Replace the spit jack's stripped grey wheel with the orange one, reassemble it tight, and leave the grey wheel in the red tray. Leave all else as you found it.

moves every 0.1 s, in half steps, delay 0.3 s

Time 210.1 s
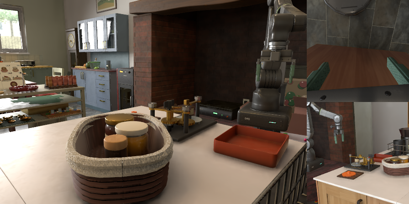C511 R630525484500600500583500444110e665422557

R500500502
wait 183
B502499500
B509497500
B521494500
B532490500
B542486500
R496500498 B550484500
B555483500
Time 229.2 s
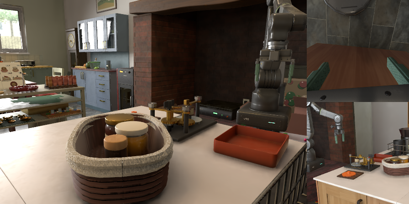C511 R626525481500600500583500444110e658422552

B558481500
B560480499
B560481499
B557482500
B551484500
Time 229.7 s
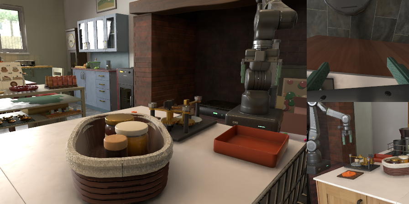C511 R601525461500600500583500444110e632422532

B544486500
B536489500
B526492500
B514495500
hold
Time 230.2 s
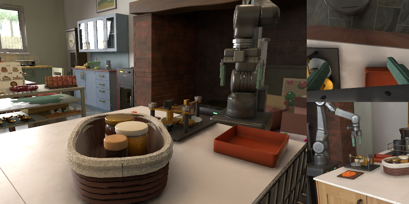C511 R577525442500600500583500444110e610422515

hold
hold
hold
hold
hold
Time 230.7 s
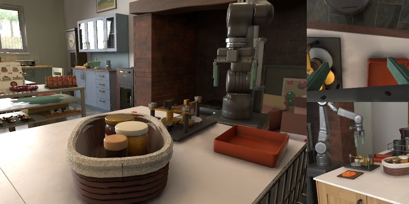C511 R573525439500600500583500444110e607422512

hold
hold
hold
hold
hold
hold
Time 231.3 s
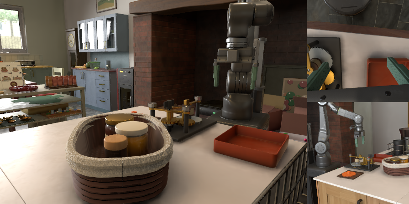C511 R573525439500600500583500444110e607422512

hold
hold
hold
hold
hold
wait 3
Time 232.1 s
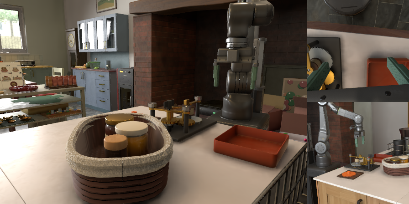C511 R573525439500600500583500444110e607422512

hold
hold
R480494495500502500460
R457488490500504500460
R433490481500504500460
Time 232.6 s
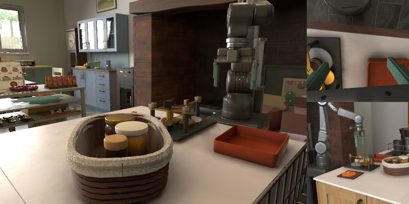C511 R573525439500600500583500444110e607422512

R415494476500506500500
R405498475500506500500
R403500475500506502460
R403500475500506502463
R403498475498506502500
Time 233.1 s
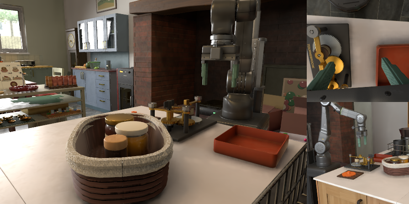C511 R553523433501600500580500440070e600424502

R405498475498506500500
R411500476500506500500
R429500481500504502500
R451498488500504502500
R478498497
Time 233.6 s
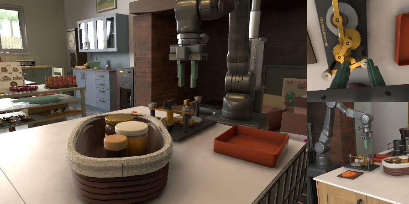C511 R526523426501600500576499436033e586431488

hold
R502498502
hold
hold
hold
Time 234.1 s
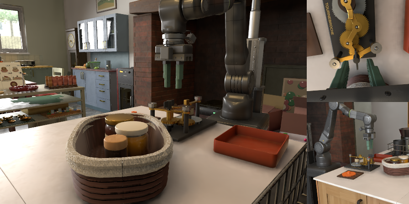C511 R520523425500600500575500434033e582433485

hold
R504498502
hold
R502498502
hold
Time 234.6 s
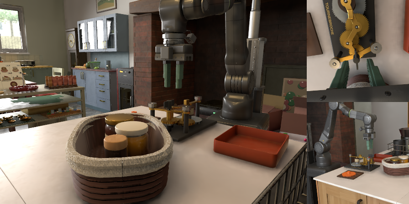C511 R520523425500600500575500434033e582433485

hold
hold
hold
hold
hold
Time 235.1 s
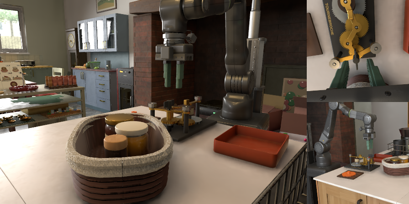C511 R520523425500600500575500434033e582433485

hold
hold
hold
hold
hold
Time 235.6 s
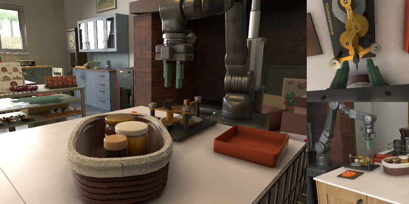C511 R520523425500600500575500434033e582433485

hold
hold
hold
hold
hold
hold
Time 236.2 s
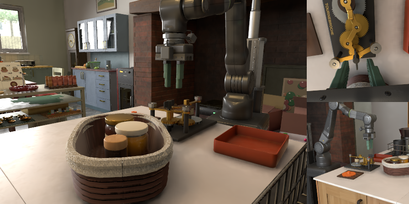C511 R520523425500600500575500434033e582433485

hold
hold
hold
hold
hold
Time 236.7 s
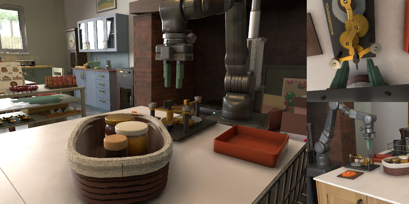C511 R520523425500600500575500434033e582433485

hold
hold
hold
hold
hold
hold
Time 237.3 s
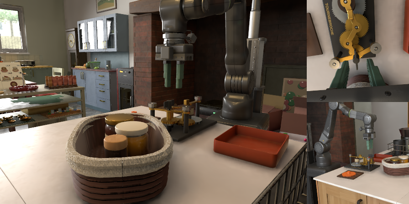C511 R520523425500600500575500434033e582433485

hold
hold
hold
hold
hold
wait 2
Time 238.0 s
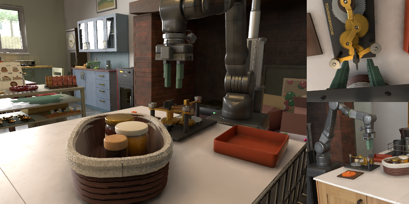C511 R520523425500600500575500434033e582433485

hold
hold
hold
hold
hold
hold
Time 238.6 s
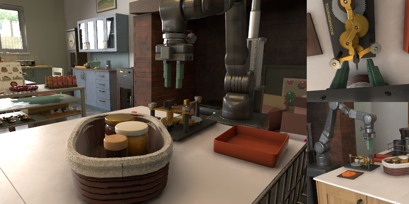C511 R520523425500600500575500434033e582433485

hold
hold
hold
hold
hold
hold
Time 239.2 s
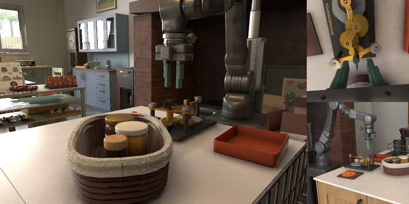C511 R520523425500600500575500434033e582433485

hold
hold
hold
hold
hold
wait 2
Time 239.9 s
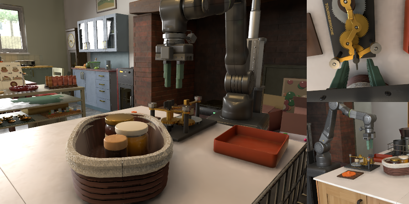C511 R520523425500600500575500434033e582433485

hold
hold
hold
hold
hold
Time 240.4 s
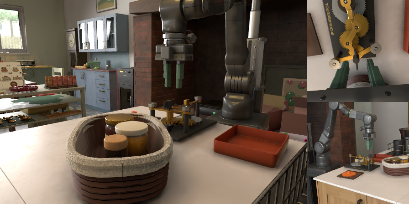C511 R520523425500600500575500434033e582433485

hold
hold
hold
hold
hold
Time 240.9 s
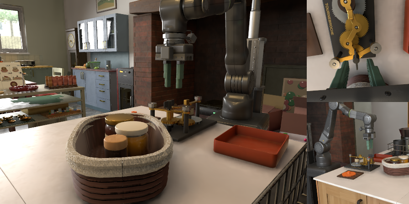C511 R520523425500600500575500434033e582433485

hold
hold
hold
hold
hold
hold
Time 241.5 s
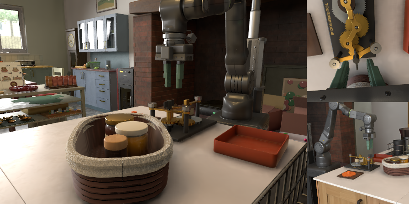C511 R520523425500600500575500434033e582433485

hold
hold
hold
hold
hold
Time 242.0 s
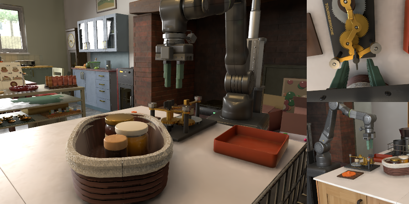C511 R520523425500600500575500434033e582433485

hold
hold
hold
hold
hold
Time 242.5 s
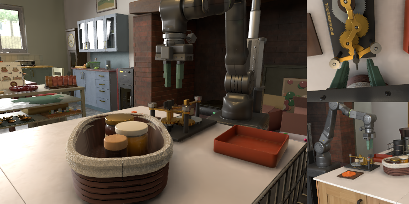C511 R520523425500600500575500434033e582433485

hold
hold
hold
hold
hold
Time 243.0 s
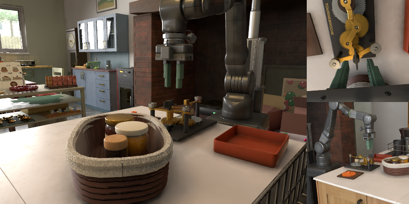C511 R520523425500600500575500434033e582433485

hold
hold
hold
hold
hold
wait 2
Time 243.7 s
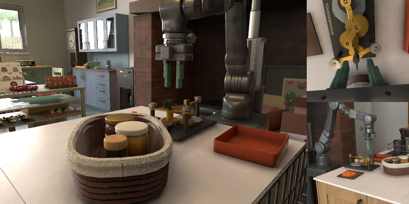C511 R520523425500600500575500434033e582433485

hold
hold
hold
hold
hold
hold
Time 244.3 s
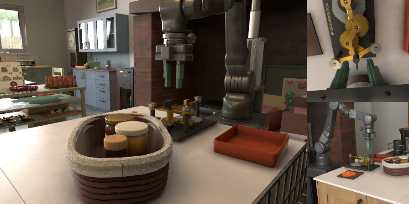C511 R520523425500600500575500434033e582433485

hold
hold
hold
hold
hold
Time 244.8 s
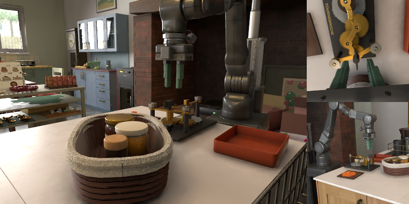C511 R520523425500600500575500434033e582433485

hold
hold
hold
hold
hold
hold
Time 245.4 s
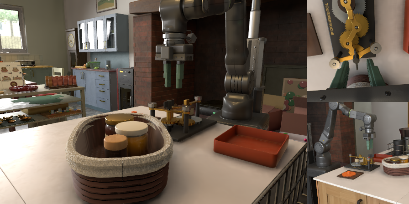C511 R520523425500600500575500434033e582433485

hold
hold
hold
hold
hold
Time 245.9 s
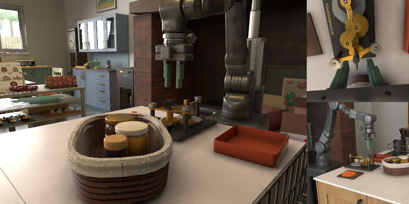C511 R520523425500600500575500434033e582433485

hold
hold
hold
hold
hold
hold
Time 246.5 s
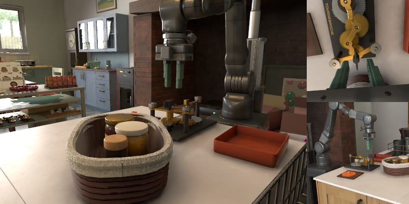C511 R520523425500600500575500434033e582433485

hold
hold
hold
hold
hold
hold
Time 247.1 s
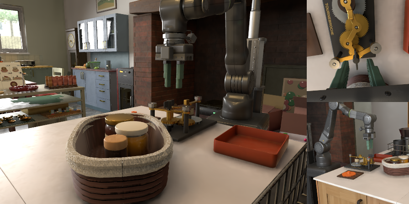C511 R520523425500600500575500434033e582433485

hold
hold
hold
hold
hold
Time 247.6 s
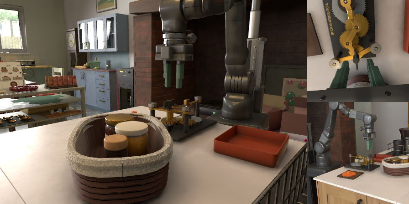C511 R520523425500600500575500434033e582433485

hold
hold
hold
hold
hold
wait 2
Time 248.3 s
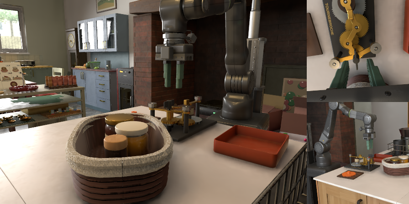C511 R520523425500600500575500434033e582433485

hold
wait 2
R494516498
R488536495498498500500
R488548495
R490550496
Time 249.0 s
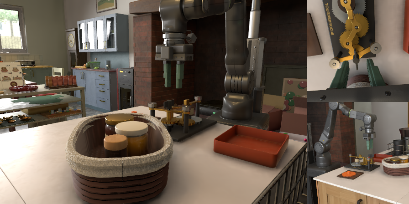C511 R520523424500600500575500434033e582433484

R494548498
R500540500
R502520502
R502504502
hold
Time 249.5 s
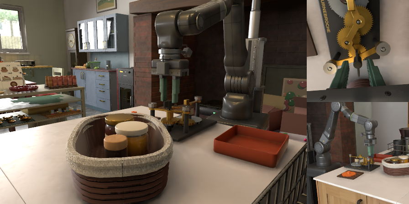C511 R517537423500600500576499435033e577437479

hold
R500498500500500500467
hold
R502498502
hold
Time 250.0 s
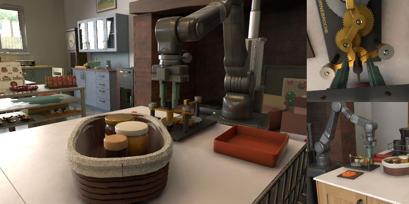C511 R517539423500600499576499435033e577437479

hold
hold
hold
R502496502
R502492502
R502476502
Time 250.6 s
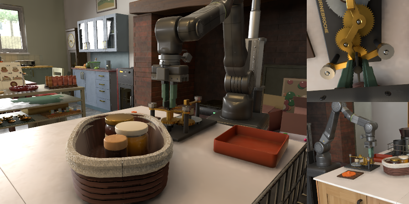C511 R517539423500600500576500435016e577437479

R502460502
R502466502
hold
hold
hold
R506484492500508500500
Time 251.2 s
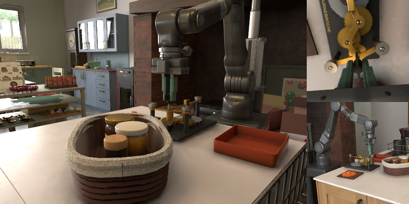C511 R517533423500600499576499435016e578436481

R513472477500516500500
R528478451500526500500
R540492422500534500500
R548498408500536500500
R549498405500536500500
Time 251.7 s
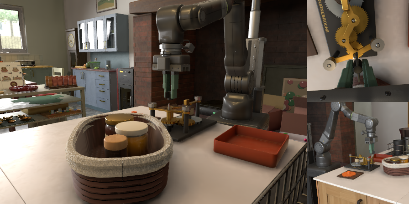C511 R519530419500600500570500428016e580436479

R550498407498536500500
R548500410498536500500
R544506416498536500500
R538516424500536500500
R531534440500538500500
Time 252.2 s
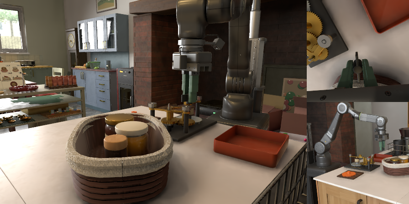C511 R531529393500600500541500409016e583444464

R524550457498538500500
R513568475498536500500
R506582490498536500500
R502588498498534500500
R500584500500530500500
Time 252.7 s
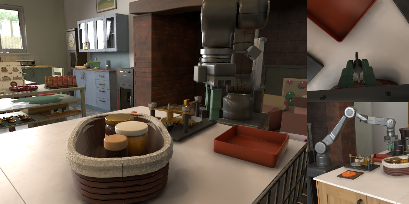C511 R540539375500600500506500400016e585454452

R500562502500520500500
R500536502498510500500
R500514504
hold
hold
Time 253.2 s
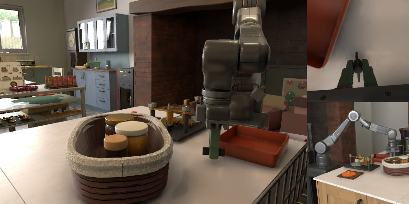C511 R541560374500600500480500402016e583460446

R500500502502500500528
hold
hold
hold
hold
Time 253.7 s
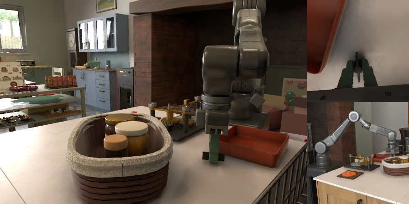C511 R541561374500600500479500402016e583461446

hold
hold
hold
R500484502
R500462502
R500436504
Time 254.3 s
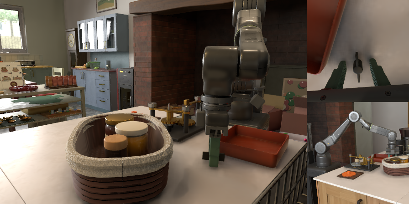C511 R541561374500600500479500402044e583461446

R500412504
R497400514500502500500
R494404532500504500500
R487422557500508500500
R482448581500512498500
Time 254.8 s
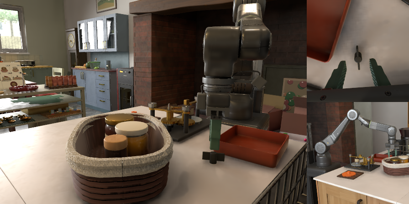C511 R541545375499600500479500402044e585454452

R479474597500514498500
R477490603500516500500
R477498603500516500500
R477500601500516500500
R478498589502514500500
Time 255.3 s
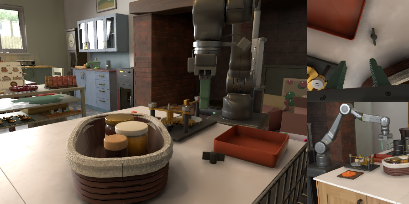C511 R536530395500600499469499405044e585440470

R485498569502510500500
R492500542500506500500
hold
R500498504
hold
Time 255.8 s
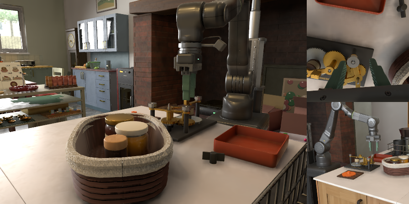C511 R531530418500600499458500409044e586433482

hold
R500516502502500502500
R498534502
R500540500
R500534502
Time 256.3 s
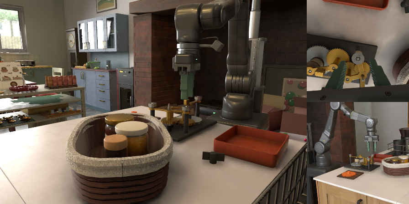C511 R530532419500600500457500410044e585433482

R502520502
hold
hold
R500498502
hold
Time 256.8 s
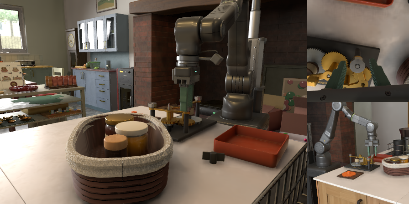C511 R530539419500600500457500410044e584435479

hold
R502498502500500500460
R502498502500500500460
R500498502500500500460
hold
R500500502498500500472
hold
R500500500500478500500
R500500500500434500500
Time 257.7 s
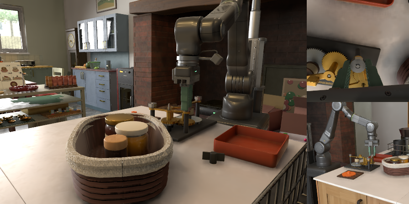C511 R530539419500600501457500410027e584435479

R500498500500404500500
R500498502500398500500
R500498502500396500500
R500498502500396500500
R500498502500396500500
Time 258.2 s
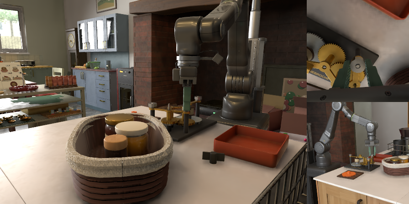C511 R530539419500600500508500400027e584435479

R500498502500396500500
R500498502500398500500
R500498502500398500500
R500498502500396500500
R500498502500396500500
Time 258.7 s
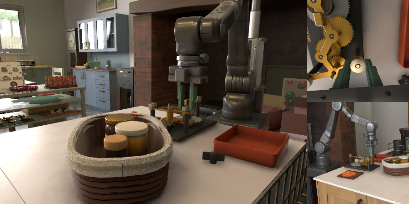C511 R530539419500600500588500453027e584435479

R500498502500398500500
R500498502500398500500
R500498502500396500500
R500498502500396502500
R498498502500396502500
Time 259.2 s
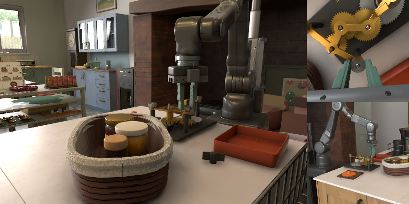C511 R530539419500600500588500548027e584435479

R498498502500396502500
R498498502500398502500
R498498502500398502500
R498498502500396502500
R498498500500396502500
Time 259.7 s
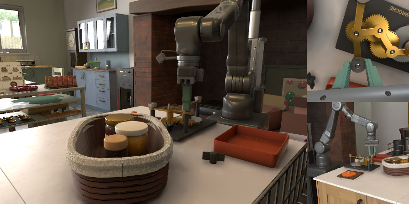C511 R530539419500600500507500600027e584435479

R498498500500420502500
R498498500500462502500
hold
hold
R500498502500500500500
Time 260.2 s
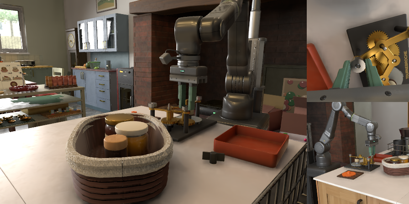C511 R530539419500600500430500571027e584435479

hold
hold
hold
R500498502500500500500
hold
hold
hold
R500498502500500500510
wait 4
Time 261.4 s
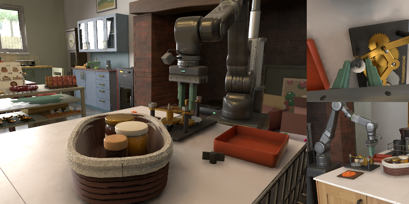C511 R530539419500600500428500569027e584435479

hold
R502498502500502500500
R502498502500532502500
R500500502500574502500
R500500502500600500500
R500498500500606500500
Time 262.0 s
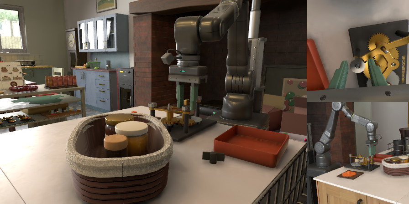C511 R530539419500600500431500572037e584435479

R502498500500606500500
R502500502498606500500
R500500502498608500500
R500498502500608500500
R502498502500606500500
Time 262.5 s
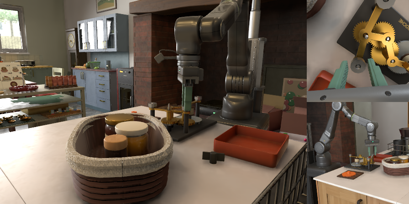C511 R530539419500600500519500598037e584435479

R502498502500606500500
R502498502500606500500
R500500502500608500500
R500500502500608500500
R500498502500606500500
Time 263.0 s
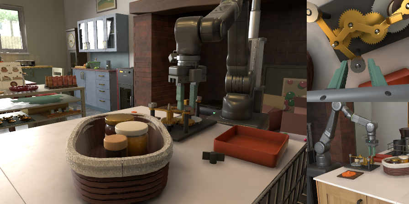C511 R530539419500600500594500534037e584435479

R502498502500606500500
R502498502498606500500
R502498502498606500500
R500498502500608500500
R500500502500608500500
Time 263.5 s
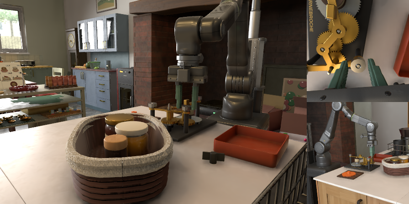C511 R530539419500600500578500437037e584435479

R502500502500606500500
R502498502500606500500
R500498500498606500500
R500498502498606500500
R502498502500608500500
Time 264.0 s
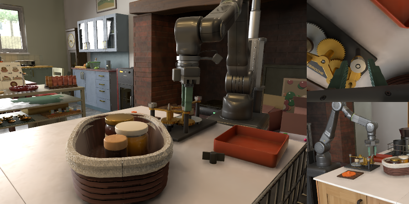C511 R530539419500600501486500401037e584435479

R502498502500608500500
R500500502500606500500
R500500502500606500500
R502498502500606502500
R502498502500578502500
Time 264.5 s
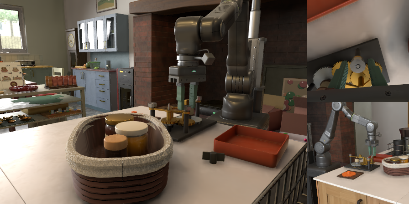C511 R530539419500600500408500461037e584435479

R500498502498534500500
hold
R502498502500500500500
hold
R502500500500500500463
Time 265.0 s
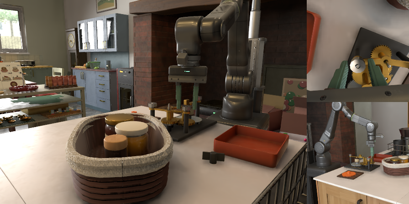C511 R530539419500600500403500526037e584435479

R500500502
R500498502
hold
hold
R500498502500472500500
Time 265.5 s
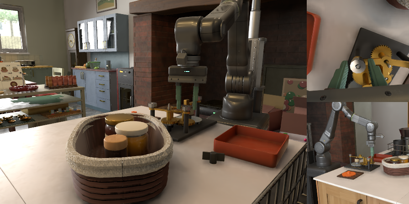C511 R530539419500600500403500526027e584435479

R500498502500428500500
R500498502500400500500
R500498502500394500500
R500498502500394500500
R500498502500394500500
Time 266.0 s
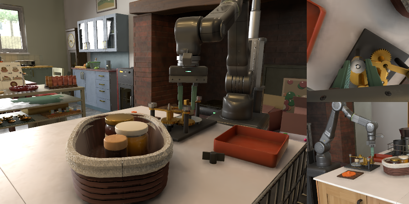C511 R530539419500600500401500490027e584435479

R500498502500392500500
R500498502500392500500
R500498502500394500500
R500498502500394500500
R500498502500392502500
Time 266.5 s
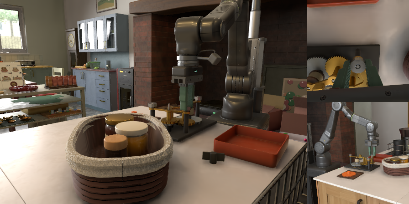C511 R530539419500600500458500409027e584435479

R500496502500392502500
R500496502500394500500
R500496502502394500500
R500496502502394502500
R500496502500394502500
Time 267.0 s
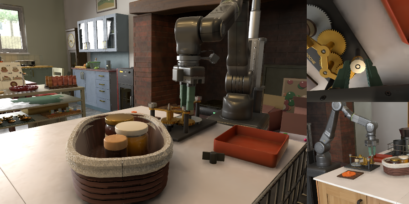C511 R530539419500600500556500417027e584435479

R500496502500392500500
R500496502500392502500
R500496502500394502500
R500496502500394500500
R500496502500392500500
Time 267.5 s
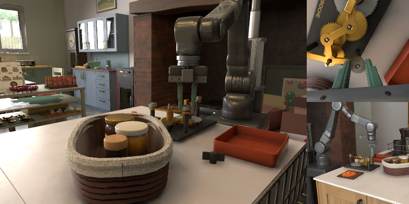C511 R530539419500600500600500505027e584435479

R500496502500392500500
R500496502500394500500
R500496502500394500500
R500496502500394500500
R500496502500394500500
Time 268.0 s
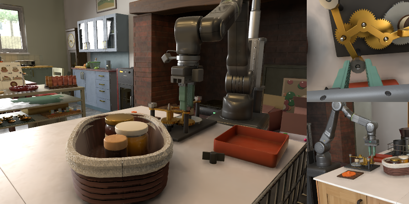C511 R530539419500600500547500588027e584435479

R500496502500392500500
R500496502500392500500
R500496502500422500500
R500496502500466500500
hold
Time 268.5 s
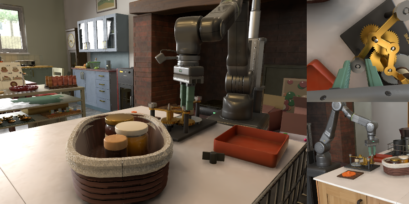C511 R530539419500600500449500586027e584435479

hold
R500496502500500502510
hold
hold
hold
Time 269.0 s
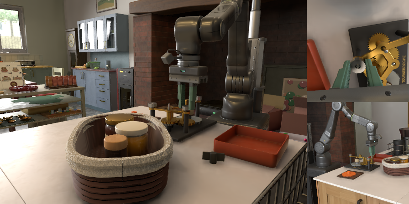C511 R530539419500600500429500570027e584435479

hold
R502500502
R502500502500512500500
R502500502500550500500
R500500502500588500500
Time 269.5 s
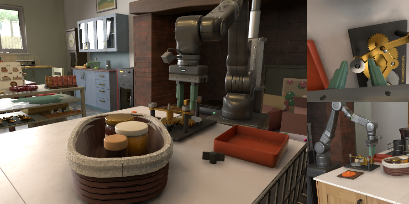C511 R530539419499600500429499570037e584435479

R500498502500604500500
R502498502498606500500
R502498502498608500500
R502498502500608500500
R500500502500606500500
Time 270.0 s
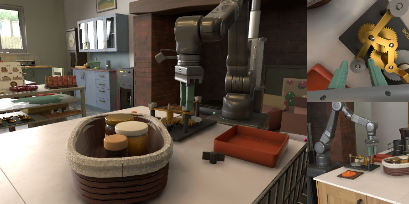C511 R530539419499600500499500600037e584435479

R500500502500606500500
R500498502500606500500
R502498502500606500500
R502498502498608500500
R502498502498608500500
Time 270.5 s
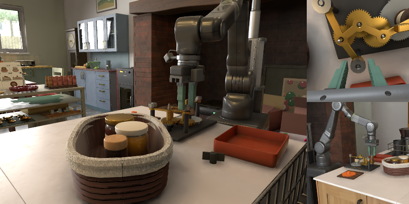C511 R530539419500600500585500553037e584435479

R500498502500606500500
R500500500500606500500
R502500500500606500500
R502498502500606500500
R500498502498608500500
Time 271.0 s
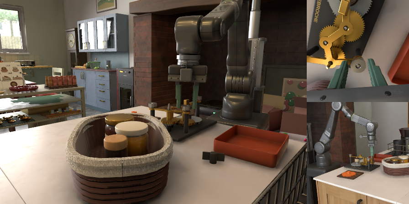C511 R530539419500600500589500454037e584435479

R500498502498608500500
R502498502500606500500
R502500502500606500500
R500500502500606500500
R500498502500608500500
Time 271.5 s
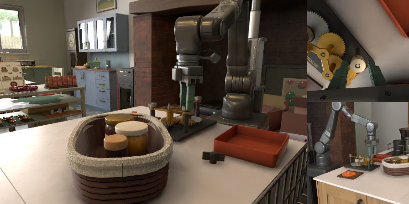C511 R530539419500600500507500400037e584435479

R502498502498608500500
R502498502498606502500
R500498502500606500500
R500500502500606500500
R500500502500606500500
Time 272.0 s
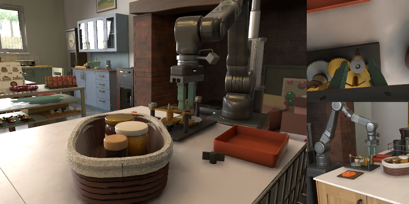C511 R530539419499600500418500443037e584435479

R502498502498596500500
R502498502500558500500
hold
hold
hold
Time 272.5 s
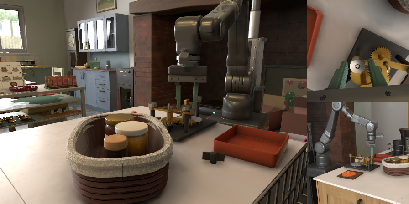C511 R530539419500600500403500525037e584435479

R500498502498500502463
hold
R502498502500500500500
hold
hold
hold
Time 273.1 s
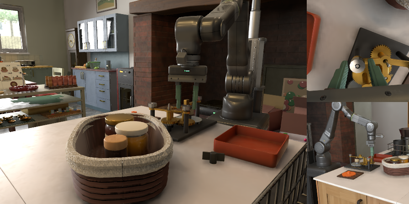C511 R530539419499600500403499526028e584435479

R500500502500490500500
R500498502500450500500
R500498502500410500500
R500498502500396500500
R500498502500394500500
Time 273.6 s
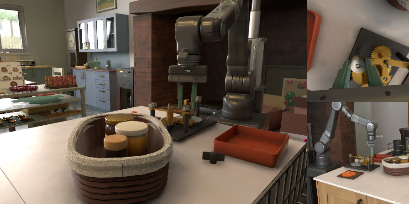C511 R530539419500600500400500509027e584435479

R500498502500394500500
R500498502502394500500
R500498502502392500500
R500498502500392500500
R500498502500394500500
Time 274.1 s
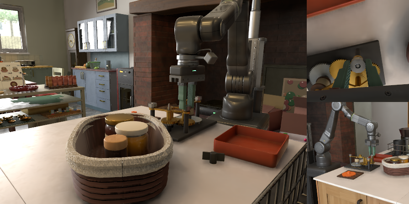C511 R530539419500600500440500420027e584435479

R500498502500394500500
R500498502500394500500
R500498502502394502500
R500498502502392502500
R500498502500392500500
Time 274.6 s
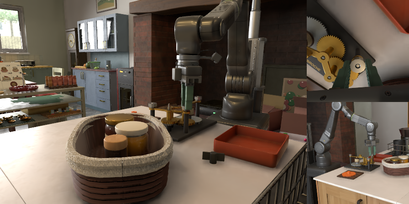C511 R530539419500600500537500407027e584435479

R500498502500394500500
R500498502502394502500
R500498502500392502500
R500498502500392500500
R500498502500394502500
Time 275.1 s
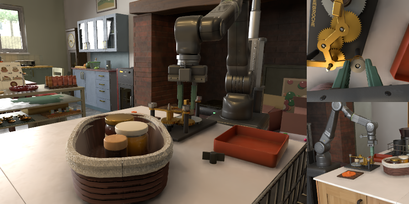C511 R530539419500600500599500484027e584435479

R500498502500394502500
R500498502500392500500
R500498502500392500500
R500498502500394502500
R500498502500394502500
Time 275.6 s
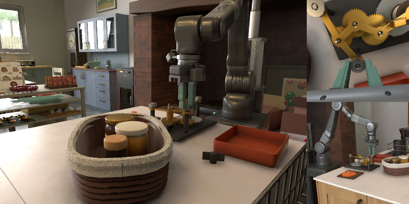C511 R530539419500600500564500577027e584435479

R500498502500394500500
R500498502500394500500
R500498502500392502500
R500498502500402500500
R500498502500444500500
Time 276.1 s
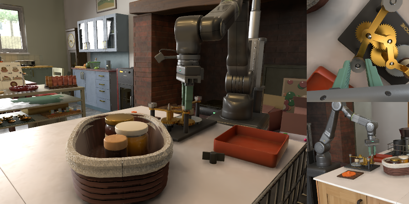C511 R530539419500600500468500595027e584435479

R500498502500482502500
hold
hold
R500498502500500500510
hold
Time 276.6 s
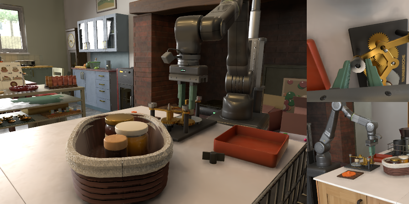C511 R530539419500600500429500570027e584435479

hold
hold
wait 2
R502498502500512500500
R500498502500550500500
R500500500500588502500
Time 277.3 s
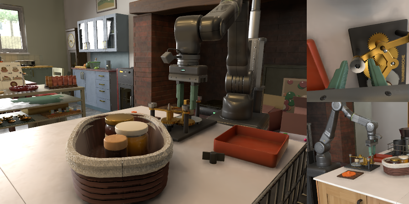C511 R530538419500600500429500570037e584435479

R502500500500604502500
R502498502498606500500
R500498504498608500500
R500500502500608500500
R502500502500606500500
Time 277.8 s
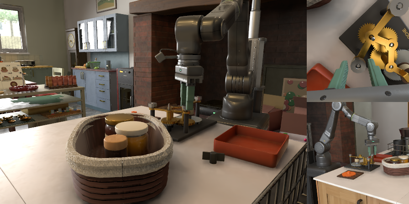C511 R530538419500600500499500600037e584435480

R502498502500606500500
R502498502500606500500
R500498502500606500500
R500498502498608500500
R500498502498608500500
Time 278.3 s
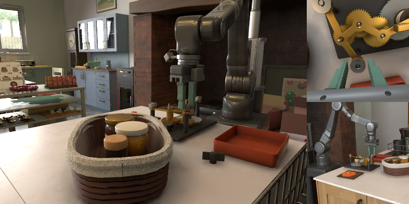C511 R530539419500600500585500553037e584435479

R502500502500606500500
R502500502500606500500
R502498500500606500500
R500498502500608500500
R500500502500608500500
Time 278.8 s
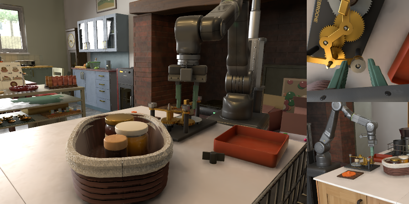C511 R530539419500600500589501454037e584435479

R500498502498606500500
R502498502498606500500
R502498502500606500500
R502498502500606500500
R500500502500608500500
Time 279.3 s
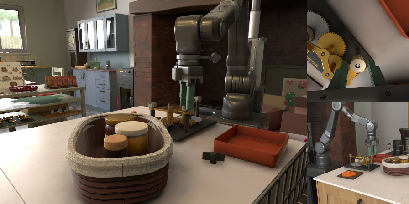C511 R530538419500600500507500400037e584435480

R500498502498608500500
R500498500498606502500
R502498502500606500500
R502500502500606500500
R500500502500606500500
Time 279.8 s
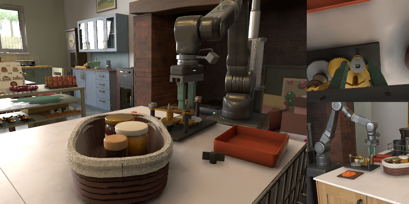C511 R530538419499600500418500443037e584435480

R502498502500596500500
R500498502500558500500
hold
hold
R502498502498500502463
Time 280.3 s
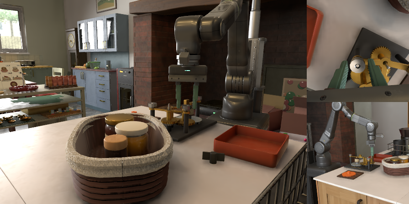C511 R530539419500600501403500525037e584435479

hold
R502498502500500500500
hold
hold
hold
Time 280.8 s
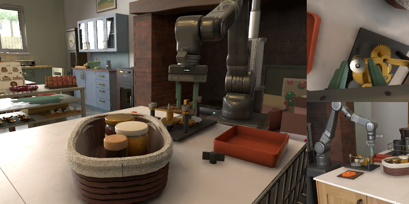C511 R530538419499600500403499526033e584435480

hold
R500500502500470500500
R500500502500426500500
R500500502500400500500
R500500502500394500500
R500500502502392500500
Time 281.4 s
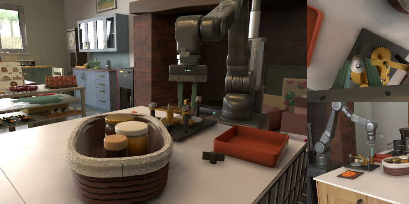C511 R530538419500600500400500499027e584435480

R500500502502392500500
R500500502500392500500
R500500502500392500500
R500500502500392500500
R500498502500392500500
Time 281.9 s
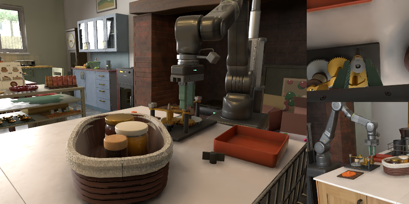C511 R530538419500600500450500414027e584435480

R500498502502392500500
R500498502502392500500
R500498502500392502500
R500498502500392502500
R500498502502392500500
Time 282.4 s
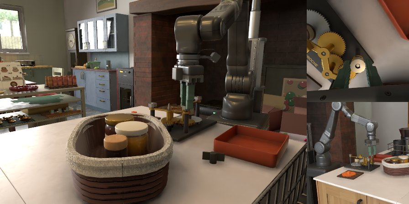C511 R530538419500600500549500413027e584435480

R500498502502392500500
R500498502500392502500
R500498502500392502500
R500496502500422500500
R500494502500466500500
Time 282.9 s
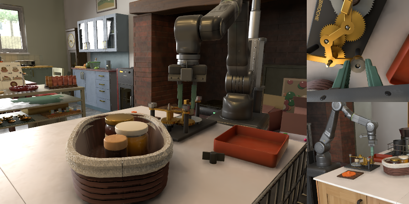C511 R530538419500600500600500498027e584435480

hold
hold
hold
hold
hold
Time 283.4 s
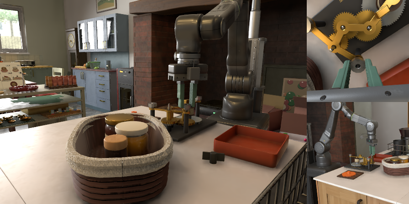C511 R530538419500600500594500533027e584435480

R500498502
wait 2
R498476502500508500500
R494458504500516500500
R471456511500524500500
R447466519500530500500
R425480524500532500500
R413492530500534500500
R407498533500534500500
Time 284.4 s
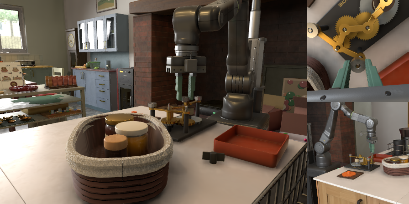C511 R525530420500600500598500519027e582434482

R407498533498534502500
R409500532500534502500
R411502530500534502500
R421512526500534502500
R435524523500534500500
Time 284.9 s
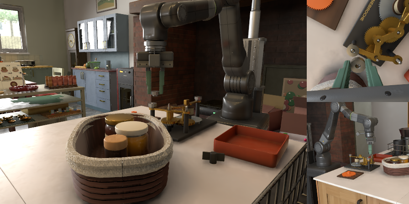C511 R501529428500600500599500486027e569440481

R451540518500534500500
R465554512500534502500
R480570507500534502500
R494582504500532500500
R500582502498530500500
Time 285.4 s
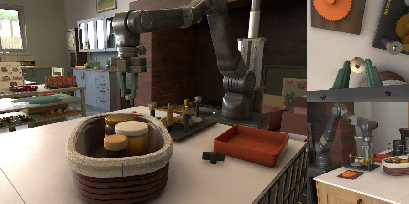C511 R482536434500600500589500455027e556448478

R502574502498528502500
R502554502500518502500
R504532500500508500500
R504512500
hold
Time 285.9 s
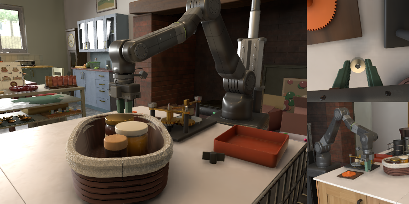C511 R480558435500600500573500431027e551455474

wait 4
R502498500
hold
hold
R502498500500500500517
hold
hold
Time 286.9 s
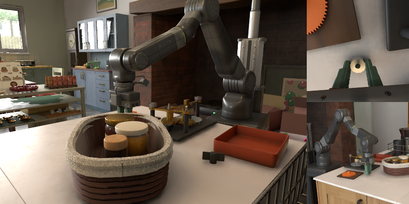C511 R480561435500600500571500430027e550455474

hold
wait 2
R502496502500502500500
R502486502500508500500
R502472500500516502500
R504458500500526502500
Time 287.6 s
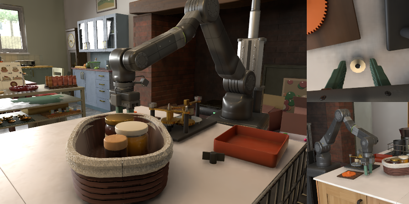C511 R480560435500600500571500429044e550455474

R504450502500532500500
R502446502500534500500
R502446500500536500500
R502444500500536500500
R504444502500534500500
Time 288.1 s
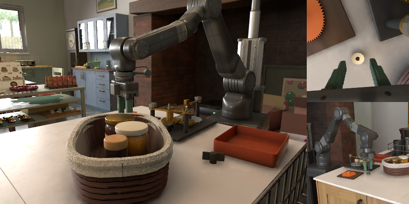C511 R480549435499600500551501414044e553451476

R506448502500534500500
R510452498500536500500
R518460497500536500500
R526468497500534500500
R536478494498534500500
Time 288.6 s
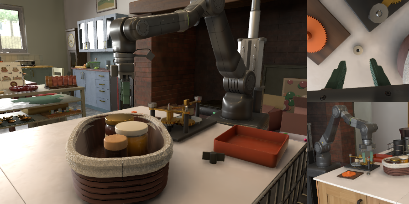C511 R481535435499600500519501402044e557447479

R546488494500536500500
R552494493500536500500
R554498491500536500500
R554498491500534500500
R554500491500532500500
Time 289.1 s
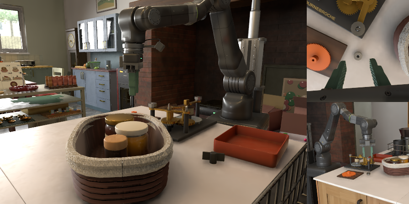C511 R491530433499600500484500401044e565442481

R544498494500526500500
R530498497500518500500
R514498499498510500500
hold
hold
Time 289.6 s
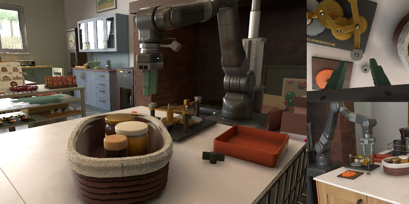C511 R503530431499600501458500409044e572437483

R502518500500500498500
R504536500
R502542502
R502536502
R502520502
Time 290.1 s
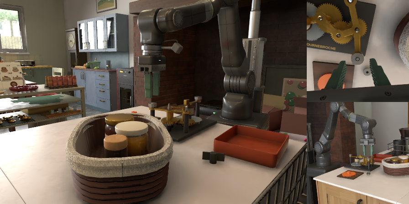C511 R503534430500600500457500410044e571438482

R502506502
hold
hold
R502498500500500500460
R502498500500500500460
R502498502500500500460
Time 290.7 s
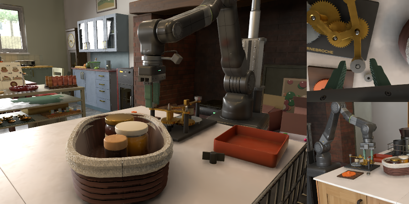C511 R504539431500600500457500410044e570439480

hold
R500498502500500500473
hold
R500498500500492500500
R500498500500454500500
R500498500500412500500
R500498500500394500500
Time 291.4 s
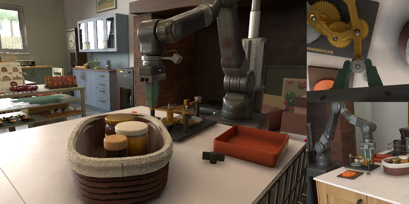C511 R504539431500600500457500410027e570439480

R500498500500392500500
R500498500500390500500
R500498500500390500500
R500498500500390500500
R500498500500390500500
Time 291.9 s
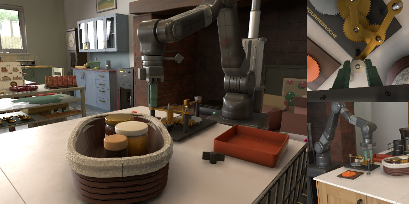C511 R504539431500600500540500408027e570440480

R500498500500390500500
R500498500500390500500
R502498500500392500500
R502498500500392500500
R502498500500390498500
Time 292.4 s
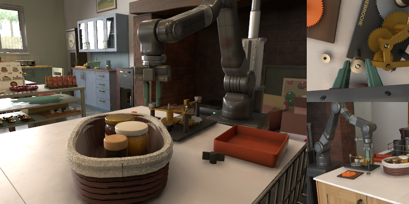C511 R504539431500600501599500489027e570440480

R502498500500390498500
R502498500500392500500
R502498500500392500500
R502498500500390500500
R502498500500390500500
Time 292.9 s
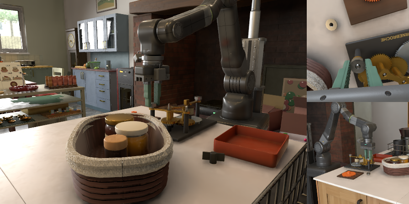C511 R504539431500600500560500580027e570439480

R502498500500392498500
R502498500500400498500
R502498500500438500500
hold
hold
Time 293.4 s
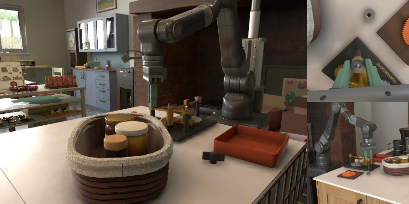C511 R504539431500600500461500592027e570440480

R502498500500500500500
hold
R502498500500500500510
hold
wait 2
R502498502
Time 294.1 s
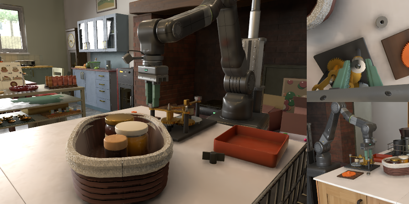C511 R504539431500600501445500583027e570440480

hold
R502498502500508500500
R502498502500546500500
R502498502500588500500
R502498502500604502500
R502498502500606502500
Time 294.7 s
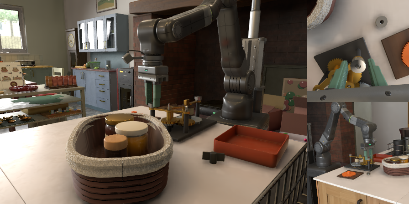C511 R504539431500600501451500587037e570439480

R502498500500606500500
R500500500500606500500
R500500502500608500500
R502498502500608500500
R502498502500606500500
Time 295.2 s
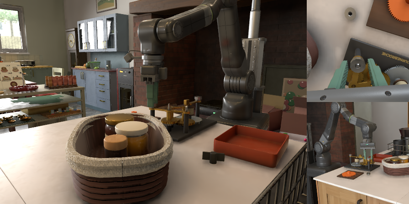C511 R504539430500600500546500589037e570439480

R502498500500606500500
R502498502500606500500
R502500502500606500500
R502500502500608500500
R502498500500608500500
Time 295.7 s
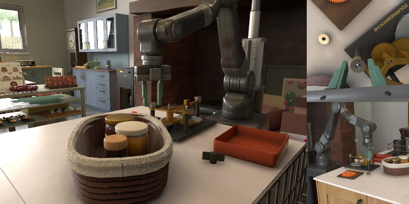C511 R503539431500600500600500506037e570439480

R502498500500606500500
R502498502500606500500
R502498502500606500500
R500498502500606500500
R500500502500608500500
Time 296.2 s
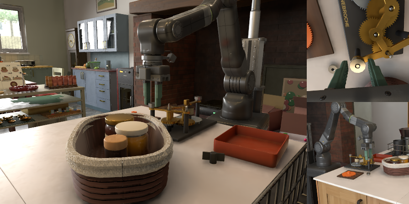C511 R504539430500600500557500418037e570439480

R502500502500608500500
R502498500500606500500
R502498500500606500500
R502498502500606500500
R502498502500608500500
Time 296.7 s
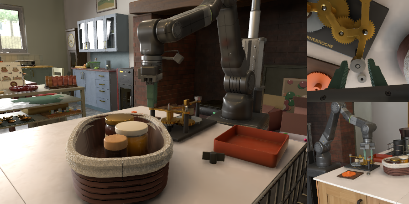C511 R503539431500600500458500409037e570439480

R502498502500608500500
R502500500500606500500
R502500500500606500500
R502498502500600500500
R502498502500562500500
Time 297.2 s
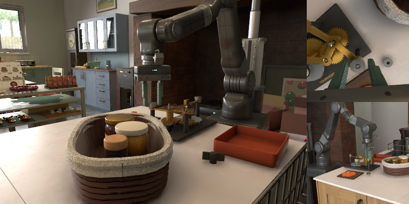C511 R504539431501600500401501489037e570439480

hold
hold
hold
R500498502500500502463
hold
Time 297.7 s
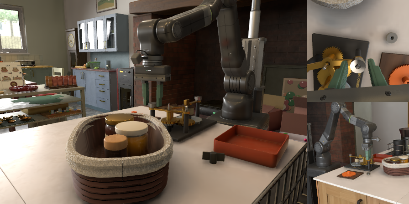C511 R504539431501600500411501545037e570439480

R502498502500500500500
hold
hold
hold
R502498500500476500500
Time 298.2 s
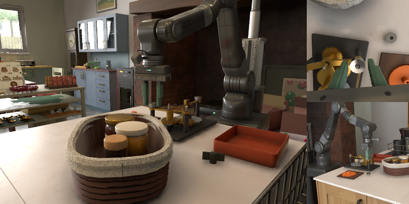C511 R504539431500600500411500545027e570439480

R502498500500432500500
R502498500500402500500
R502498502500394500500
R500498502500394500500
R500498502500394500500
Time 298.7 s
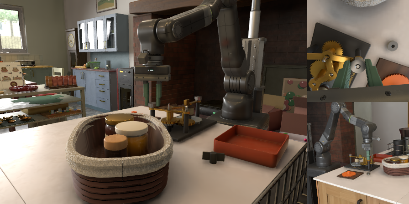C511 R504539431500600500400500502027e570439480

R500498502500392500500
R500498500500392500500
R502498500500394500500
R500498500500394500500
R500498500500392500500
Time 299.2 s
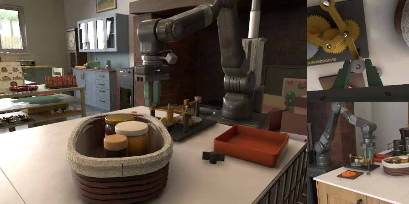C511 R504539431500600500447500415027e570439480

R500498500500392500500
R500498500500394500500
R500498500500394500500
R500498500500394500500
R500498500500394500500
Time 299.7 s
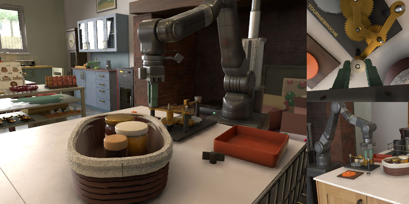C511 R504539431500600500545500411027e570439480

R500498500500392500500
R500498500500392500500
R502498500500394500500
R502498500500394500500
R502498500500392498500
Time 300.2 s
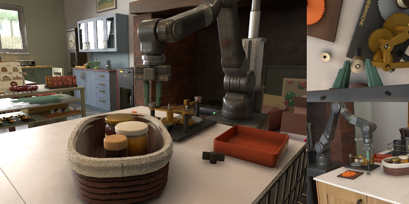C511 R504539431500600500600500492027e570439480

R502498500500392498500
R502498500500394500500
R502498500500394500500
R502498500500394500500
R502498500500392500500
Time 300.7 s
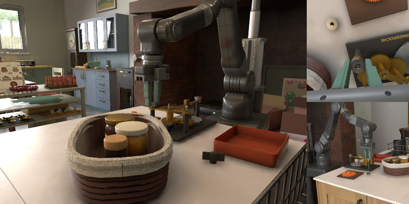C511 R504539431500600500558500581027e570439480

R502498500500392500500
R502498500500394500500
R502498500500418500500
R502498500500462500500
R502498500500490500500
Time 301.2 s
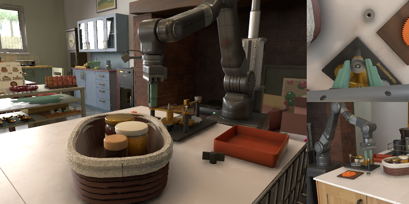C511 R504539431500600500461500592027e570439480

hold
hold
R502498500500502500510
hold
hold
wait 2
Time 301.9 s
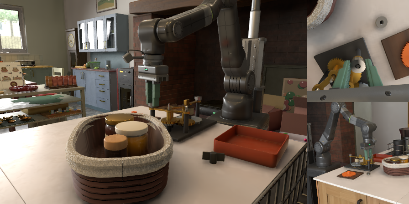C511 R504539431500600500445500584027e570439480

R502498502
R502498502500524500500
R502498502500568500500
R502498502500598500500
R500498502500606500500
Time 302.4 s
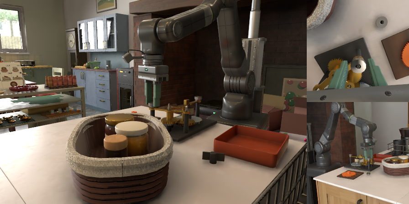C511 R504539430500600500452500588037e570439480

R500498502500606500500
R502500502500608500500
R502500502500608500500
R502498500500606500500
R502498500500606500500
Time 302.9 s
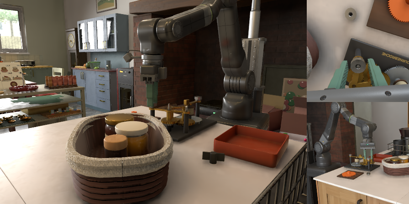C511 R503539431500600500547500588037e570439480

R502498502500606500500
R502498502500606500500
R502498502500608500500
R502500502500608500500
R502500502500606500500
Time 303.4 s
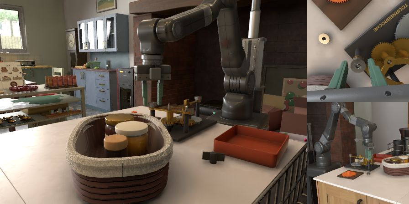C511 R503539431500600500600500506037e570439481

R502498500500606500500
R502498500500606500500
R502498502500606500500
R502498502500608500500
R500498502500608500500
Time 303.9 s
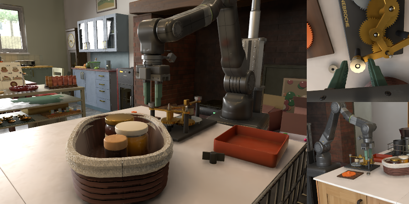C511 R504539430500600500557500418037e570439480

R500500502500606500500
R502500502500606500500
R502498500500606500500
R502498500500606500500
R502498502500608500500
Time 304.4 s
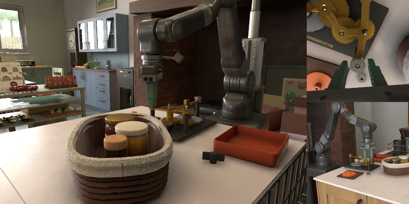C511 R503539431500600500458500409037e570439480

R502498502500608500500
R502498502500606502500
R502500500500606502500
R502498500500606500500
R502498502500582500500
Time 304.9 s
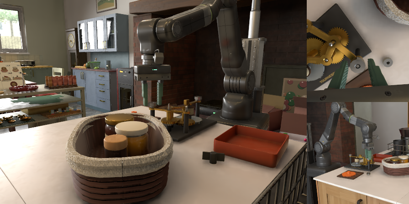C511 R503539431500600500401500489037e570439481

R502498502500540500500
hold
hold
R500500502500498500463
hold
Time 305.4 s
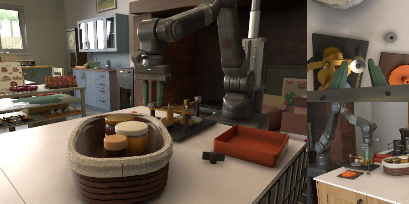C511 R504539431500600500411500546037e570439480

hold
hold
hold
hold
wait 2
R502498502500494502500
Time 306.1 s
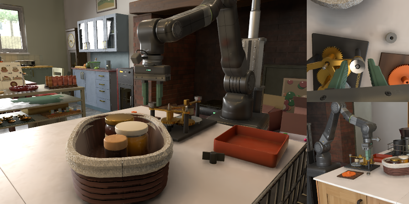C511 R503539431500600500411500545033e570439480

R502498502500456500500
R502498502500414500500
R502498502500396500500
R502498502500392500500
R500498502500392500500
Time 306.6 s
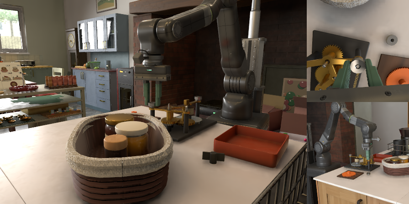C511 R504539431500600500403500523027e570439480

R500498502500394500500
R500498502500394500500
R500498502500394500500
R500498502500394500500
R500498500500392500500
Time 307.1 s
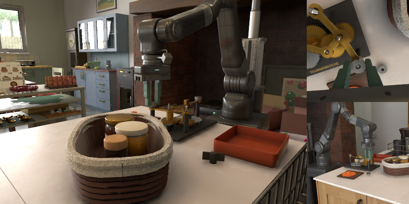C511 R504539431500600500430500428027e570439480

R500498500500392500500
R500498500500394500500
R500498500500394500500
R500498500500392500500
R500498500500392500500
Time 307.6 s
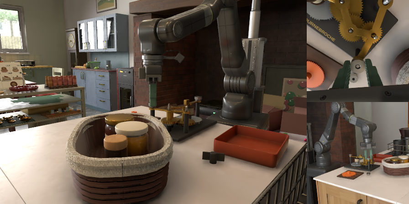C511 R504539431500600500526500403027e570439480

R500498500500394500500
R500498500500394500500
R500498500500394500500
R500498500500394500500
R502498500500392500500
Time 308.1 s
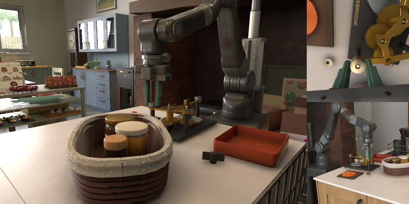C511 R504539431500600500596500472027e570439481

R502498500500392500500
R502498500500394500500
R502498500500394500500
R502496500500392500500
R502496500500392500500
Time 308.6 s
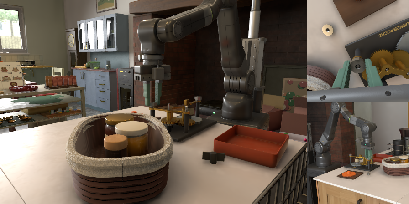C511 R504539431500600500574500568027e570439481

R502496500500394500500
R502496500500394500500
R502496500500400500500
R502496502500438500500
hold
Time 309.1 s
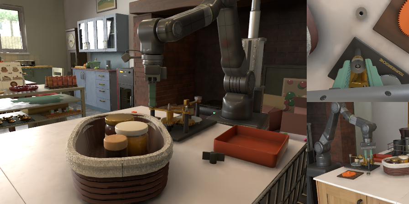C511 R503539431500600500480500598027e570439481

hold
hold
R502496502500500500510
hold
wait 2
R502498500
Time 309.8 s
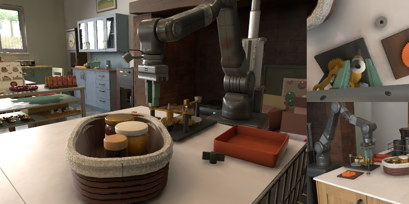C511 R503539431500600500445500584027e570439481

hold
R502500502500524500500
R502498502500568500500
R502498502500598500500
R502500502500606500500
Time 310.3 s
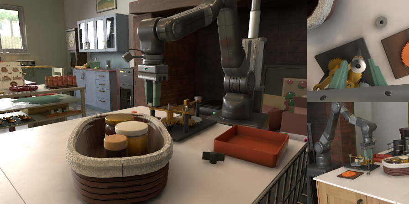C511 R503539430500600500448500585037e570439481

R502500502500606500500
R502498500500606500500
R502498500500606500500
R500498502500608500500
R500498502500608500500
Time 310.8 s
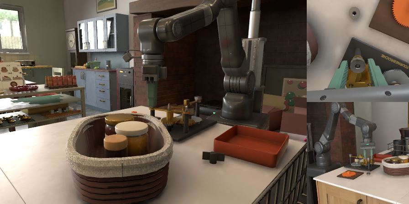C511 R504539431500600500537500593037e570439481

R502498502500606500500
R502500502500606500500
R502500500500606500500
R502498500500606500500
R502498502500608500500
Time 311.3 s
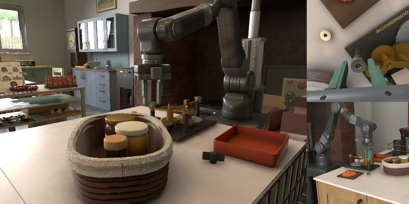C511 R503538431500600500599500516037e570439481

R502498502500608500500
R502498502500606500500
R502498500500606500500
R502500502500606500500
R502500502500606500500
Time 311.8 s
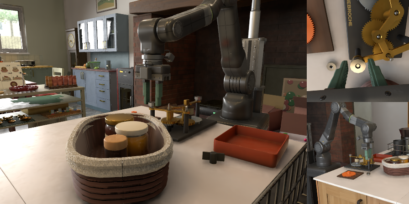C511 R503539431500600500564500424037e570439481

R502498502500608500500
R502498500500608500500
R502498500500606500500
R500498502500606500500
R500498502500606500500
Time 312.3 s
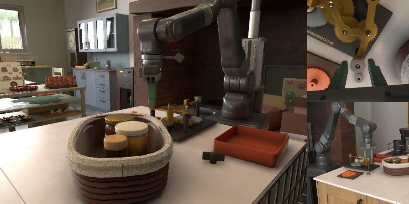C511 R504539431500600501468501405037e570439480

R502498502500606502500
R502500502500608502500
R502498500500608500500
R502498500500606500500
R502498502500582500500
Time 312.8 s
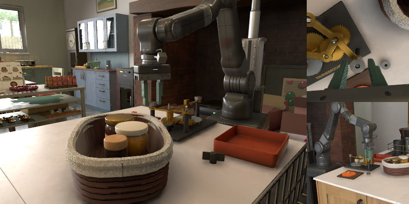C511 R503539431500600501402500478037e570439480

R502498502500538502500
hold
R502500500500500500500
hold
R502498502500500500463
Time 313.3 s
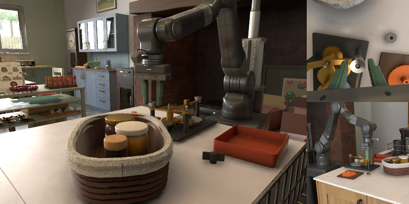C511 R503539431500600501411500545037e570439480

hold
R502498502
hold
hold
hold
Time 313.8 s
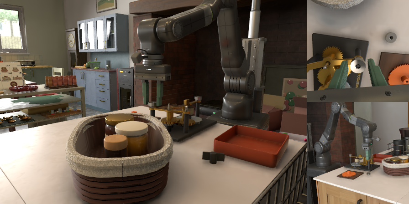C511 R504539431500600501411500545037e570439480

R502498502498476500500
R502498502498434500500
R502498502500408500500
R502498502500400500500
R502498502500398500500
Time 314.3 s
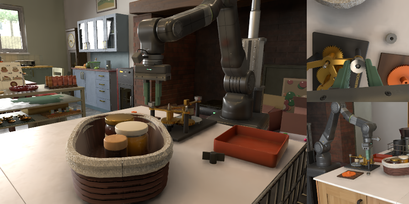C511 R504539431500600500405500532027e570439481

R500498502500396500500
R500498502500396500500
R500498502500398500500
R500498500500398500500
R500498500500398500500
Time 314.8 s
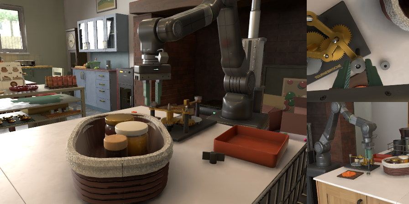C511 R504539431500600500421500439027e570439481

R500498500500398500500
R500498500500398500500
R500498500500398500500
R500498500500398500500
R500498500500396500500
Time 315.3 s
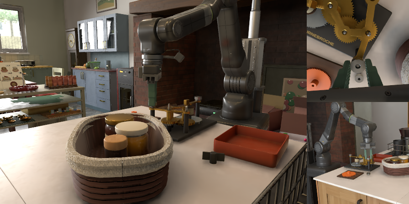C511 R504538431500600500507500400027e570439481

R500498500500396500500
R500498500500398500500
R500498500500398500500
R500498500500398500500
R502498500500398500500
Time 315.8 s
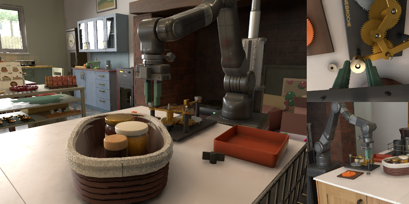C511 R504538431500600500587500451027e570439481

R502496500498420500500
R502494502498462500500
R502492502
hold
hold
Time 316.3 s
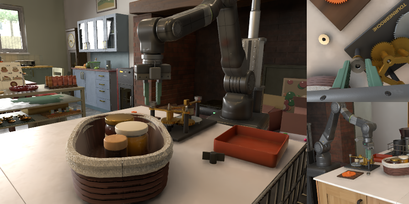C511 R504538431501600500595499532027e570439481

hold
R500476502500508500500
R492454504500518500500
R467456516500528502500
R437470525500534500500
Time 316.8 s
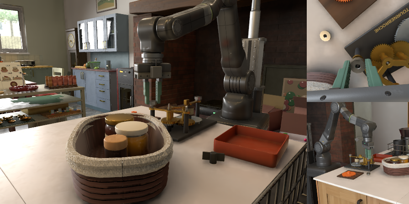C511 R503536431501600500595499531027e571439481

R414486534500536500500
R404496539500538500500
R410506538500538500500
R420516534500536502500
R435532527500536502500
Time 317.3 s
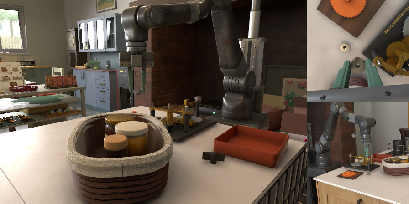C511 R485529438501600500600499500027e561443483

R453550520500536500500
R473568513500536500500
R488582507500538502500
R498588502500536502500
R502584502500532500500
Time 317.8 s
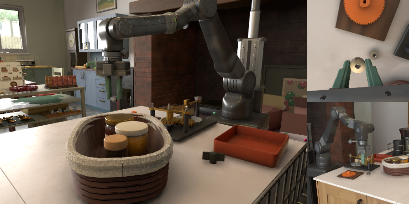C511 R468541444501600500594499465027e548452481

R502564502500520500500
R502538500500510502500
R504514500
hold
hold
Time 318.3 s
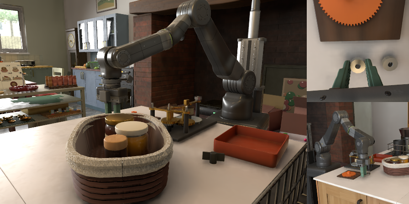C511 R468561445500600500582500443027e543459478

hold
R502500500500500500517
hold
hold
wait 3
R504484502500502500500
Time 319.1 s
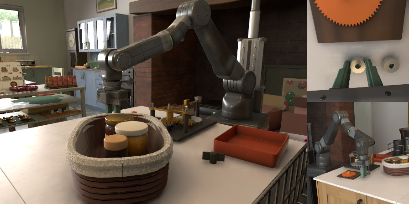C511 R468561445500600500582500443044e543459478

R504462502500508500500
R502434502500514500500
R502410500500520500500
R514400503500526500500
R534402508500528500500
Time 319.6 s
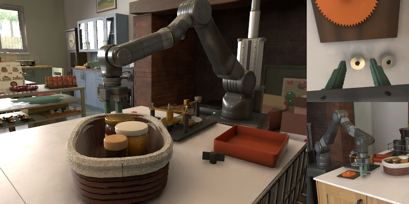C511 R468553445500600500578500438044e545456479

R561422513500530500500
R585450518500530500500
R599476521500528500500
R603490525500526500500
R605496525500524500500
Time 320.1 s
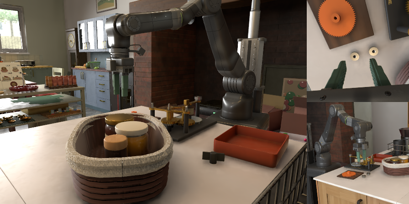C511 R480531447500600500559500419044e559442486

R605498525500524498500
R605500525500524498500
R605498525502522500500
R605498525502522500500
R605498525500524498500
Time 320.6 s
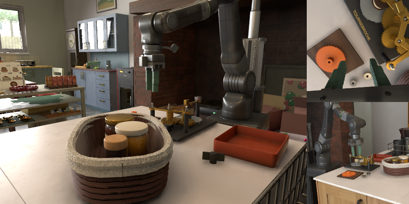C511 R509530454500600500538500407044e579429497

R603498525500524498500
R603498525500524500500
R591498522500520500500
R567498517500516498500
R541500510500510498500
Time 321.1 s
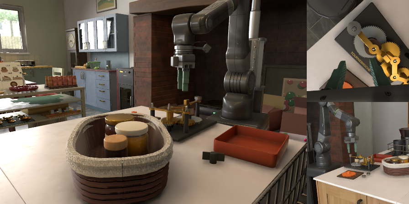C511 R538530461500600500516501401044e599423511

hold
hold
R500500500
hold
hold
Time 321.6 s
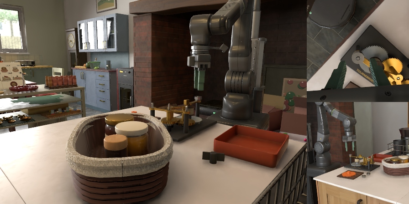C511 R548530463500600500508500400044e604422516

hold
R500500500
hold
R500500500
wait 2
R500518500
R500536500
R500542500
R500536500
R502520502
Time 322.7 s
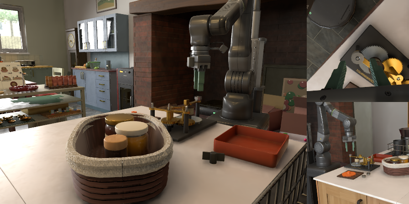C511 R548533463500600500508500400044e602422514

R502506502
hold
hold
R500498500498500500460
R500498500498500500460
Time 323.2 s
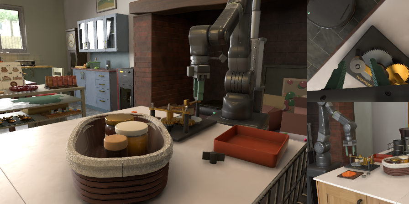C511 R548539463500600500508500400044e601422511

R500500500500500500460
hold
hold
R502498500500500500472
hold
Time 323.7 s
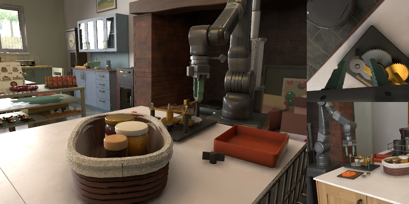C511 R548539463500600500508500400028e601422511

hold
R502498500500478500500
R502498500500438500500
R502498500500410500500
R502498500500402500500
R502498500500402500500
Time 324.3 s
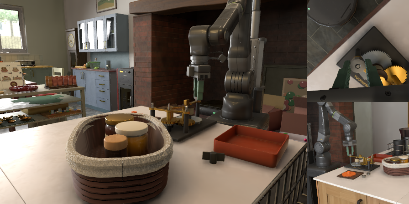C511 R548539463500600500530500404027e601422511

R500498500500402500500
R500498500500402500500
R500498500500404500500
R500498500500404500500
R500498500500402500500
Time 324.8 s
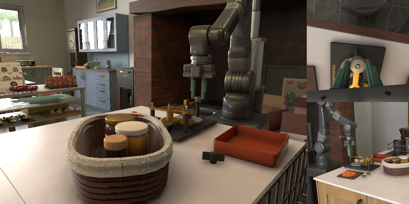C511 R548539463500600500595500468027e601422511

R500498500500402500500
R500498500500402500500
R500498500500402500500
R500498500500402500500
R500498500500402500500
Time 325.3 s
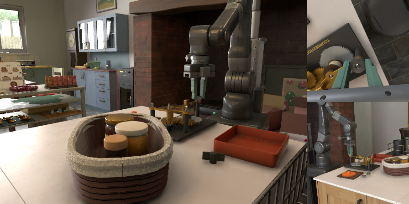C511 R548539463500600500582500557027e601422511

R500498500500402500500
R500498500500402500500
R500498500500402500500
R500498500500402500500
R500498500500402500500
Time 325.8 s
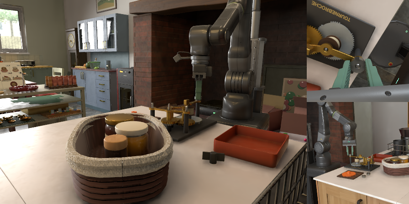C511 R548539463500600500502500600027e601422511

R500498500500424500500
R500498498500464500500
hold
hold
R500500500500500500500
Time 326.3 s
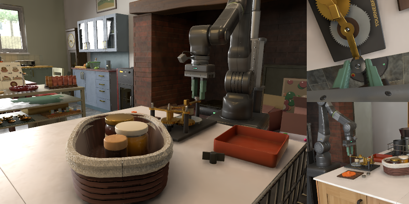C511 R548539463500600500435500576027e601422511

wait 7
R500500500500500500510
hold
hold
hold
hold
R500498500500530500500
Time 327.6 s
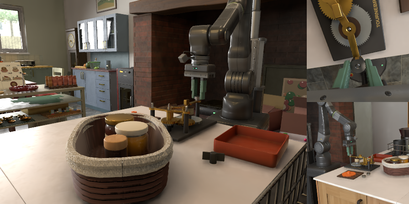C511 R548539463500600500434500576037e601422511

R500498500500574500500
R500498500500600500500
R502500500500606500500
R502500500500606500500
R500500500500606500500
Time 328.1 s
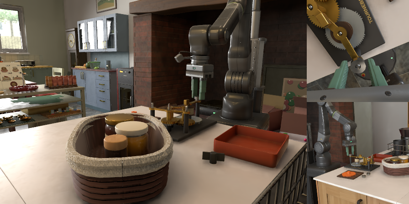C511 R548539463500600500476500597037e601422511

R500498502500608500500
R500498502500608500500
R500500500500606500500
R500500500500606500500
R502500500500606500500
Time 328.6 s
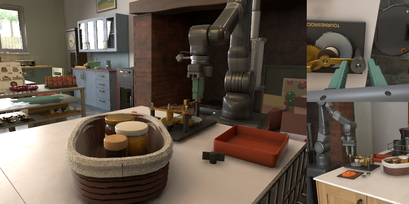C511 R548539463500600500571500570037e601422512

R502500502500606500500
R500500502500608500500
R500498500500608500500
R502498500500606500500
R502500500500606500500
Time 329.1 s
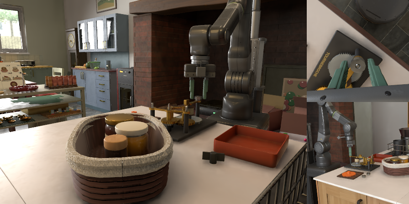C511 R548539463500600500597500476037e601422511

R500500502500606500500
R500500500500606500500
R500500500498608500500
R500500500498608500500
R502498502500606500500
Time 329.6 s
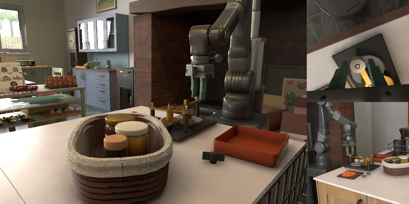C511 R548539463500600500530500404037e601422511

R502498502500606500500
R500500500500606500500
R500500500500606500500
R500500500500608500500
R502500502498608500500
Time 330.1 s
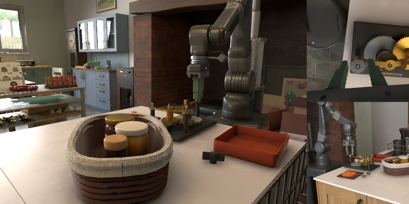C511 R548539463500600500433500425037e601422511

R500500502498606500500
R500498500500606500500
R500498500500578500500
R502500500500534500500
hold
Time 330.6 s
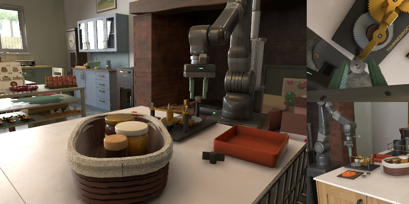C511 R548539463500600500402500519037e601422511

hold
R500500500500500500463
hold
hold
R500498502
hold
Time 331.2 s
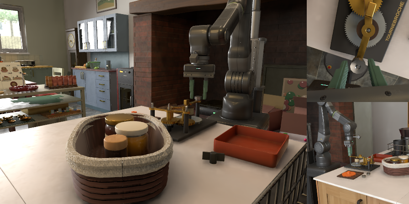C511 R548539463500600500406500534037e601422511

hold
hold
R500498502500470500500
R500498502500426500500
R500498502500402500500
R500498502500394500500
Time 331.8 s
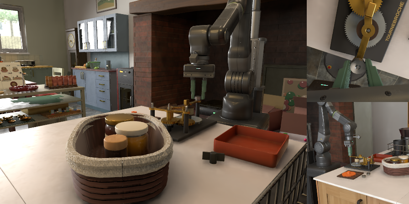C511 R548539463500600500403500525027e601422511

R500498502500392500500
R500498502500392500500
R500498502500392500500
R498498500500392500500
R498498500500392500500
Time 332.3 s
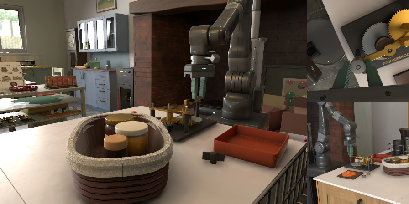C511 R548539463500600500426500433027e601422511

R498498500500392500500
R498498500500392500500
R498498500500392500500
R498498500500392500500
R498498498500392500500
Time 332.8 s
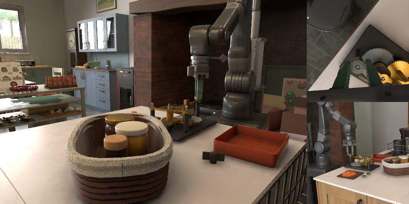C511 R548539463500600500519500402027e601422511

R498498498500392500500
R498498498500392500500
R500498498498392500500
R500498498498392500500
R500498498500392500500
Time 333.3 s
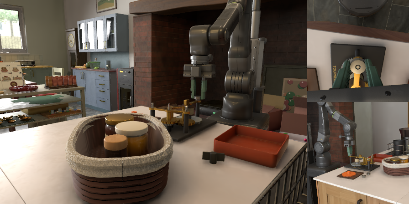C511 R548539463500600500594500466027e601422511

R500498498500392500500
R500498498500392500500
R502498498500392500500
R502498498500392500500
R502498498500394500500
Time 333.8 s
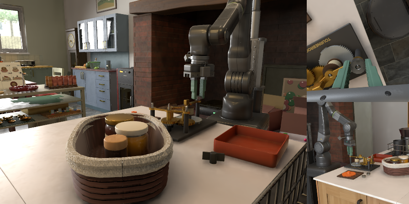C511 R548539463500600500577500563027e601422511

R502498498500394500500
R502498500500392500500
R502498500500392500500
R502498500500394500500
R502498500500422500500
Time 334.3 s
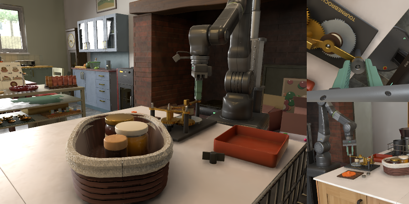C511 R547539463500600500486500599027e601422511

R502498500500466500500
R502498500500492500500
hold
R502498500500500500510
hold
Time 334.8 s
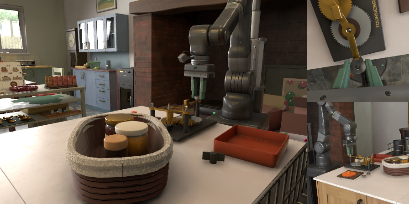C511 R547539463500600500435500576027e601422511

hold
hold
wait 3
R500498502500528500500
R500498502500574500500
R500500502500600500500
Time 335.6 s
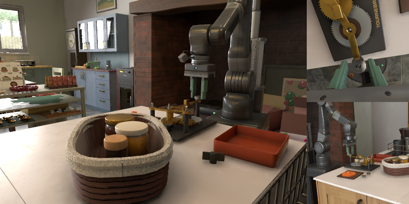C511 R548539463500600500435500576037e601422512

R500500500500606500500
R502500500500606500500
R502500500500606500500
R500500500500606500500
R500500500500608500500
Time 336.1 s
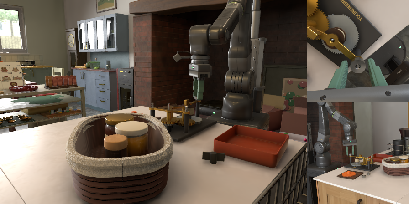C511 R548539463500600500507500600037e601422512

R500498502500608500500
R502498502500606500500
R502500500500606500500
R500500500500606500500
R500500500500606500500
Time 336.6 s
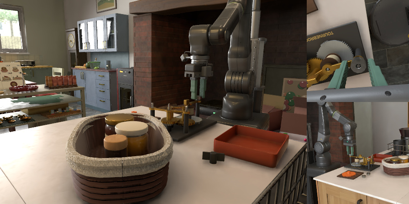C511 R548539463500600500589500546037e601422512

R500500502500608500500
R502500502500608500500
R502498500500606500500
R500498500498606500500
R500500500498606500500
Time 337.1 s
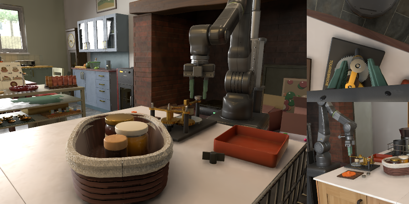C511 R548539463500600500585500447037e601422511

R500500502500606500500
R500500500500608500500
R502500500500608500500
R502500500500606500500
R500500502500606500500
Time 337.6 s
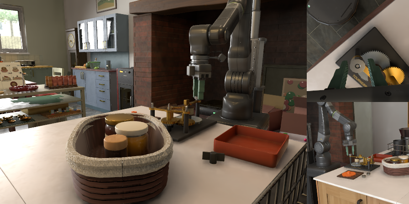C511 R548539463500600500499500400037e601422512

R500498502500606500500
R500498500500608500500
R500500500498608500500
R502500500498606500500
R502498502500606500500
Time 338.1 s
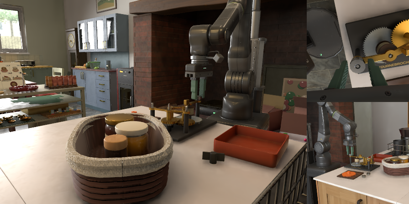C511 R548539463500600500414500449037e601422511

R500500500500578500500
R500500500500534500500
hold
hold
R500500500500500500463
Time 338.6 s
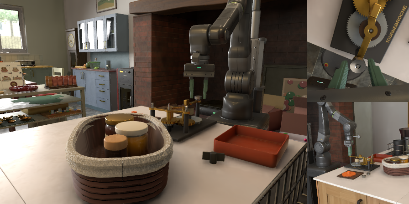C511 R548539463500600500405500533037e601422512

hold
hold
hold
hold
hold
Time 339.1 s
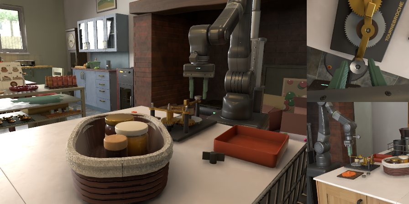C511 R548539463500600500406500534027e601422511

R500498502500488500500
R500498502500450500500
R500498502500412500500
R500498502500396500500
R500498502500392500500
R500498502500392500500
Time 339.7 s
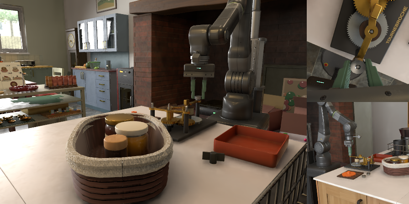C511 R548539463500600500400500508027e601422511

R500498502500392500500
R498498502500392500500
R498498500500392500500
R498498500500394500500
R498498500500394500500
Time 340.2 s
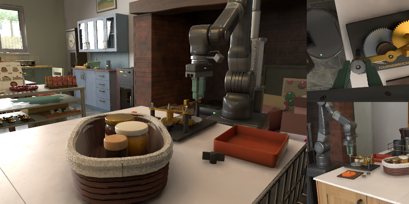C511 R548539463500600500442500419027e601422512

R498498500500392500500
R498498500500392500500
R498498498500392500500
R498498498500392500500
R498498498498392500500
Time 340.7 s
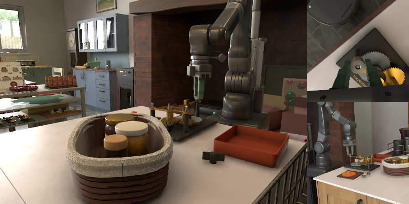C511 R548539463500600500539500408027e601422512

R498498498498392500500
R500498498500394500500
R500498498500394500500
R500498498498392500500
R500498498498392500500
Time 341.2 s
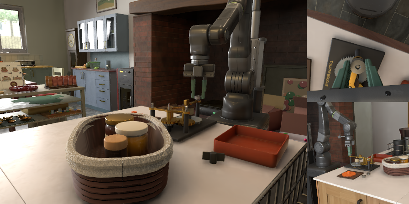C511 R548539463500600500599500486027e601422512

R500498498500392500500
R502498498500394500500
R502498498500394500500
R502498498500392500500
R502498498500392500500
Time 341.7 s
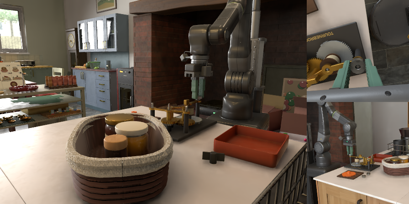C511 R547539463500600500563500578027e601422512

R502498500500394500500
R502498500500394500500
R502498500500404500500
R502498500500444500500
R502498500500482500500
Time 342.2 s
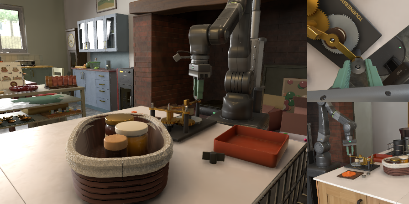C511 R547539463500600500466500594027e601422512

hold
hold
R502498500500500500510
hold
hold
hold
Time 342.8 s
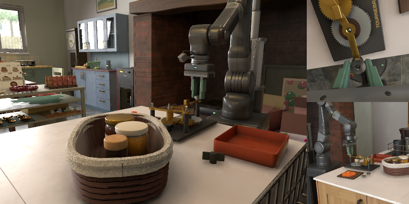C511 R547539463500600500435500576027e601422512

R500498502500510500500
R500500502500550500500
R500500502500590500500
R502500500500604500500
R502500500500606500500
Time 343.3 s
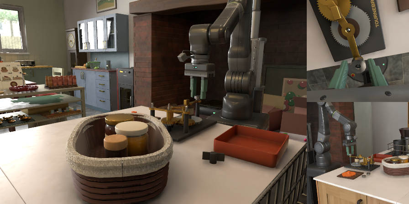C511 R548539463500600500449500586037e601422512

R500500500500606500500
R500498502500606500500
R500498502500608500500
R500500500500608500500
R500500500500606500500
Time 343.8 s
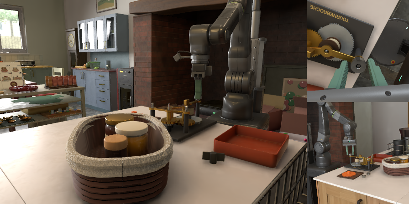C511 R548539463500600500546500589037e601422512

R502500500500606500500
R502500502500606500500
R500500502500606500500
R500498500500608500500
R502498500500608500500
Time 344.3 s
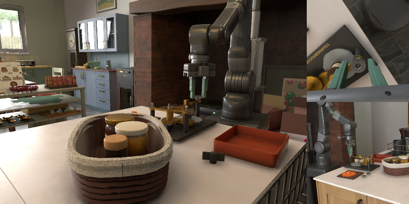C511 R548539463500600500600500507037e601422512

R502500500500606500500
R500500500498606500500
R500500500498606500500
R500500502500606500500
R500500502500608500500
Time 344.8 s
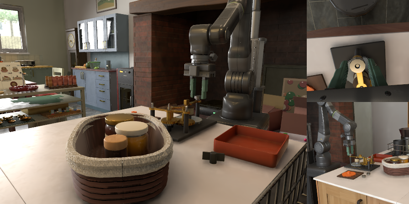C511 R548539463500600500557500418037e601422512

R502498500500608500500
R502498500500606500500
R500500500500606500500
R500500500500606500500
R500500502498608500500
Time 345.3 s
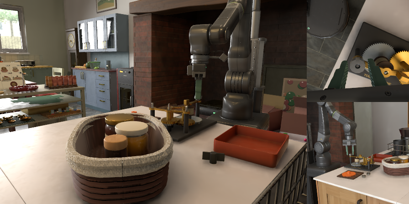C511 R548539463500600500459500409037e601422512

R500500502498608500500
R502498500500606500500
R502498500500606500500
R500500500500596500500
R500500502500556500500
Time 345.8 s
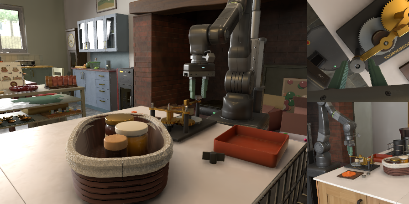C511 R548539463500600500401500488037e601422512

R500500500500518500500
hold
hold
R502500502500500500463
hold
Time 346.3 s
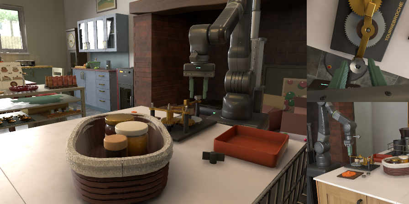C511 R548539463500600500406500534037e601422512

hold
R500498500
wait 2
R500498500500490500500
R500498500500452500500
R500498500500414500500
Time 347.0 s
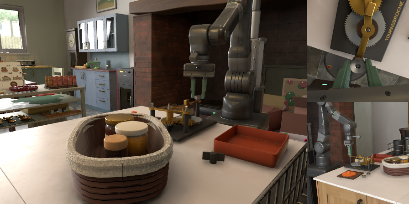C511 R548539463500600500406500534027e601422512

R500498500500400500500
R500498500500398500500
R500498500500398500500
R500498500500398500500
R500498500500396500500
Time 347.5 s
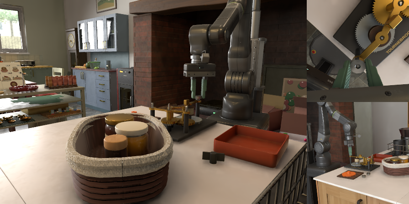C511 R548539463500600500405500470027e601422512

R500498500500396500500
R500498500500398500500
R500498500500398500500
R500498500500398500500
R500498500500398500500
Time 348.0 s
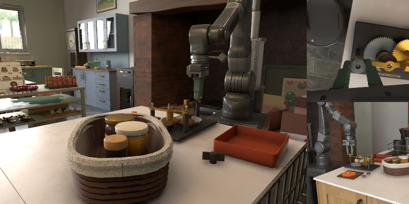C511 R548539463500600500473500404027e601422512

R500498500500398500500
R500498500500398500500
R500498500500398500500
R500498500500396500500
R500498500500396500500
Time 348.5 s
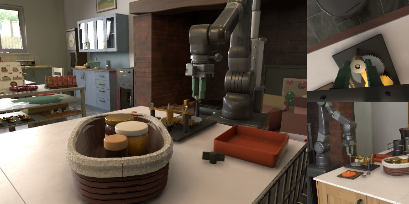C511 R548539463500600500565500424027e601422512

R500498500500398500500
R500498500500398500500
R500498500500398500500
R500498500500398500500
R500498500500408500500
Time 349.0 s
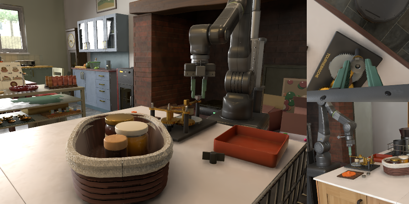C511 R548539463500600500599500512027e601422512

R500496500500446500500
R500494500500482500500
hold
hold
R502496500498502500500
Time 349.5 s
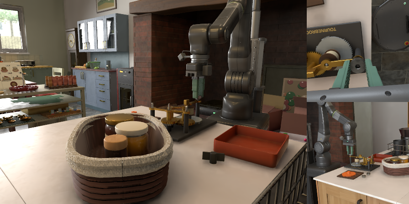C511 R548538463500600500565500576027e601422512

R502478500498508500500
R506458496500516500500
R523458475500526500500
R542470452500532500500
R557484435500534500500
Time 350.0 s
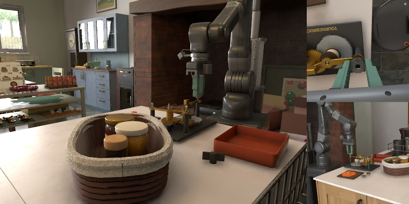C511 R548534463500600500568500573027e603422515

R563496429500534500500
R561510431500536498500
R553524439500536498500
R540538454498536500500
R528554467498536500500
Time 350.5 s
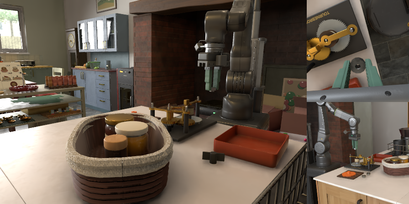C511 R561529447499600500587500549027e605422511

R517572481498536498500
R508584492500534498500
R502586500500532500500
R500580502500530500500
R500558502498520500500
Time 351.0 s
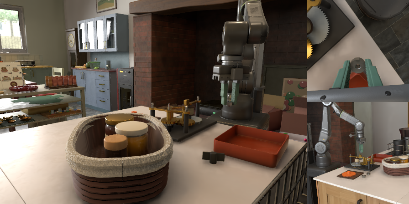C511 R570544437500600500599500516027e602425496

R500536502498508500500
R500514502500502500500
R500502502
hold
hold
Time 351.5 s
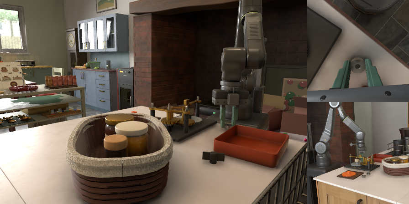C511 R570561437500600500600500497027e599429485

hold
hold
R500500504
hold
hold
hold
R500500502500500500517
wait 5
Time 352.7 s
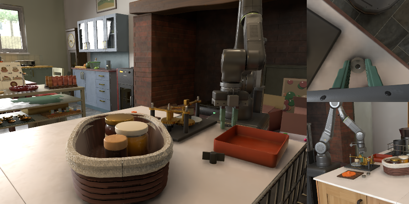C511 R570561437500600500600500497033e599429485

R500488502500504500500
R500468502500510500500
R500444502500516500500
R500422502500522500500
R494410502500526500500
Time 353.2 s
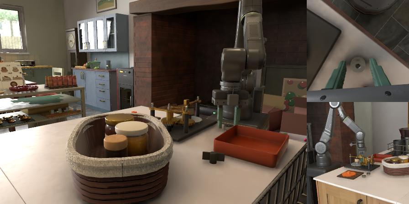C511 R570558437500600500600500493044e600428488

R484410505500530500500
R466424508500532500500
R446442509500532500500
R426464512500532500500
R413484514500530500500
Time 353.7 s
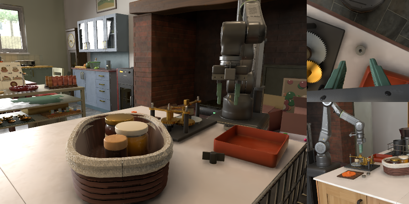C511 R566535438500600500595500468044e603423504

R407494517502528500500
R409498517502528502500
R421500514500524502500
R442500511500518502500
R466500508500510500500
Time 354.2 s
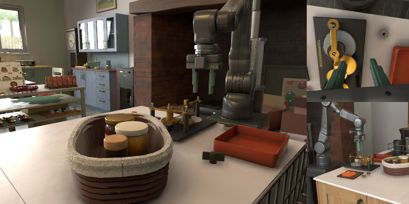C511 R542530442500600500581500442044e596425501

R486498503
hold
R502498502500500502500
hold
hold
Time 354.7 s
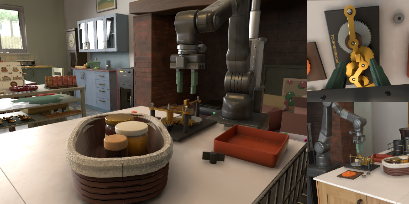C511 R533530443501600500576500435044e592426499

R502500500
hold
R504500500
hold
hold
hold
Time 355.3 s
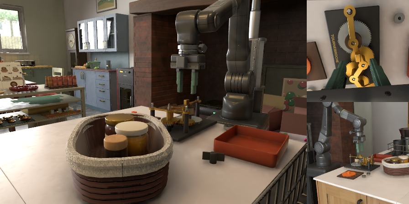C511 R534531443500600500576500435044e592426499

R500518500500500500484
R500538500
R500544502
R502538502
R502522502
hold
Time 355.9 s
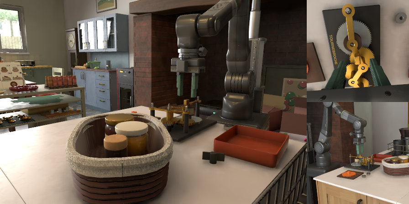C511 R534536443500600500576500435029e590427496

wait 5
R500498502
hold
hold
hold
R502500502500500500472
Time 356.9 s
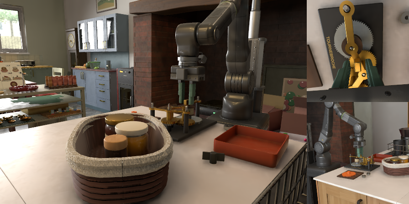C511 R534540443500600500576500435028e589428494

hold
hold
R500498502
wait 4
R502488500
R502468500
R498448506498504500500
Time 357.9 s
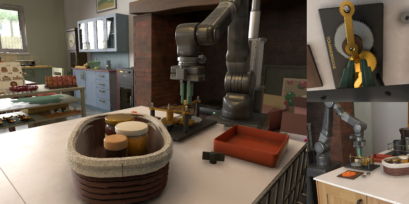C511 R533540443500600500576500435011e589428494

R493438514498510500500
R485450525500520502500
R480476533500530500500
R474492537500534500500
R472498541500536500500
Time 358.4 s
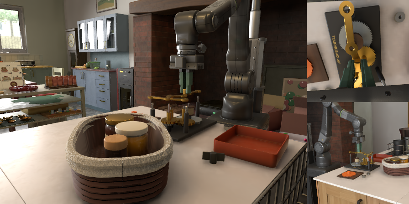C511 R532529446500600500570500429011e592426500

R474498541500536502500
R474498541500536502500
R474498541500534500500
R474498539500534500500
R476498539500536502500
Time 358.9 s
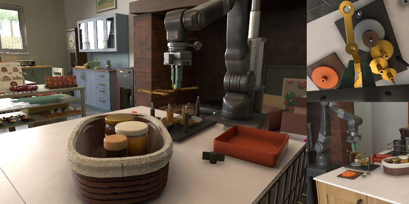C511 R524528457500600500542500409011e590425504

R476498539500536502500
R474496541500534500500
R474496541500536500500
R474498539500536502500
R474498539500534502500
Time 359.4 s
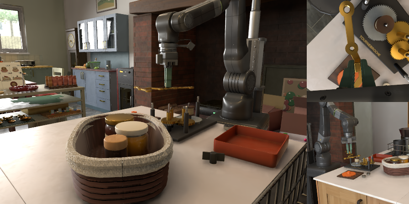C511 R517528468501600500509500400011e588425507

R474498539500534502500
R476498539500536500500
R476496539500536500500
R474496541502534502500
R474496541502534502500
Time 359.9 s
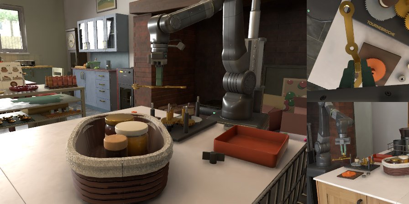C511 R509528479501600499474500403011e585425509

R476498539500536500500
R478512537500534500500
R478536535500530502500
R483564525500522502500
R494588510
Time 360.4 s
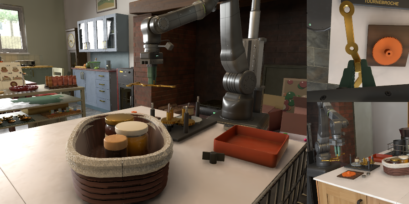C511 R502529490501600500443500418011e580426510

R502596502502502502500
R504592500
R504572500500500500500
R502546500
R502522502
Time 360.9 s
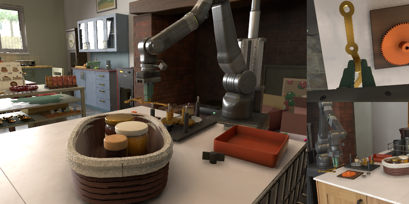C511 R499553493500600500435500424011e567432506

R504506502
hold
hold
R502498500
hold
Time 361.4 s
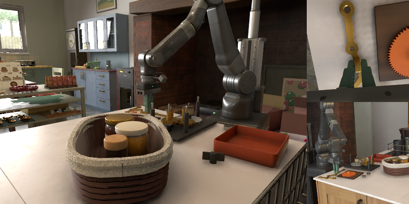C511 R499560493500600500435500424011e562435504

hold
R504498500
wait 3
R502500500500500500540
R502500500500500500540
R504500500500500500540
R504500500500500500540
R502498500500500500522
hold
R502486500
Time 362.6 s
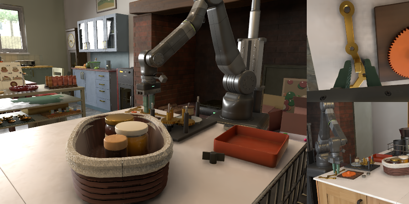C511 R499560493500600500435500424046e563435504

R502464500
R502438500
R504414500
R512404491500496500500
R525406477500490500500
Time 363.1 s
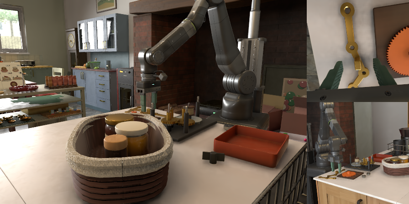C511 R499555493500600500435500424057e567432506

R540426456500480500500
R555454439500472500500
R566476427500466500500
R570490422500464498500
R570498424500466498500
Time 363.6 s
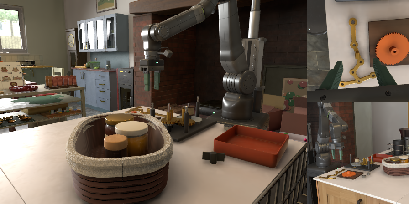C511 R506532486500600500444500417057e583426509

R570500424498466500500
R570500422498464500500
R568500425500464500500
R559500435500470498500
R546500450498478498500
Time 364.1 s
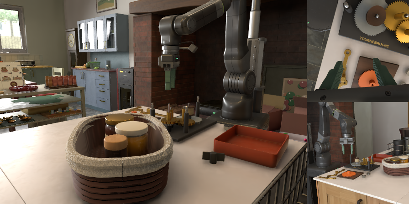C511 R525530464500600500475500403057e592424507

R529500471498486500500
R511500489
hold
hold
hold
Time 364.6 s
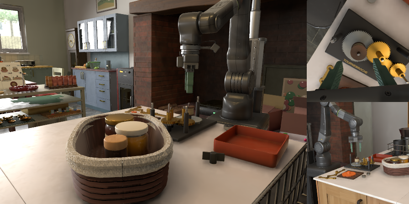C511 R537530450500600500497500400057e595424504

hold
R500498502
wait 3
R500516500
R500536500
R502550500
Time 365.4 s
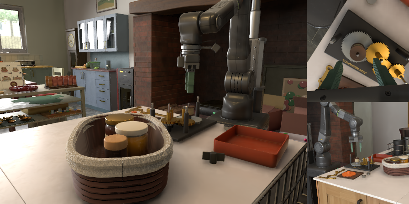C511 R537530450500600500497500400057e595424504

R502554502
R502554502
R500550502
R500544500
R502534500
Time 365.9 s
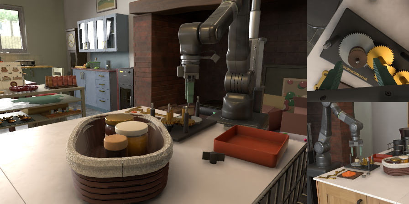C511 R537542450500600500497500400057e591426498

R502518502
hold
hold
hold
R500500500500500498460
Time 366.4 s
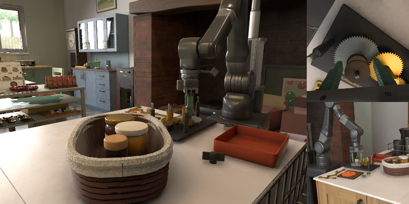C511 R537551450500600500497500400057e588428494

R500500500500500498460
R502500502500500500460
R502498502
hold
R500498500500500500460
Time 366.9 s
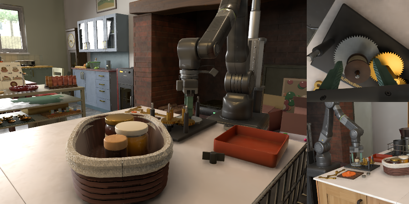C511 R537551450501600500496500400057e587428493

R502498500500500500490
R502500502500500500490
R500488502500496500490
R500466502500494500500
R502444502500490500500
R502430500500486500500
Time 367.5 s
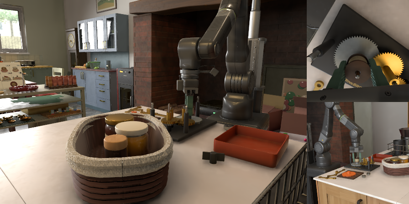C511 R537551450501600500497500400041e588428494

R494428498500482500500
R478430495500478500500
R451448486500478500500
R421478476500478500500
R400498471500476500500
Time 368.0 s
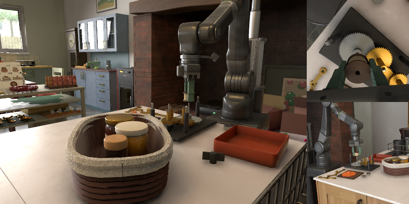C511 R536534450500600500510500401041e593425502

R394502469500476502500
R396500471500478502500
R398498471500478502500
R396498471498476502500
R396500471498476500500
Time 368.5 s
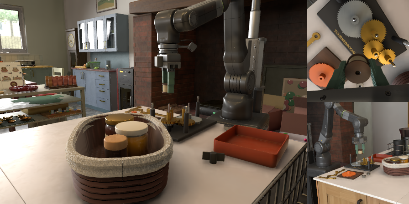C511 R511530443501600500532500405041e577432490

R398500471500478500500
R398500471500478502500
R403512473500474502500
R411532474498470502500
R429558479498470502500
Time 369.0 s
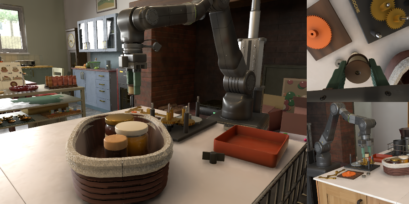C511 R482530434501600500553500415041e556448479

R457584486500472502500
R482598493500474502500
R498596498498476500500
R504578502498482500500
R504552502500490502500
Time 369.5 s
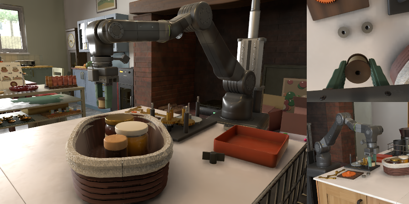C511 R462546429501600501574500433041e541466471

R502528500500496502500
hold
hold
R504500502500500500516
hold
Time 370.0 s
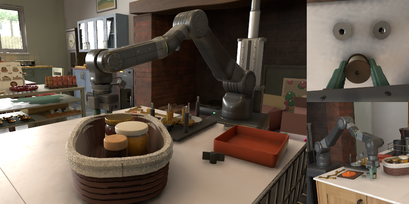C511 R462562429500600500581500442041e539470469

hold
R502500500
R502494500
R502474500
R502450502
R502424502
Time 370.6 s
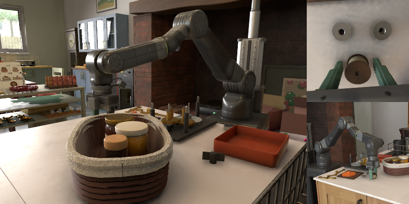C511 R462562429500600500581500442057e539470469

R506404500
R520400499
R538408498
R566430495
R590456492
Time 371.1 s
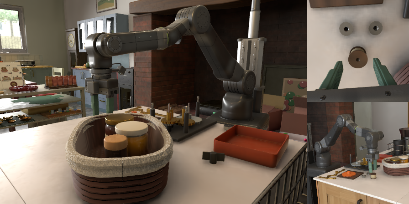C511 R463544429500600500581500442057e544463472

R600478489
R604492489
R606498489
R604498491
R602498491
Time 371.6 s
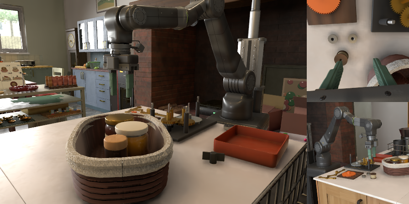C511 R484531426500600500581500442057e561446476

R598498491
R580498494
R556498497
R528500499
hold
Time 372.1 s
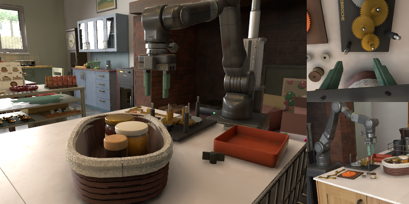C511 R512530423500600500581500442057e577436481

hold
hold
hold
R502498502
R504498502
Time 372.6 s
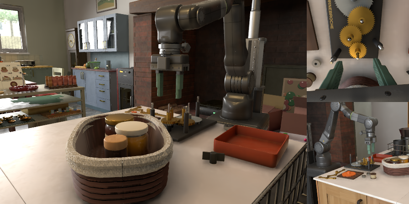C511 R517531423500600500581500442057e579435481

hold
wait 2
R500518502500500500475
R500540502
R502554502
R502558502
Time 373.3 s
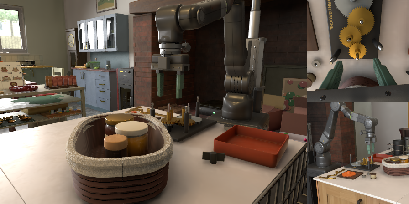C511 R517531423500600500581500442057e579436481

R502552500
R500542502
R500522502
R502506502
hold
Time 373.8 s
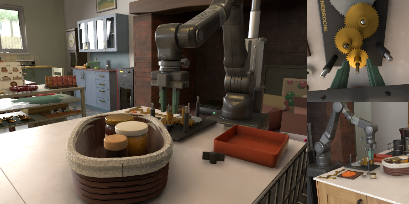C511 R517546423500600500581500442032e575439476

hold
R500498502500500500468
hold
hold
hold
hold
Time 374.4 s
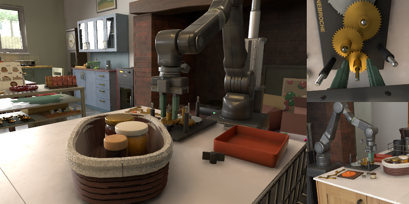C511 R517548423500600500581500442031e575440476

hold
R502496500
R502478500
R502456502
R502438502
R500428500
R502424498
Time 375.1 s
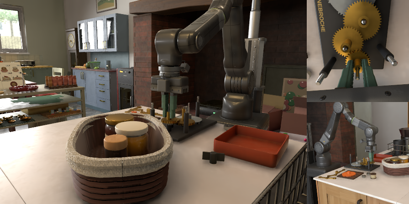C511 R517545423500600500581500442015e576438478

R507428488
R522450455498502500500
R534476424
R542494408
R544504408
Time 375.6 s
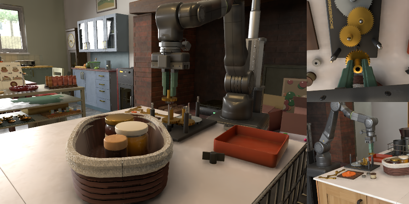C511 R518526420500600500581500442015e580435481

R542526416500502500500
R535550428
R522574453
R511590477
R506594494498502500500
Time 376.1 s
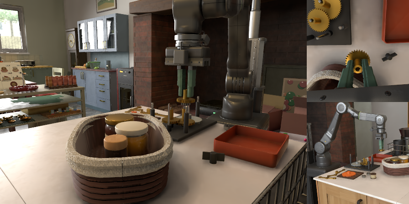C511 R529529396500600501580500440015e582444465

R502588502
R500562504
R500536504
R500514502
hold
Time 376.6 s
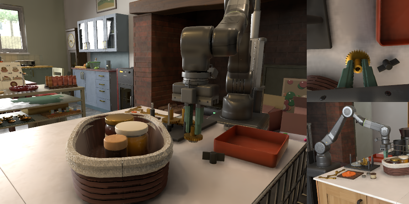C511 R531553391500600500580500440015e579451457

hold
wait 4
R498498502
hold
hold
hold
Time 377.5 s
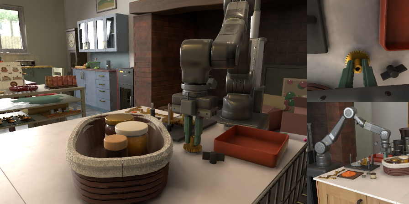C511 R531557391500600500580500440015e579452456

R502498502500500500517
hold
hold
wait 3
R500488502
R500468504
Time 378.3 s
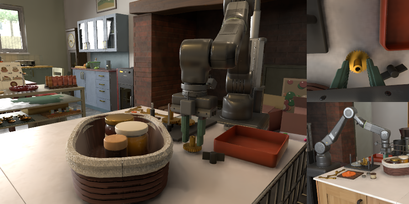C511 R531557391500600500580500440032e579452456

R500442504
R498420506
R495412518
R490416539
R485434561
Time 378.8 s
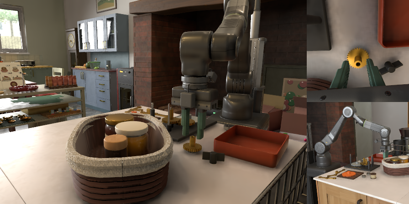C511 R531547391500600500580500440032e580448460

R480460579
R474482591
R475494595
R475498593
R477498593
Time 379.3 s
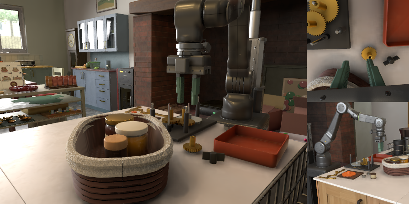C511 R527531406500600500580500440032e582438475

R480498581
R485500561
R492500536
hold
R500498504
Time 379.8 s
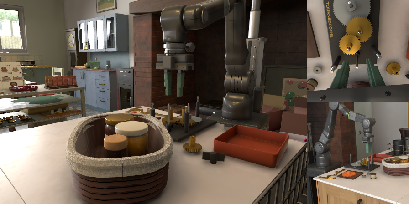C511 R520530430500600500580499440032e582432488

hold
hold
R504520502
R504542502
R502554500
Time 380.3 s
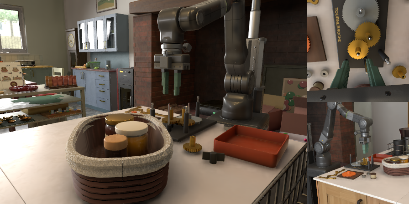C511 R519530433500600500580500440032e582432488

R502558502
R502554502
R502542502
R502522502
R502506502
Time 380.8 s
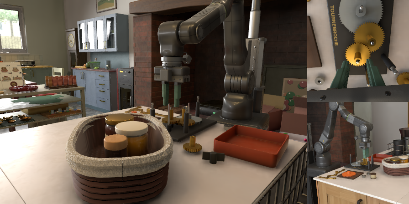C511 R519543433500600500580500440032e578435483

hold
hold
R500498502500500500468
hold
hold
hold
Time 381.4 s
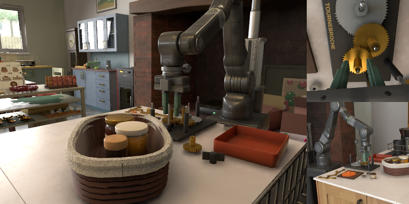C511 R519548433500600500580500440032e577436482

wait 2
R502496500
R502476500
R502454502
R502434502
R500424500500498500500
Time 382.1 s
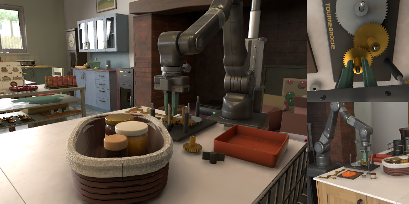C511 R519546433500600500580500440015e578435483

R502420500
R508424494
R531444470500498500500
R553468443
R568486427500498500500
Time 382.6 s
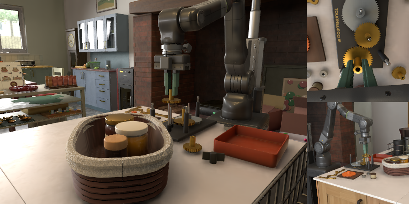C511 R520527433500600500580500440015e583431489

R572500422498498500500
R568520427498498500500
R561542435500496500500
R542572456
R523594477498498500500
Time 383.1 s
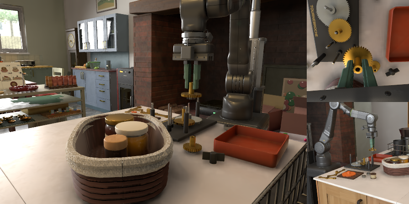C511 R537525413500600500581500442015e589432482

R510598494498498500500
R502592502
R500566504
R500538502
R500514502500498500500
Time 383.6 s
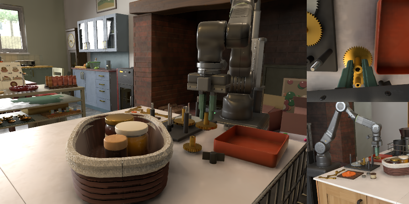C511 R543549406500600500583500444015e587439470

R500502502
hold
hold
R500500504500500500517
hold
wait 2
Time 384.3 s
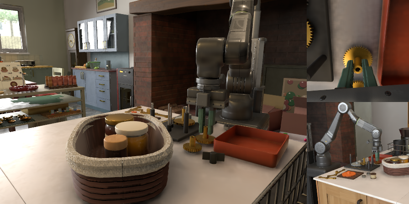C511 R543555406500600500583500445015e586441467

hold
hold
R502488500
R502468500
R500446504
R498424508
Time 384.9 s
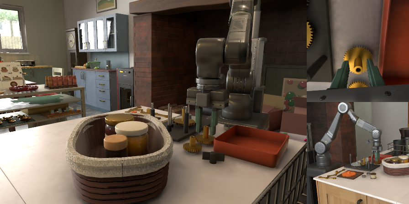C511 R543555407500600500583500444032e586441468

R493418520
R484422539
R475442559
R470466576
R466484584
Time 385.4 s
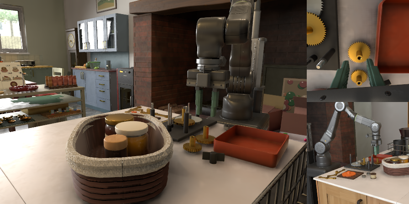C511 R542537409500600500583500445032e589434478

R466494584
R472498573
R481498555
R490498533
R497500514
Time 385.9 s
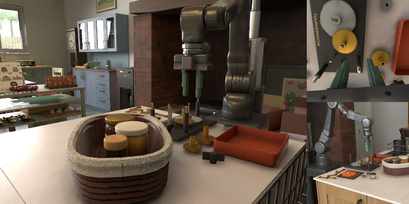C511 R533530430500600500583500444032e589429492

hold
hold
hold
hold
R500520500
R500542500
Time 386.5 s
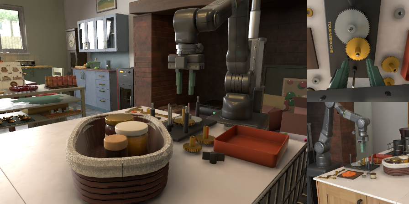C511 R531530436500600500583500445032e589428494

R500556502
R502558502
R502552502
R502542502
R500524502
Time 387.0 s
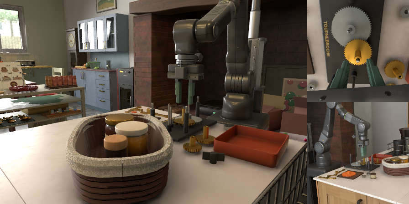C511 R531542436500600500583500445032e586430489

hold
R502498502
hold
hold
hold
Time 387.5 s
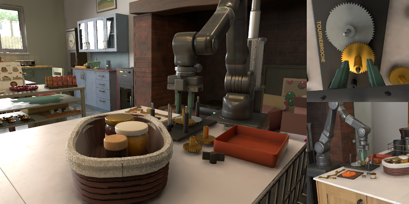C511 R531548436500600500583500445032e584432486

R502498502500500500468
hold
hold
hold
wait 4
R500488502
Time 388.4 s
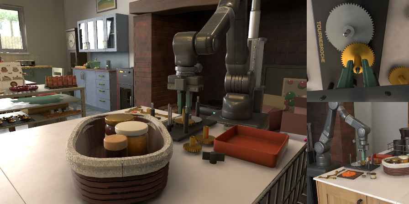C511 R531548436500600500583500445015e584432486

R500468502
R500446502498502500500
R502430502
R502424500
R500424500
R512430495
R529438487
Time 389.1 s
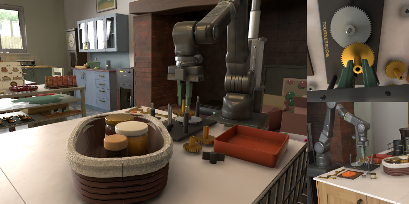C511 R531536436500600500583500444015e588428493

R555456475500502500500
R578482464
R586512458
R582538460
R563564471500502500500
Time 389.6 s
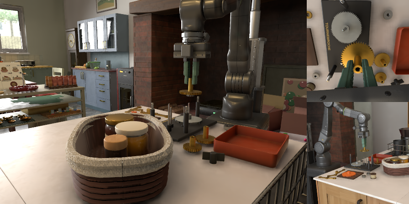C511 R540520432500600500582500443015e595426497

R535586484
R514594495
R504592500
R502574502
R500548504
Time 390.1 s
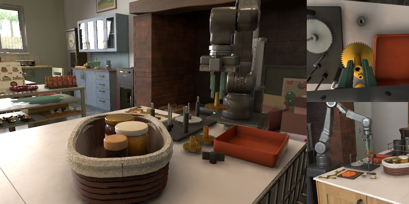C511 R556537423500600500582500442015e597429488

R500522504
R500506502
hold
R500498502500502500500
hold
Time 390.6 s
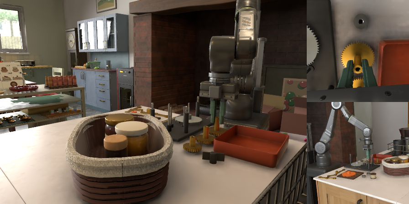C511 R556552423500600500582500442015e594432481

hold
R500500502500500500523
hold
hold
hold
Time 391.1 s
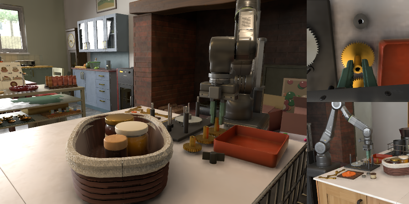C511 R556552423500600500581500442015e594432481

R502498502
hold
R500484502
R500460502
R496434508
R489414521
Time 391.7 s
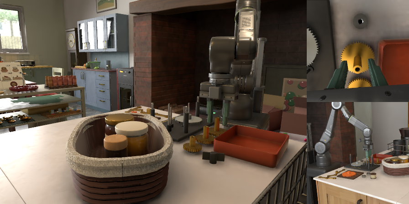C511 R556551423500600500581500442038e594432481

R474416541
R455438564
R442466581
R438488589
R446498579
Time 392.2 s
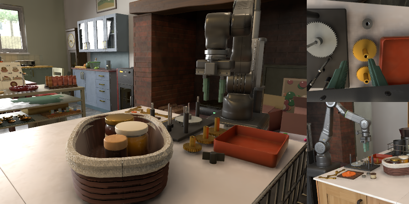C511 R550532432500600500581500442038e597426496

R459500560
R474500537
R491500516
hold
hold
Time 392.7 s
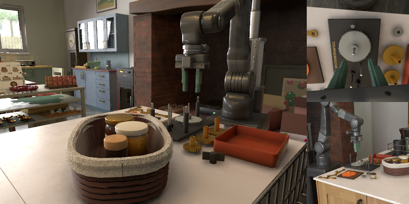C511 R537530450501600500581499442038e595424504

hold
hold
hold
R500500500
hold
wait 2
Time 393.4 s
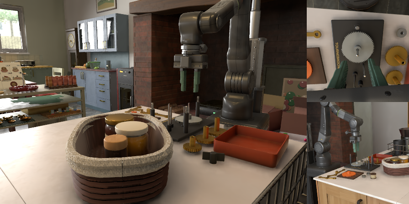C511 R537530450500600500581500442038e595424504

R502520502
R502544502
R500558500
R500562500
R502564502
R502562502
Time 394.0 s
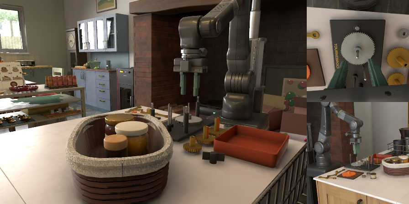C511 R537537450500600500581500442038e592426500

R502554502
R500544500
R500524502
hold
R502498502
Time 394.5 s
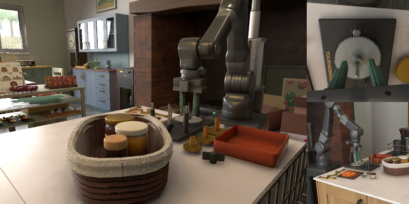C511 R537554450500600500581500442038e586429491

hold
R502498500498500500462
hold
hold
R500500502
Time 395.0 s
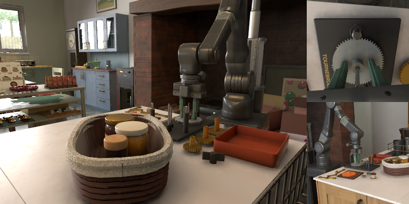C511 R537556450500600500581500442038e586430491

hold
hold
R502496502
R502478502500498500500
R500456500500494500500
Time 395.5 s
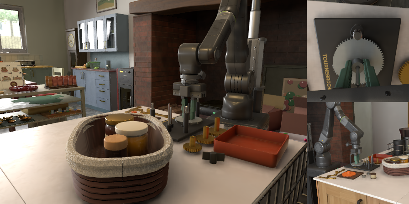C511 R537556450500600499581500442021e586430491

R500436500500492502500
R502428502500492500500
R502420502500490500500
R504422498500490500500
R515432479500488500500
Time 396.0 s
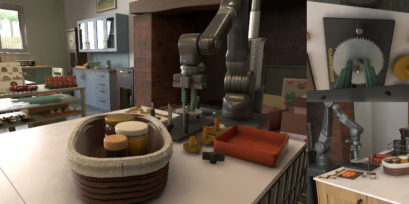C511 R537544450500600500584500446021e591426498

R528448459500486500500
R543470436500486500500
R554488421498486500500
R558496413498486500500
R560498413500486500500
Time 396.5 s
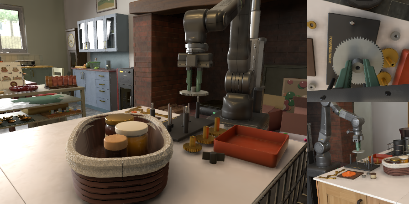C511 R543528442500600500590500457021e597425502

R560498413500486500500
R558498413498486500500
R558496413498486500500
R558498413500486500500
R558506415500486500500
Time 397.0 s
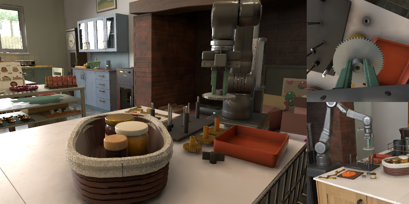C511 R559528417500600500595500469021e599428490

R552514423498484498500
R536526450498486498500
R517532477498492500500
R504520494498496500500
R500504502500498500500
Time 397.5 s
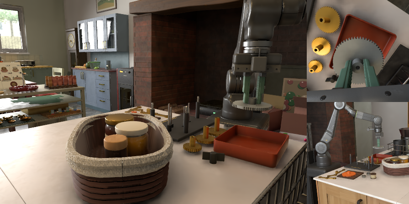C511 R573532395500600500599500483021e602434475

hold
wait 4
R498494504
hold
hold
hold
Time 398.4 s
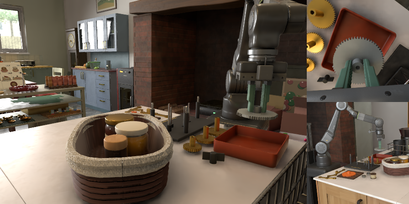C511 R574535394500600500599500485021e602435473

R498516502
R496540502
R496560504
R498572504
R500572504
R500562504
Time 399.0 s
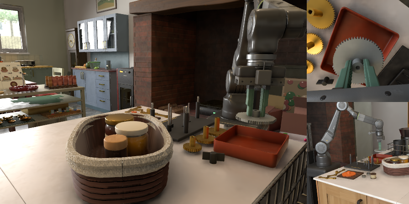C511 R573542394500600500599500485021e601437469

R500540502
R500522502
R500508504
hold
hold
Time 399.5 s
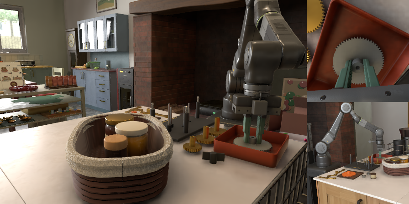C511 R573559395500600500599500485021e600442462

R500496502
hold
hold
hold
R500498502500500500517
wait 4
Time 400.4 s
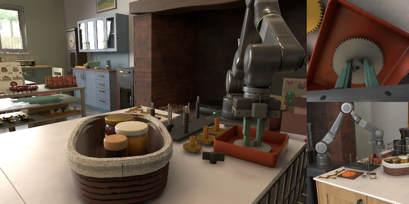C511 R573559395500600500599500485031e600442462

R500482502
R500458502
R498430504
R496408506
R483402517
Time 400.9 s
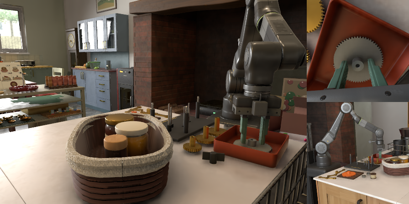C511 R573555395500600500599500485038e600441464

R466412532
R444438549
R429466564
R421486568
R421496570
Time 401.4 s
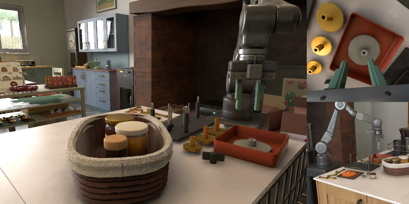C511 R565532401500600500599500485038e599433477

R421500570
R421500570
R421498570
R421498570
R421498570
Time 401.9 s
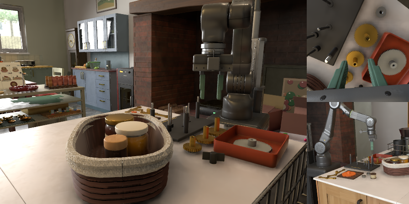C511 R543531420500600500599500485038e592430487

R421500570
R421500570
R421498570
R423498568
R423500568
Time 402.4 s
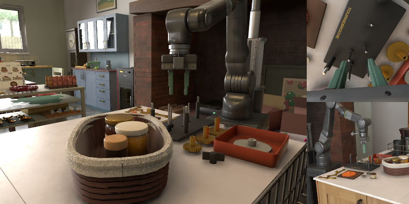C511 R521531439500600499599500485038e584430492

R421500570
R421498570
R425508568
R429524564
R442550551
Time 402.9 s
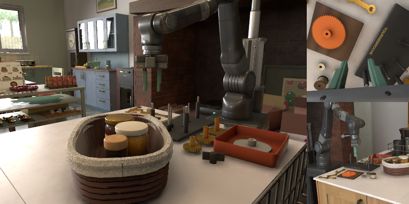C511 R499531458500600499599499485038e573432496

R460572536
R481572519
R496556506
R504530502
R504508500
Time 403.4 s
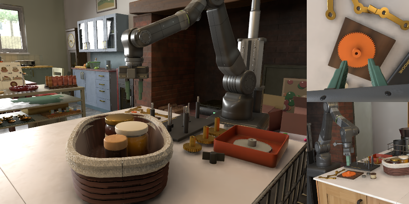C511 R484545470501600500599499485038e559438496

R502500500
hold
hold
hold
R504498500
R506498498
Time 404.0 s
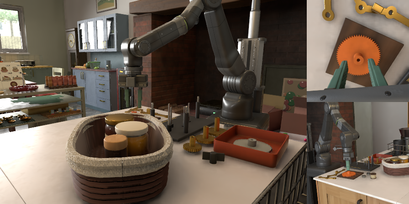C511 R484550471500600500599500485038e558440495

hold
hold
hold
R502514502
R502532502
R504538500
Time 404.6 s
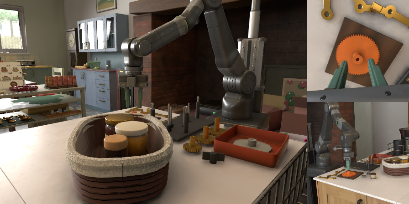C511 R485550470500600500599500485038e558440494

R504532500
R502518502
hold
hold
hold
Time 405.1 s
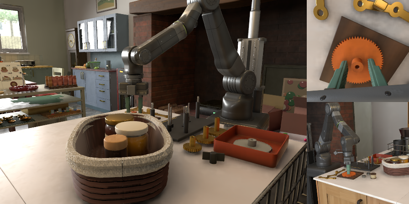C511 R485558470500600500599500485038e555442492

R504498500500500500477
hold
hold
hold
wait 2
R502486500500498500492
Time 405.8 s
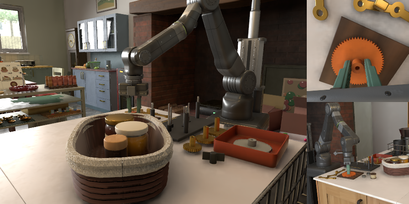C511 R485558470500600500599500485021e555442492

R502466500500492500500
R502440500500486500500
R502416502500482500500
R508402500500478500500
R516400495500474500500
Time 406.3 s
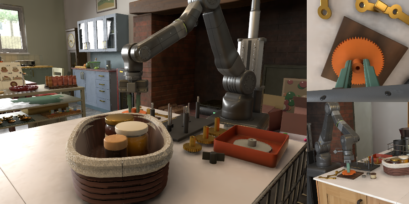C511 R485551470500600500600500491020e557440494

R537420486500474500500
R567450477500474500500
R587476470500474500500
R594490465500474500500
R596498465500476500500
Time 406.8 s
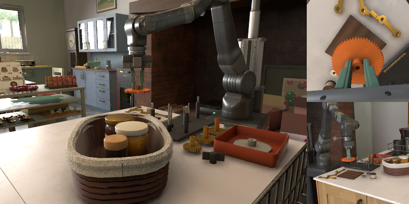C511 R493529467500600500599500514020e571432499

R597500467500478500500
R596498465500478500500
R596498465500476498500
R591506468500476498500
R583518470498476500500
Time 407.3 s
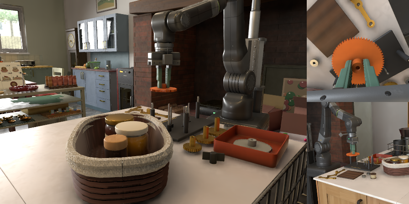C511 R519528457499600500593500537020e587426502

R561532479498478500500
R530540491500484498500
R506534498500490498500
hold
R500502504
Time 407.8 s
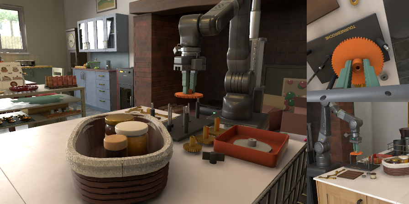C511 R538535450500600500583500555020e594425502

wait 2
R500498500
hold
R500506500
R500514502
R500516502
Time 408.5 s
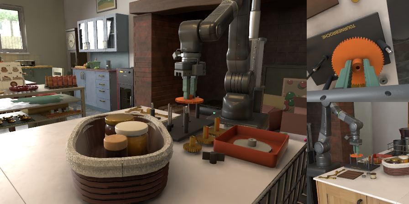C511 R537537450500600500582500557020e593425501

R500514502
hold
R502500500
R502498500
hold
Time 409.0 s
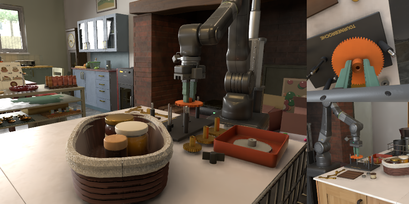C511 R537541450500600500582500557020e592426499

hold
hold
R500500502
hold
hold
R500498502
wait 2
R500512500
R500528500
R500540502
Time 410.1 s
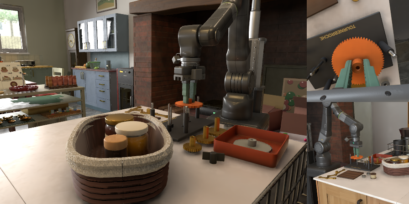C511 R537541450500600500582500557020e592426499

R500542502
R500542502
R500538500
R500528502
R500518502
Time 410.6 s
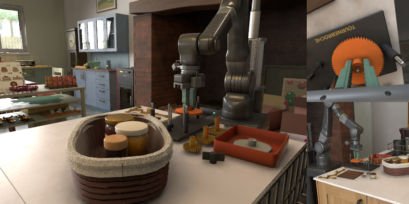C511 R537550450500600500582500557020e588428494

hold
hold
R500500502500500502517
hold
hold
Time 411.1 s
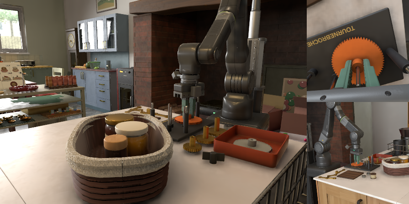C511 R537556450500600500582500557020e586430491

hold
R502496500
R502476500500508500500
R502450502500518500500
R502422502500526500500
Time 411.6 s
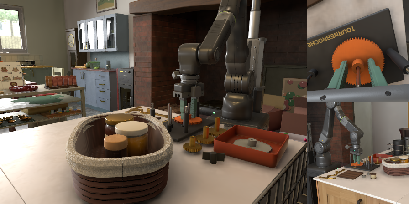C511 R537556451500600500582500557037e586430491

R502406500500532500500
R509410488500536500500
R523430471500536500500
R541462446500536500500
R554488425500536498500
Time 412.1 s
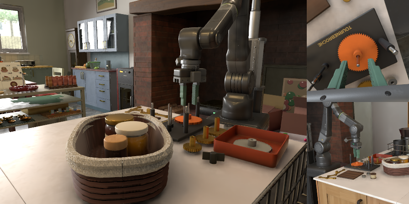C511 R537538450499600500593501537037e594425502

R558504419500536498500
R554514423500538500500
R545530440498536500500
R534544454498534500500
R519546475500528498500
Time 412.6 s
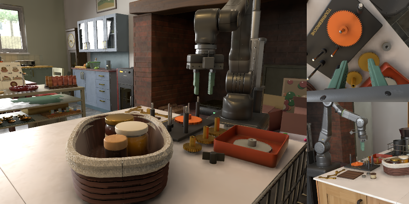C511 R550531432500600501600500503037e597426495

R507542490500520498500
R502524498498510500500
R502506502
hold
hold
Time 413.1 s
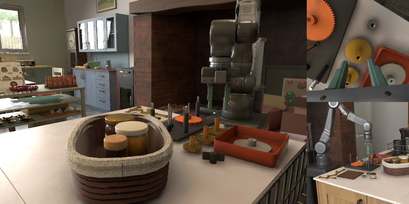C511 R556542423500600501597500477037e596429486

R500518502500500500495
R500538502
R500544502
R500538502
R500522502
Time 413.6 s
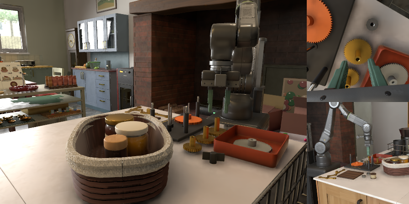C511 R556545423500600500597500476037e595430484

hold
R502500504
hold
hold
hold
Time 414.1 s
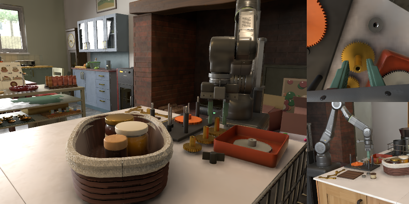C511 R556552423500600500597500476032e594432481

R500498502500500500468
hold
hold
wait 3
R500484502500502500500
R500462502500508500500
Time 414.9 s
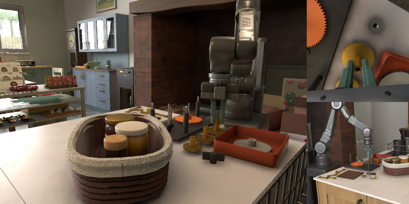C511 R556552423500600500597500476015e594432481

R500432502498514500500
R500404502498518500500
R490392506500522500500
R473398515500524500500
R449420529500526500500
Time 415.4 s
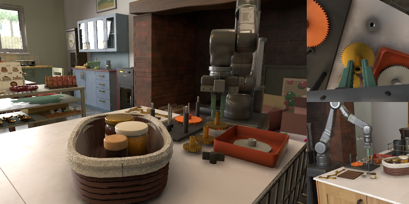C511 R556542423500600500595500469014e597428489

R424448540500526500500
R412480546500526500500
R412506546500524500500
R434526535500520500500
R469542518500516502500
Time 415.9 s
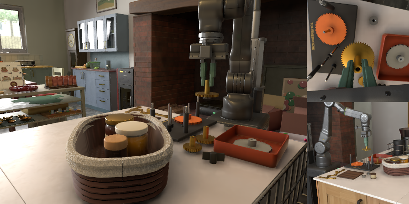C511 R542521430500600500585500447014e595426497

R494538506500510502500
hold
R502500502
hold
hold
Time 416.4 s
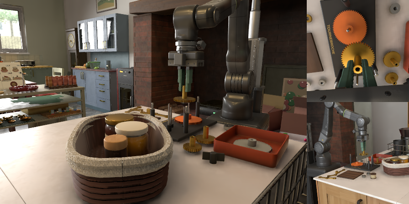C511 R531529436500600500576500435014e589428494

R502506500
R502512500
R502514502
R502512502
R502506502500500500500
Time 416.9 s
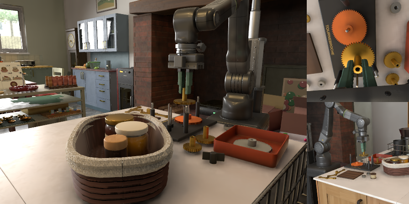C511 R531531436500600500576500435014e589428493

hold
hold
R500512502
R500528502
R502536500
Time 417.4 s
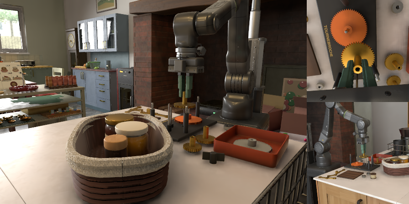C511 R531533436500600500576500435014e588428493

R502538502
R502540502
R502536502
R502526502
R502516502
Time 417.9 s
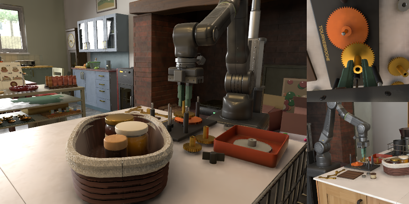C511 R531544436500600500576500435014e585431488

hold
R500500502
hold
hold
R502498502
hold
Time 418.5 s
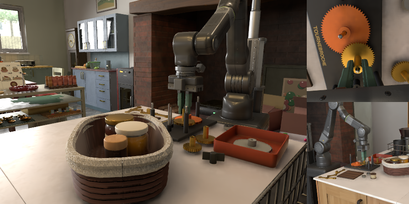C511 R531548436500600500576500435014e584432486

hold
hold
hold
hold
hold
hold
R502498502500500500518
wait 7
R500494502
R500476502
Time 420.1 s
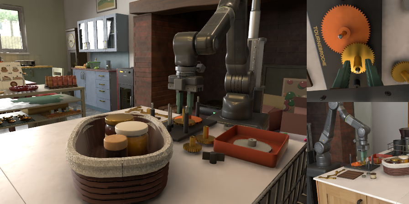C511 R531548436500600500576500435032e584432486

R502452500
R504426496
R509418482
R522444451
R534478420
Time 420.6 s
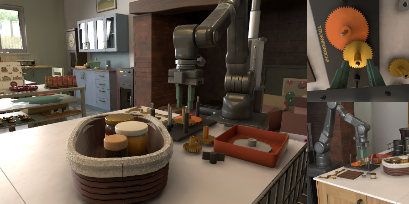C511 R531538435500600500576500435032e587429490

R539502406
R540516410
R534538424
R527556441
R514556467
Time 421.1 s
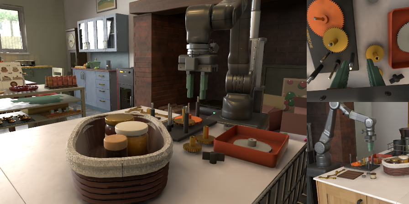C511 R540532415500600500576500435032e589433481

R506544490
R502522502
hold
R500500502
hold
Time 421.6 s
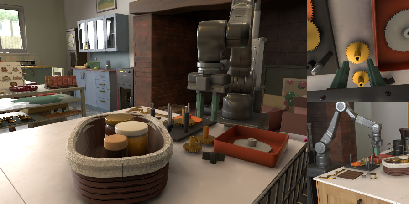C511 R543545406500600500576500435032e588438472

hold
R500500502
R500516502
R500536502
R500542502
R500538502
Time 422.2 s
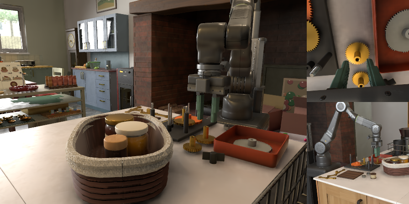C511 R543545406500600500576500435032e588438471

R500522502
R500506502
hold
hold
R502498502500500500467
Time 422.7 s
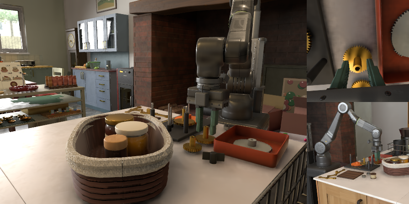C511 R543555406500600500576500435032e586441467

hold
R500498502
hold
hold
hold
R500494502
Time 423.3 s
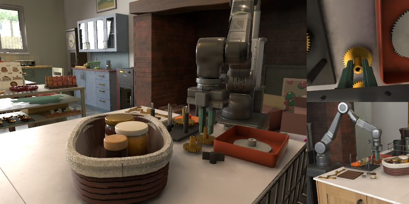C511 R543555406500600500576500435015e586441467

R500476502
R500450502
R500422502
R500404504
R491398512
R477404527
R458428546
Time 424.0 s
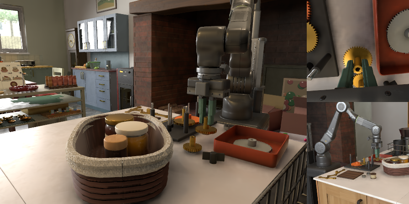C511 R543542406500600500576500435015e589436474

R445454563
R436478575
R434494577
R438510573
R445524565
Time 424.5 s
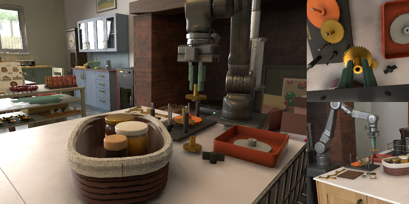C511 R533523418500600500576500435015e587431486

R468536540
R491540514
R502524502
hold
hold
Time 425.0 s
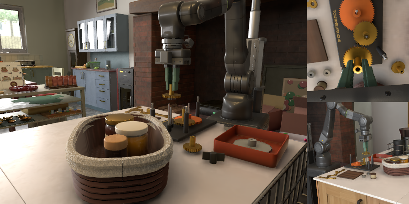C511 R519529433500600500576500435015e582432488

hold
R502506500
R502514500
R502516502
R502512502
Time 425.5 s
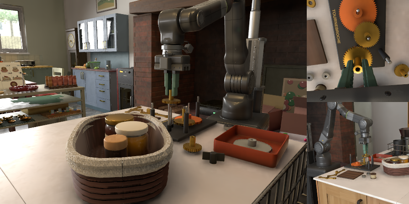C511 R519531433500600500576500435015e582432488

R500508502
hold
R502498502
hold
R502500500
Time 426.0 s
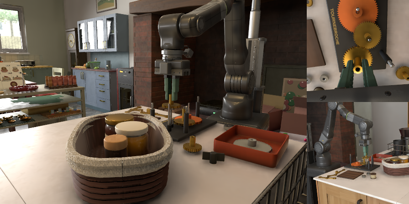C511 R519535433500600500576500435015e581433487

R502516502
R502532502
R500542502
R500544502
R502536502
R502522500
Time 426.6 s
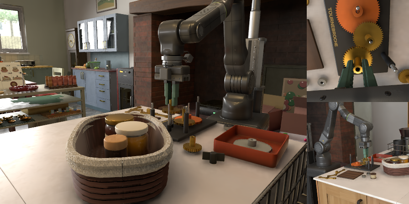C511 R519542433500600500576500435015e579434484

R502508502
hold
hold
R502500502500500500517
hold
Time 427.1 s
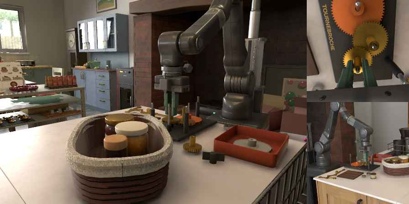C511 R519548433500600500576500435015e577436482

hold
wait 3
R500486500
R500464500
R502438498
R506416490
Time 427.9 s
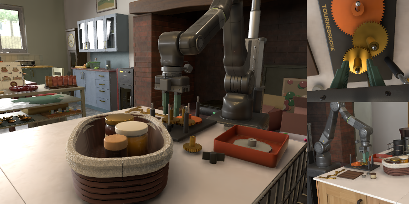C511 R519548433500600500576500435032e577435482

R512426465
R521460431
R527490405
R529498398
R529502400
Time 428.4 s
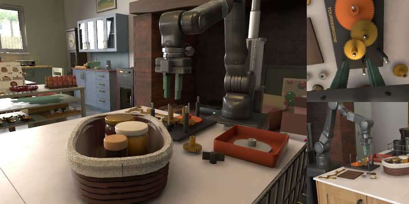C511 R521531427500600500576500435032e582433484

R529510402
R526530415
R521558433
R514568455
R507560480
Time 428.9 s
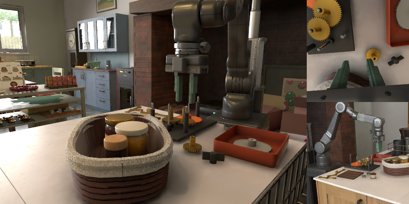C511 R528532399500600500576500435032e581443467

R502538496
hold
hold
R500498502
hold
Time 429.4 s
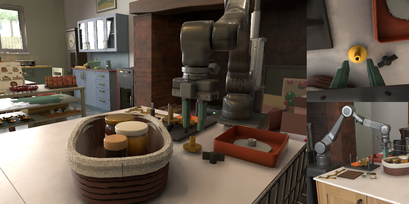C511 R531547391500600500576500435032e580449459

R500510502
R500528502
R500540502
R500544502
R502532504
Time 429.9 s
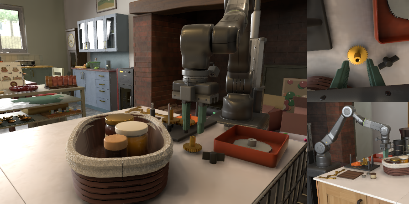C511 R531550391500600500576500435032e580450458

hold
R500500502
hold
hold
R502498502500500500468
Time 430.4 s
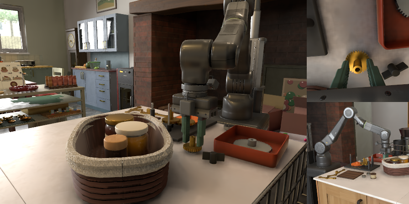C511 R531557391500600500576500435032e579452456

hold
hold
hold
hold
hold
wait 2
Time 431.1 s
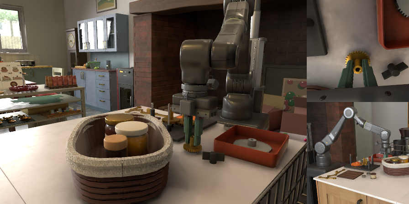C511 R531557391500600500576500435015e579452456

R500488502
R500468502
R500442502
R500418502
R498406506
R495404514
R488416533
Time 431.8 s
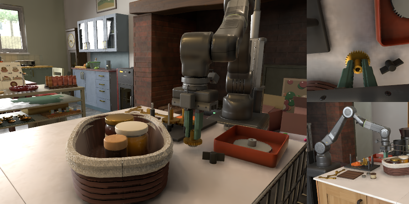C511 R531548391500600500576500435015e580449460

R477434557
R468456576
R464478584
R462492588
R462500586
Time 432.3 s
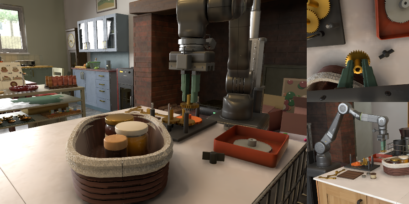C511 R527526400500600500576500435015e581440472

R471508571
R482518545
R493518522
R498510508
hold
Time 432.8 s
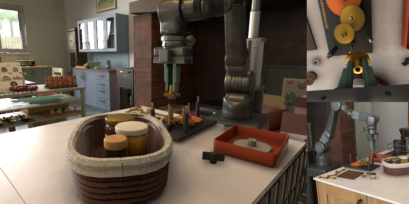C511 R517526421500600500576500435015e579435482

hold
hold
R502504502
R502512502
R502514502
R502512502
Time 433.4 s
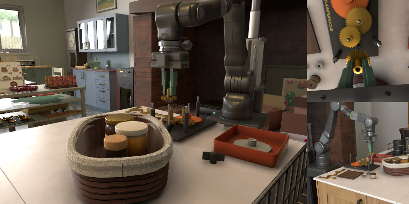C511 R517529423500600500576500435015e579435482

R502506502
hold
hold
R502514502
R502530502
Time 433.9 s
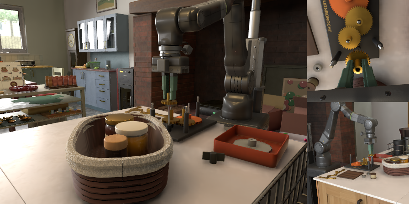C511 R517532423500600500576500435015e579436481

R500538500
R500540502
R502540502
R502540502
R502530502
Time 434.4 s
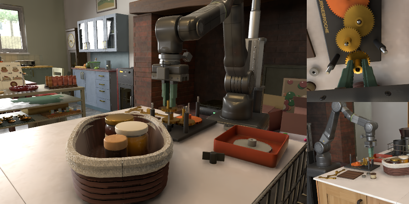C511 R517541423500600500576500435015e577438479

R500516502
R502506502
hold
hold
R500498502500500500540
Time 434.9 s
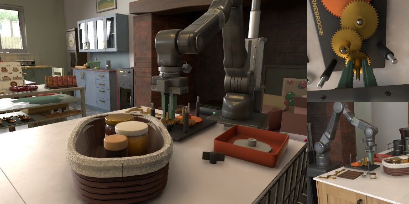C511 R517548423500600500576500435015e575440476

R500498502500500500540
R502498502500500500540
R502498502500500500540
R502500500500500500533
hold
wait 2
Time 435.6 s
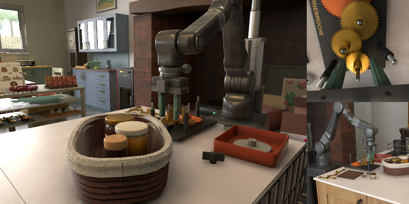C511 R517548423500600500576500435055e575440476

R500484502
R500462502
R496436502
R488414503
R462426506
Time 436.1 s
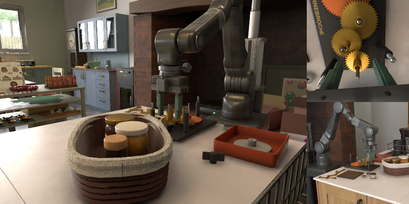C511 R517544423500600500576500435057e576439477

R424462510
R398492511
R392500511
R394498511
R395498513
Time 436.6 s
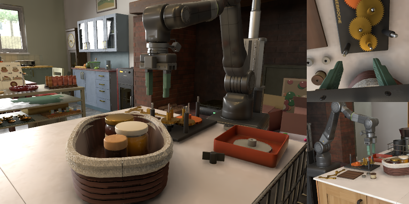C511 R501530425500600500576500435057e570440479

R396506511
R398518511
R414540510
R438568507
R464574504
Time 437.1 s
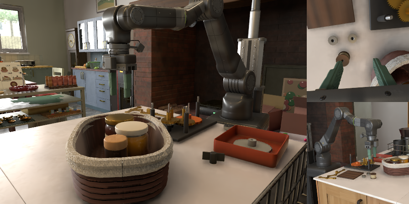C511 R472532427501600500576500435057e550456473

R486562501
R500540502
R504516502
hold
hold
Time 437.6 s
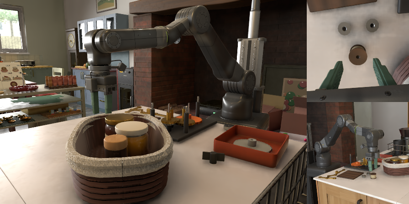C511 R462549429501600500576500435057e541467471

hold
hold
R504498500
hold
R504496500
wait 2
R502514502
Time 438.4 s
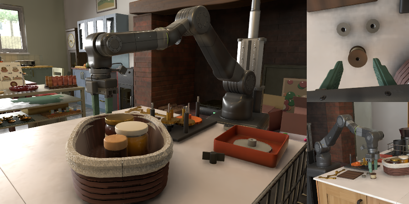C511 R462549428500600500576500435057e541466471

R504530502
R504540502
R502540502
R502538502
R502530500
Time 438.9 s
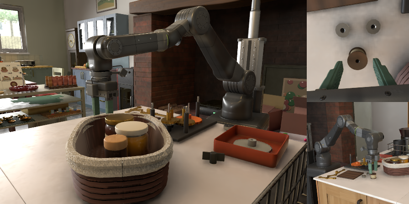C511 R462554429500600500576500435057e541468470

R502514500
hold
hold
hold
R502498500500498502460
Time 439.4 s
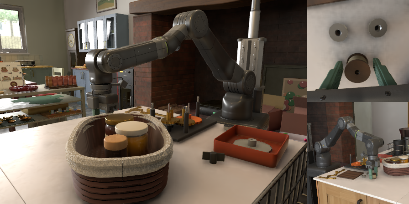C511 R462562429500600500576500435057e539470469

R502498500500498502460
R504498500500500500460
hold
R502498502
R502498502500500500460
R502494502
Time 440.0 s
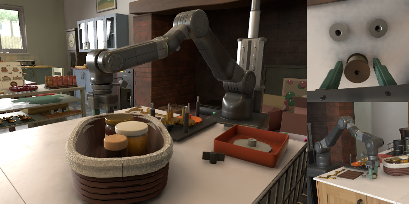C511 R462562428500600500576500435048e539470469

R502476500
R502454500
R502428500
R506408502
R516402505
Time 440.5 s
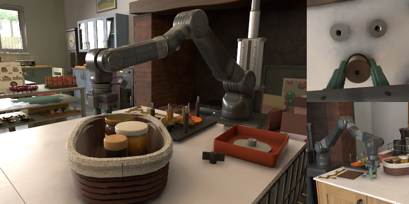C511 R462559429500600500576500435041e540468470

R528406509
R553426515
R577448522
R591472528
R598490529
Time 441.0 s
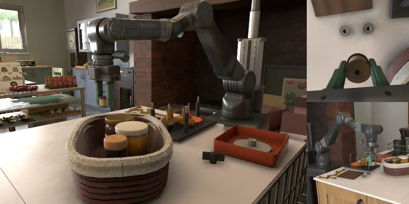C511 R466535430500600500576500435041e549456475

R598498529
R597498527
R598498529
R598498529
R598498529
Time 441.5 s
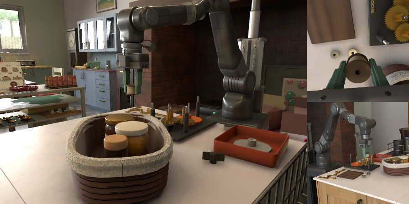C511 R492530437500600500576500435041e568438485

R598498529
R598498529
R596500529
R587512528
R575526524
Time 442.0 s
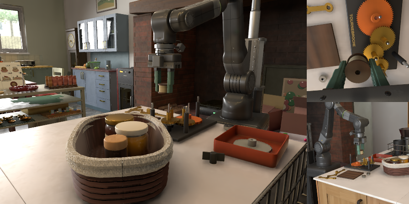C511 R519530445499600500576500435041e586428497

R545536514
R514538505
R500526500
hold
hold
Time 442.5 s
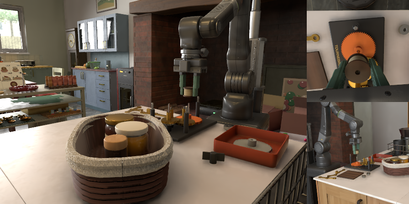C511 R537536451500600500576500436041e593425501

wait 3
R500500502
hold
R500500502
hold
hold
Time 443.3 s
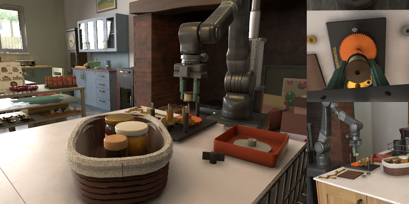C511 R537539451500600500576500435041e593425501

R500506500
R502512498
R502514500
R500514500
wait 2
R502498502
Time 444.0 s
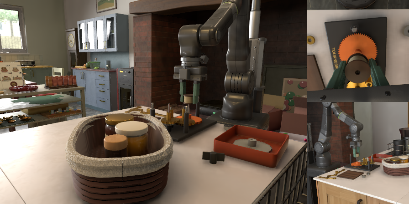C511 R537541450500600500576500435041e591426499

hold
hold
hold
R500512500
R500526500
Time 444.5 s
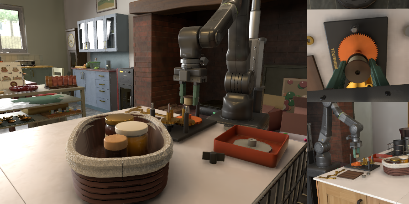C511 R537542450500600500576500435041e591426499

R500534502
R502534502
R502526502
R500516500
hold
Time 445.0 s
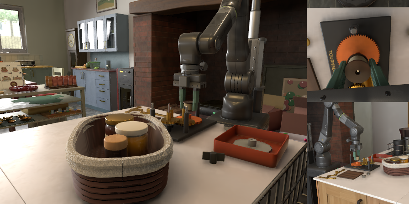C511 R537549450500600500576500435041e589428495

R502500502
hold
hold
R500500502500500500516
hold
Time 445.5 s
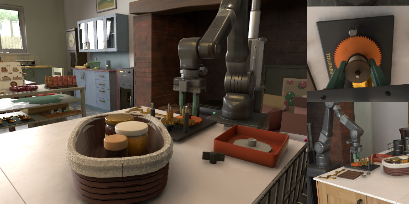C511 R537551450500600500576500435041e588428494

hold
hold
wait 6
R502494500
R502476500
R502452502
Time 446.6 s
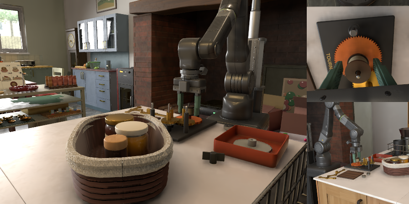C511 R537551450500600500576500435057e588428493

R500424502
R498410504500502500500
R485428521500514500500
R472458535500526500500
R462482544500532500500
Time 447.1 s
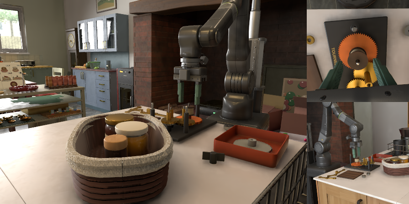C511 R537536451500600500576500435057e593425502

R460494546500536500500
R460498546500536500500
R460500546500536500500
R460500546500536500500
R460500546500536500500
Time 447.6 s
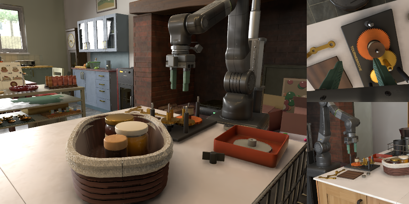C511 R527530462500600500553500415057e592424507

R462500546500534502500
R462500548502534502500
R460498548502536500500
R460498546500536500500
R460500546500536500500
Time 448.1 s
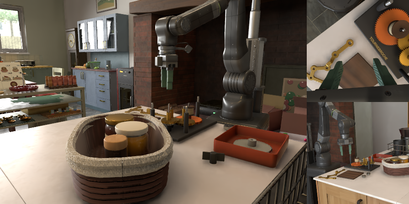C511 R515530475500600500521500402057e588425509

R462500546500536500500
R464504542500534502500
R468510538500534502500
R475520529500536500500
R481530523500536500500
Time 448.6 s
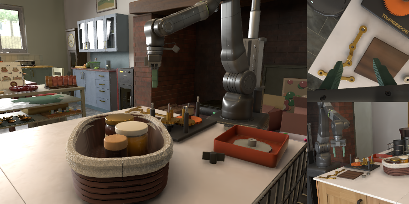C511 R504531488500600499486499401057e581426510

R489540515502534500500
R496550506502534500500
R500554502500536502500
R502554502500534502500
R502544500500526500500
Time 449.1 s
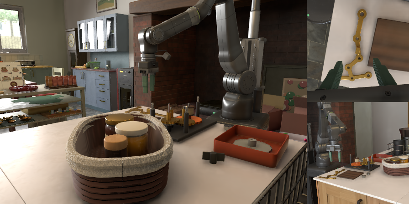C511 R499541493500600500454500411057e573429509

R502532500500518500500
R504516500500510500500
hold
hold
hold
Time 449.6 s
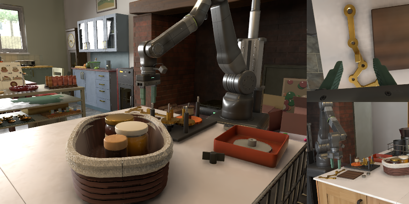C511 R499552493500600500435500424057e567432506

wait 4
R504516500500500502471
R504532500
R502538498
R502534500
R502520500
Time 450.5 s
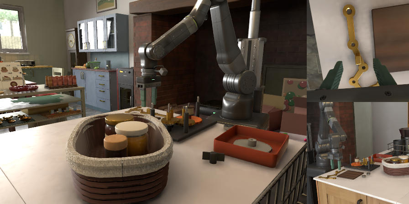C511 R499555493500600500435500424057e566433505

hold
hold
hold
hold
hold
R502498502500500500472
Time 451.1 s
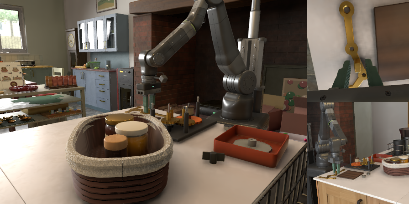C511 R499560493500600500435500424028e563434504

hold
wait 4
R502488500
R502466500
R502444500
R504428500
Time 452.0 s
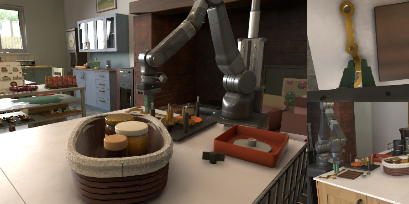C511 R499560493500600500435500424011e563434504

R504422500
R502420500
R504420498500496500500
R510422492500490500500
R517438479500480500500
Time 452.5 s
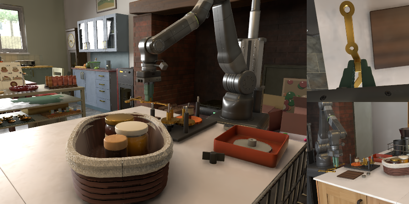C511 R499543493500600500435500424011e574429509

R524466467500470500500
R530486460500466500500
R530496458500464502500
R530498460500464502500
R530498460500462500500
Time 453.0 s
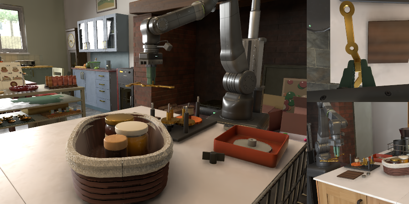C511 R503528487500600500450500413011e582426510

R530496460500462500500
R530498460500464500500
R532498458500464500500
R530498458500464500500
R530496460500464502500
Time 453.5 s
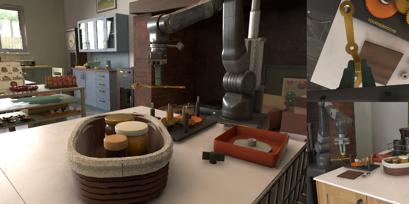C511 R511528476500600500484500401011e586425508

R530496460500462502500
R530496460500462500500
R530498460500464500500
R530498460498464500500
R530498460498464500500
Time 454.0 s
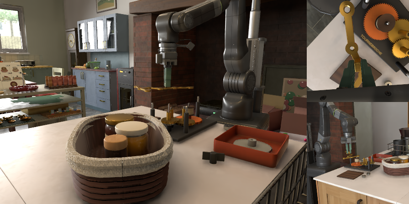C511 R519528464500600500521500402011e589425506

R530496460500464502500
R530496458500464502500
R530498460500464500500
R530498460500464500500
R524502467500468500500
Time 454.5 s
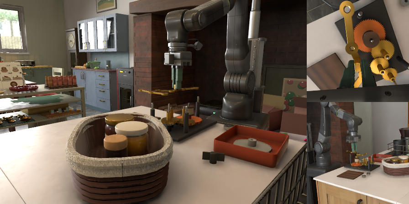C511 R528528453499600500554500416011e592425503

R519512477498478500500
R511514487498488500500
hold
hold
hold
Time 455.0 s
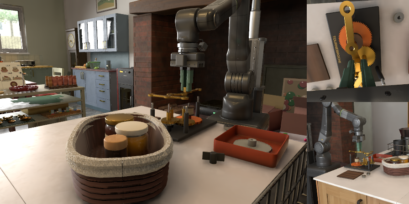C511 R534530443500600500575500434011e592426499

hold
hold
hold
R500498502
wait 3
R500506500500498502500
R500514500
R500516500
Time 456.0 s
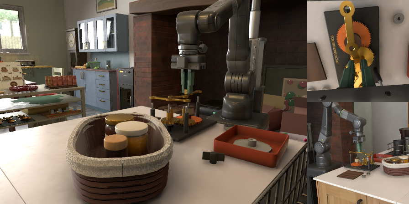C511 R534531443500600500576500434011e592426499

R500514502498500500500
R500512502
R502510502
R502506502
hold
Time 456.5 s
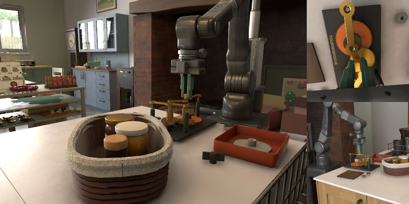C511 R533535443500600500576500435011e591427497

hold
hold
R502504502
R502512502
R500514500
R500512500
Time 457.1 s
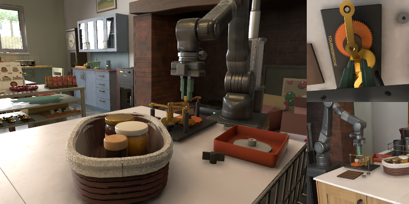C511 R534537443500600500576500435011e590427496

R502506502
hold
hold
hold
R500500500500500500533
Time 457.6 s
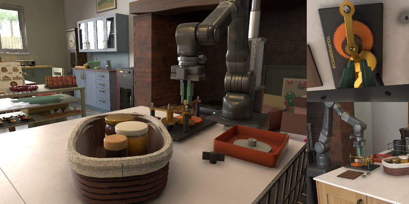C511 R534540443500600500576500435011e589428495

hold
hold
hold
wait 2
R502486502
R502466502
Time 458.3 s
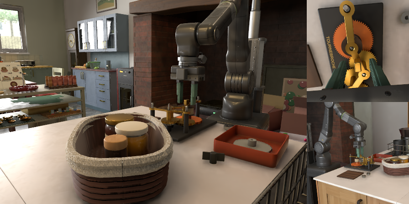C511 R534540443500600500576500435044e589428495

R520454499500494500500
R554458493500482500500
R582470488500472500500
R595486487500468500500
R597500487500466500500
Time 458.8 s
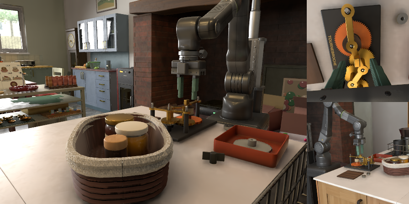C511 R537533443500600500579500438044e594425500

R591512485500464500500
R576526488500464500500
R558542491500464498500
R540560494500466498500
R524576497500466500500
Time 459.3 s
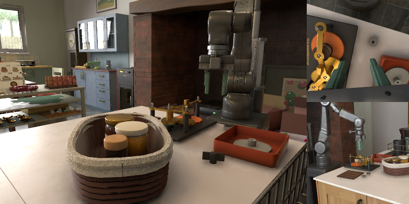C511 R562532438499600500594501466044e603423505

R512574499500470500500
R504560500500478498500
R500538500500486500500
hold
R500500504
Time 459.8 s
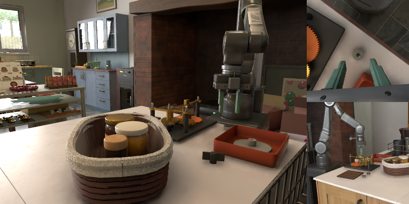C511 R570550437500600500600500497044e602426493

hold
hold
R500500500
R500502500
R500514500498502498500
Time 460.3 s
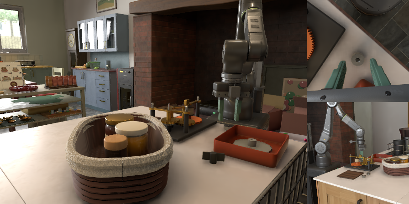C511 R570554437499600500600501501044e601427492

R500526500
R500532500
R500528500
R500516502
hold
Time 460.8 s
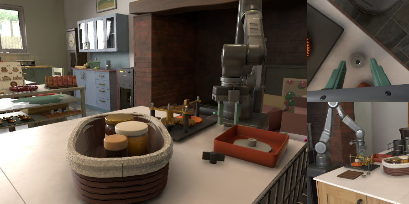C511 R570559437500600499600500500044e600428487

hold
R502500502500500500460
R502500502500500500460
R500498502500500500460
hold
R500500502500500500472
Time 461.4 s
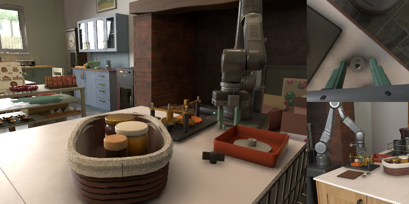C511 R570561437500600500600500500044e600429485

hold
R500496500
R500478500500498500500
R500456502500496500500
R500432502500494500500
R500414504500492500500
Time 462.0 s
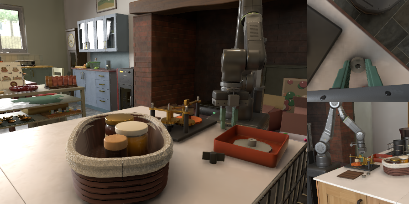C511 R570559437500600500600500501027e600429487

R494408510500490500500
R485410519500488500500
R470426536500488500500
R455446554500486500500
R445470565500488500500
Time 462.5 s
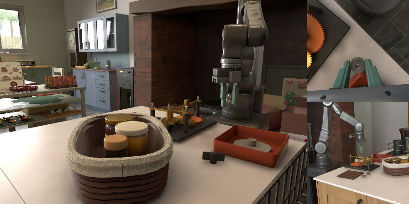C511 R568537439500600499600500509027e604423505

R439488571502490500500
R437500571502490502500
R443508567500490502500
R462520546500492502500
R481530523502494502500
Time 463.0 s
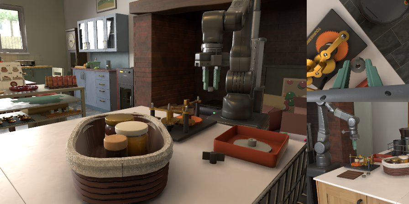C511 R553529456501600499598499520027e605422516

R492522508
hold
hold
R502500500
hold
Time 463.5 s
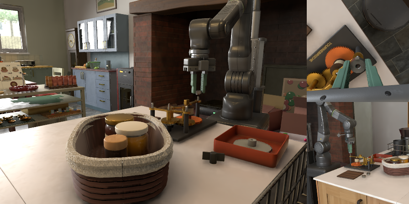C511 R548534463500600500597500525027e603422515

hold
hold
R500500500
hold
R500500500
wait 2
R502506500
R502512500
R502514500
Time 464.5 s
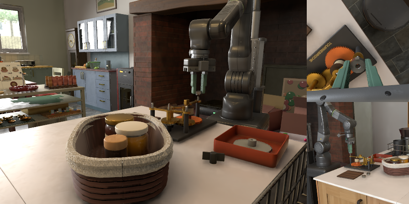C511 R548534463500600500597500525027e603422514

R502514502
R500514502
R500512500
hold
R500502500
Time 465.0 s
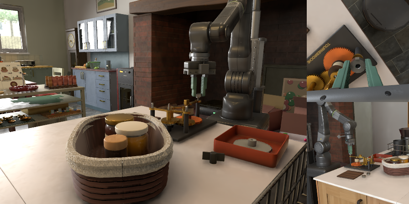C511 R548538463500600500597500525027e601422512

hold
hold
R500502500498546500500
R500502500498592500500
R500502500500606500500
R502502500500608500500
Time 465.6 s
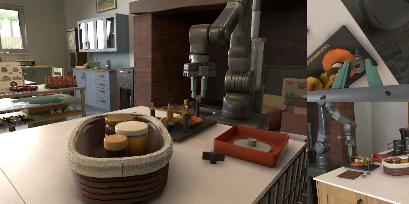C511 R548539463500600500598500520027e601422512

R502502500500608498500
R502502500500608498500
R502502500500610500500
R502502500500610498500
R502502500498608498500
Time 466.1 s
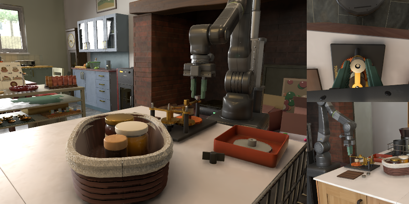C511 R548539463500600500569500428027e601422512

R502502500500608500500
R502502500500610498500
R502502498498610498500
R502502498500608500500
R502502498500608500500
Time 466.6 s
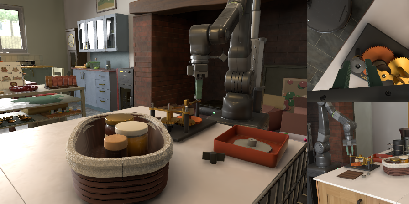C511 R548539463500600500473500404027e601422512

R502502498498608500500
R502502498498608500500
R502502498498610498500
R502502498498602498500
R500502498500562500500
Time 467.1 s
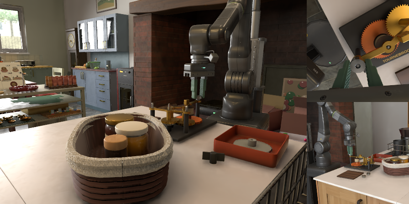C511 R548539463500600500403500474027e601422512

R500502498500522500500
hold
hold
R500500500
hold
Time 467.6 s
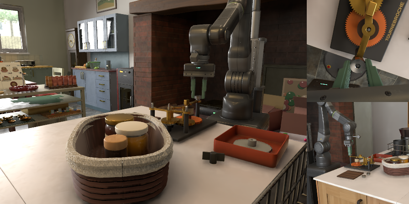C511 R548539463500600500406500533027e601422512

hold
hold
R500500500500500500510
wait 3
R502500500500498500500
R502500500500464500500
R500502500500420500500
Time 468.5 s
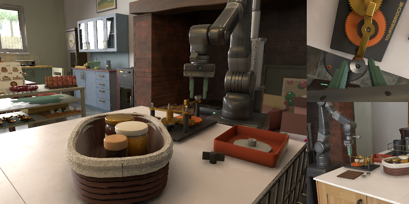C511 R548539463500600500406500533037e601422512

R500502500500398500500
R500500500500394500500
R502498500498392500500
R502498500498392500500
R500500502500394500500
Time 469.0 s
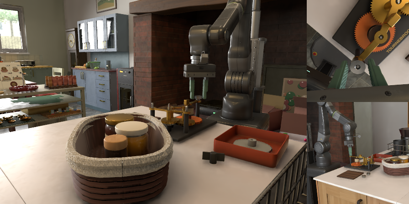C511 R548539463500600500404500473037e601422511

R500500500500394502500
R500498500500392502500
R502498502500392500500
R500500502500394500500
R500500500500394500500
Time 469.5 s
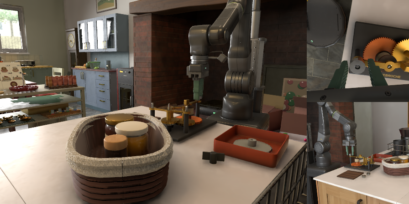C511 R548539463500600499474499404037e601422512

R500500500500394502500
R500500500500394502500
R502498502500392500500
R502498500500392500500
R500500500500394502500
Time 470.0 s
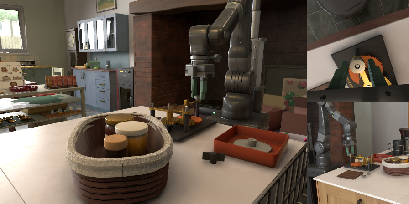C511 R548539463500600499569500427037e601422512

R500500500500394502500
R500500502500394500500
R500498502500394500500
R500498500500392500500
R502498500500392502500
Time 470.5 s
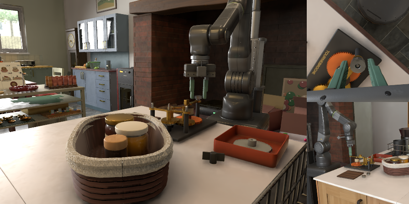C511 R548539463500600499598500522037e601422512

R502500500500394502500
R500500500500394500500
R500500500500394500500
R500498502500394500500
R502498502500392500500
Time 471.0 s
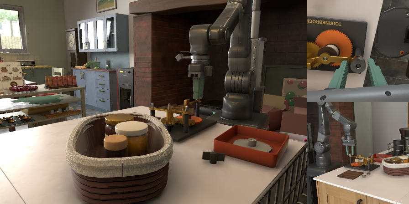C511 R548539463500600500532500595037e601422512

R500500500498396500500
R500500500498430500500
R500500502500474500500
hold
hold
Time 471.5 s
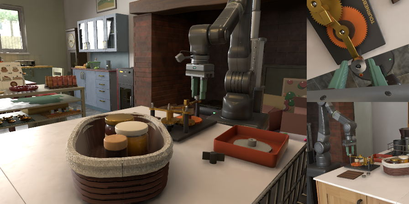C511 R548539463501600499439501579037e601422512

R502498500500500502463
hold
hold
R500500500
hold
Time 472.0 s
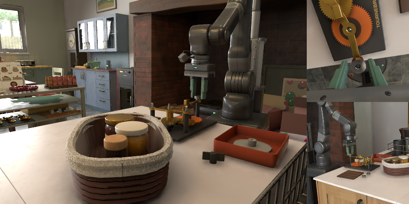C511 R548539463500600500435500576037e601422512

hold
R500500500500504498500
R500500500500536498500
R500500500500580500500
R502500500498602500500
R502500500498606500500
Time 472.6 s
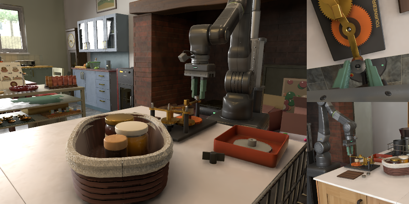C511 R548539463500600500439500579027e601422512

R502500498500606498500
R502500498500606498500
R502500498498608500500
R500500498498608500500
R500500498500606498500
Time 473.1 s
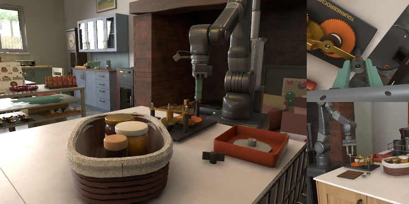C511 R548539463500600500530500595027e601422512

R500500498500606500500
R500500498498608500500
R500500498498608500500
R500500498500606500500
R500500498500606500500
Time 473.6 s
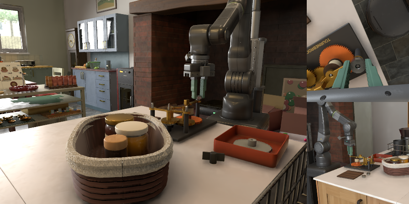C511 R548539463500600500597500523027e601422512

R500500498498606500500
R500500498498606500500
R500500498500608500500
R500500498498608498500
R500500498498606500500
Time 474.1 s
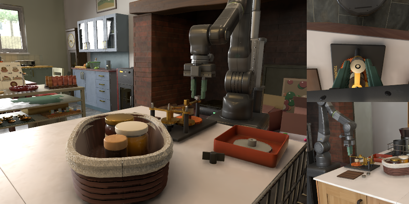C511 R548539463500600500570500429027e601422512

R500500498500606500500
R500500498498608500500
R500500498498608500500
R500500500500606500500
R500500500498606500500
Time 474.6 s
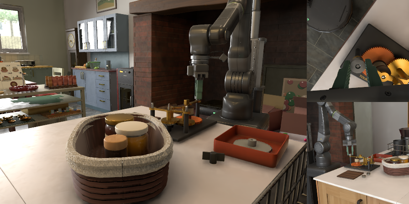C511 R548539463500600500475500403027e601422512

R500500500498608500500
R500500500500608500500
R500500500500606500500
R500500500500604500500
R500500500500570500500
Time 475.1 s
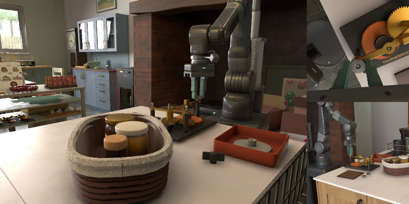C511 R548539463500600500404500472027e601422512

R500500500500526500500
hold
hold
R500500500500500500510
hold
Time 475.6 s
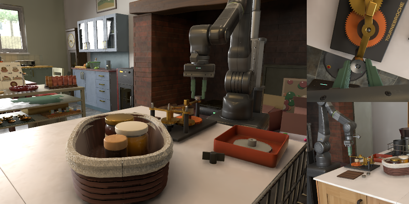C511 R548539463500600500406500533027e601422512

hold
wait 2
R502500500
R502500500500482500500
R502500500500440500500
R500500500500408500500
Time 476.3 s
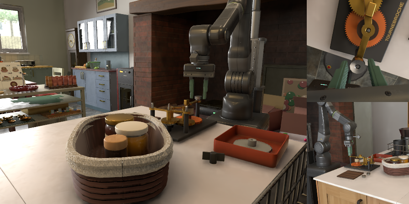C511 R548539463500600500406500533037e601422512

R500500502500396500500
R500498502500394500500
R500498500500394500500
R500500500500392500500
R502500500500392500500
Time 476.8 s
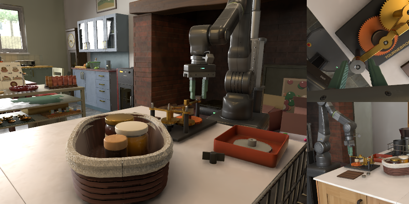C511 R548539463500600500411500454037e601422512

R502500502500394500500
R500500502500394500500
R500498500500394500500
R500498500500392500500
R502500500498392500500
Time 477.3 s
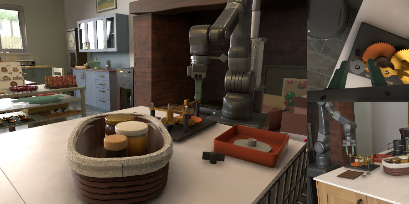C511 R548539463500600500494500400037e601422511

R502500500500394500500
R500500502500394502500
R500500502500394502500
R500498502500394500500
R500498500500392500500
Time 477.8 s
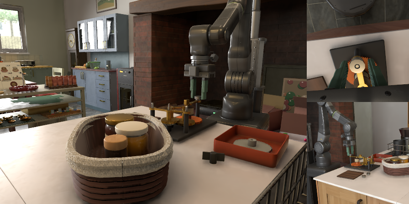C511 R548539463500600500582500443037e601422512

R500500500500392500500
R502500500500394502500
R502500500500394502500
R500500500500394500500
R500500502500394500500
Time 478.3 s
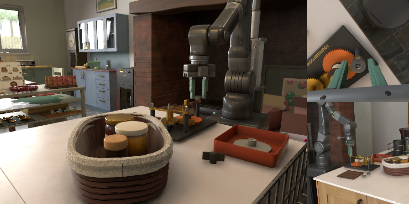C511 R548539463500600500591500541037e601422512

R500498502500392500500
R502498500500392500500
R500500500500394500500
R500500500498394502500
R500498500498394502500
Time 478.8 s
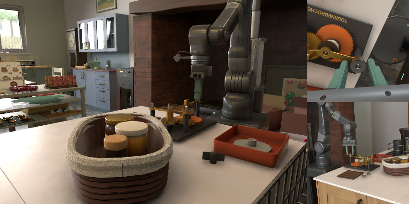C511 R548539463500600500511500599037e601422511

R502498502500410500500
R502500502500452500500
R500500500500486500500
hold
hold
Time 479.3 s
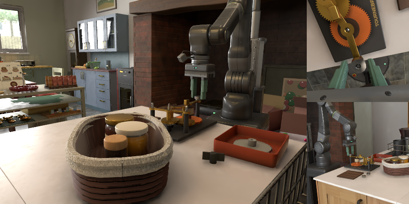C511 R548539463500600499435500576037e601422512

R500500502500502500463
hold
hold
hold
hold
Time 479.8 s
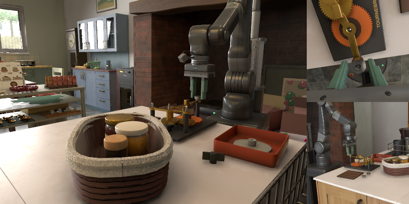C511 R548539463500600500435500576037e601422512

hold
R502500500500516500500
R502500500500558500500
R502500500500594500500
R502500500500606500500
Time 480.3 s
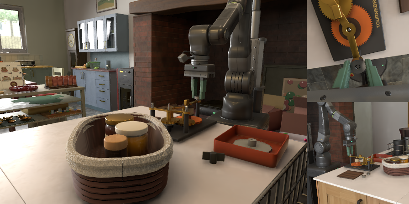C511 R548539463500600500439500579027e601422512

R502500500500606500500
R502500500500606498500
R502500500500606498500
R502500498500608500500
R502500498500608500500
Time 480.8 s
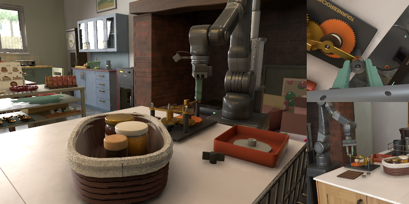C511 R548539463500600500530500595027e601422512

R502500498500606498500
R502500498500606498500
R502500498500608498500
R500500498500608498500
R500500498498606498500
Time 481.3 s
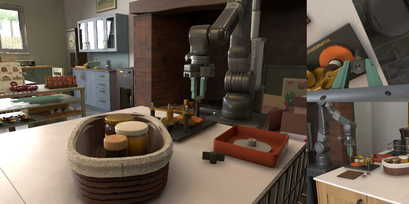C511 R548539463500600500597500523027e601422512

R500500498498606498500
R500500498500606498500
R500500498500606498500
R500500498498608500500
R500500498498608500500
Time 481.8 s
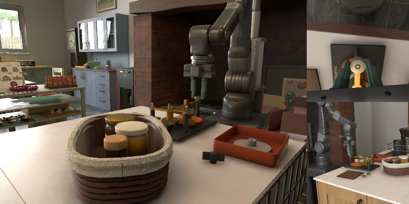C511 R548539463500600500570500429027e601422511

R500500498498606500500
R500500498498606500500
R500500498498608500500
R500500500498608500500
R500500500498606500500
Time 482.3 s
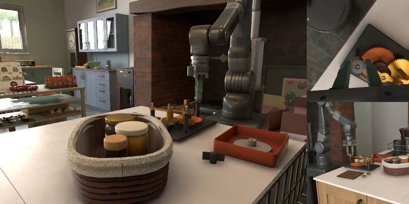C511 R548539463500600500475500403027e601422511

R500500500498606500500
R500500500498608500500
R500500500498608500500
R500500500500606500500
R500500500500590500500
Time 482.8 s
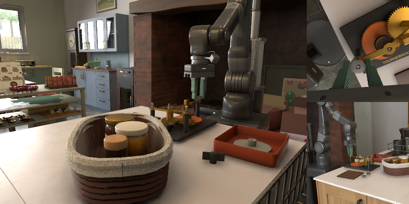C511 R548539463500600500404500472027e601422511

R500500500500548500500
hold
hold
R500500500500500500510
hold
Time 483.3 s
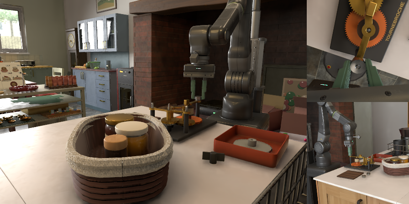C511 R548539463500600500406500533027e601422511

hold
hold
R502500500500496500500
R502498500500462500500
R502498502500420500500
R500500502498400500500
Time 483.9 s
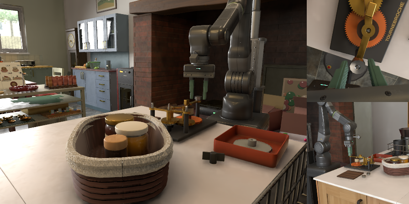C511 R548540463500600500405500532037e601422511

R500500500498394500500
R500500500500392500500
R500500500500394502500
R500500502500394502500
R502498502500392500500
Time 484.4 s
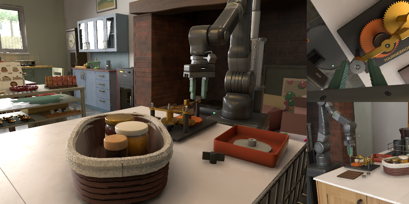C511 R548539463500600499417500445037e601422511

R502498500500392500500
R500500500500394500500
R500500502500394500500
R500500502500394502500
R500498500500394502500
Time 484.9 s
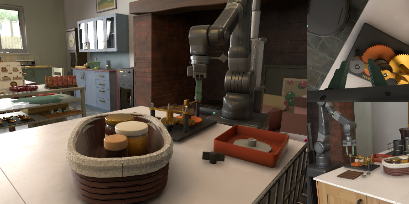C511 R548539463500600499504499400037e601422511

R502498500500392500500
R502500500500392500500
R500500500500394502500
R500500500500394502500
R500500502500394500500
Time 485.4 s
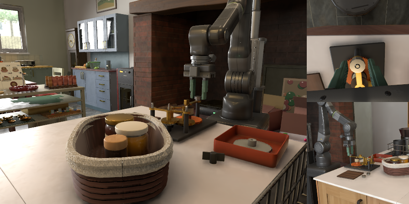C511 R548539463500600499588499452037e601422511

R500500502500394500500
R500498500500394500500
R502498500500392502500
R502500500500392502500
R502500502500394500500
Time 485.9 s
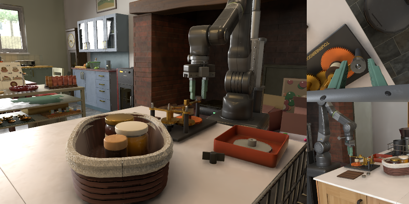C511 R548539463501600500587500550037e601422511

R500500502500394500500
R500498500498394500500
R500498500500394500500
R500500500500392502500
R500500500500396502500
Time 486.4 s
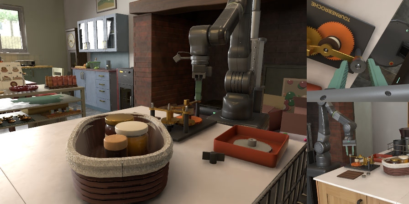C511 R548539463500600499502501600037e601422511

R502498502500430500500
hold
R500500500500496500500
hold
R500500500500500500463
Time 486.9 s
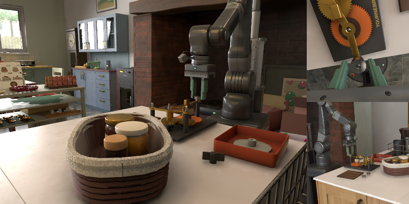C511 R548539463500600500435500576037e601422511

hold
hold
hold
R502500500498502500500
R502500500498534500500
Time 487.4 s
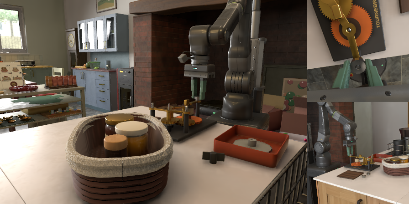C511 R548539463500600500435500576027e601422511

R502500500500574500500
R502500500500594498500
R502500500500600498500
R502500500500600498500
R502500500500600500500
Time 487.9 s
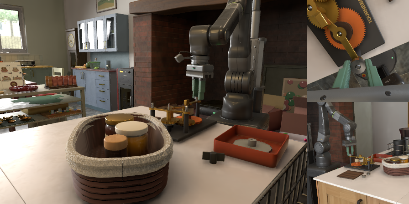C511 R548539463500600500476500597027e601422511

R502500498500600500500
R502500498498598498500
R502500498498598498500
R502500498500600500500
R502500498500600500500
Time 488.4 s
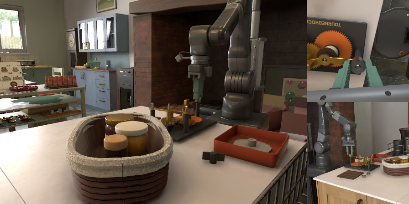C511 R548539463500600500565500576027e601422511

R502500498500598500500
R502500498500598500500
R500500498498600498500
R500500498498600498500
R500500498500598500500
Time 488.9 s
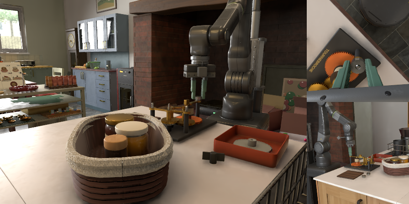C511 R548539463500600500600500491027e601422511

R500500498500598500500
R500500498500598498500
R500500498500580498500
R500500498498556500500
R500500498498544500500
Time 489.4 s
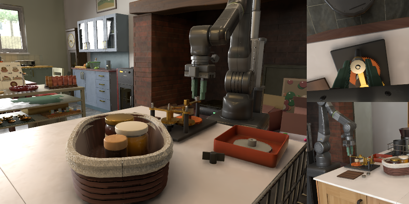C511 R548540463500600500551500414027e601422511

R500500498498540500500
R500500498500540500500
R500500498500542500500
R500500498498542500500
R500500498498542500500
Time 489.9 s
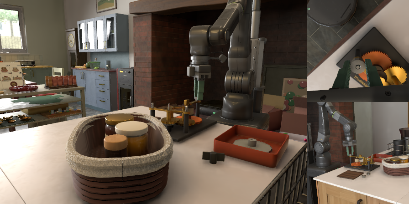C511 R548540463500600500508500400027e601422511

R500500500500530500500
hold
hold
R500500498498504500517
hold
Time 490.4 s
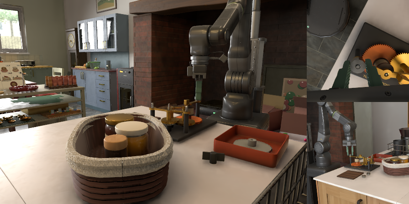C511 R548540463500600500481500402027e601422511

hold
hold
hold
hold
R502498502500500500500
R500482502500494500500
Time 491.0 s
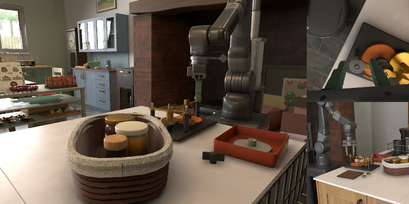C511 R548540462500600499480499402044e601422511

R498462502500486500500
R476456495500476500500
R447464489500470500500
R421480482500466500500
R405494477500464500500
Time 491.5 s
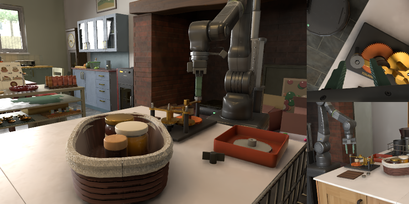C511 R546533462500600499490499400044e602422514

R399500477500464502500
R401500479500466502500
R403498479500466502500
R401500477500464502500
R401500477500464502500
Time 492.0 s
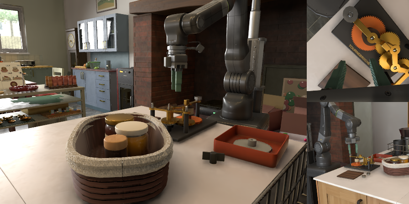C511 R520530456501600499524499403044e587426502

R403500477500464500500
R403498479500464500500
R403500479500466502500
R409506478500466502500
R417512482500464502500
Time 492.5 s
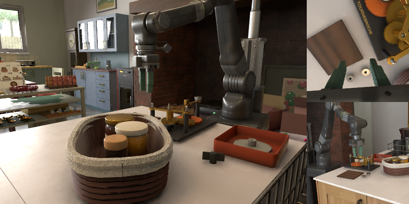C511 R492531450501600500555499417044e567436490

R431528485498464502500
R447544489498466502500
R468564492500466502500
R484576495500466502500
R496570498500472500500
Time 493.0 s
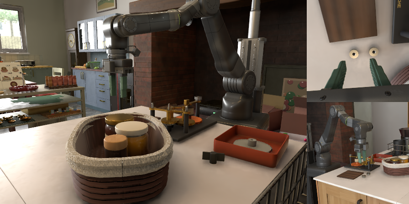C511 R470537445501600499580499440044e550450483

R502554500500480500500
R502530500500488502500
R502508500
hold
hold
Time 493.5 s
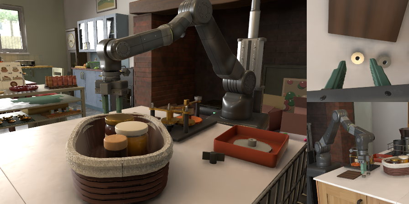C511 R467554444500600500592500460044e545457479

hold
hold
hold
R504496502
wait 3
R502500500500506500500
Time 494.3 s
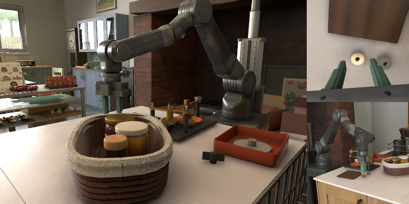C511 R468554444500600500592500460044e545456479

R502502500500512500500
R504504502498516500500
R504506502498518500500
R502510502500520500500
R502514500500518500500
R502522500500510500500
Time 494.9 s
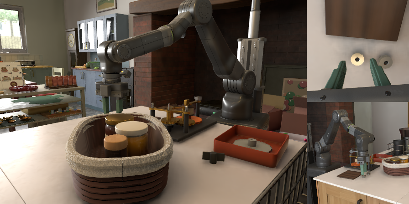C511 R468555444500600499588500452044e545457479

R502526502
R502518502
hold
hold
hold
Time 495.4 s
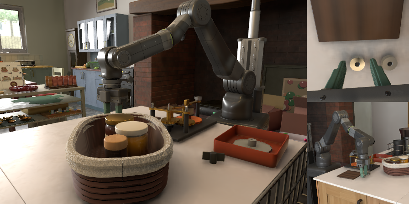C511 R468561444500600499582499443044e543459478

R502498500500500500460
R502498500500500500460
R502498500500500500460
hold
R504498500500500500472
hold
R502484502500496500500
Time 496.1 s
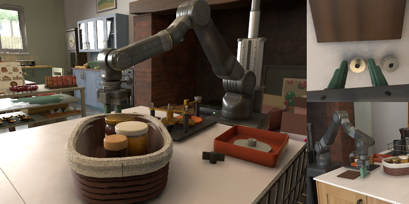C511 R468561444500600499582499443027e543459478

R502460502500488500500
R502430502500478502500
R504406500500470502500
R512400497500466500500
R522408493500464500500
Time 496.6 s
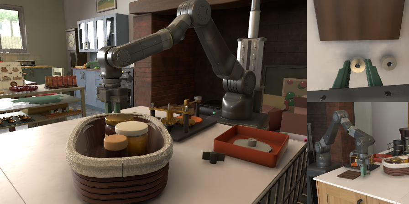C511 R468555445500600499586499448027e545456480

R539426486500462500500
R561444477500462500500
R581466470500462500500
R594484463500464500500
R602496461500464500500
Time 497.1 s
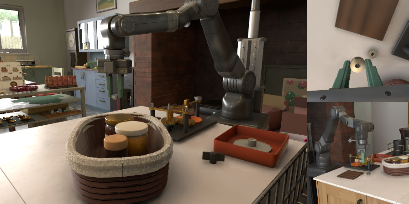C511 R474532442500600499598500480027e556446483

R602502463500464500500
R581510472500468500500
R547524484500476500500
R520526493500486498500
R506512498500494498500
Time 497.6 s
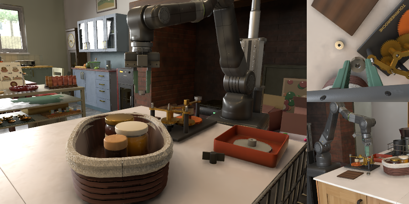C511 R500529432500600500599500515027e571438483

hold
hold
hold
R500506502
R500514504500500502500
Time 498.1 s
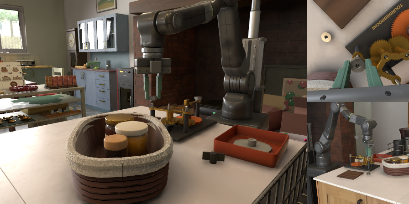C511 R504533430501600500597500525027e571438482

R502516504
R502512502
R502512500
R502512500
R502506502
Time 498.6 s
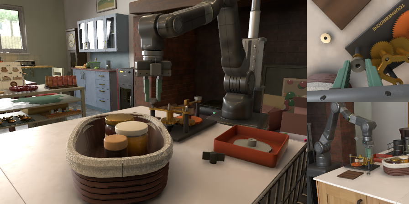C511 R504536431500600500597500525027e571439481

hold
R502500502
hold
R502500502500508500500
R502500502500542500500
R502500502500580500500
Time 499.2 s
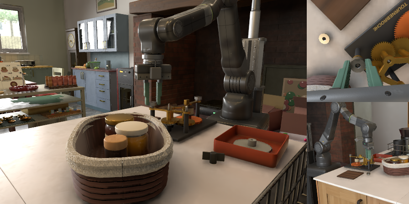C511 R504538430500600500597500525027e570439481

R502500502500598500500
R502500502498600500500
R502500502498600500500
R502500502500600500500
R504500502500600498500
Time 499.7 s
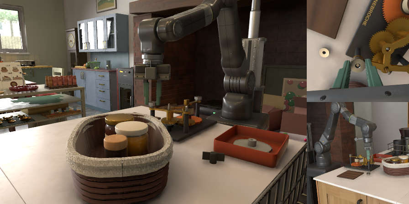C511 R504538430500600500593500464027e571439481

R504500502498600498500
R504500502498600500500
R504500500498600500500
R504500500498600498500
R504500500498600498500
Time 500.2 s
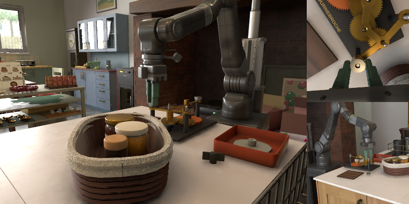C511 R503538431499600500524500403027e571439481

R504500500498600498500
R504502500498600500500
R504502500498600500500
R504500498498600500500
R504502498498600500500
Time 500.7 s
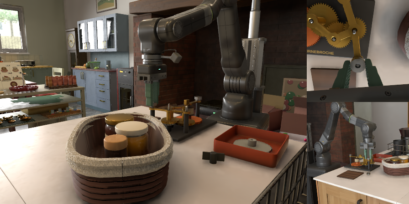C511 R503539431500600500434500425027e570439481

R502502498498600500500
R502502498498600500500
R502502498498594500500
R502502498498558500500
hold
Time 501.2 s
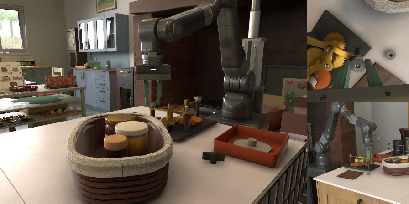C511 R504539431500600500401500511027e570439481

hold
hold
R502498500500500500500
hold
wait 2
R502498502500500500500
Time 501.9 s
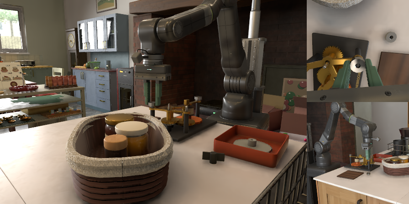C511 R504539431500600501411500546027e570439481

hold
hold
hold
R502498502500500500510
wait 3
R502500500498488500500
R502500498498448500500
R500500498500412502500
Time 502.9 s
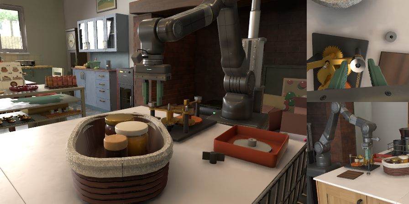C511 R504539431500600501411500546037e570439481

R502500500500396502500
R502500502500394500500
R502498502500394500500
R500498502500392500500
R502498500500392500500
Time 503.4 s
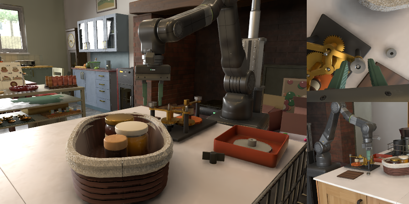C511 R504539430500600500402500480037e570439481

R502498500500394500500
R502498502500394500500
R502498502500394500500
R502498502500394502500
R502498502500392502500
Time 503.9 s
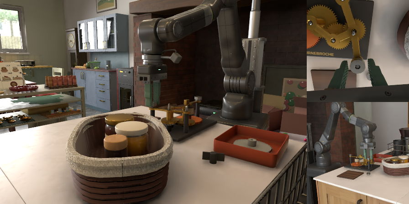C511 R504539430500600500467500406037e570439481

R502498502500392500500
R500500500500394500500
R500500500500394502500
R502498502500392502500
R502498502502392500500
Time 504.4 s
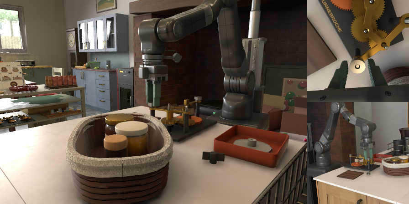C511 R504539431500600499564500423037e570439481

R502498502502394500500
R502498500500394500500
R502498502500394500500
R502498502500394502500
R502498502500394502500
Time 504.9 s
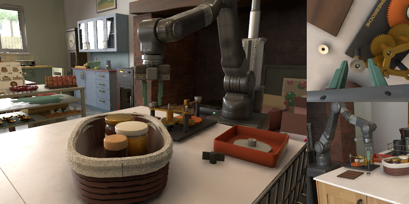C511 R504539431500600500599500515037e570439481

R502498502500392500500
R502498502500392500500
R500498500500394500500
R502498500500394500500
R502500502500394500500
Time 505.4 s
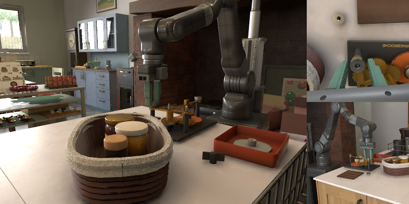C511 R504539431500600500538500592037e570439481

R502498502500404502500
R502498502500442502500
hold
hold
hold
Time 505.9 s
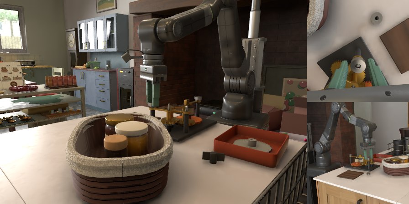C511 R504539431499600500448500585037e571439481

hold
R500498502500500500463
hold
hold
hold
hold
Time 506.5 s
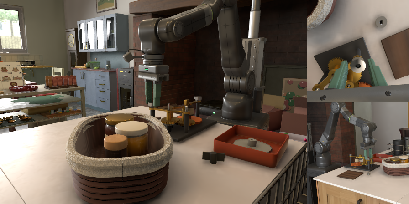C511 R504539431500600500445500584037e570439481

hold
R502498500498510500500
R502498500498550500500
R502498500500590500500
R502498500498604498500
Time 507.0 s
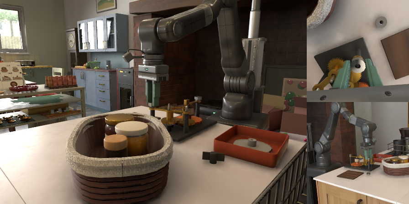C511 R504539431500600500448500585027e571439481

R502498500498606500500
R502498500500606500500
R502498500498606500500
R502498500498608500500
R502498500498608500500
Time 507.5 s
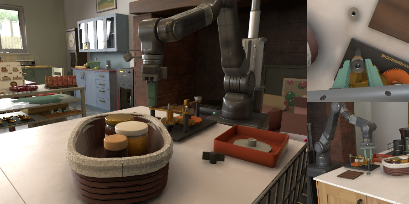C511 R504539431500600500539500592027e570439481

R502498500498606500500
R502500500498606500500
R502500500498606500500
R502500500498608500500
R502500500498608500500
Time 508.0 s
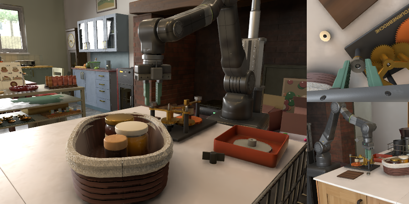C511 R504539431500600500599500514027e570439481

R502500500498606500500
R502500500498606500500
R502500500498606500500
R502500500498608500500
R502500500498608500500
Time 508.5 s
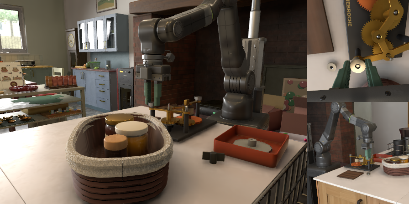C511 R504539431500600500563500423027e570439481

R502500500498606500500
R502500500498606500500
R502500500498606500500
R502500500498606500500
R502500500498608500500
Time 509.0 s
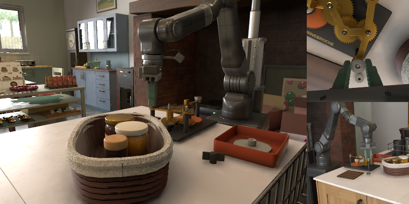C511 R504539431500600500466500406027e570439481

R502500500498608500500
R502500500498606500500
R502500500498606500500
R502500500498608500500
R502500500500598500500
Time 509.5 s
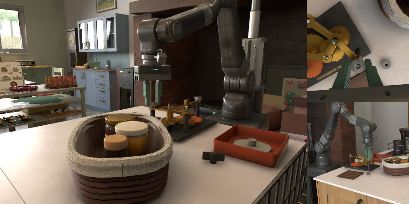C511 R504539431500600500402500480027e570439481

R502500502500556500500
hold
R502500500500502500500
hold
hold
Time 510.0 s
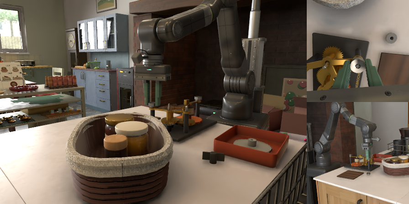C511 R504539431500600500411500545027e570439481

R502500500500500500510
hold
hold
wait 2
R502498502
R502496504500488502500
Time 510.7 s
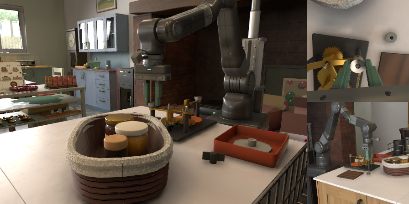C511 R504539430500600500411500545037e570439480

R502498502500450502500
R502498500500412500500
R502498502500396500500
R502498502500394500500
R502498502500392500500
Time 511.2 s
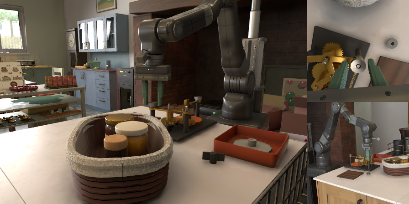C511 R504539430500600500401500510037e570439481

R500500502500392500500
R500500502500394500500
R502498500500394500500
R502498500500394500500
R502498502500394500500
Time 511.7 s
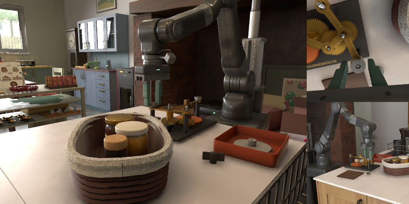C511 R504539431500600500440500420037e570439481

R502498502500392502500
R502498502500392502500
R502498502500394500500
R502498502500394500500
R502500500500394500500
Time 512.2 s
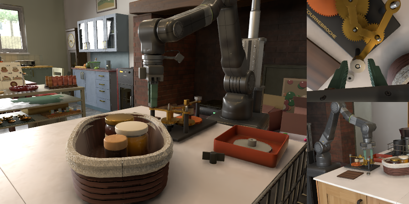C511 R504539431499600500538500407037e571439481

R502498500500392502500
R500498502500392502500
R502498502500394500500
R502500502500394500500
R502500502500394502500
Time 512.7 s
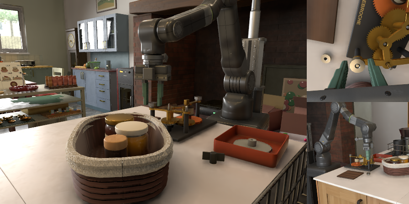C511 R504539431500600499599500484037e570439481

R502498502500394502500
R502498500500392502500
R500498500500392502500
R502498502502394500500
R502498502502394500500
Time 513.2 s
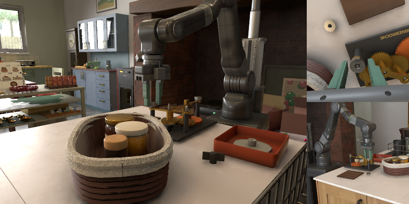C511 R504539431500600499564501576037e570439481

R502498500500394500500
R502498502500394500500
R502498502500404500500
R502498502498442500500
hold
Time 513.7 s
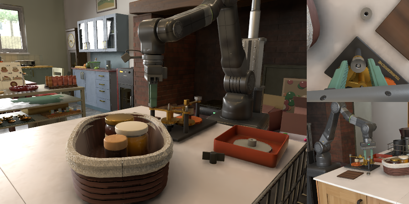C511 R504539431500600500468500595037e570439481

hold
R500500500500500502463
hold
hold
R502498502
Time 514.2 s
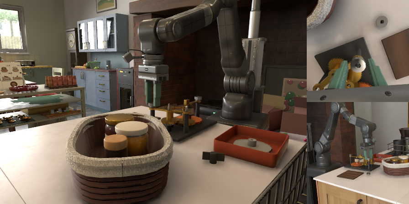C511 R504539431500600499445500584037e570439481

hold
hold
hold
R502498502500530498500
R502498502500574498500
R502498502500598500500
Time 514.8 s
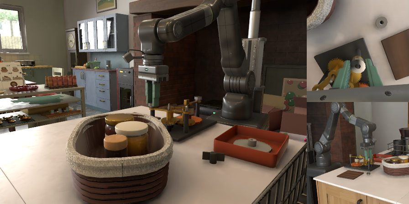C511 R504539431499600500445500584027e570439481

R502498502500604500500
R504498500498606500500
R504498500498608500500
R502498500498608500500
R502498500498606500500
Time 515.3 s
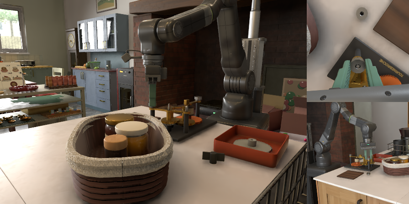C511 R503539431500600500519500598027e570439481

R502498500498606500500
R502498500498606500500
R502498500498608500500
R502498500498608500500
R502498500498606500500
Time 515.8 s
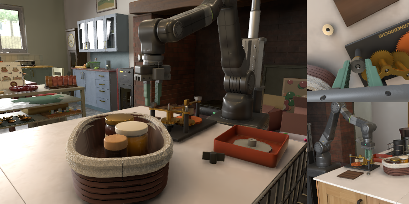C511 R504539431500600500594500534027e570439481

R502498500498606500500
R502498500498606500500
R502498500498608500500
R502498500498608500500
R502498500498606500500
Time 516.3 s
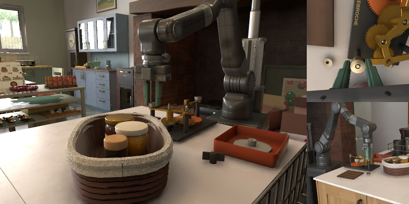C511 R504539431500600500578500437027e570439481

R502498500498606500500
R502498500498606500500
R502498500498608500500
R502498500498608500500
R502498502498606500500
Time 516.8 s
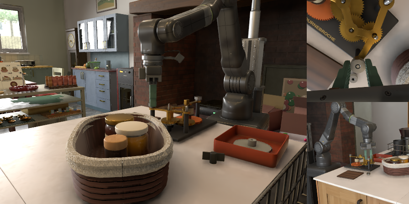C511 R504539431500600500486500401027e570439480

R502498502498606500500
R502498502498608500500
R502498502500608500500
R502498502500606500500
R502498502500606500500
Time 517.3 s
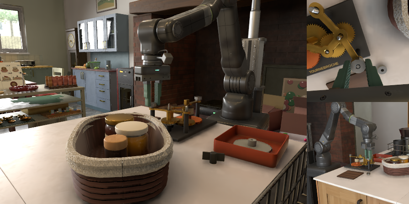C511 R504539431500600500408500461027e570439481

R502498502500578500500
R502498502500534500500
hold
hold
R502498502500500500510
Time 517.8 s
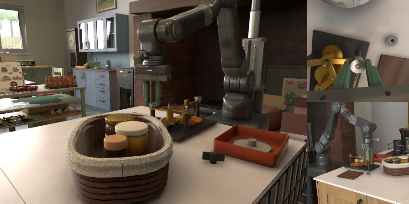C511 R504539431500600500410500544027e570439481

hold
hold
hold
hold
hold
R502500500500490500500
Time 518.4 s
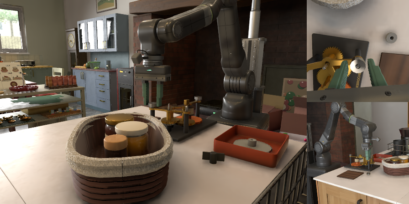C511 R504539431500600500411500545037e570439481

R502498500500450500500
R502498500500410502500
R502498502500396502500
R502498502500394500500
R502498502500394500500
R502500502500394500500
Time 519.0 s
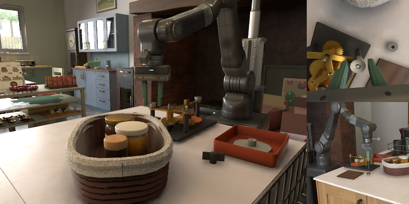C511 R504539430499600500400499500037e570439481

R502498502500392500500
R500498500500392500500
R500498500500394502500
R502500502500394502500
R504498502500392500500
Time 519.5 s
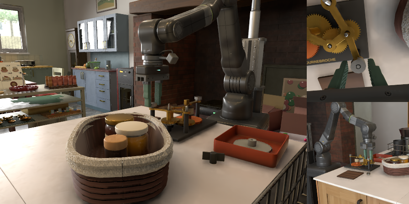C511 R504539431500600500448500414037e570439481

R502498502500392500500
R500498502500394500500
R502498502502394502500
R502498500500394502500
R502498500500394500500
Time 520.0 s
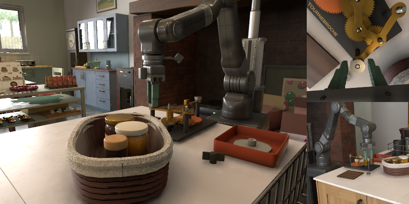C511 R504539431500600499547499412037e570439481

R500500502500394500500
R502500502500392502500
R502498502500392502500
R502498502500394500500
R502498500500394500500
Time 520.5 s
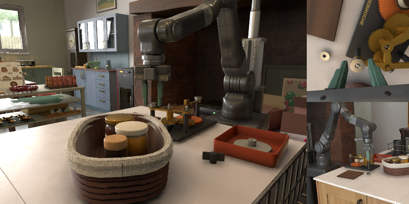C511 R504539431500600499600500494037e570439481

R502498500500394502500
R502498502500394502500
R502498502500392502500
R500498502500392500500
R502498502500394500500
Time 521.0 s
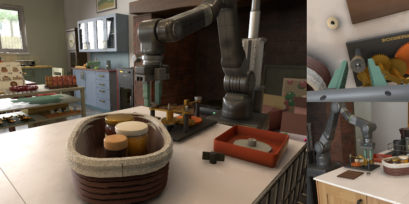C511 R504539430500600499557501582037e570439481

R502500502500394502500
R502498500500404502500
R502498500500444500500
R502500502500482500500
hold
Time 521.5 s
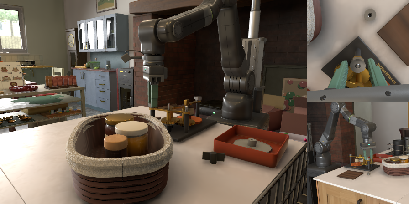C511 R504539431500600499459500591037e570439481

hold
R502498500500500500463
hold
hold
hold
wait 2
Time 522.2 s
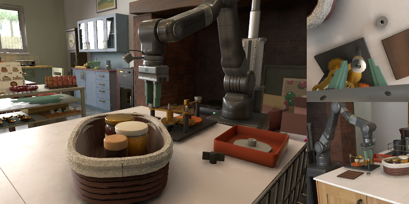C511 R504539430500600500445500584037e570439481

R502498500500510500500
R502498500500550500500
R502498500500590500500
R502498500498604500500
R502498500498606500500
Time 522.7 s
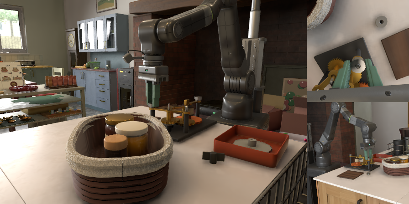C511 R504539431500600500452500588027e570439481

R502498500498606500500
R502498500498608500500
R502498500498608500500
R502498500498606500500
R502498500498606500500
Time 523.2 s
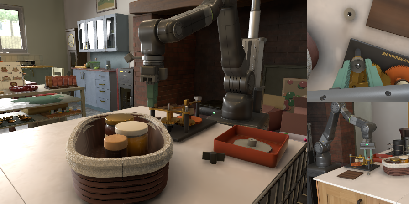C511 R504539431500600500548500588027e570439480

R502498500498606500500
R502498500498606500500
R502498500498608500500
R502498502498608500500
R502498502498606500500
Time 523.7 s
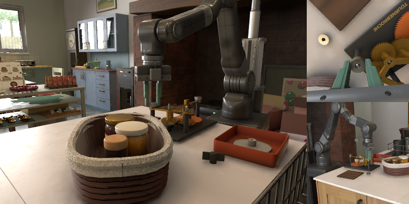C511 R504539431500600500600500504027e570439480

R502498500498606500500
R502498500500600500500
R502498500500576500500
R502498500498552500500
R502498500498542500500
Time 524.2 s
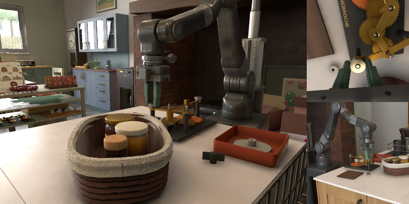C511 R504539431500600500556500417027e570439480

R502498500498540500500
R502498500500542500500
R502498500500542500500
R502498500498542500500
R502498500498538500500
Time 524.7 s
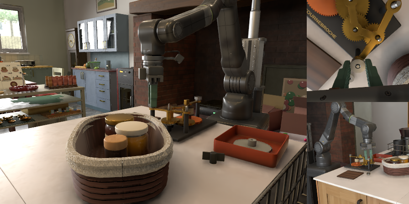C511 R504539431500600500510500401027e570439480

R504498500500524500500
hold
hold
R502498500498504500517
hold
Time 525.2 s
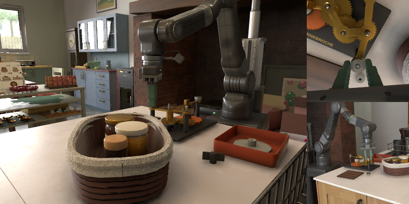C511 R504539431500600500482500402027e570439480

hold
hold
hold
hold
R502494504500498500500
R502476504500492500500
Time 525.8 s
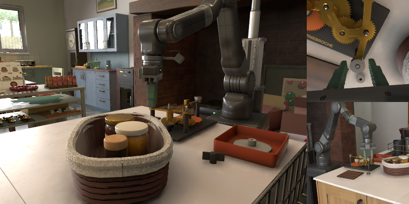C511 R504539430500600500481499402044e570439481

R494458502500484500500
R468456508500474500500
R441468513500468500500
R425492516500466500500
R423514516500464500500
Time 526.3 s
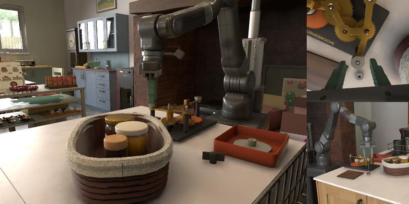C511 R502533431500600499490499401044e570439482

R435534513500464500500
R452550510500466502500
R472568507500466502500
R486576503500466502500
R496568500500474502500
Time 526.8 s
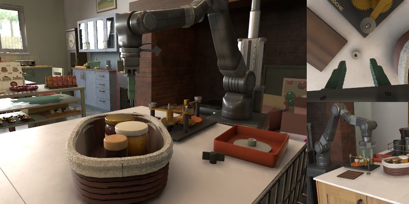C511 R483536434501600499523499403044e557447479

R502548502500484500500
R502522502500492500500
hold
hold
hold
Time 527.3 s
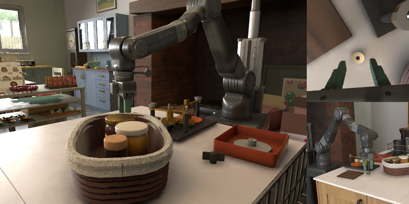C511 R480553435500600500546500411044e552453476

R504500500500506500500
R504502500500512500500
R502506500500516500500
R502508500500518500500
R502510500500518500500
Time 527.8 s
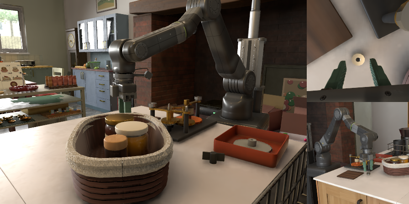C511 R480554435500600500542500409044e552453475

R504514500500516502500
R504522500
R502526500500502500500
R500516500
R502504502
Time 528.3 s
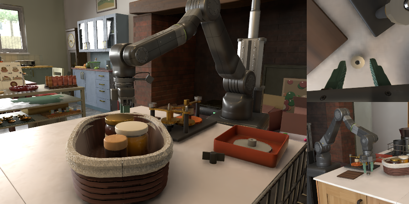C511 R480558435499600500529500404044e551454474

R502498502
hold
R502498500
hold
R502498500500500500460
R502498502500500500460
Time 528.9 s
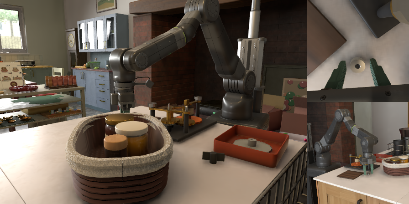C511 R480561435500600500529500404044e550455474

R502498502500500500460
hold
R502498500498500500470
hold
R502490500500496502500
R502474502500488502500
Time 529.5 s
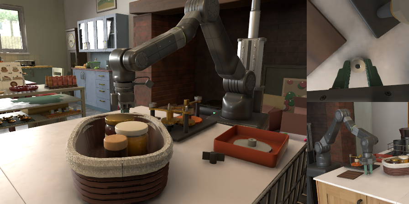C511 R480561435500600500529500404027e550455474

R504454502500480500500
R502436502500472500500
R502426500500466500500
R502426502502464500500
R504428500502464500500
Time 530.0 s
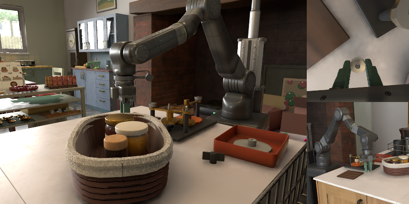C511 R480552435499600499543500410027e553452476

R512434497500464500500
R520442495500464500500
R532456492500464500500
R543468488500464500500
R555482483500464500500
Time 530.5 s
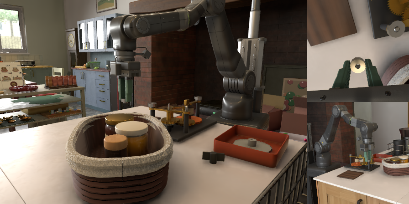C511 R482533434500600500571500430027e558446480

R565490481500464500500
R571496480500466500500
R571498478500466500500
R571498478500464500500
R571498478500464500500
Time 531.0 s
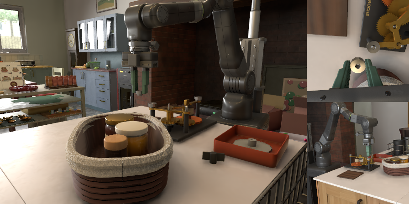C511 R497529429500600500591500458027e569440481

R573498480500464500500
R571500480500464500500
R571498480500464498500
R567500481500464498500
R563506481500466500500
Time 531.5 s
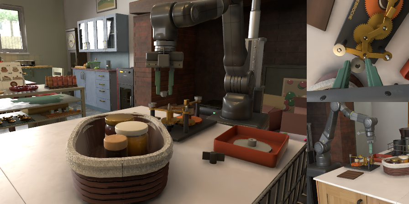C511 R517529423499600500600501492027e579435482

R547516486500470500500
R524522495500476500500
R506520500500486500500
hold
hold
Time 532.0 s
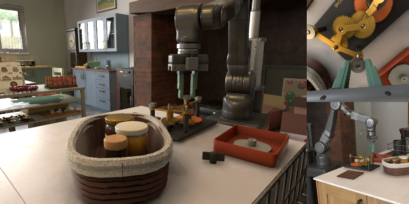C511 R531532418500600500597500523027e585433482

hold
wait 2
R500500502
hold
hold
R500498502
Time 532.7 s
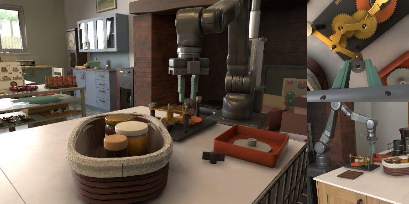C511 R531533419500600500597500525027e585434481

hold
R500500502
R500506502
R500512504
R500514504
R500512502
R502512500
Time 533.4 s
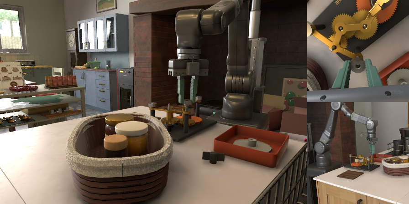C511 R530535419500600500597500525027e585434481

R502512502
hold
R500502502
hold
hold
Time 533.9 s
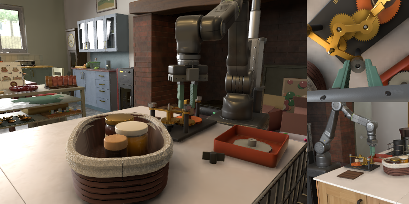C511 R530538419500600500597500525027e584435480

R502502502498544500500
R502502502498590500500
R500502502500604500500
R500502502500606498500
R500502502498606500500
R500502502500606500500
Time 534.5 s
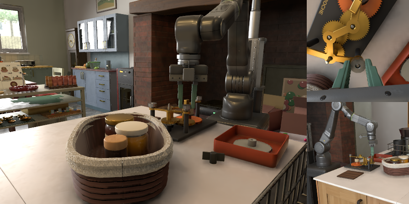C511 R530538419500600500596500472027e584435480

R500502502500606498500
R500502502498606500500
R500502502498608500500
R500502502498608498500
R500502502498606498500
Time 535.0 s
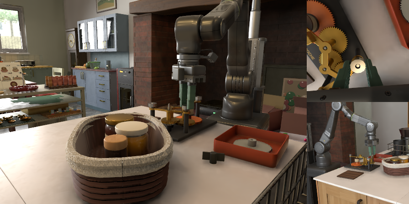C511 R530538419500600500527500404027e584435480

R500502502500606500500
R500502502500606500500
R500502502498606500500
R500502502500608500500
R500502502500608500500
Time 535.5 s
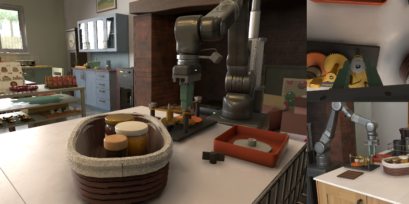C511 R530538419500600500433500426027e584435479

R500502502498606500500
R500502502500598500500
R500502502500562500500
hold
R500502502500504500500
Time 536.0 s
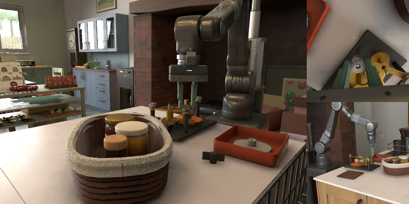C511 R530539419500600500401500516027e584435479

hold
R500498502
hold
hold
hold
R500498502500500500510
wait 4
R502500502
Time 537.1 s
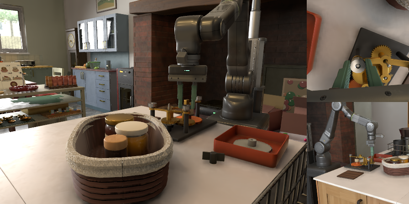C511 R530539419500600500403500525027e584435479

R502500502500496500500
R502500502500464500500
R502500502500422500500
R502500502500398500500
R502500502500394500500
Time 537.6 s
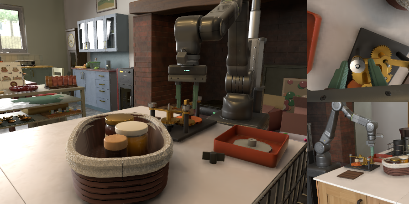C511 R530539419500600500402500520037e584435479

R500500502498394500500
R500498502498392500500
R500498502500392500500
R502498502500394502500
R502498502500394502500
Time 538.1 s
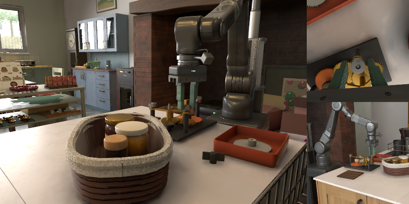C511 R530539419500600499428500431037e584435480

R502498502500394500500
R500498502500394500500
R500498502500392500500
R500498502500392502500
R500500502500394502500
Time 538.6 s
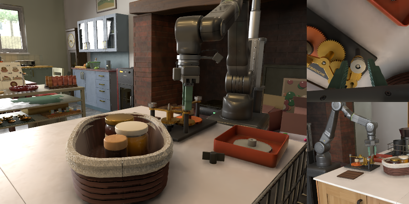C511 R530539419500600499522499402037e584435480

R502500502500394500500
R502498502500394500500
R502498502500394502500
R502498502500392502500
R500498502500392500500
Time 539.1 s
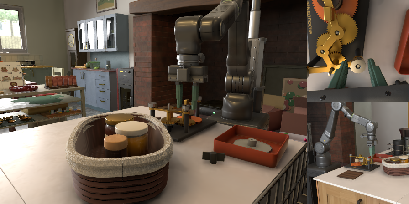C511 R530539419500600499595500468037e584435480

R500498500500394500500
R500498502500394502500
R502498502500394502500
R502498502500394500500
R500500502500392500500
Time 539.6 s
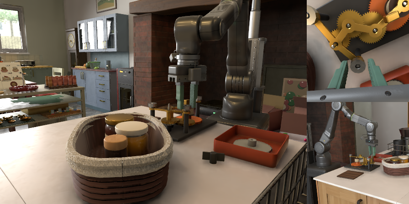C511 R530539419500600499576500565037e584435480

R500500502500392500500
R502498502500394502500
R502498502500394502500
R502498502500396500500
R500498502500430500500
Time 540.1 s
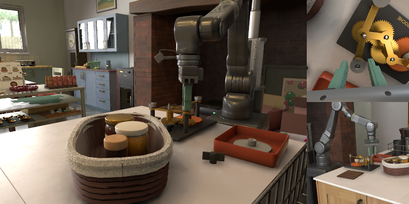C511 R530539419500600500483500599037e584435480

R500498502500474500500
hold
hold
R500500502500500500463
hold
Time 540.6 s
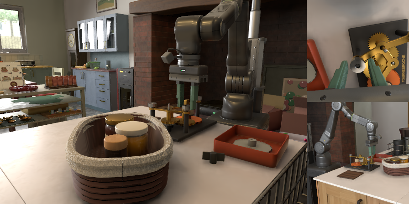C511 R530539419500600500429500570037e584435480

hold
hold
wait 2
R502498502500518500500
R502498502500560500500
R500498502500592500500
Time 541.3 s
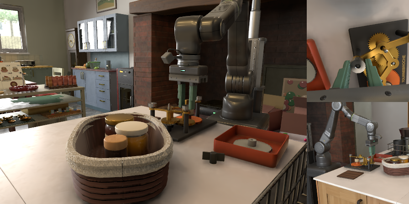C511 R530539419500600500429500570027e584435479

R500498502500604500500
R500498502500606500500
R500498502500606500500
R500498502500608500500
R500498502500608500500
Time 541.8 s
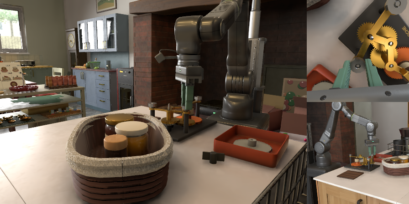C511 R530539419500600500502500600027e584435479

R500498502500606500500
R502498502500606500500
R502498502500608500500
R502498502498608500500
R500498502498606500500
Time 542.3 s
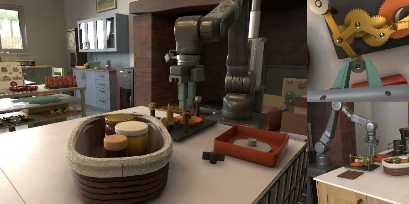C511 R530539419500600500587500550027e584435479

R500498502500606500500
R500498502500606500500
R502498502500606500500
R502498502500608500500
R502498502498608500500
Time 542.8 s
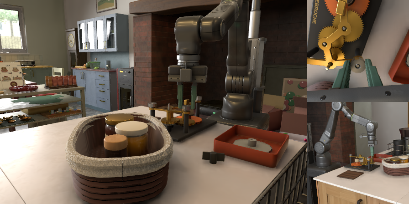C511 R530539419500600500587500451027e584435479

R502498502498606500500
R502498502500606498500
R502498502498608498500
R502498502498608500500
R502498502500606500500
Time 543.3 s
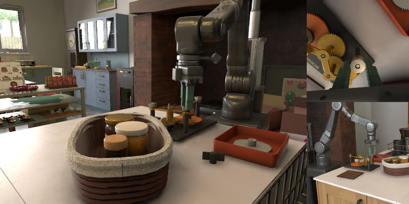C511 R530539419500600500503500400027e584435479

R502498502498606500500
R502498502498606500500
R502498502500606500500
R502498502498608500500
R502498502498608500500
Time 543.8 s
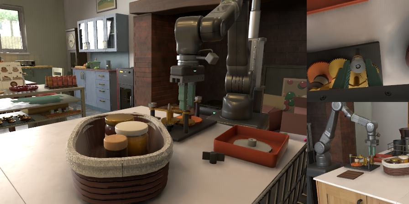C511 R530539419500600500416500446027e584435479

R502498502500590500500
R502498502500548500500
hold
hold
R502498502500500500510
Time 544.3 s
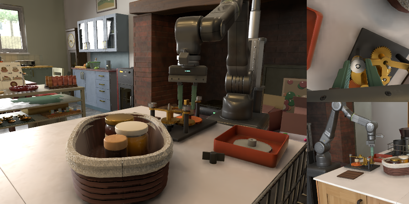C511 R530539419500600500403500525027e584435480

hold
hold
hold
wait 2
R500498502500496500500
R500498502500462500500
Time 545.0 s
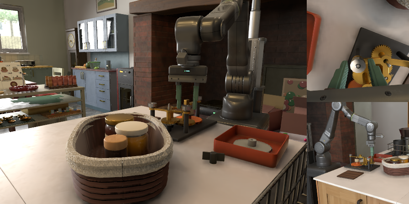C511 R530539419500600500403500526037e584435480

R500500502500420500500
R500500502500400500500
R500498502500394500500
R502498502500392500500
R502498502500394500500
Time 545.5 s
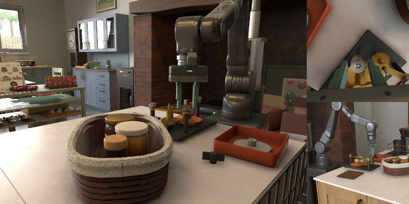C511 R530539419500600500403500475037e584435479

R500498500500394500500
R500498500500392500500
R502500502500392500500
R502498502500394500500
R500498502500394500500
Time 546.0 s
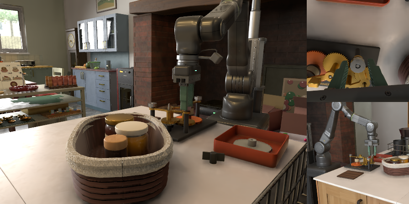C511 R530539419500600500471500404037e584435479

R500498502500394500500
R502500502500394500500
R502498502500392502500
R500498502500392502500
R500498502500394500500
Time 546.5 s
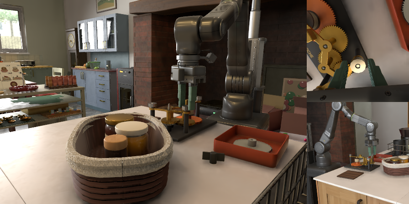C511 R530539419500600500567500426037e584435479

R500500502500394500500
R502500502500394500500
R502498502500394500500
R502498502500392500500
R500498502500392500500
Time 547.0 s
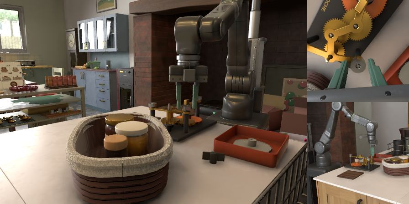C511 R530539419500600500598500519037e584435479

R500498502500394502500
R500498502500394502500
R502498502500394500500
R502498502500394500500
R500500502500392500500
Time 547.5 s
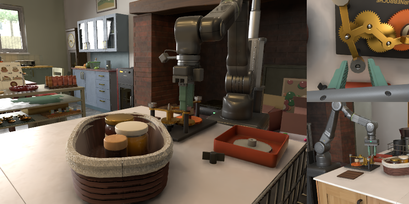C511 R530539419500600500534500594037e584435479

R500500502500392500500
R502498502500396500500
R502498502498430500500
R502498502498474500500
hold
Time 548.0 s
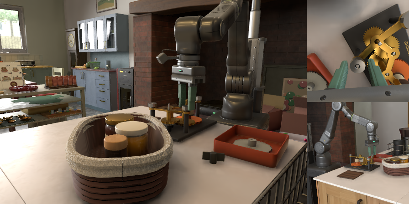C511 R530539419500600500438500578037e584435479

R500498500
R500498500500500500463
hold
hold
hold
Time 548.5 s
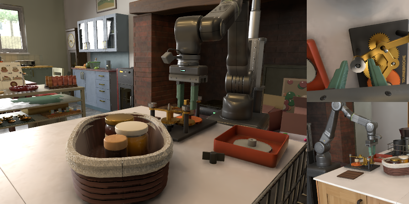C511 R530539419500600499429500570037e584435480

hold
hold
R502500502500504500500
R502500502500538500500
R502500502500580500500
R502500502500600500500
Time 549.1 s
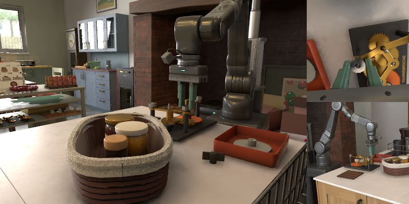C511 R530539419500600500429500570027e584435480

R502500502500606500500
R502500502500608500500
R502500502500606498500
R502500502500606498500
R502500502500608500500
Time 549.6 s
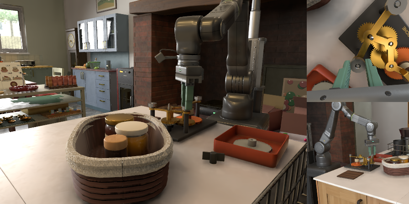C511 R530539419500600500503500600027e584435480

R502500502500608500500
R502500502500606500500
R502500502500606500500
R502500502498606500500
R502500502498606500500
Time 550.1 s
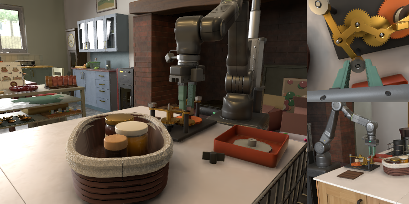C511 R530539419500600500587500549027e584435479

R502500502500608498500
R502500502500608498500
R502500502500606498500
R502500502498606498500
R502500502498608500500
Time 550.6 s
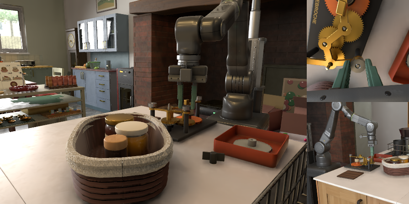C511 R530539419500600500587500451027e584435479

R500500502498608498500
R500500502498606498500
R500500502498606500500
R502500502500606500500
R502500502498608500500
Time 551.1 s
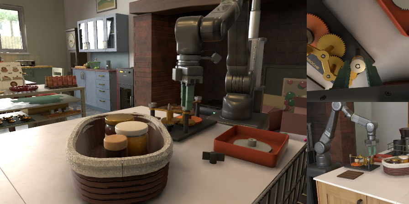C511 R530539419500600500503500400027e584435479

R502500502498608500500
R500500502500606500500
R500500502500606500500
R500500502498608500500
R502500502498604500500
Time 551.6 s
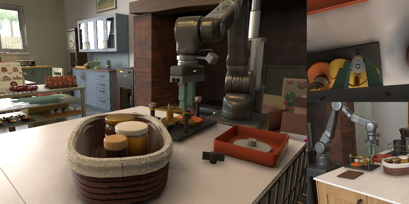C511 R530539419500600500416500446027e584435479

R502500502500570500500
R502500502500526500500
hold
R502500502500500500500
R502500502500500500510
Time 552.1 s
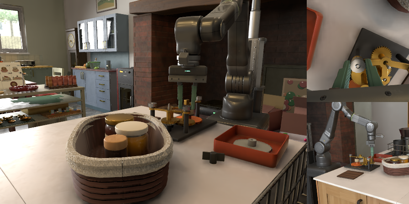C511 R530539419500600500403500525027e584435479

hold
hold
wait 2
R500498502
R500498502500498500500
R500498502500464500500
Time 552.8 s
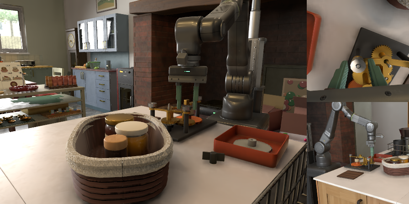C511 R530539419500600500403500525037e584435479

R500498502500420500500
R500498502500398500500
R502498502500394500500
R502500502500392500500
R500500502500392500500
R500498500500394500500
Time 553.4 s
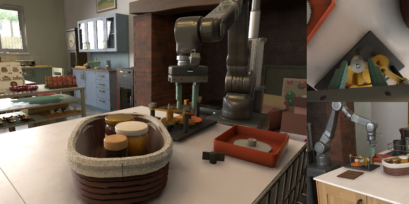C511 R530539419500600500406500466037e584435479

R502498500500394500500
R502498502500394500500
R500498502500394500500
R500498502500392500500
R502500502500392500500
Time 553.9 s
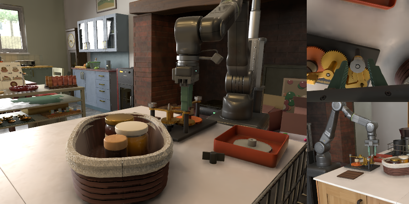C511 R530539419500600500481500402037e584435479

R502500502500394500500
R500498502498394500500
R500498502498394500500
R500498502500394502500
R502498502500392502500
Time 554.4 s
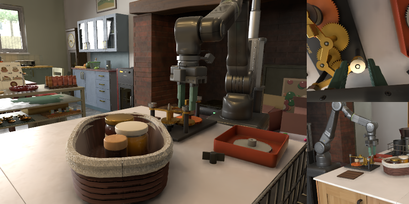C511 R530539419500600500574500433037e584435479

R502498502500392500500
R500498502500394500500
R500500502500394502500
R502500502500394502500
R502498502500394500500
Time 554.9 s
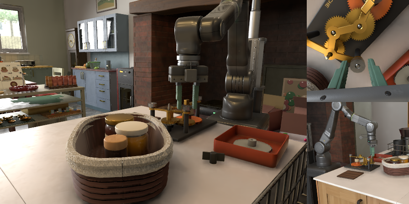C511 R530539419500600500596500529037e584435479

R500498502500392500500
R500498502500392500500
R502498502500394500500
R502498502500394502500
R502500502498394502500
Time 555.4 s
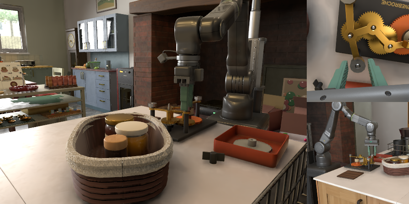C511 R530539419500600500524500597037e584435479

R500500502500396500500
R500498502500430500500
R500498500500474500500
hold
R502498502500500500500
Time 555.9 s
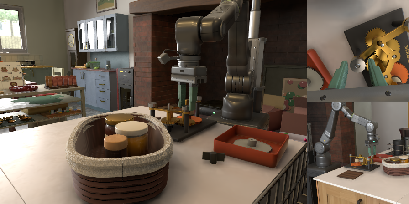C511 R530539419500600500433500574037e584435479

R502498502500500500463
hold
hold
hold
hold
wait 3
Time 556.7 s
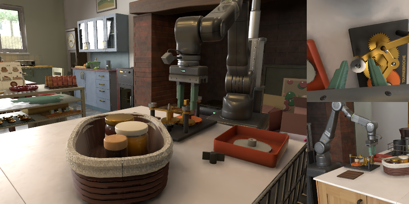C511 R530539419500600500429500570037e584435479

R500500502500502500500
R500500502498534500500
R500500502498576500500
R502500502500598500500
R502500502500602500500
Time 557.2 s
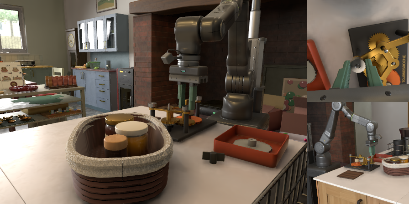C511 R530539419500600500437500578027e584435479

R502500502500600500500
R500500502498600498500
R500500502498602498500
R500500502500602500500
R500500502500600500500
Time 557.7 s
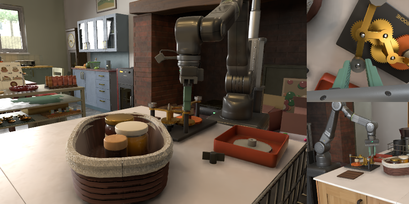C511 R530539419500600500527500596027e584435479

R502500502500600500500
R502500502500602500500
R502500502500602500500
R500500502500602500500
R500500502500602500500
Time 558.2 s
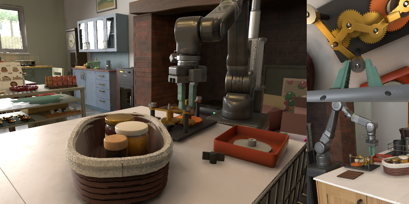C511 R530539419500600500595500531027e584435479

R502500502500600500500
R502500502500600500500
R502500502500602500500
R502500502498600500500
R502500502498580500500
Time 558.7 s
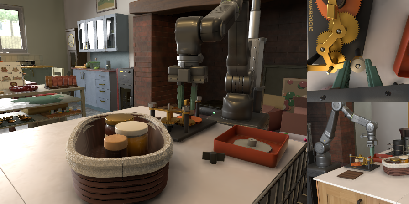C511 R530539419500600500579500439027e584435479

R502500502500556498500
R502500502500544498500
R502500502498540500500
R502500502498540500500
R502500502500542500500
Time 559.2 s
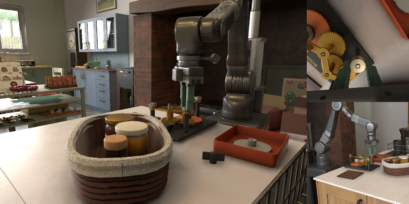C511 R530539419500600500522500402027e584435479

R502500502500542498500
R500500502500542498500
R500500502500530500500
hold
hold
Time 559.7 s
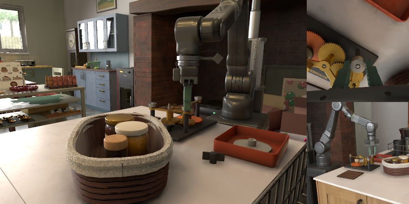C511 R530539419500600500485500401027e584435479

R502500502498504500517
hold
hold
R500500502500502500500
hold
hold
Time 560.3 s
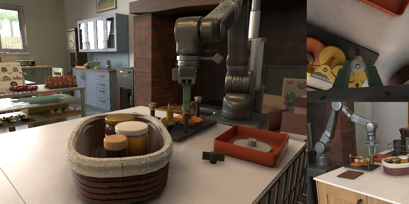C511 R530539419500600500480500402031e584435479

R502496502
R502480502
R502460498
R509456472
R517464437
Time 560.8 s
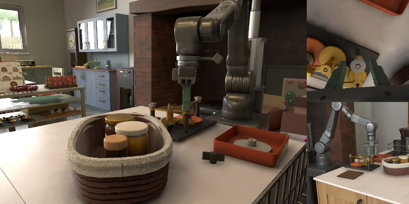C511 R530538419500600500479500402044e584435480

R522482413
R525494405
R525498405
R525500405
R524514409
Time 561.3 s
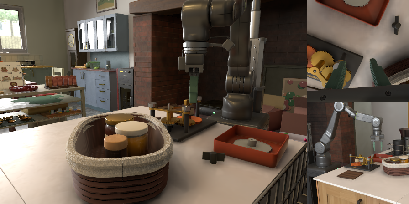C511 R534530401500600500479500402044e585439471

R522534415
R517558435
R510578461
R505572484498498500500
R502554496
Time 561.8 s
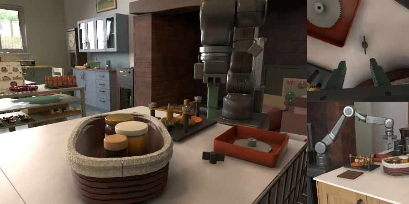C511 R540538377500600500479500402044e585452454

R500528502
hold
R500500504
hold
R500500502500500500489
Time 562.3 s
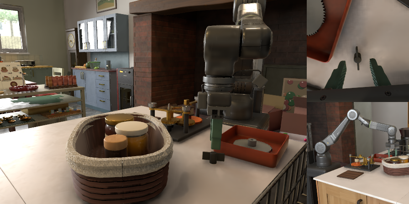C511 R541551374500600500480500402044e584457449

R498514502
R498534502
R498544502500502500500
R500542502
R500528502
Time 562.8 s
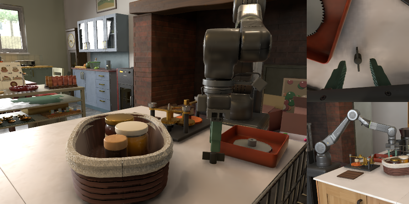C511 R541555374500600500480500402044e584459448

hold
hold
hold
hold
R500498502500500500467
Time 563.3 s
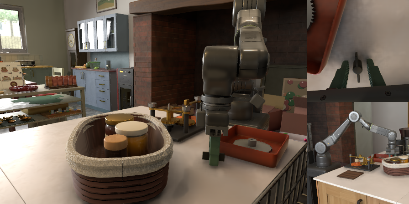C511 R541561374500600500479500402033e583461446

hold
hold
hold
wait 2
R500496502
R500480502500494500500
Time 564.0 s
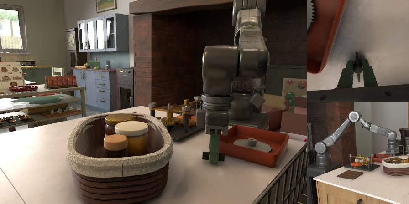C511 R541561374500600500479500402016e583461446

R500458502500486500500
R502430504500478500500
R500412504500470500500
R496406508500466500500
R493414518500466500500
R486430533500466500500
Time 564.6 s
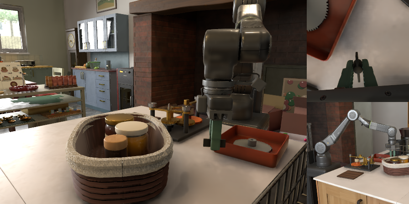C511 R541547374500600500496500400016e584456450

R478446547500464500500
R469466564500464500500
R462480578500466500500
R458490586500466500500
R456496592502466500500
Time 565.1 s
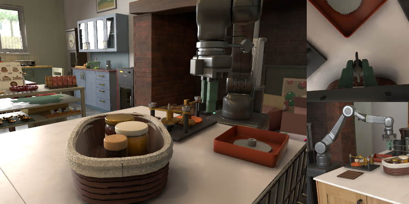C511 R536530385500600500530500405016e584447461

R456500592502466500500
R456500592500466500500
R456500590500466500500
R460502586500468502500
R471512562500474502500
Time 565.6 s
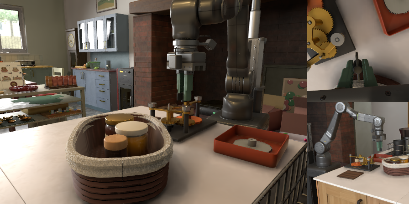C511 R524529409500600499559499419016e581438475

R486520533502480500500
R497516512502488500500
R500506504
hold
hold
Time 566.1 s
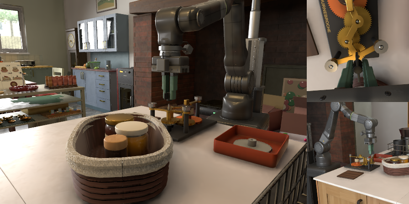C511 R517533423500600500576500435016e578436481

R502508500
R502516500
R502520502
R502518502
hold
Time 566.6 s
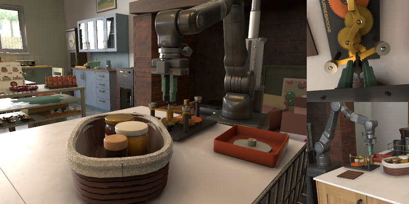C511 R517535423500600500576500435016e578436480

hold
R502498502
hold
hold
R500506502
R500514502
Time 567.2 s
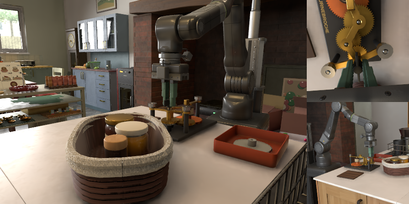C511 R517538423500600500576500435016e577437480

R502518502
R502522502
R502524502
hold
hold
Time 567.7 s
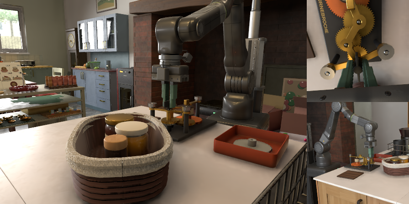C511 R517539423500600499576500435016e577437479

hold
R502516502
R502508502
R502502502
R502496502
R502494502
hold
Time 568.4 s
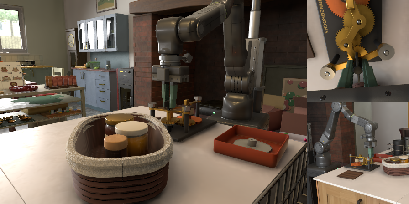C511 R517539423500600499576500435016e577437479

hold
R502498502
hold
hold
hold
R502498502500500500523
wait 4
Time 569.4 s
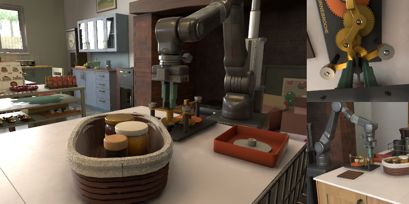C511 R517539423500600500576500435016e577437479

hold
R502490502
R502468502
R500444500
R500422500
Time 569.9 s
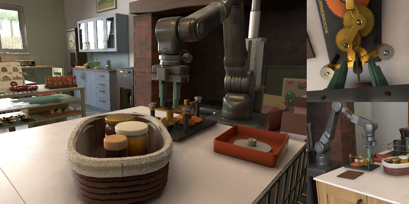C511 R517539423500600500576500435039e577437479

R502418502
R502432502
R502458502
R500480502
hold
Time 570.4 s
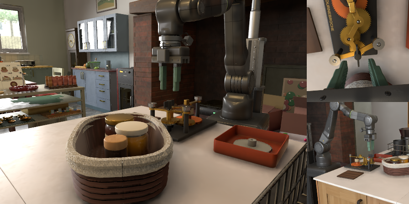C511 R517521423500600500576500435039e581433484

hold
hold
hold
hold
hold
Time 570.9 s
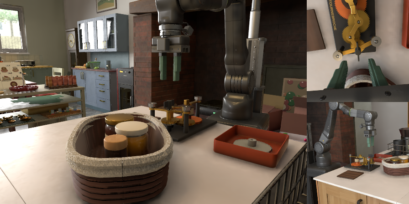C511 R517517423500600500576500435039e581433485

hold
hold
hold
hold
hold
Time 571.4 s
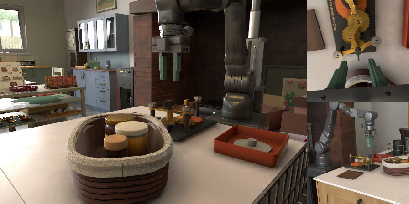C511 R517517423500600500576500435039e581433485

done
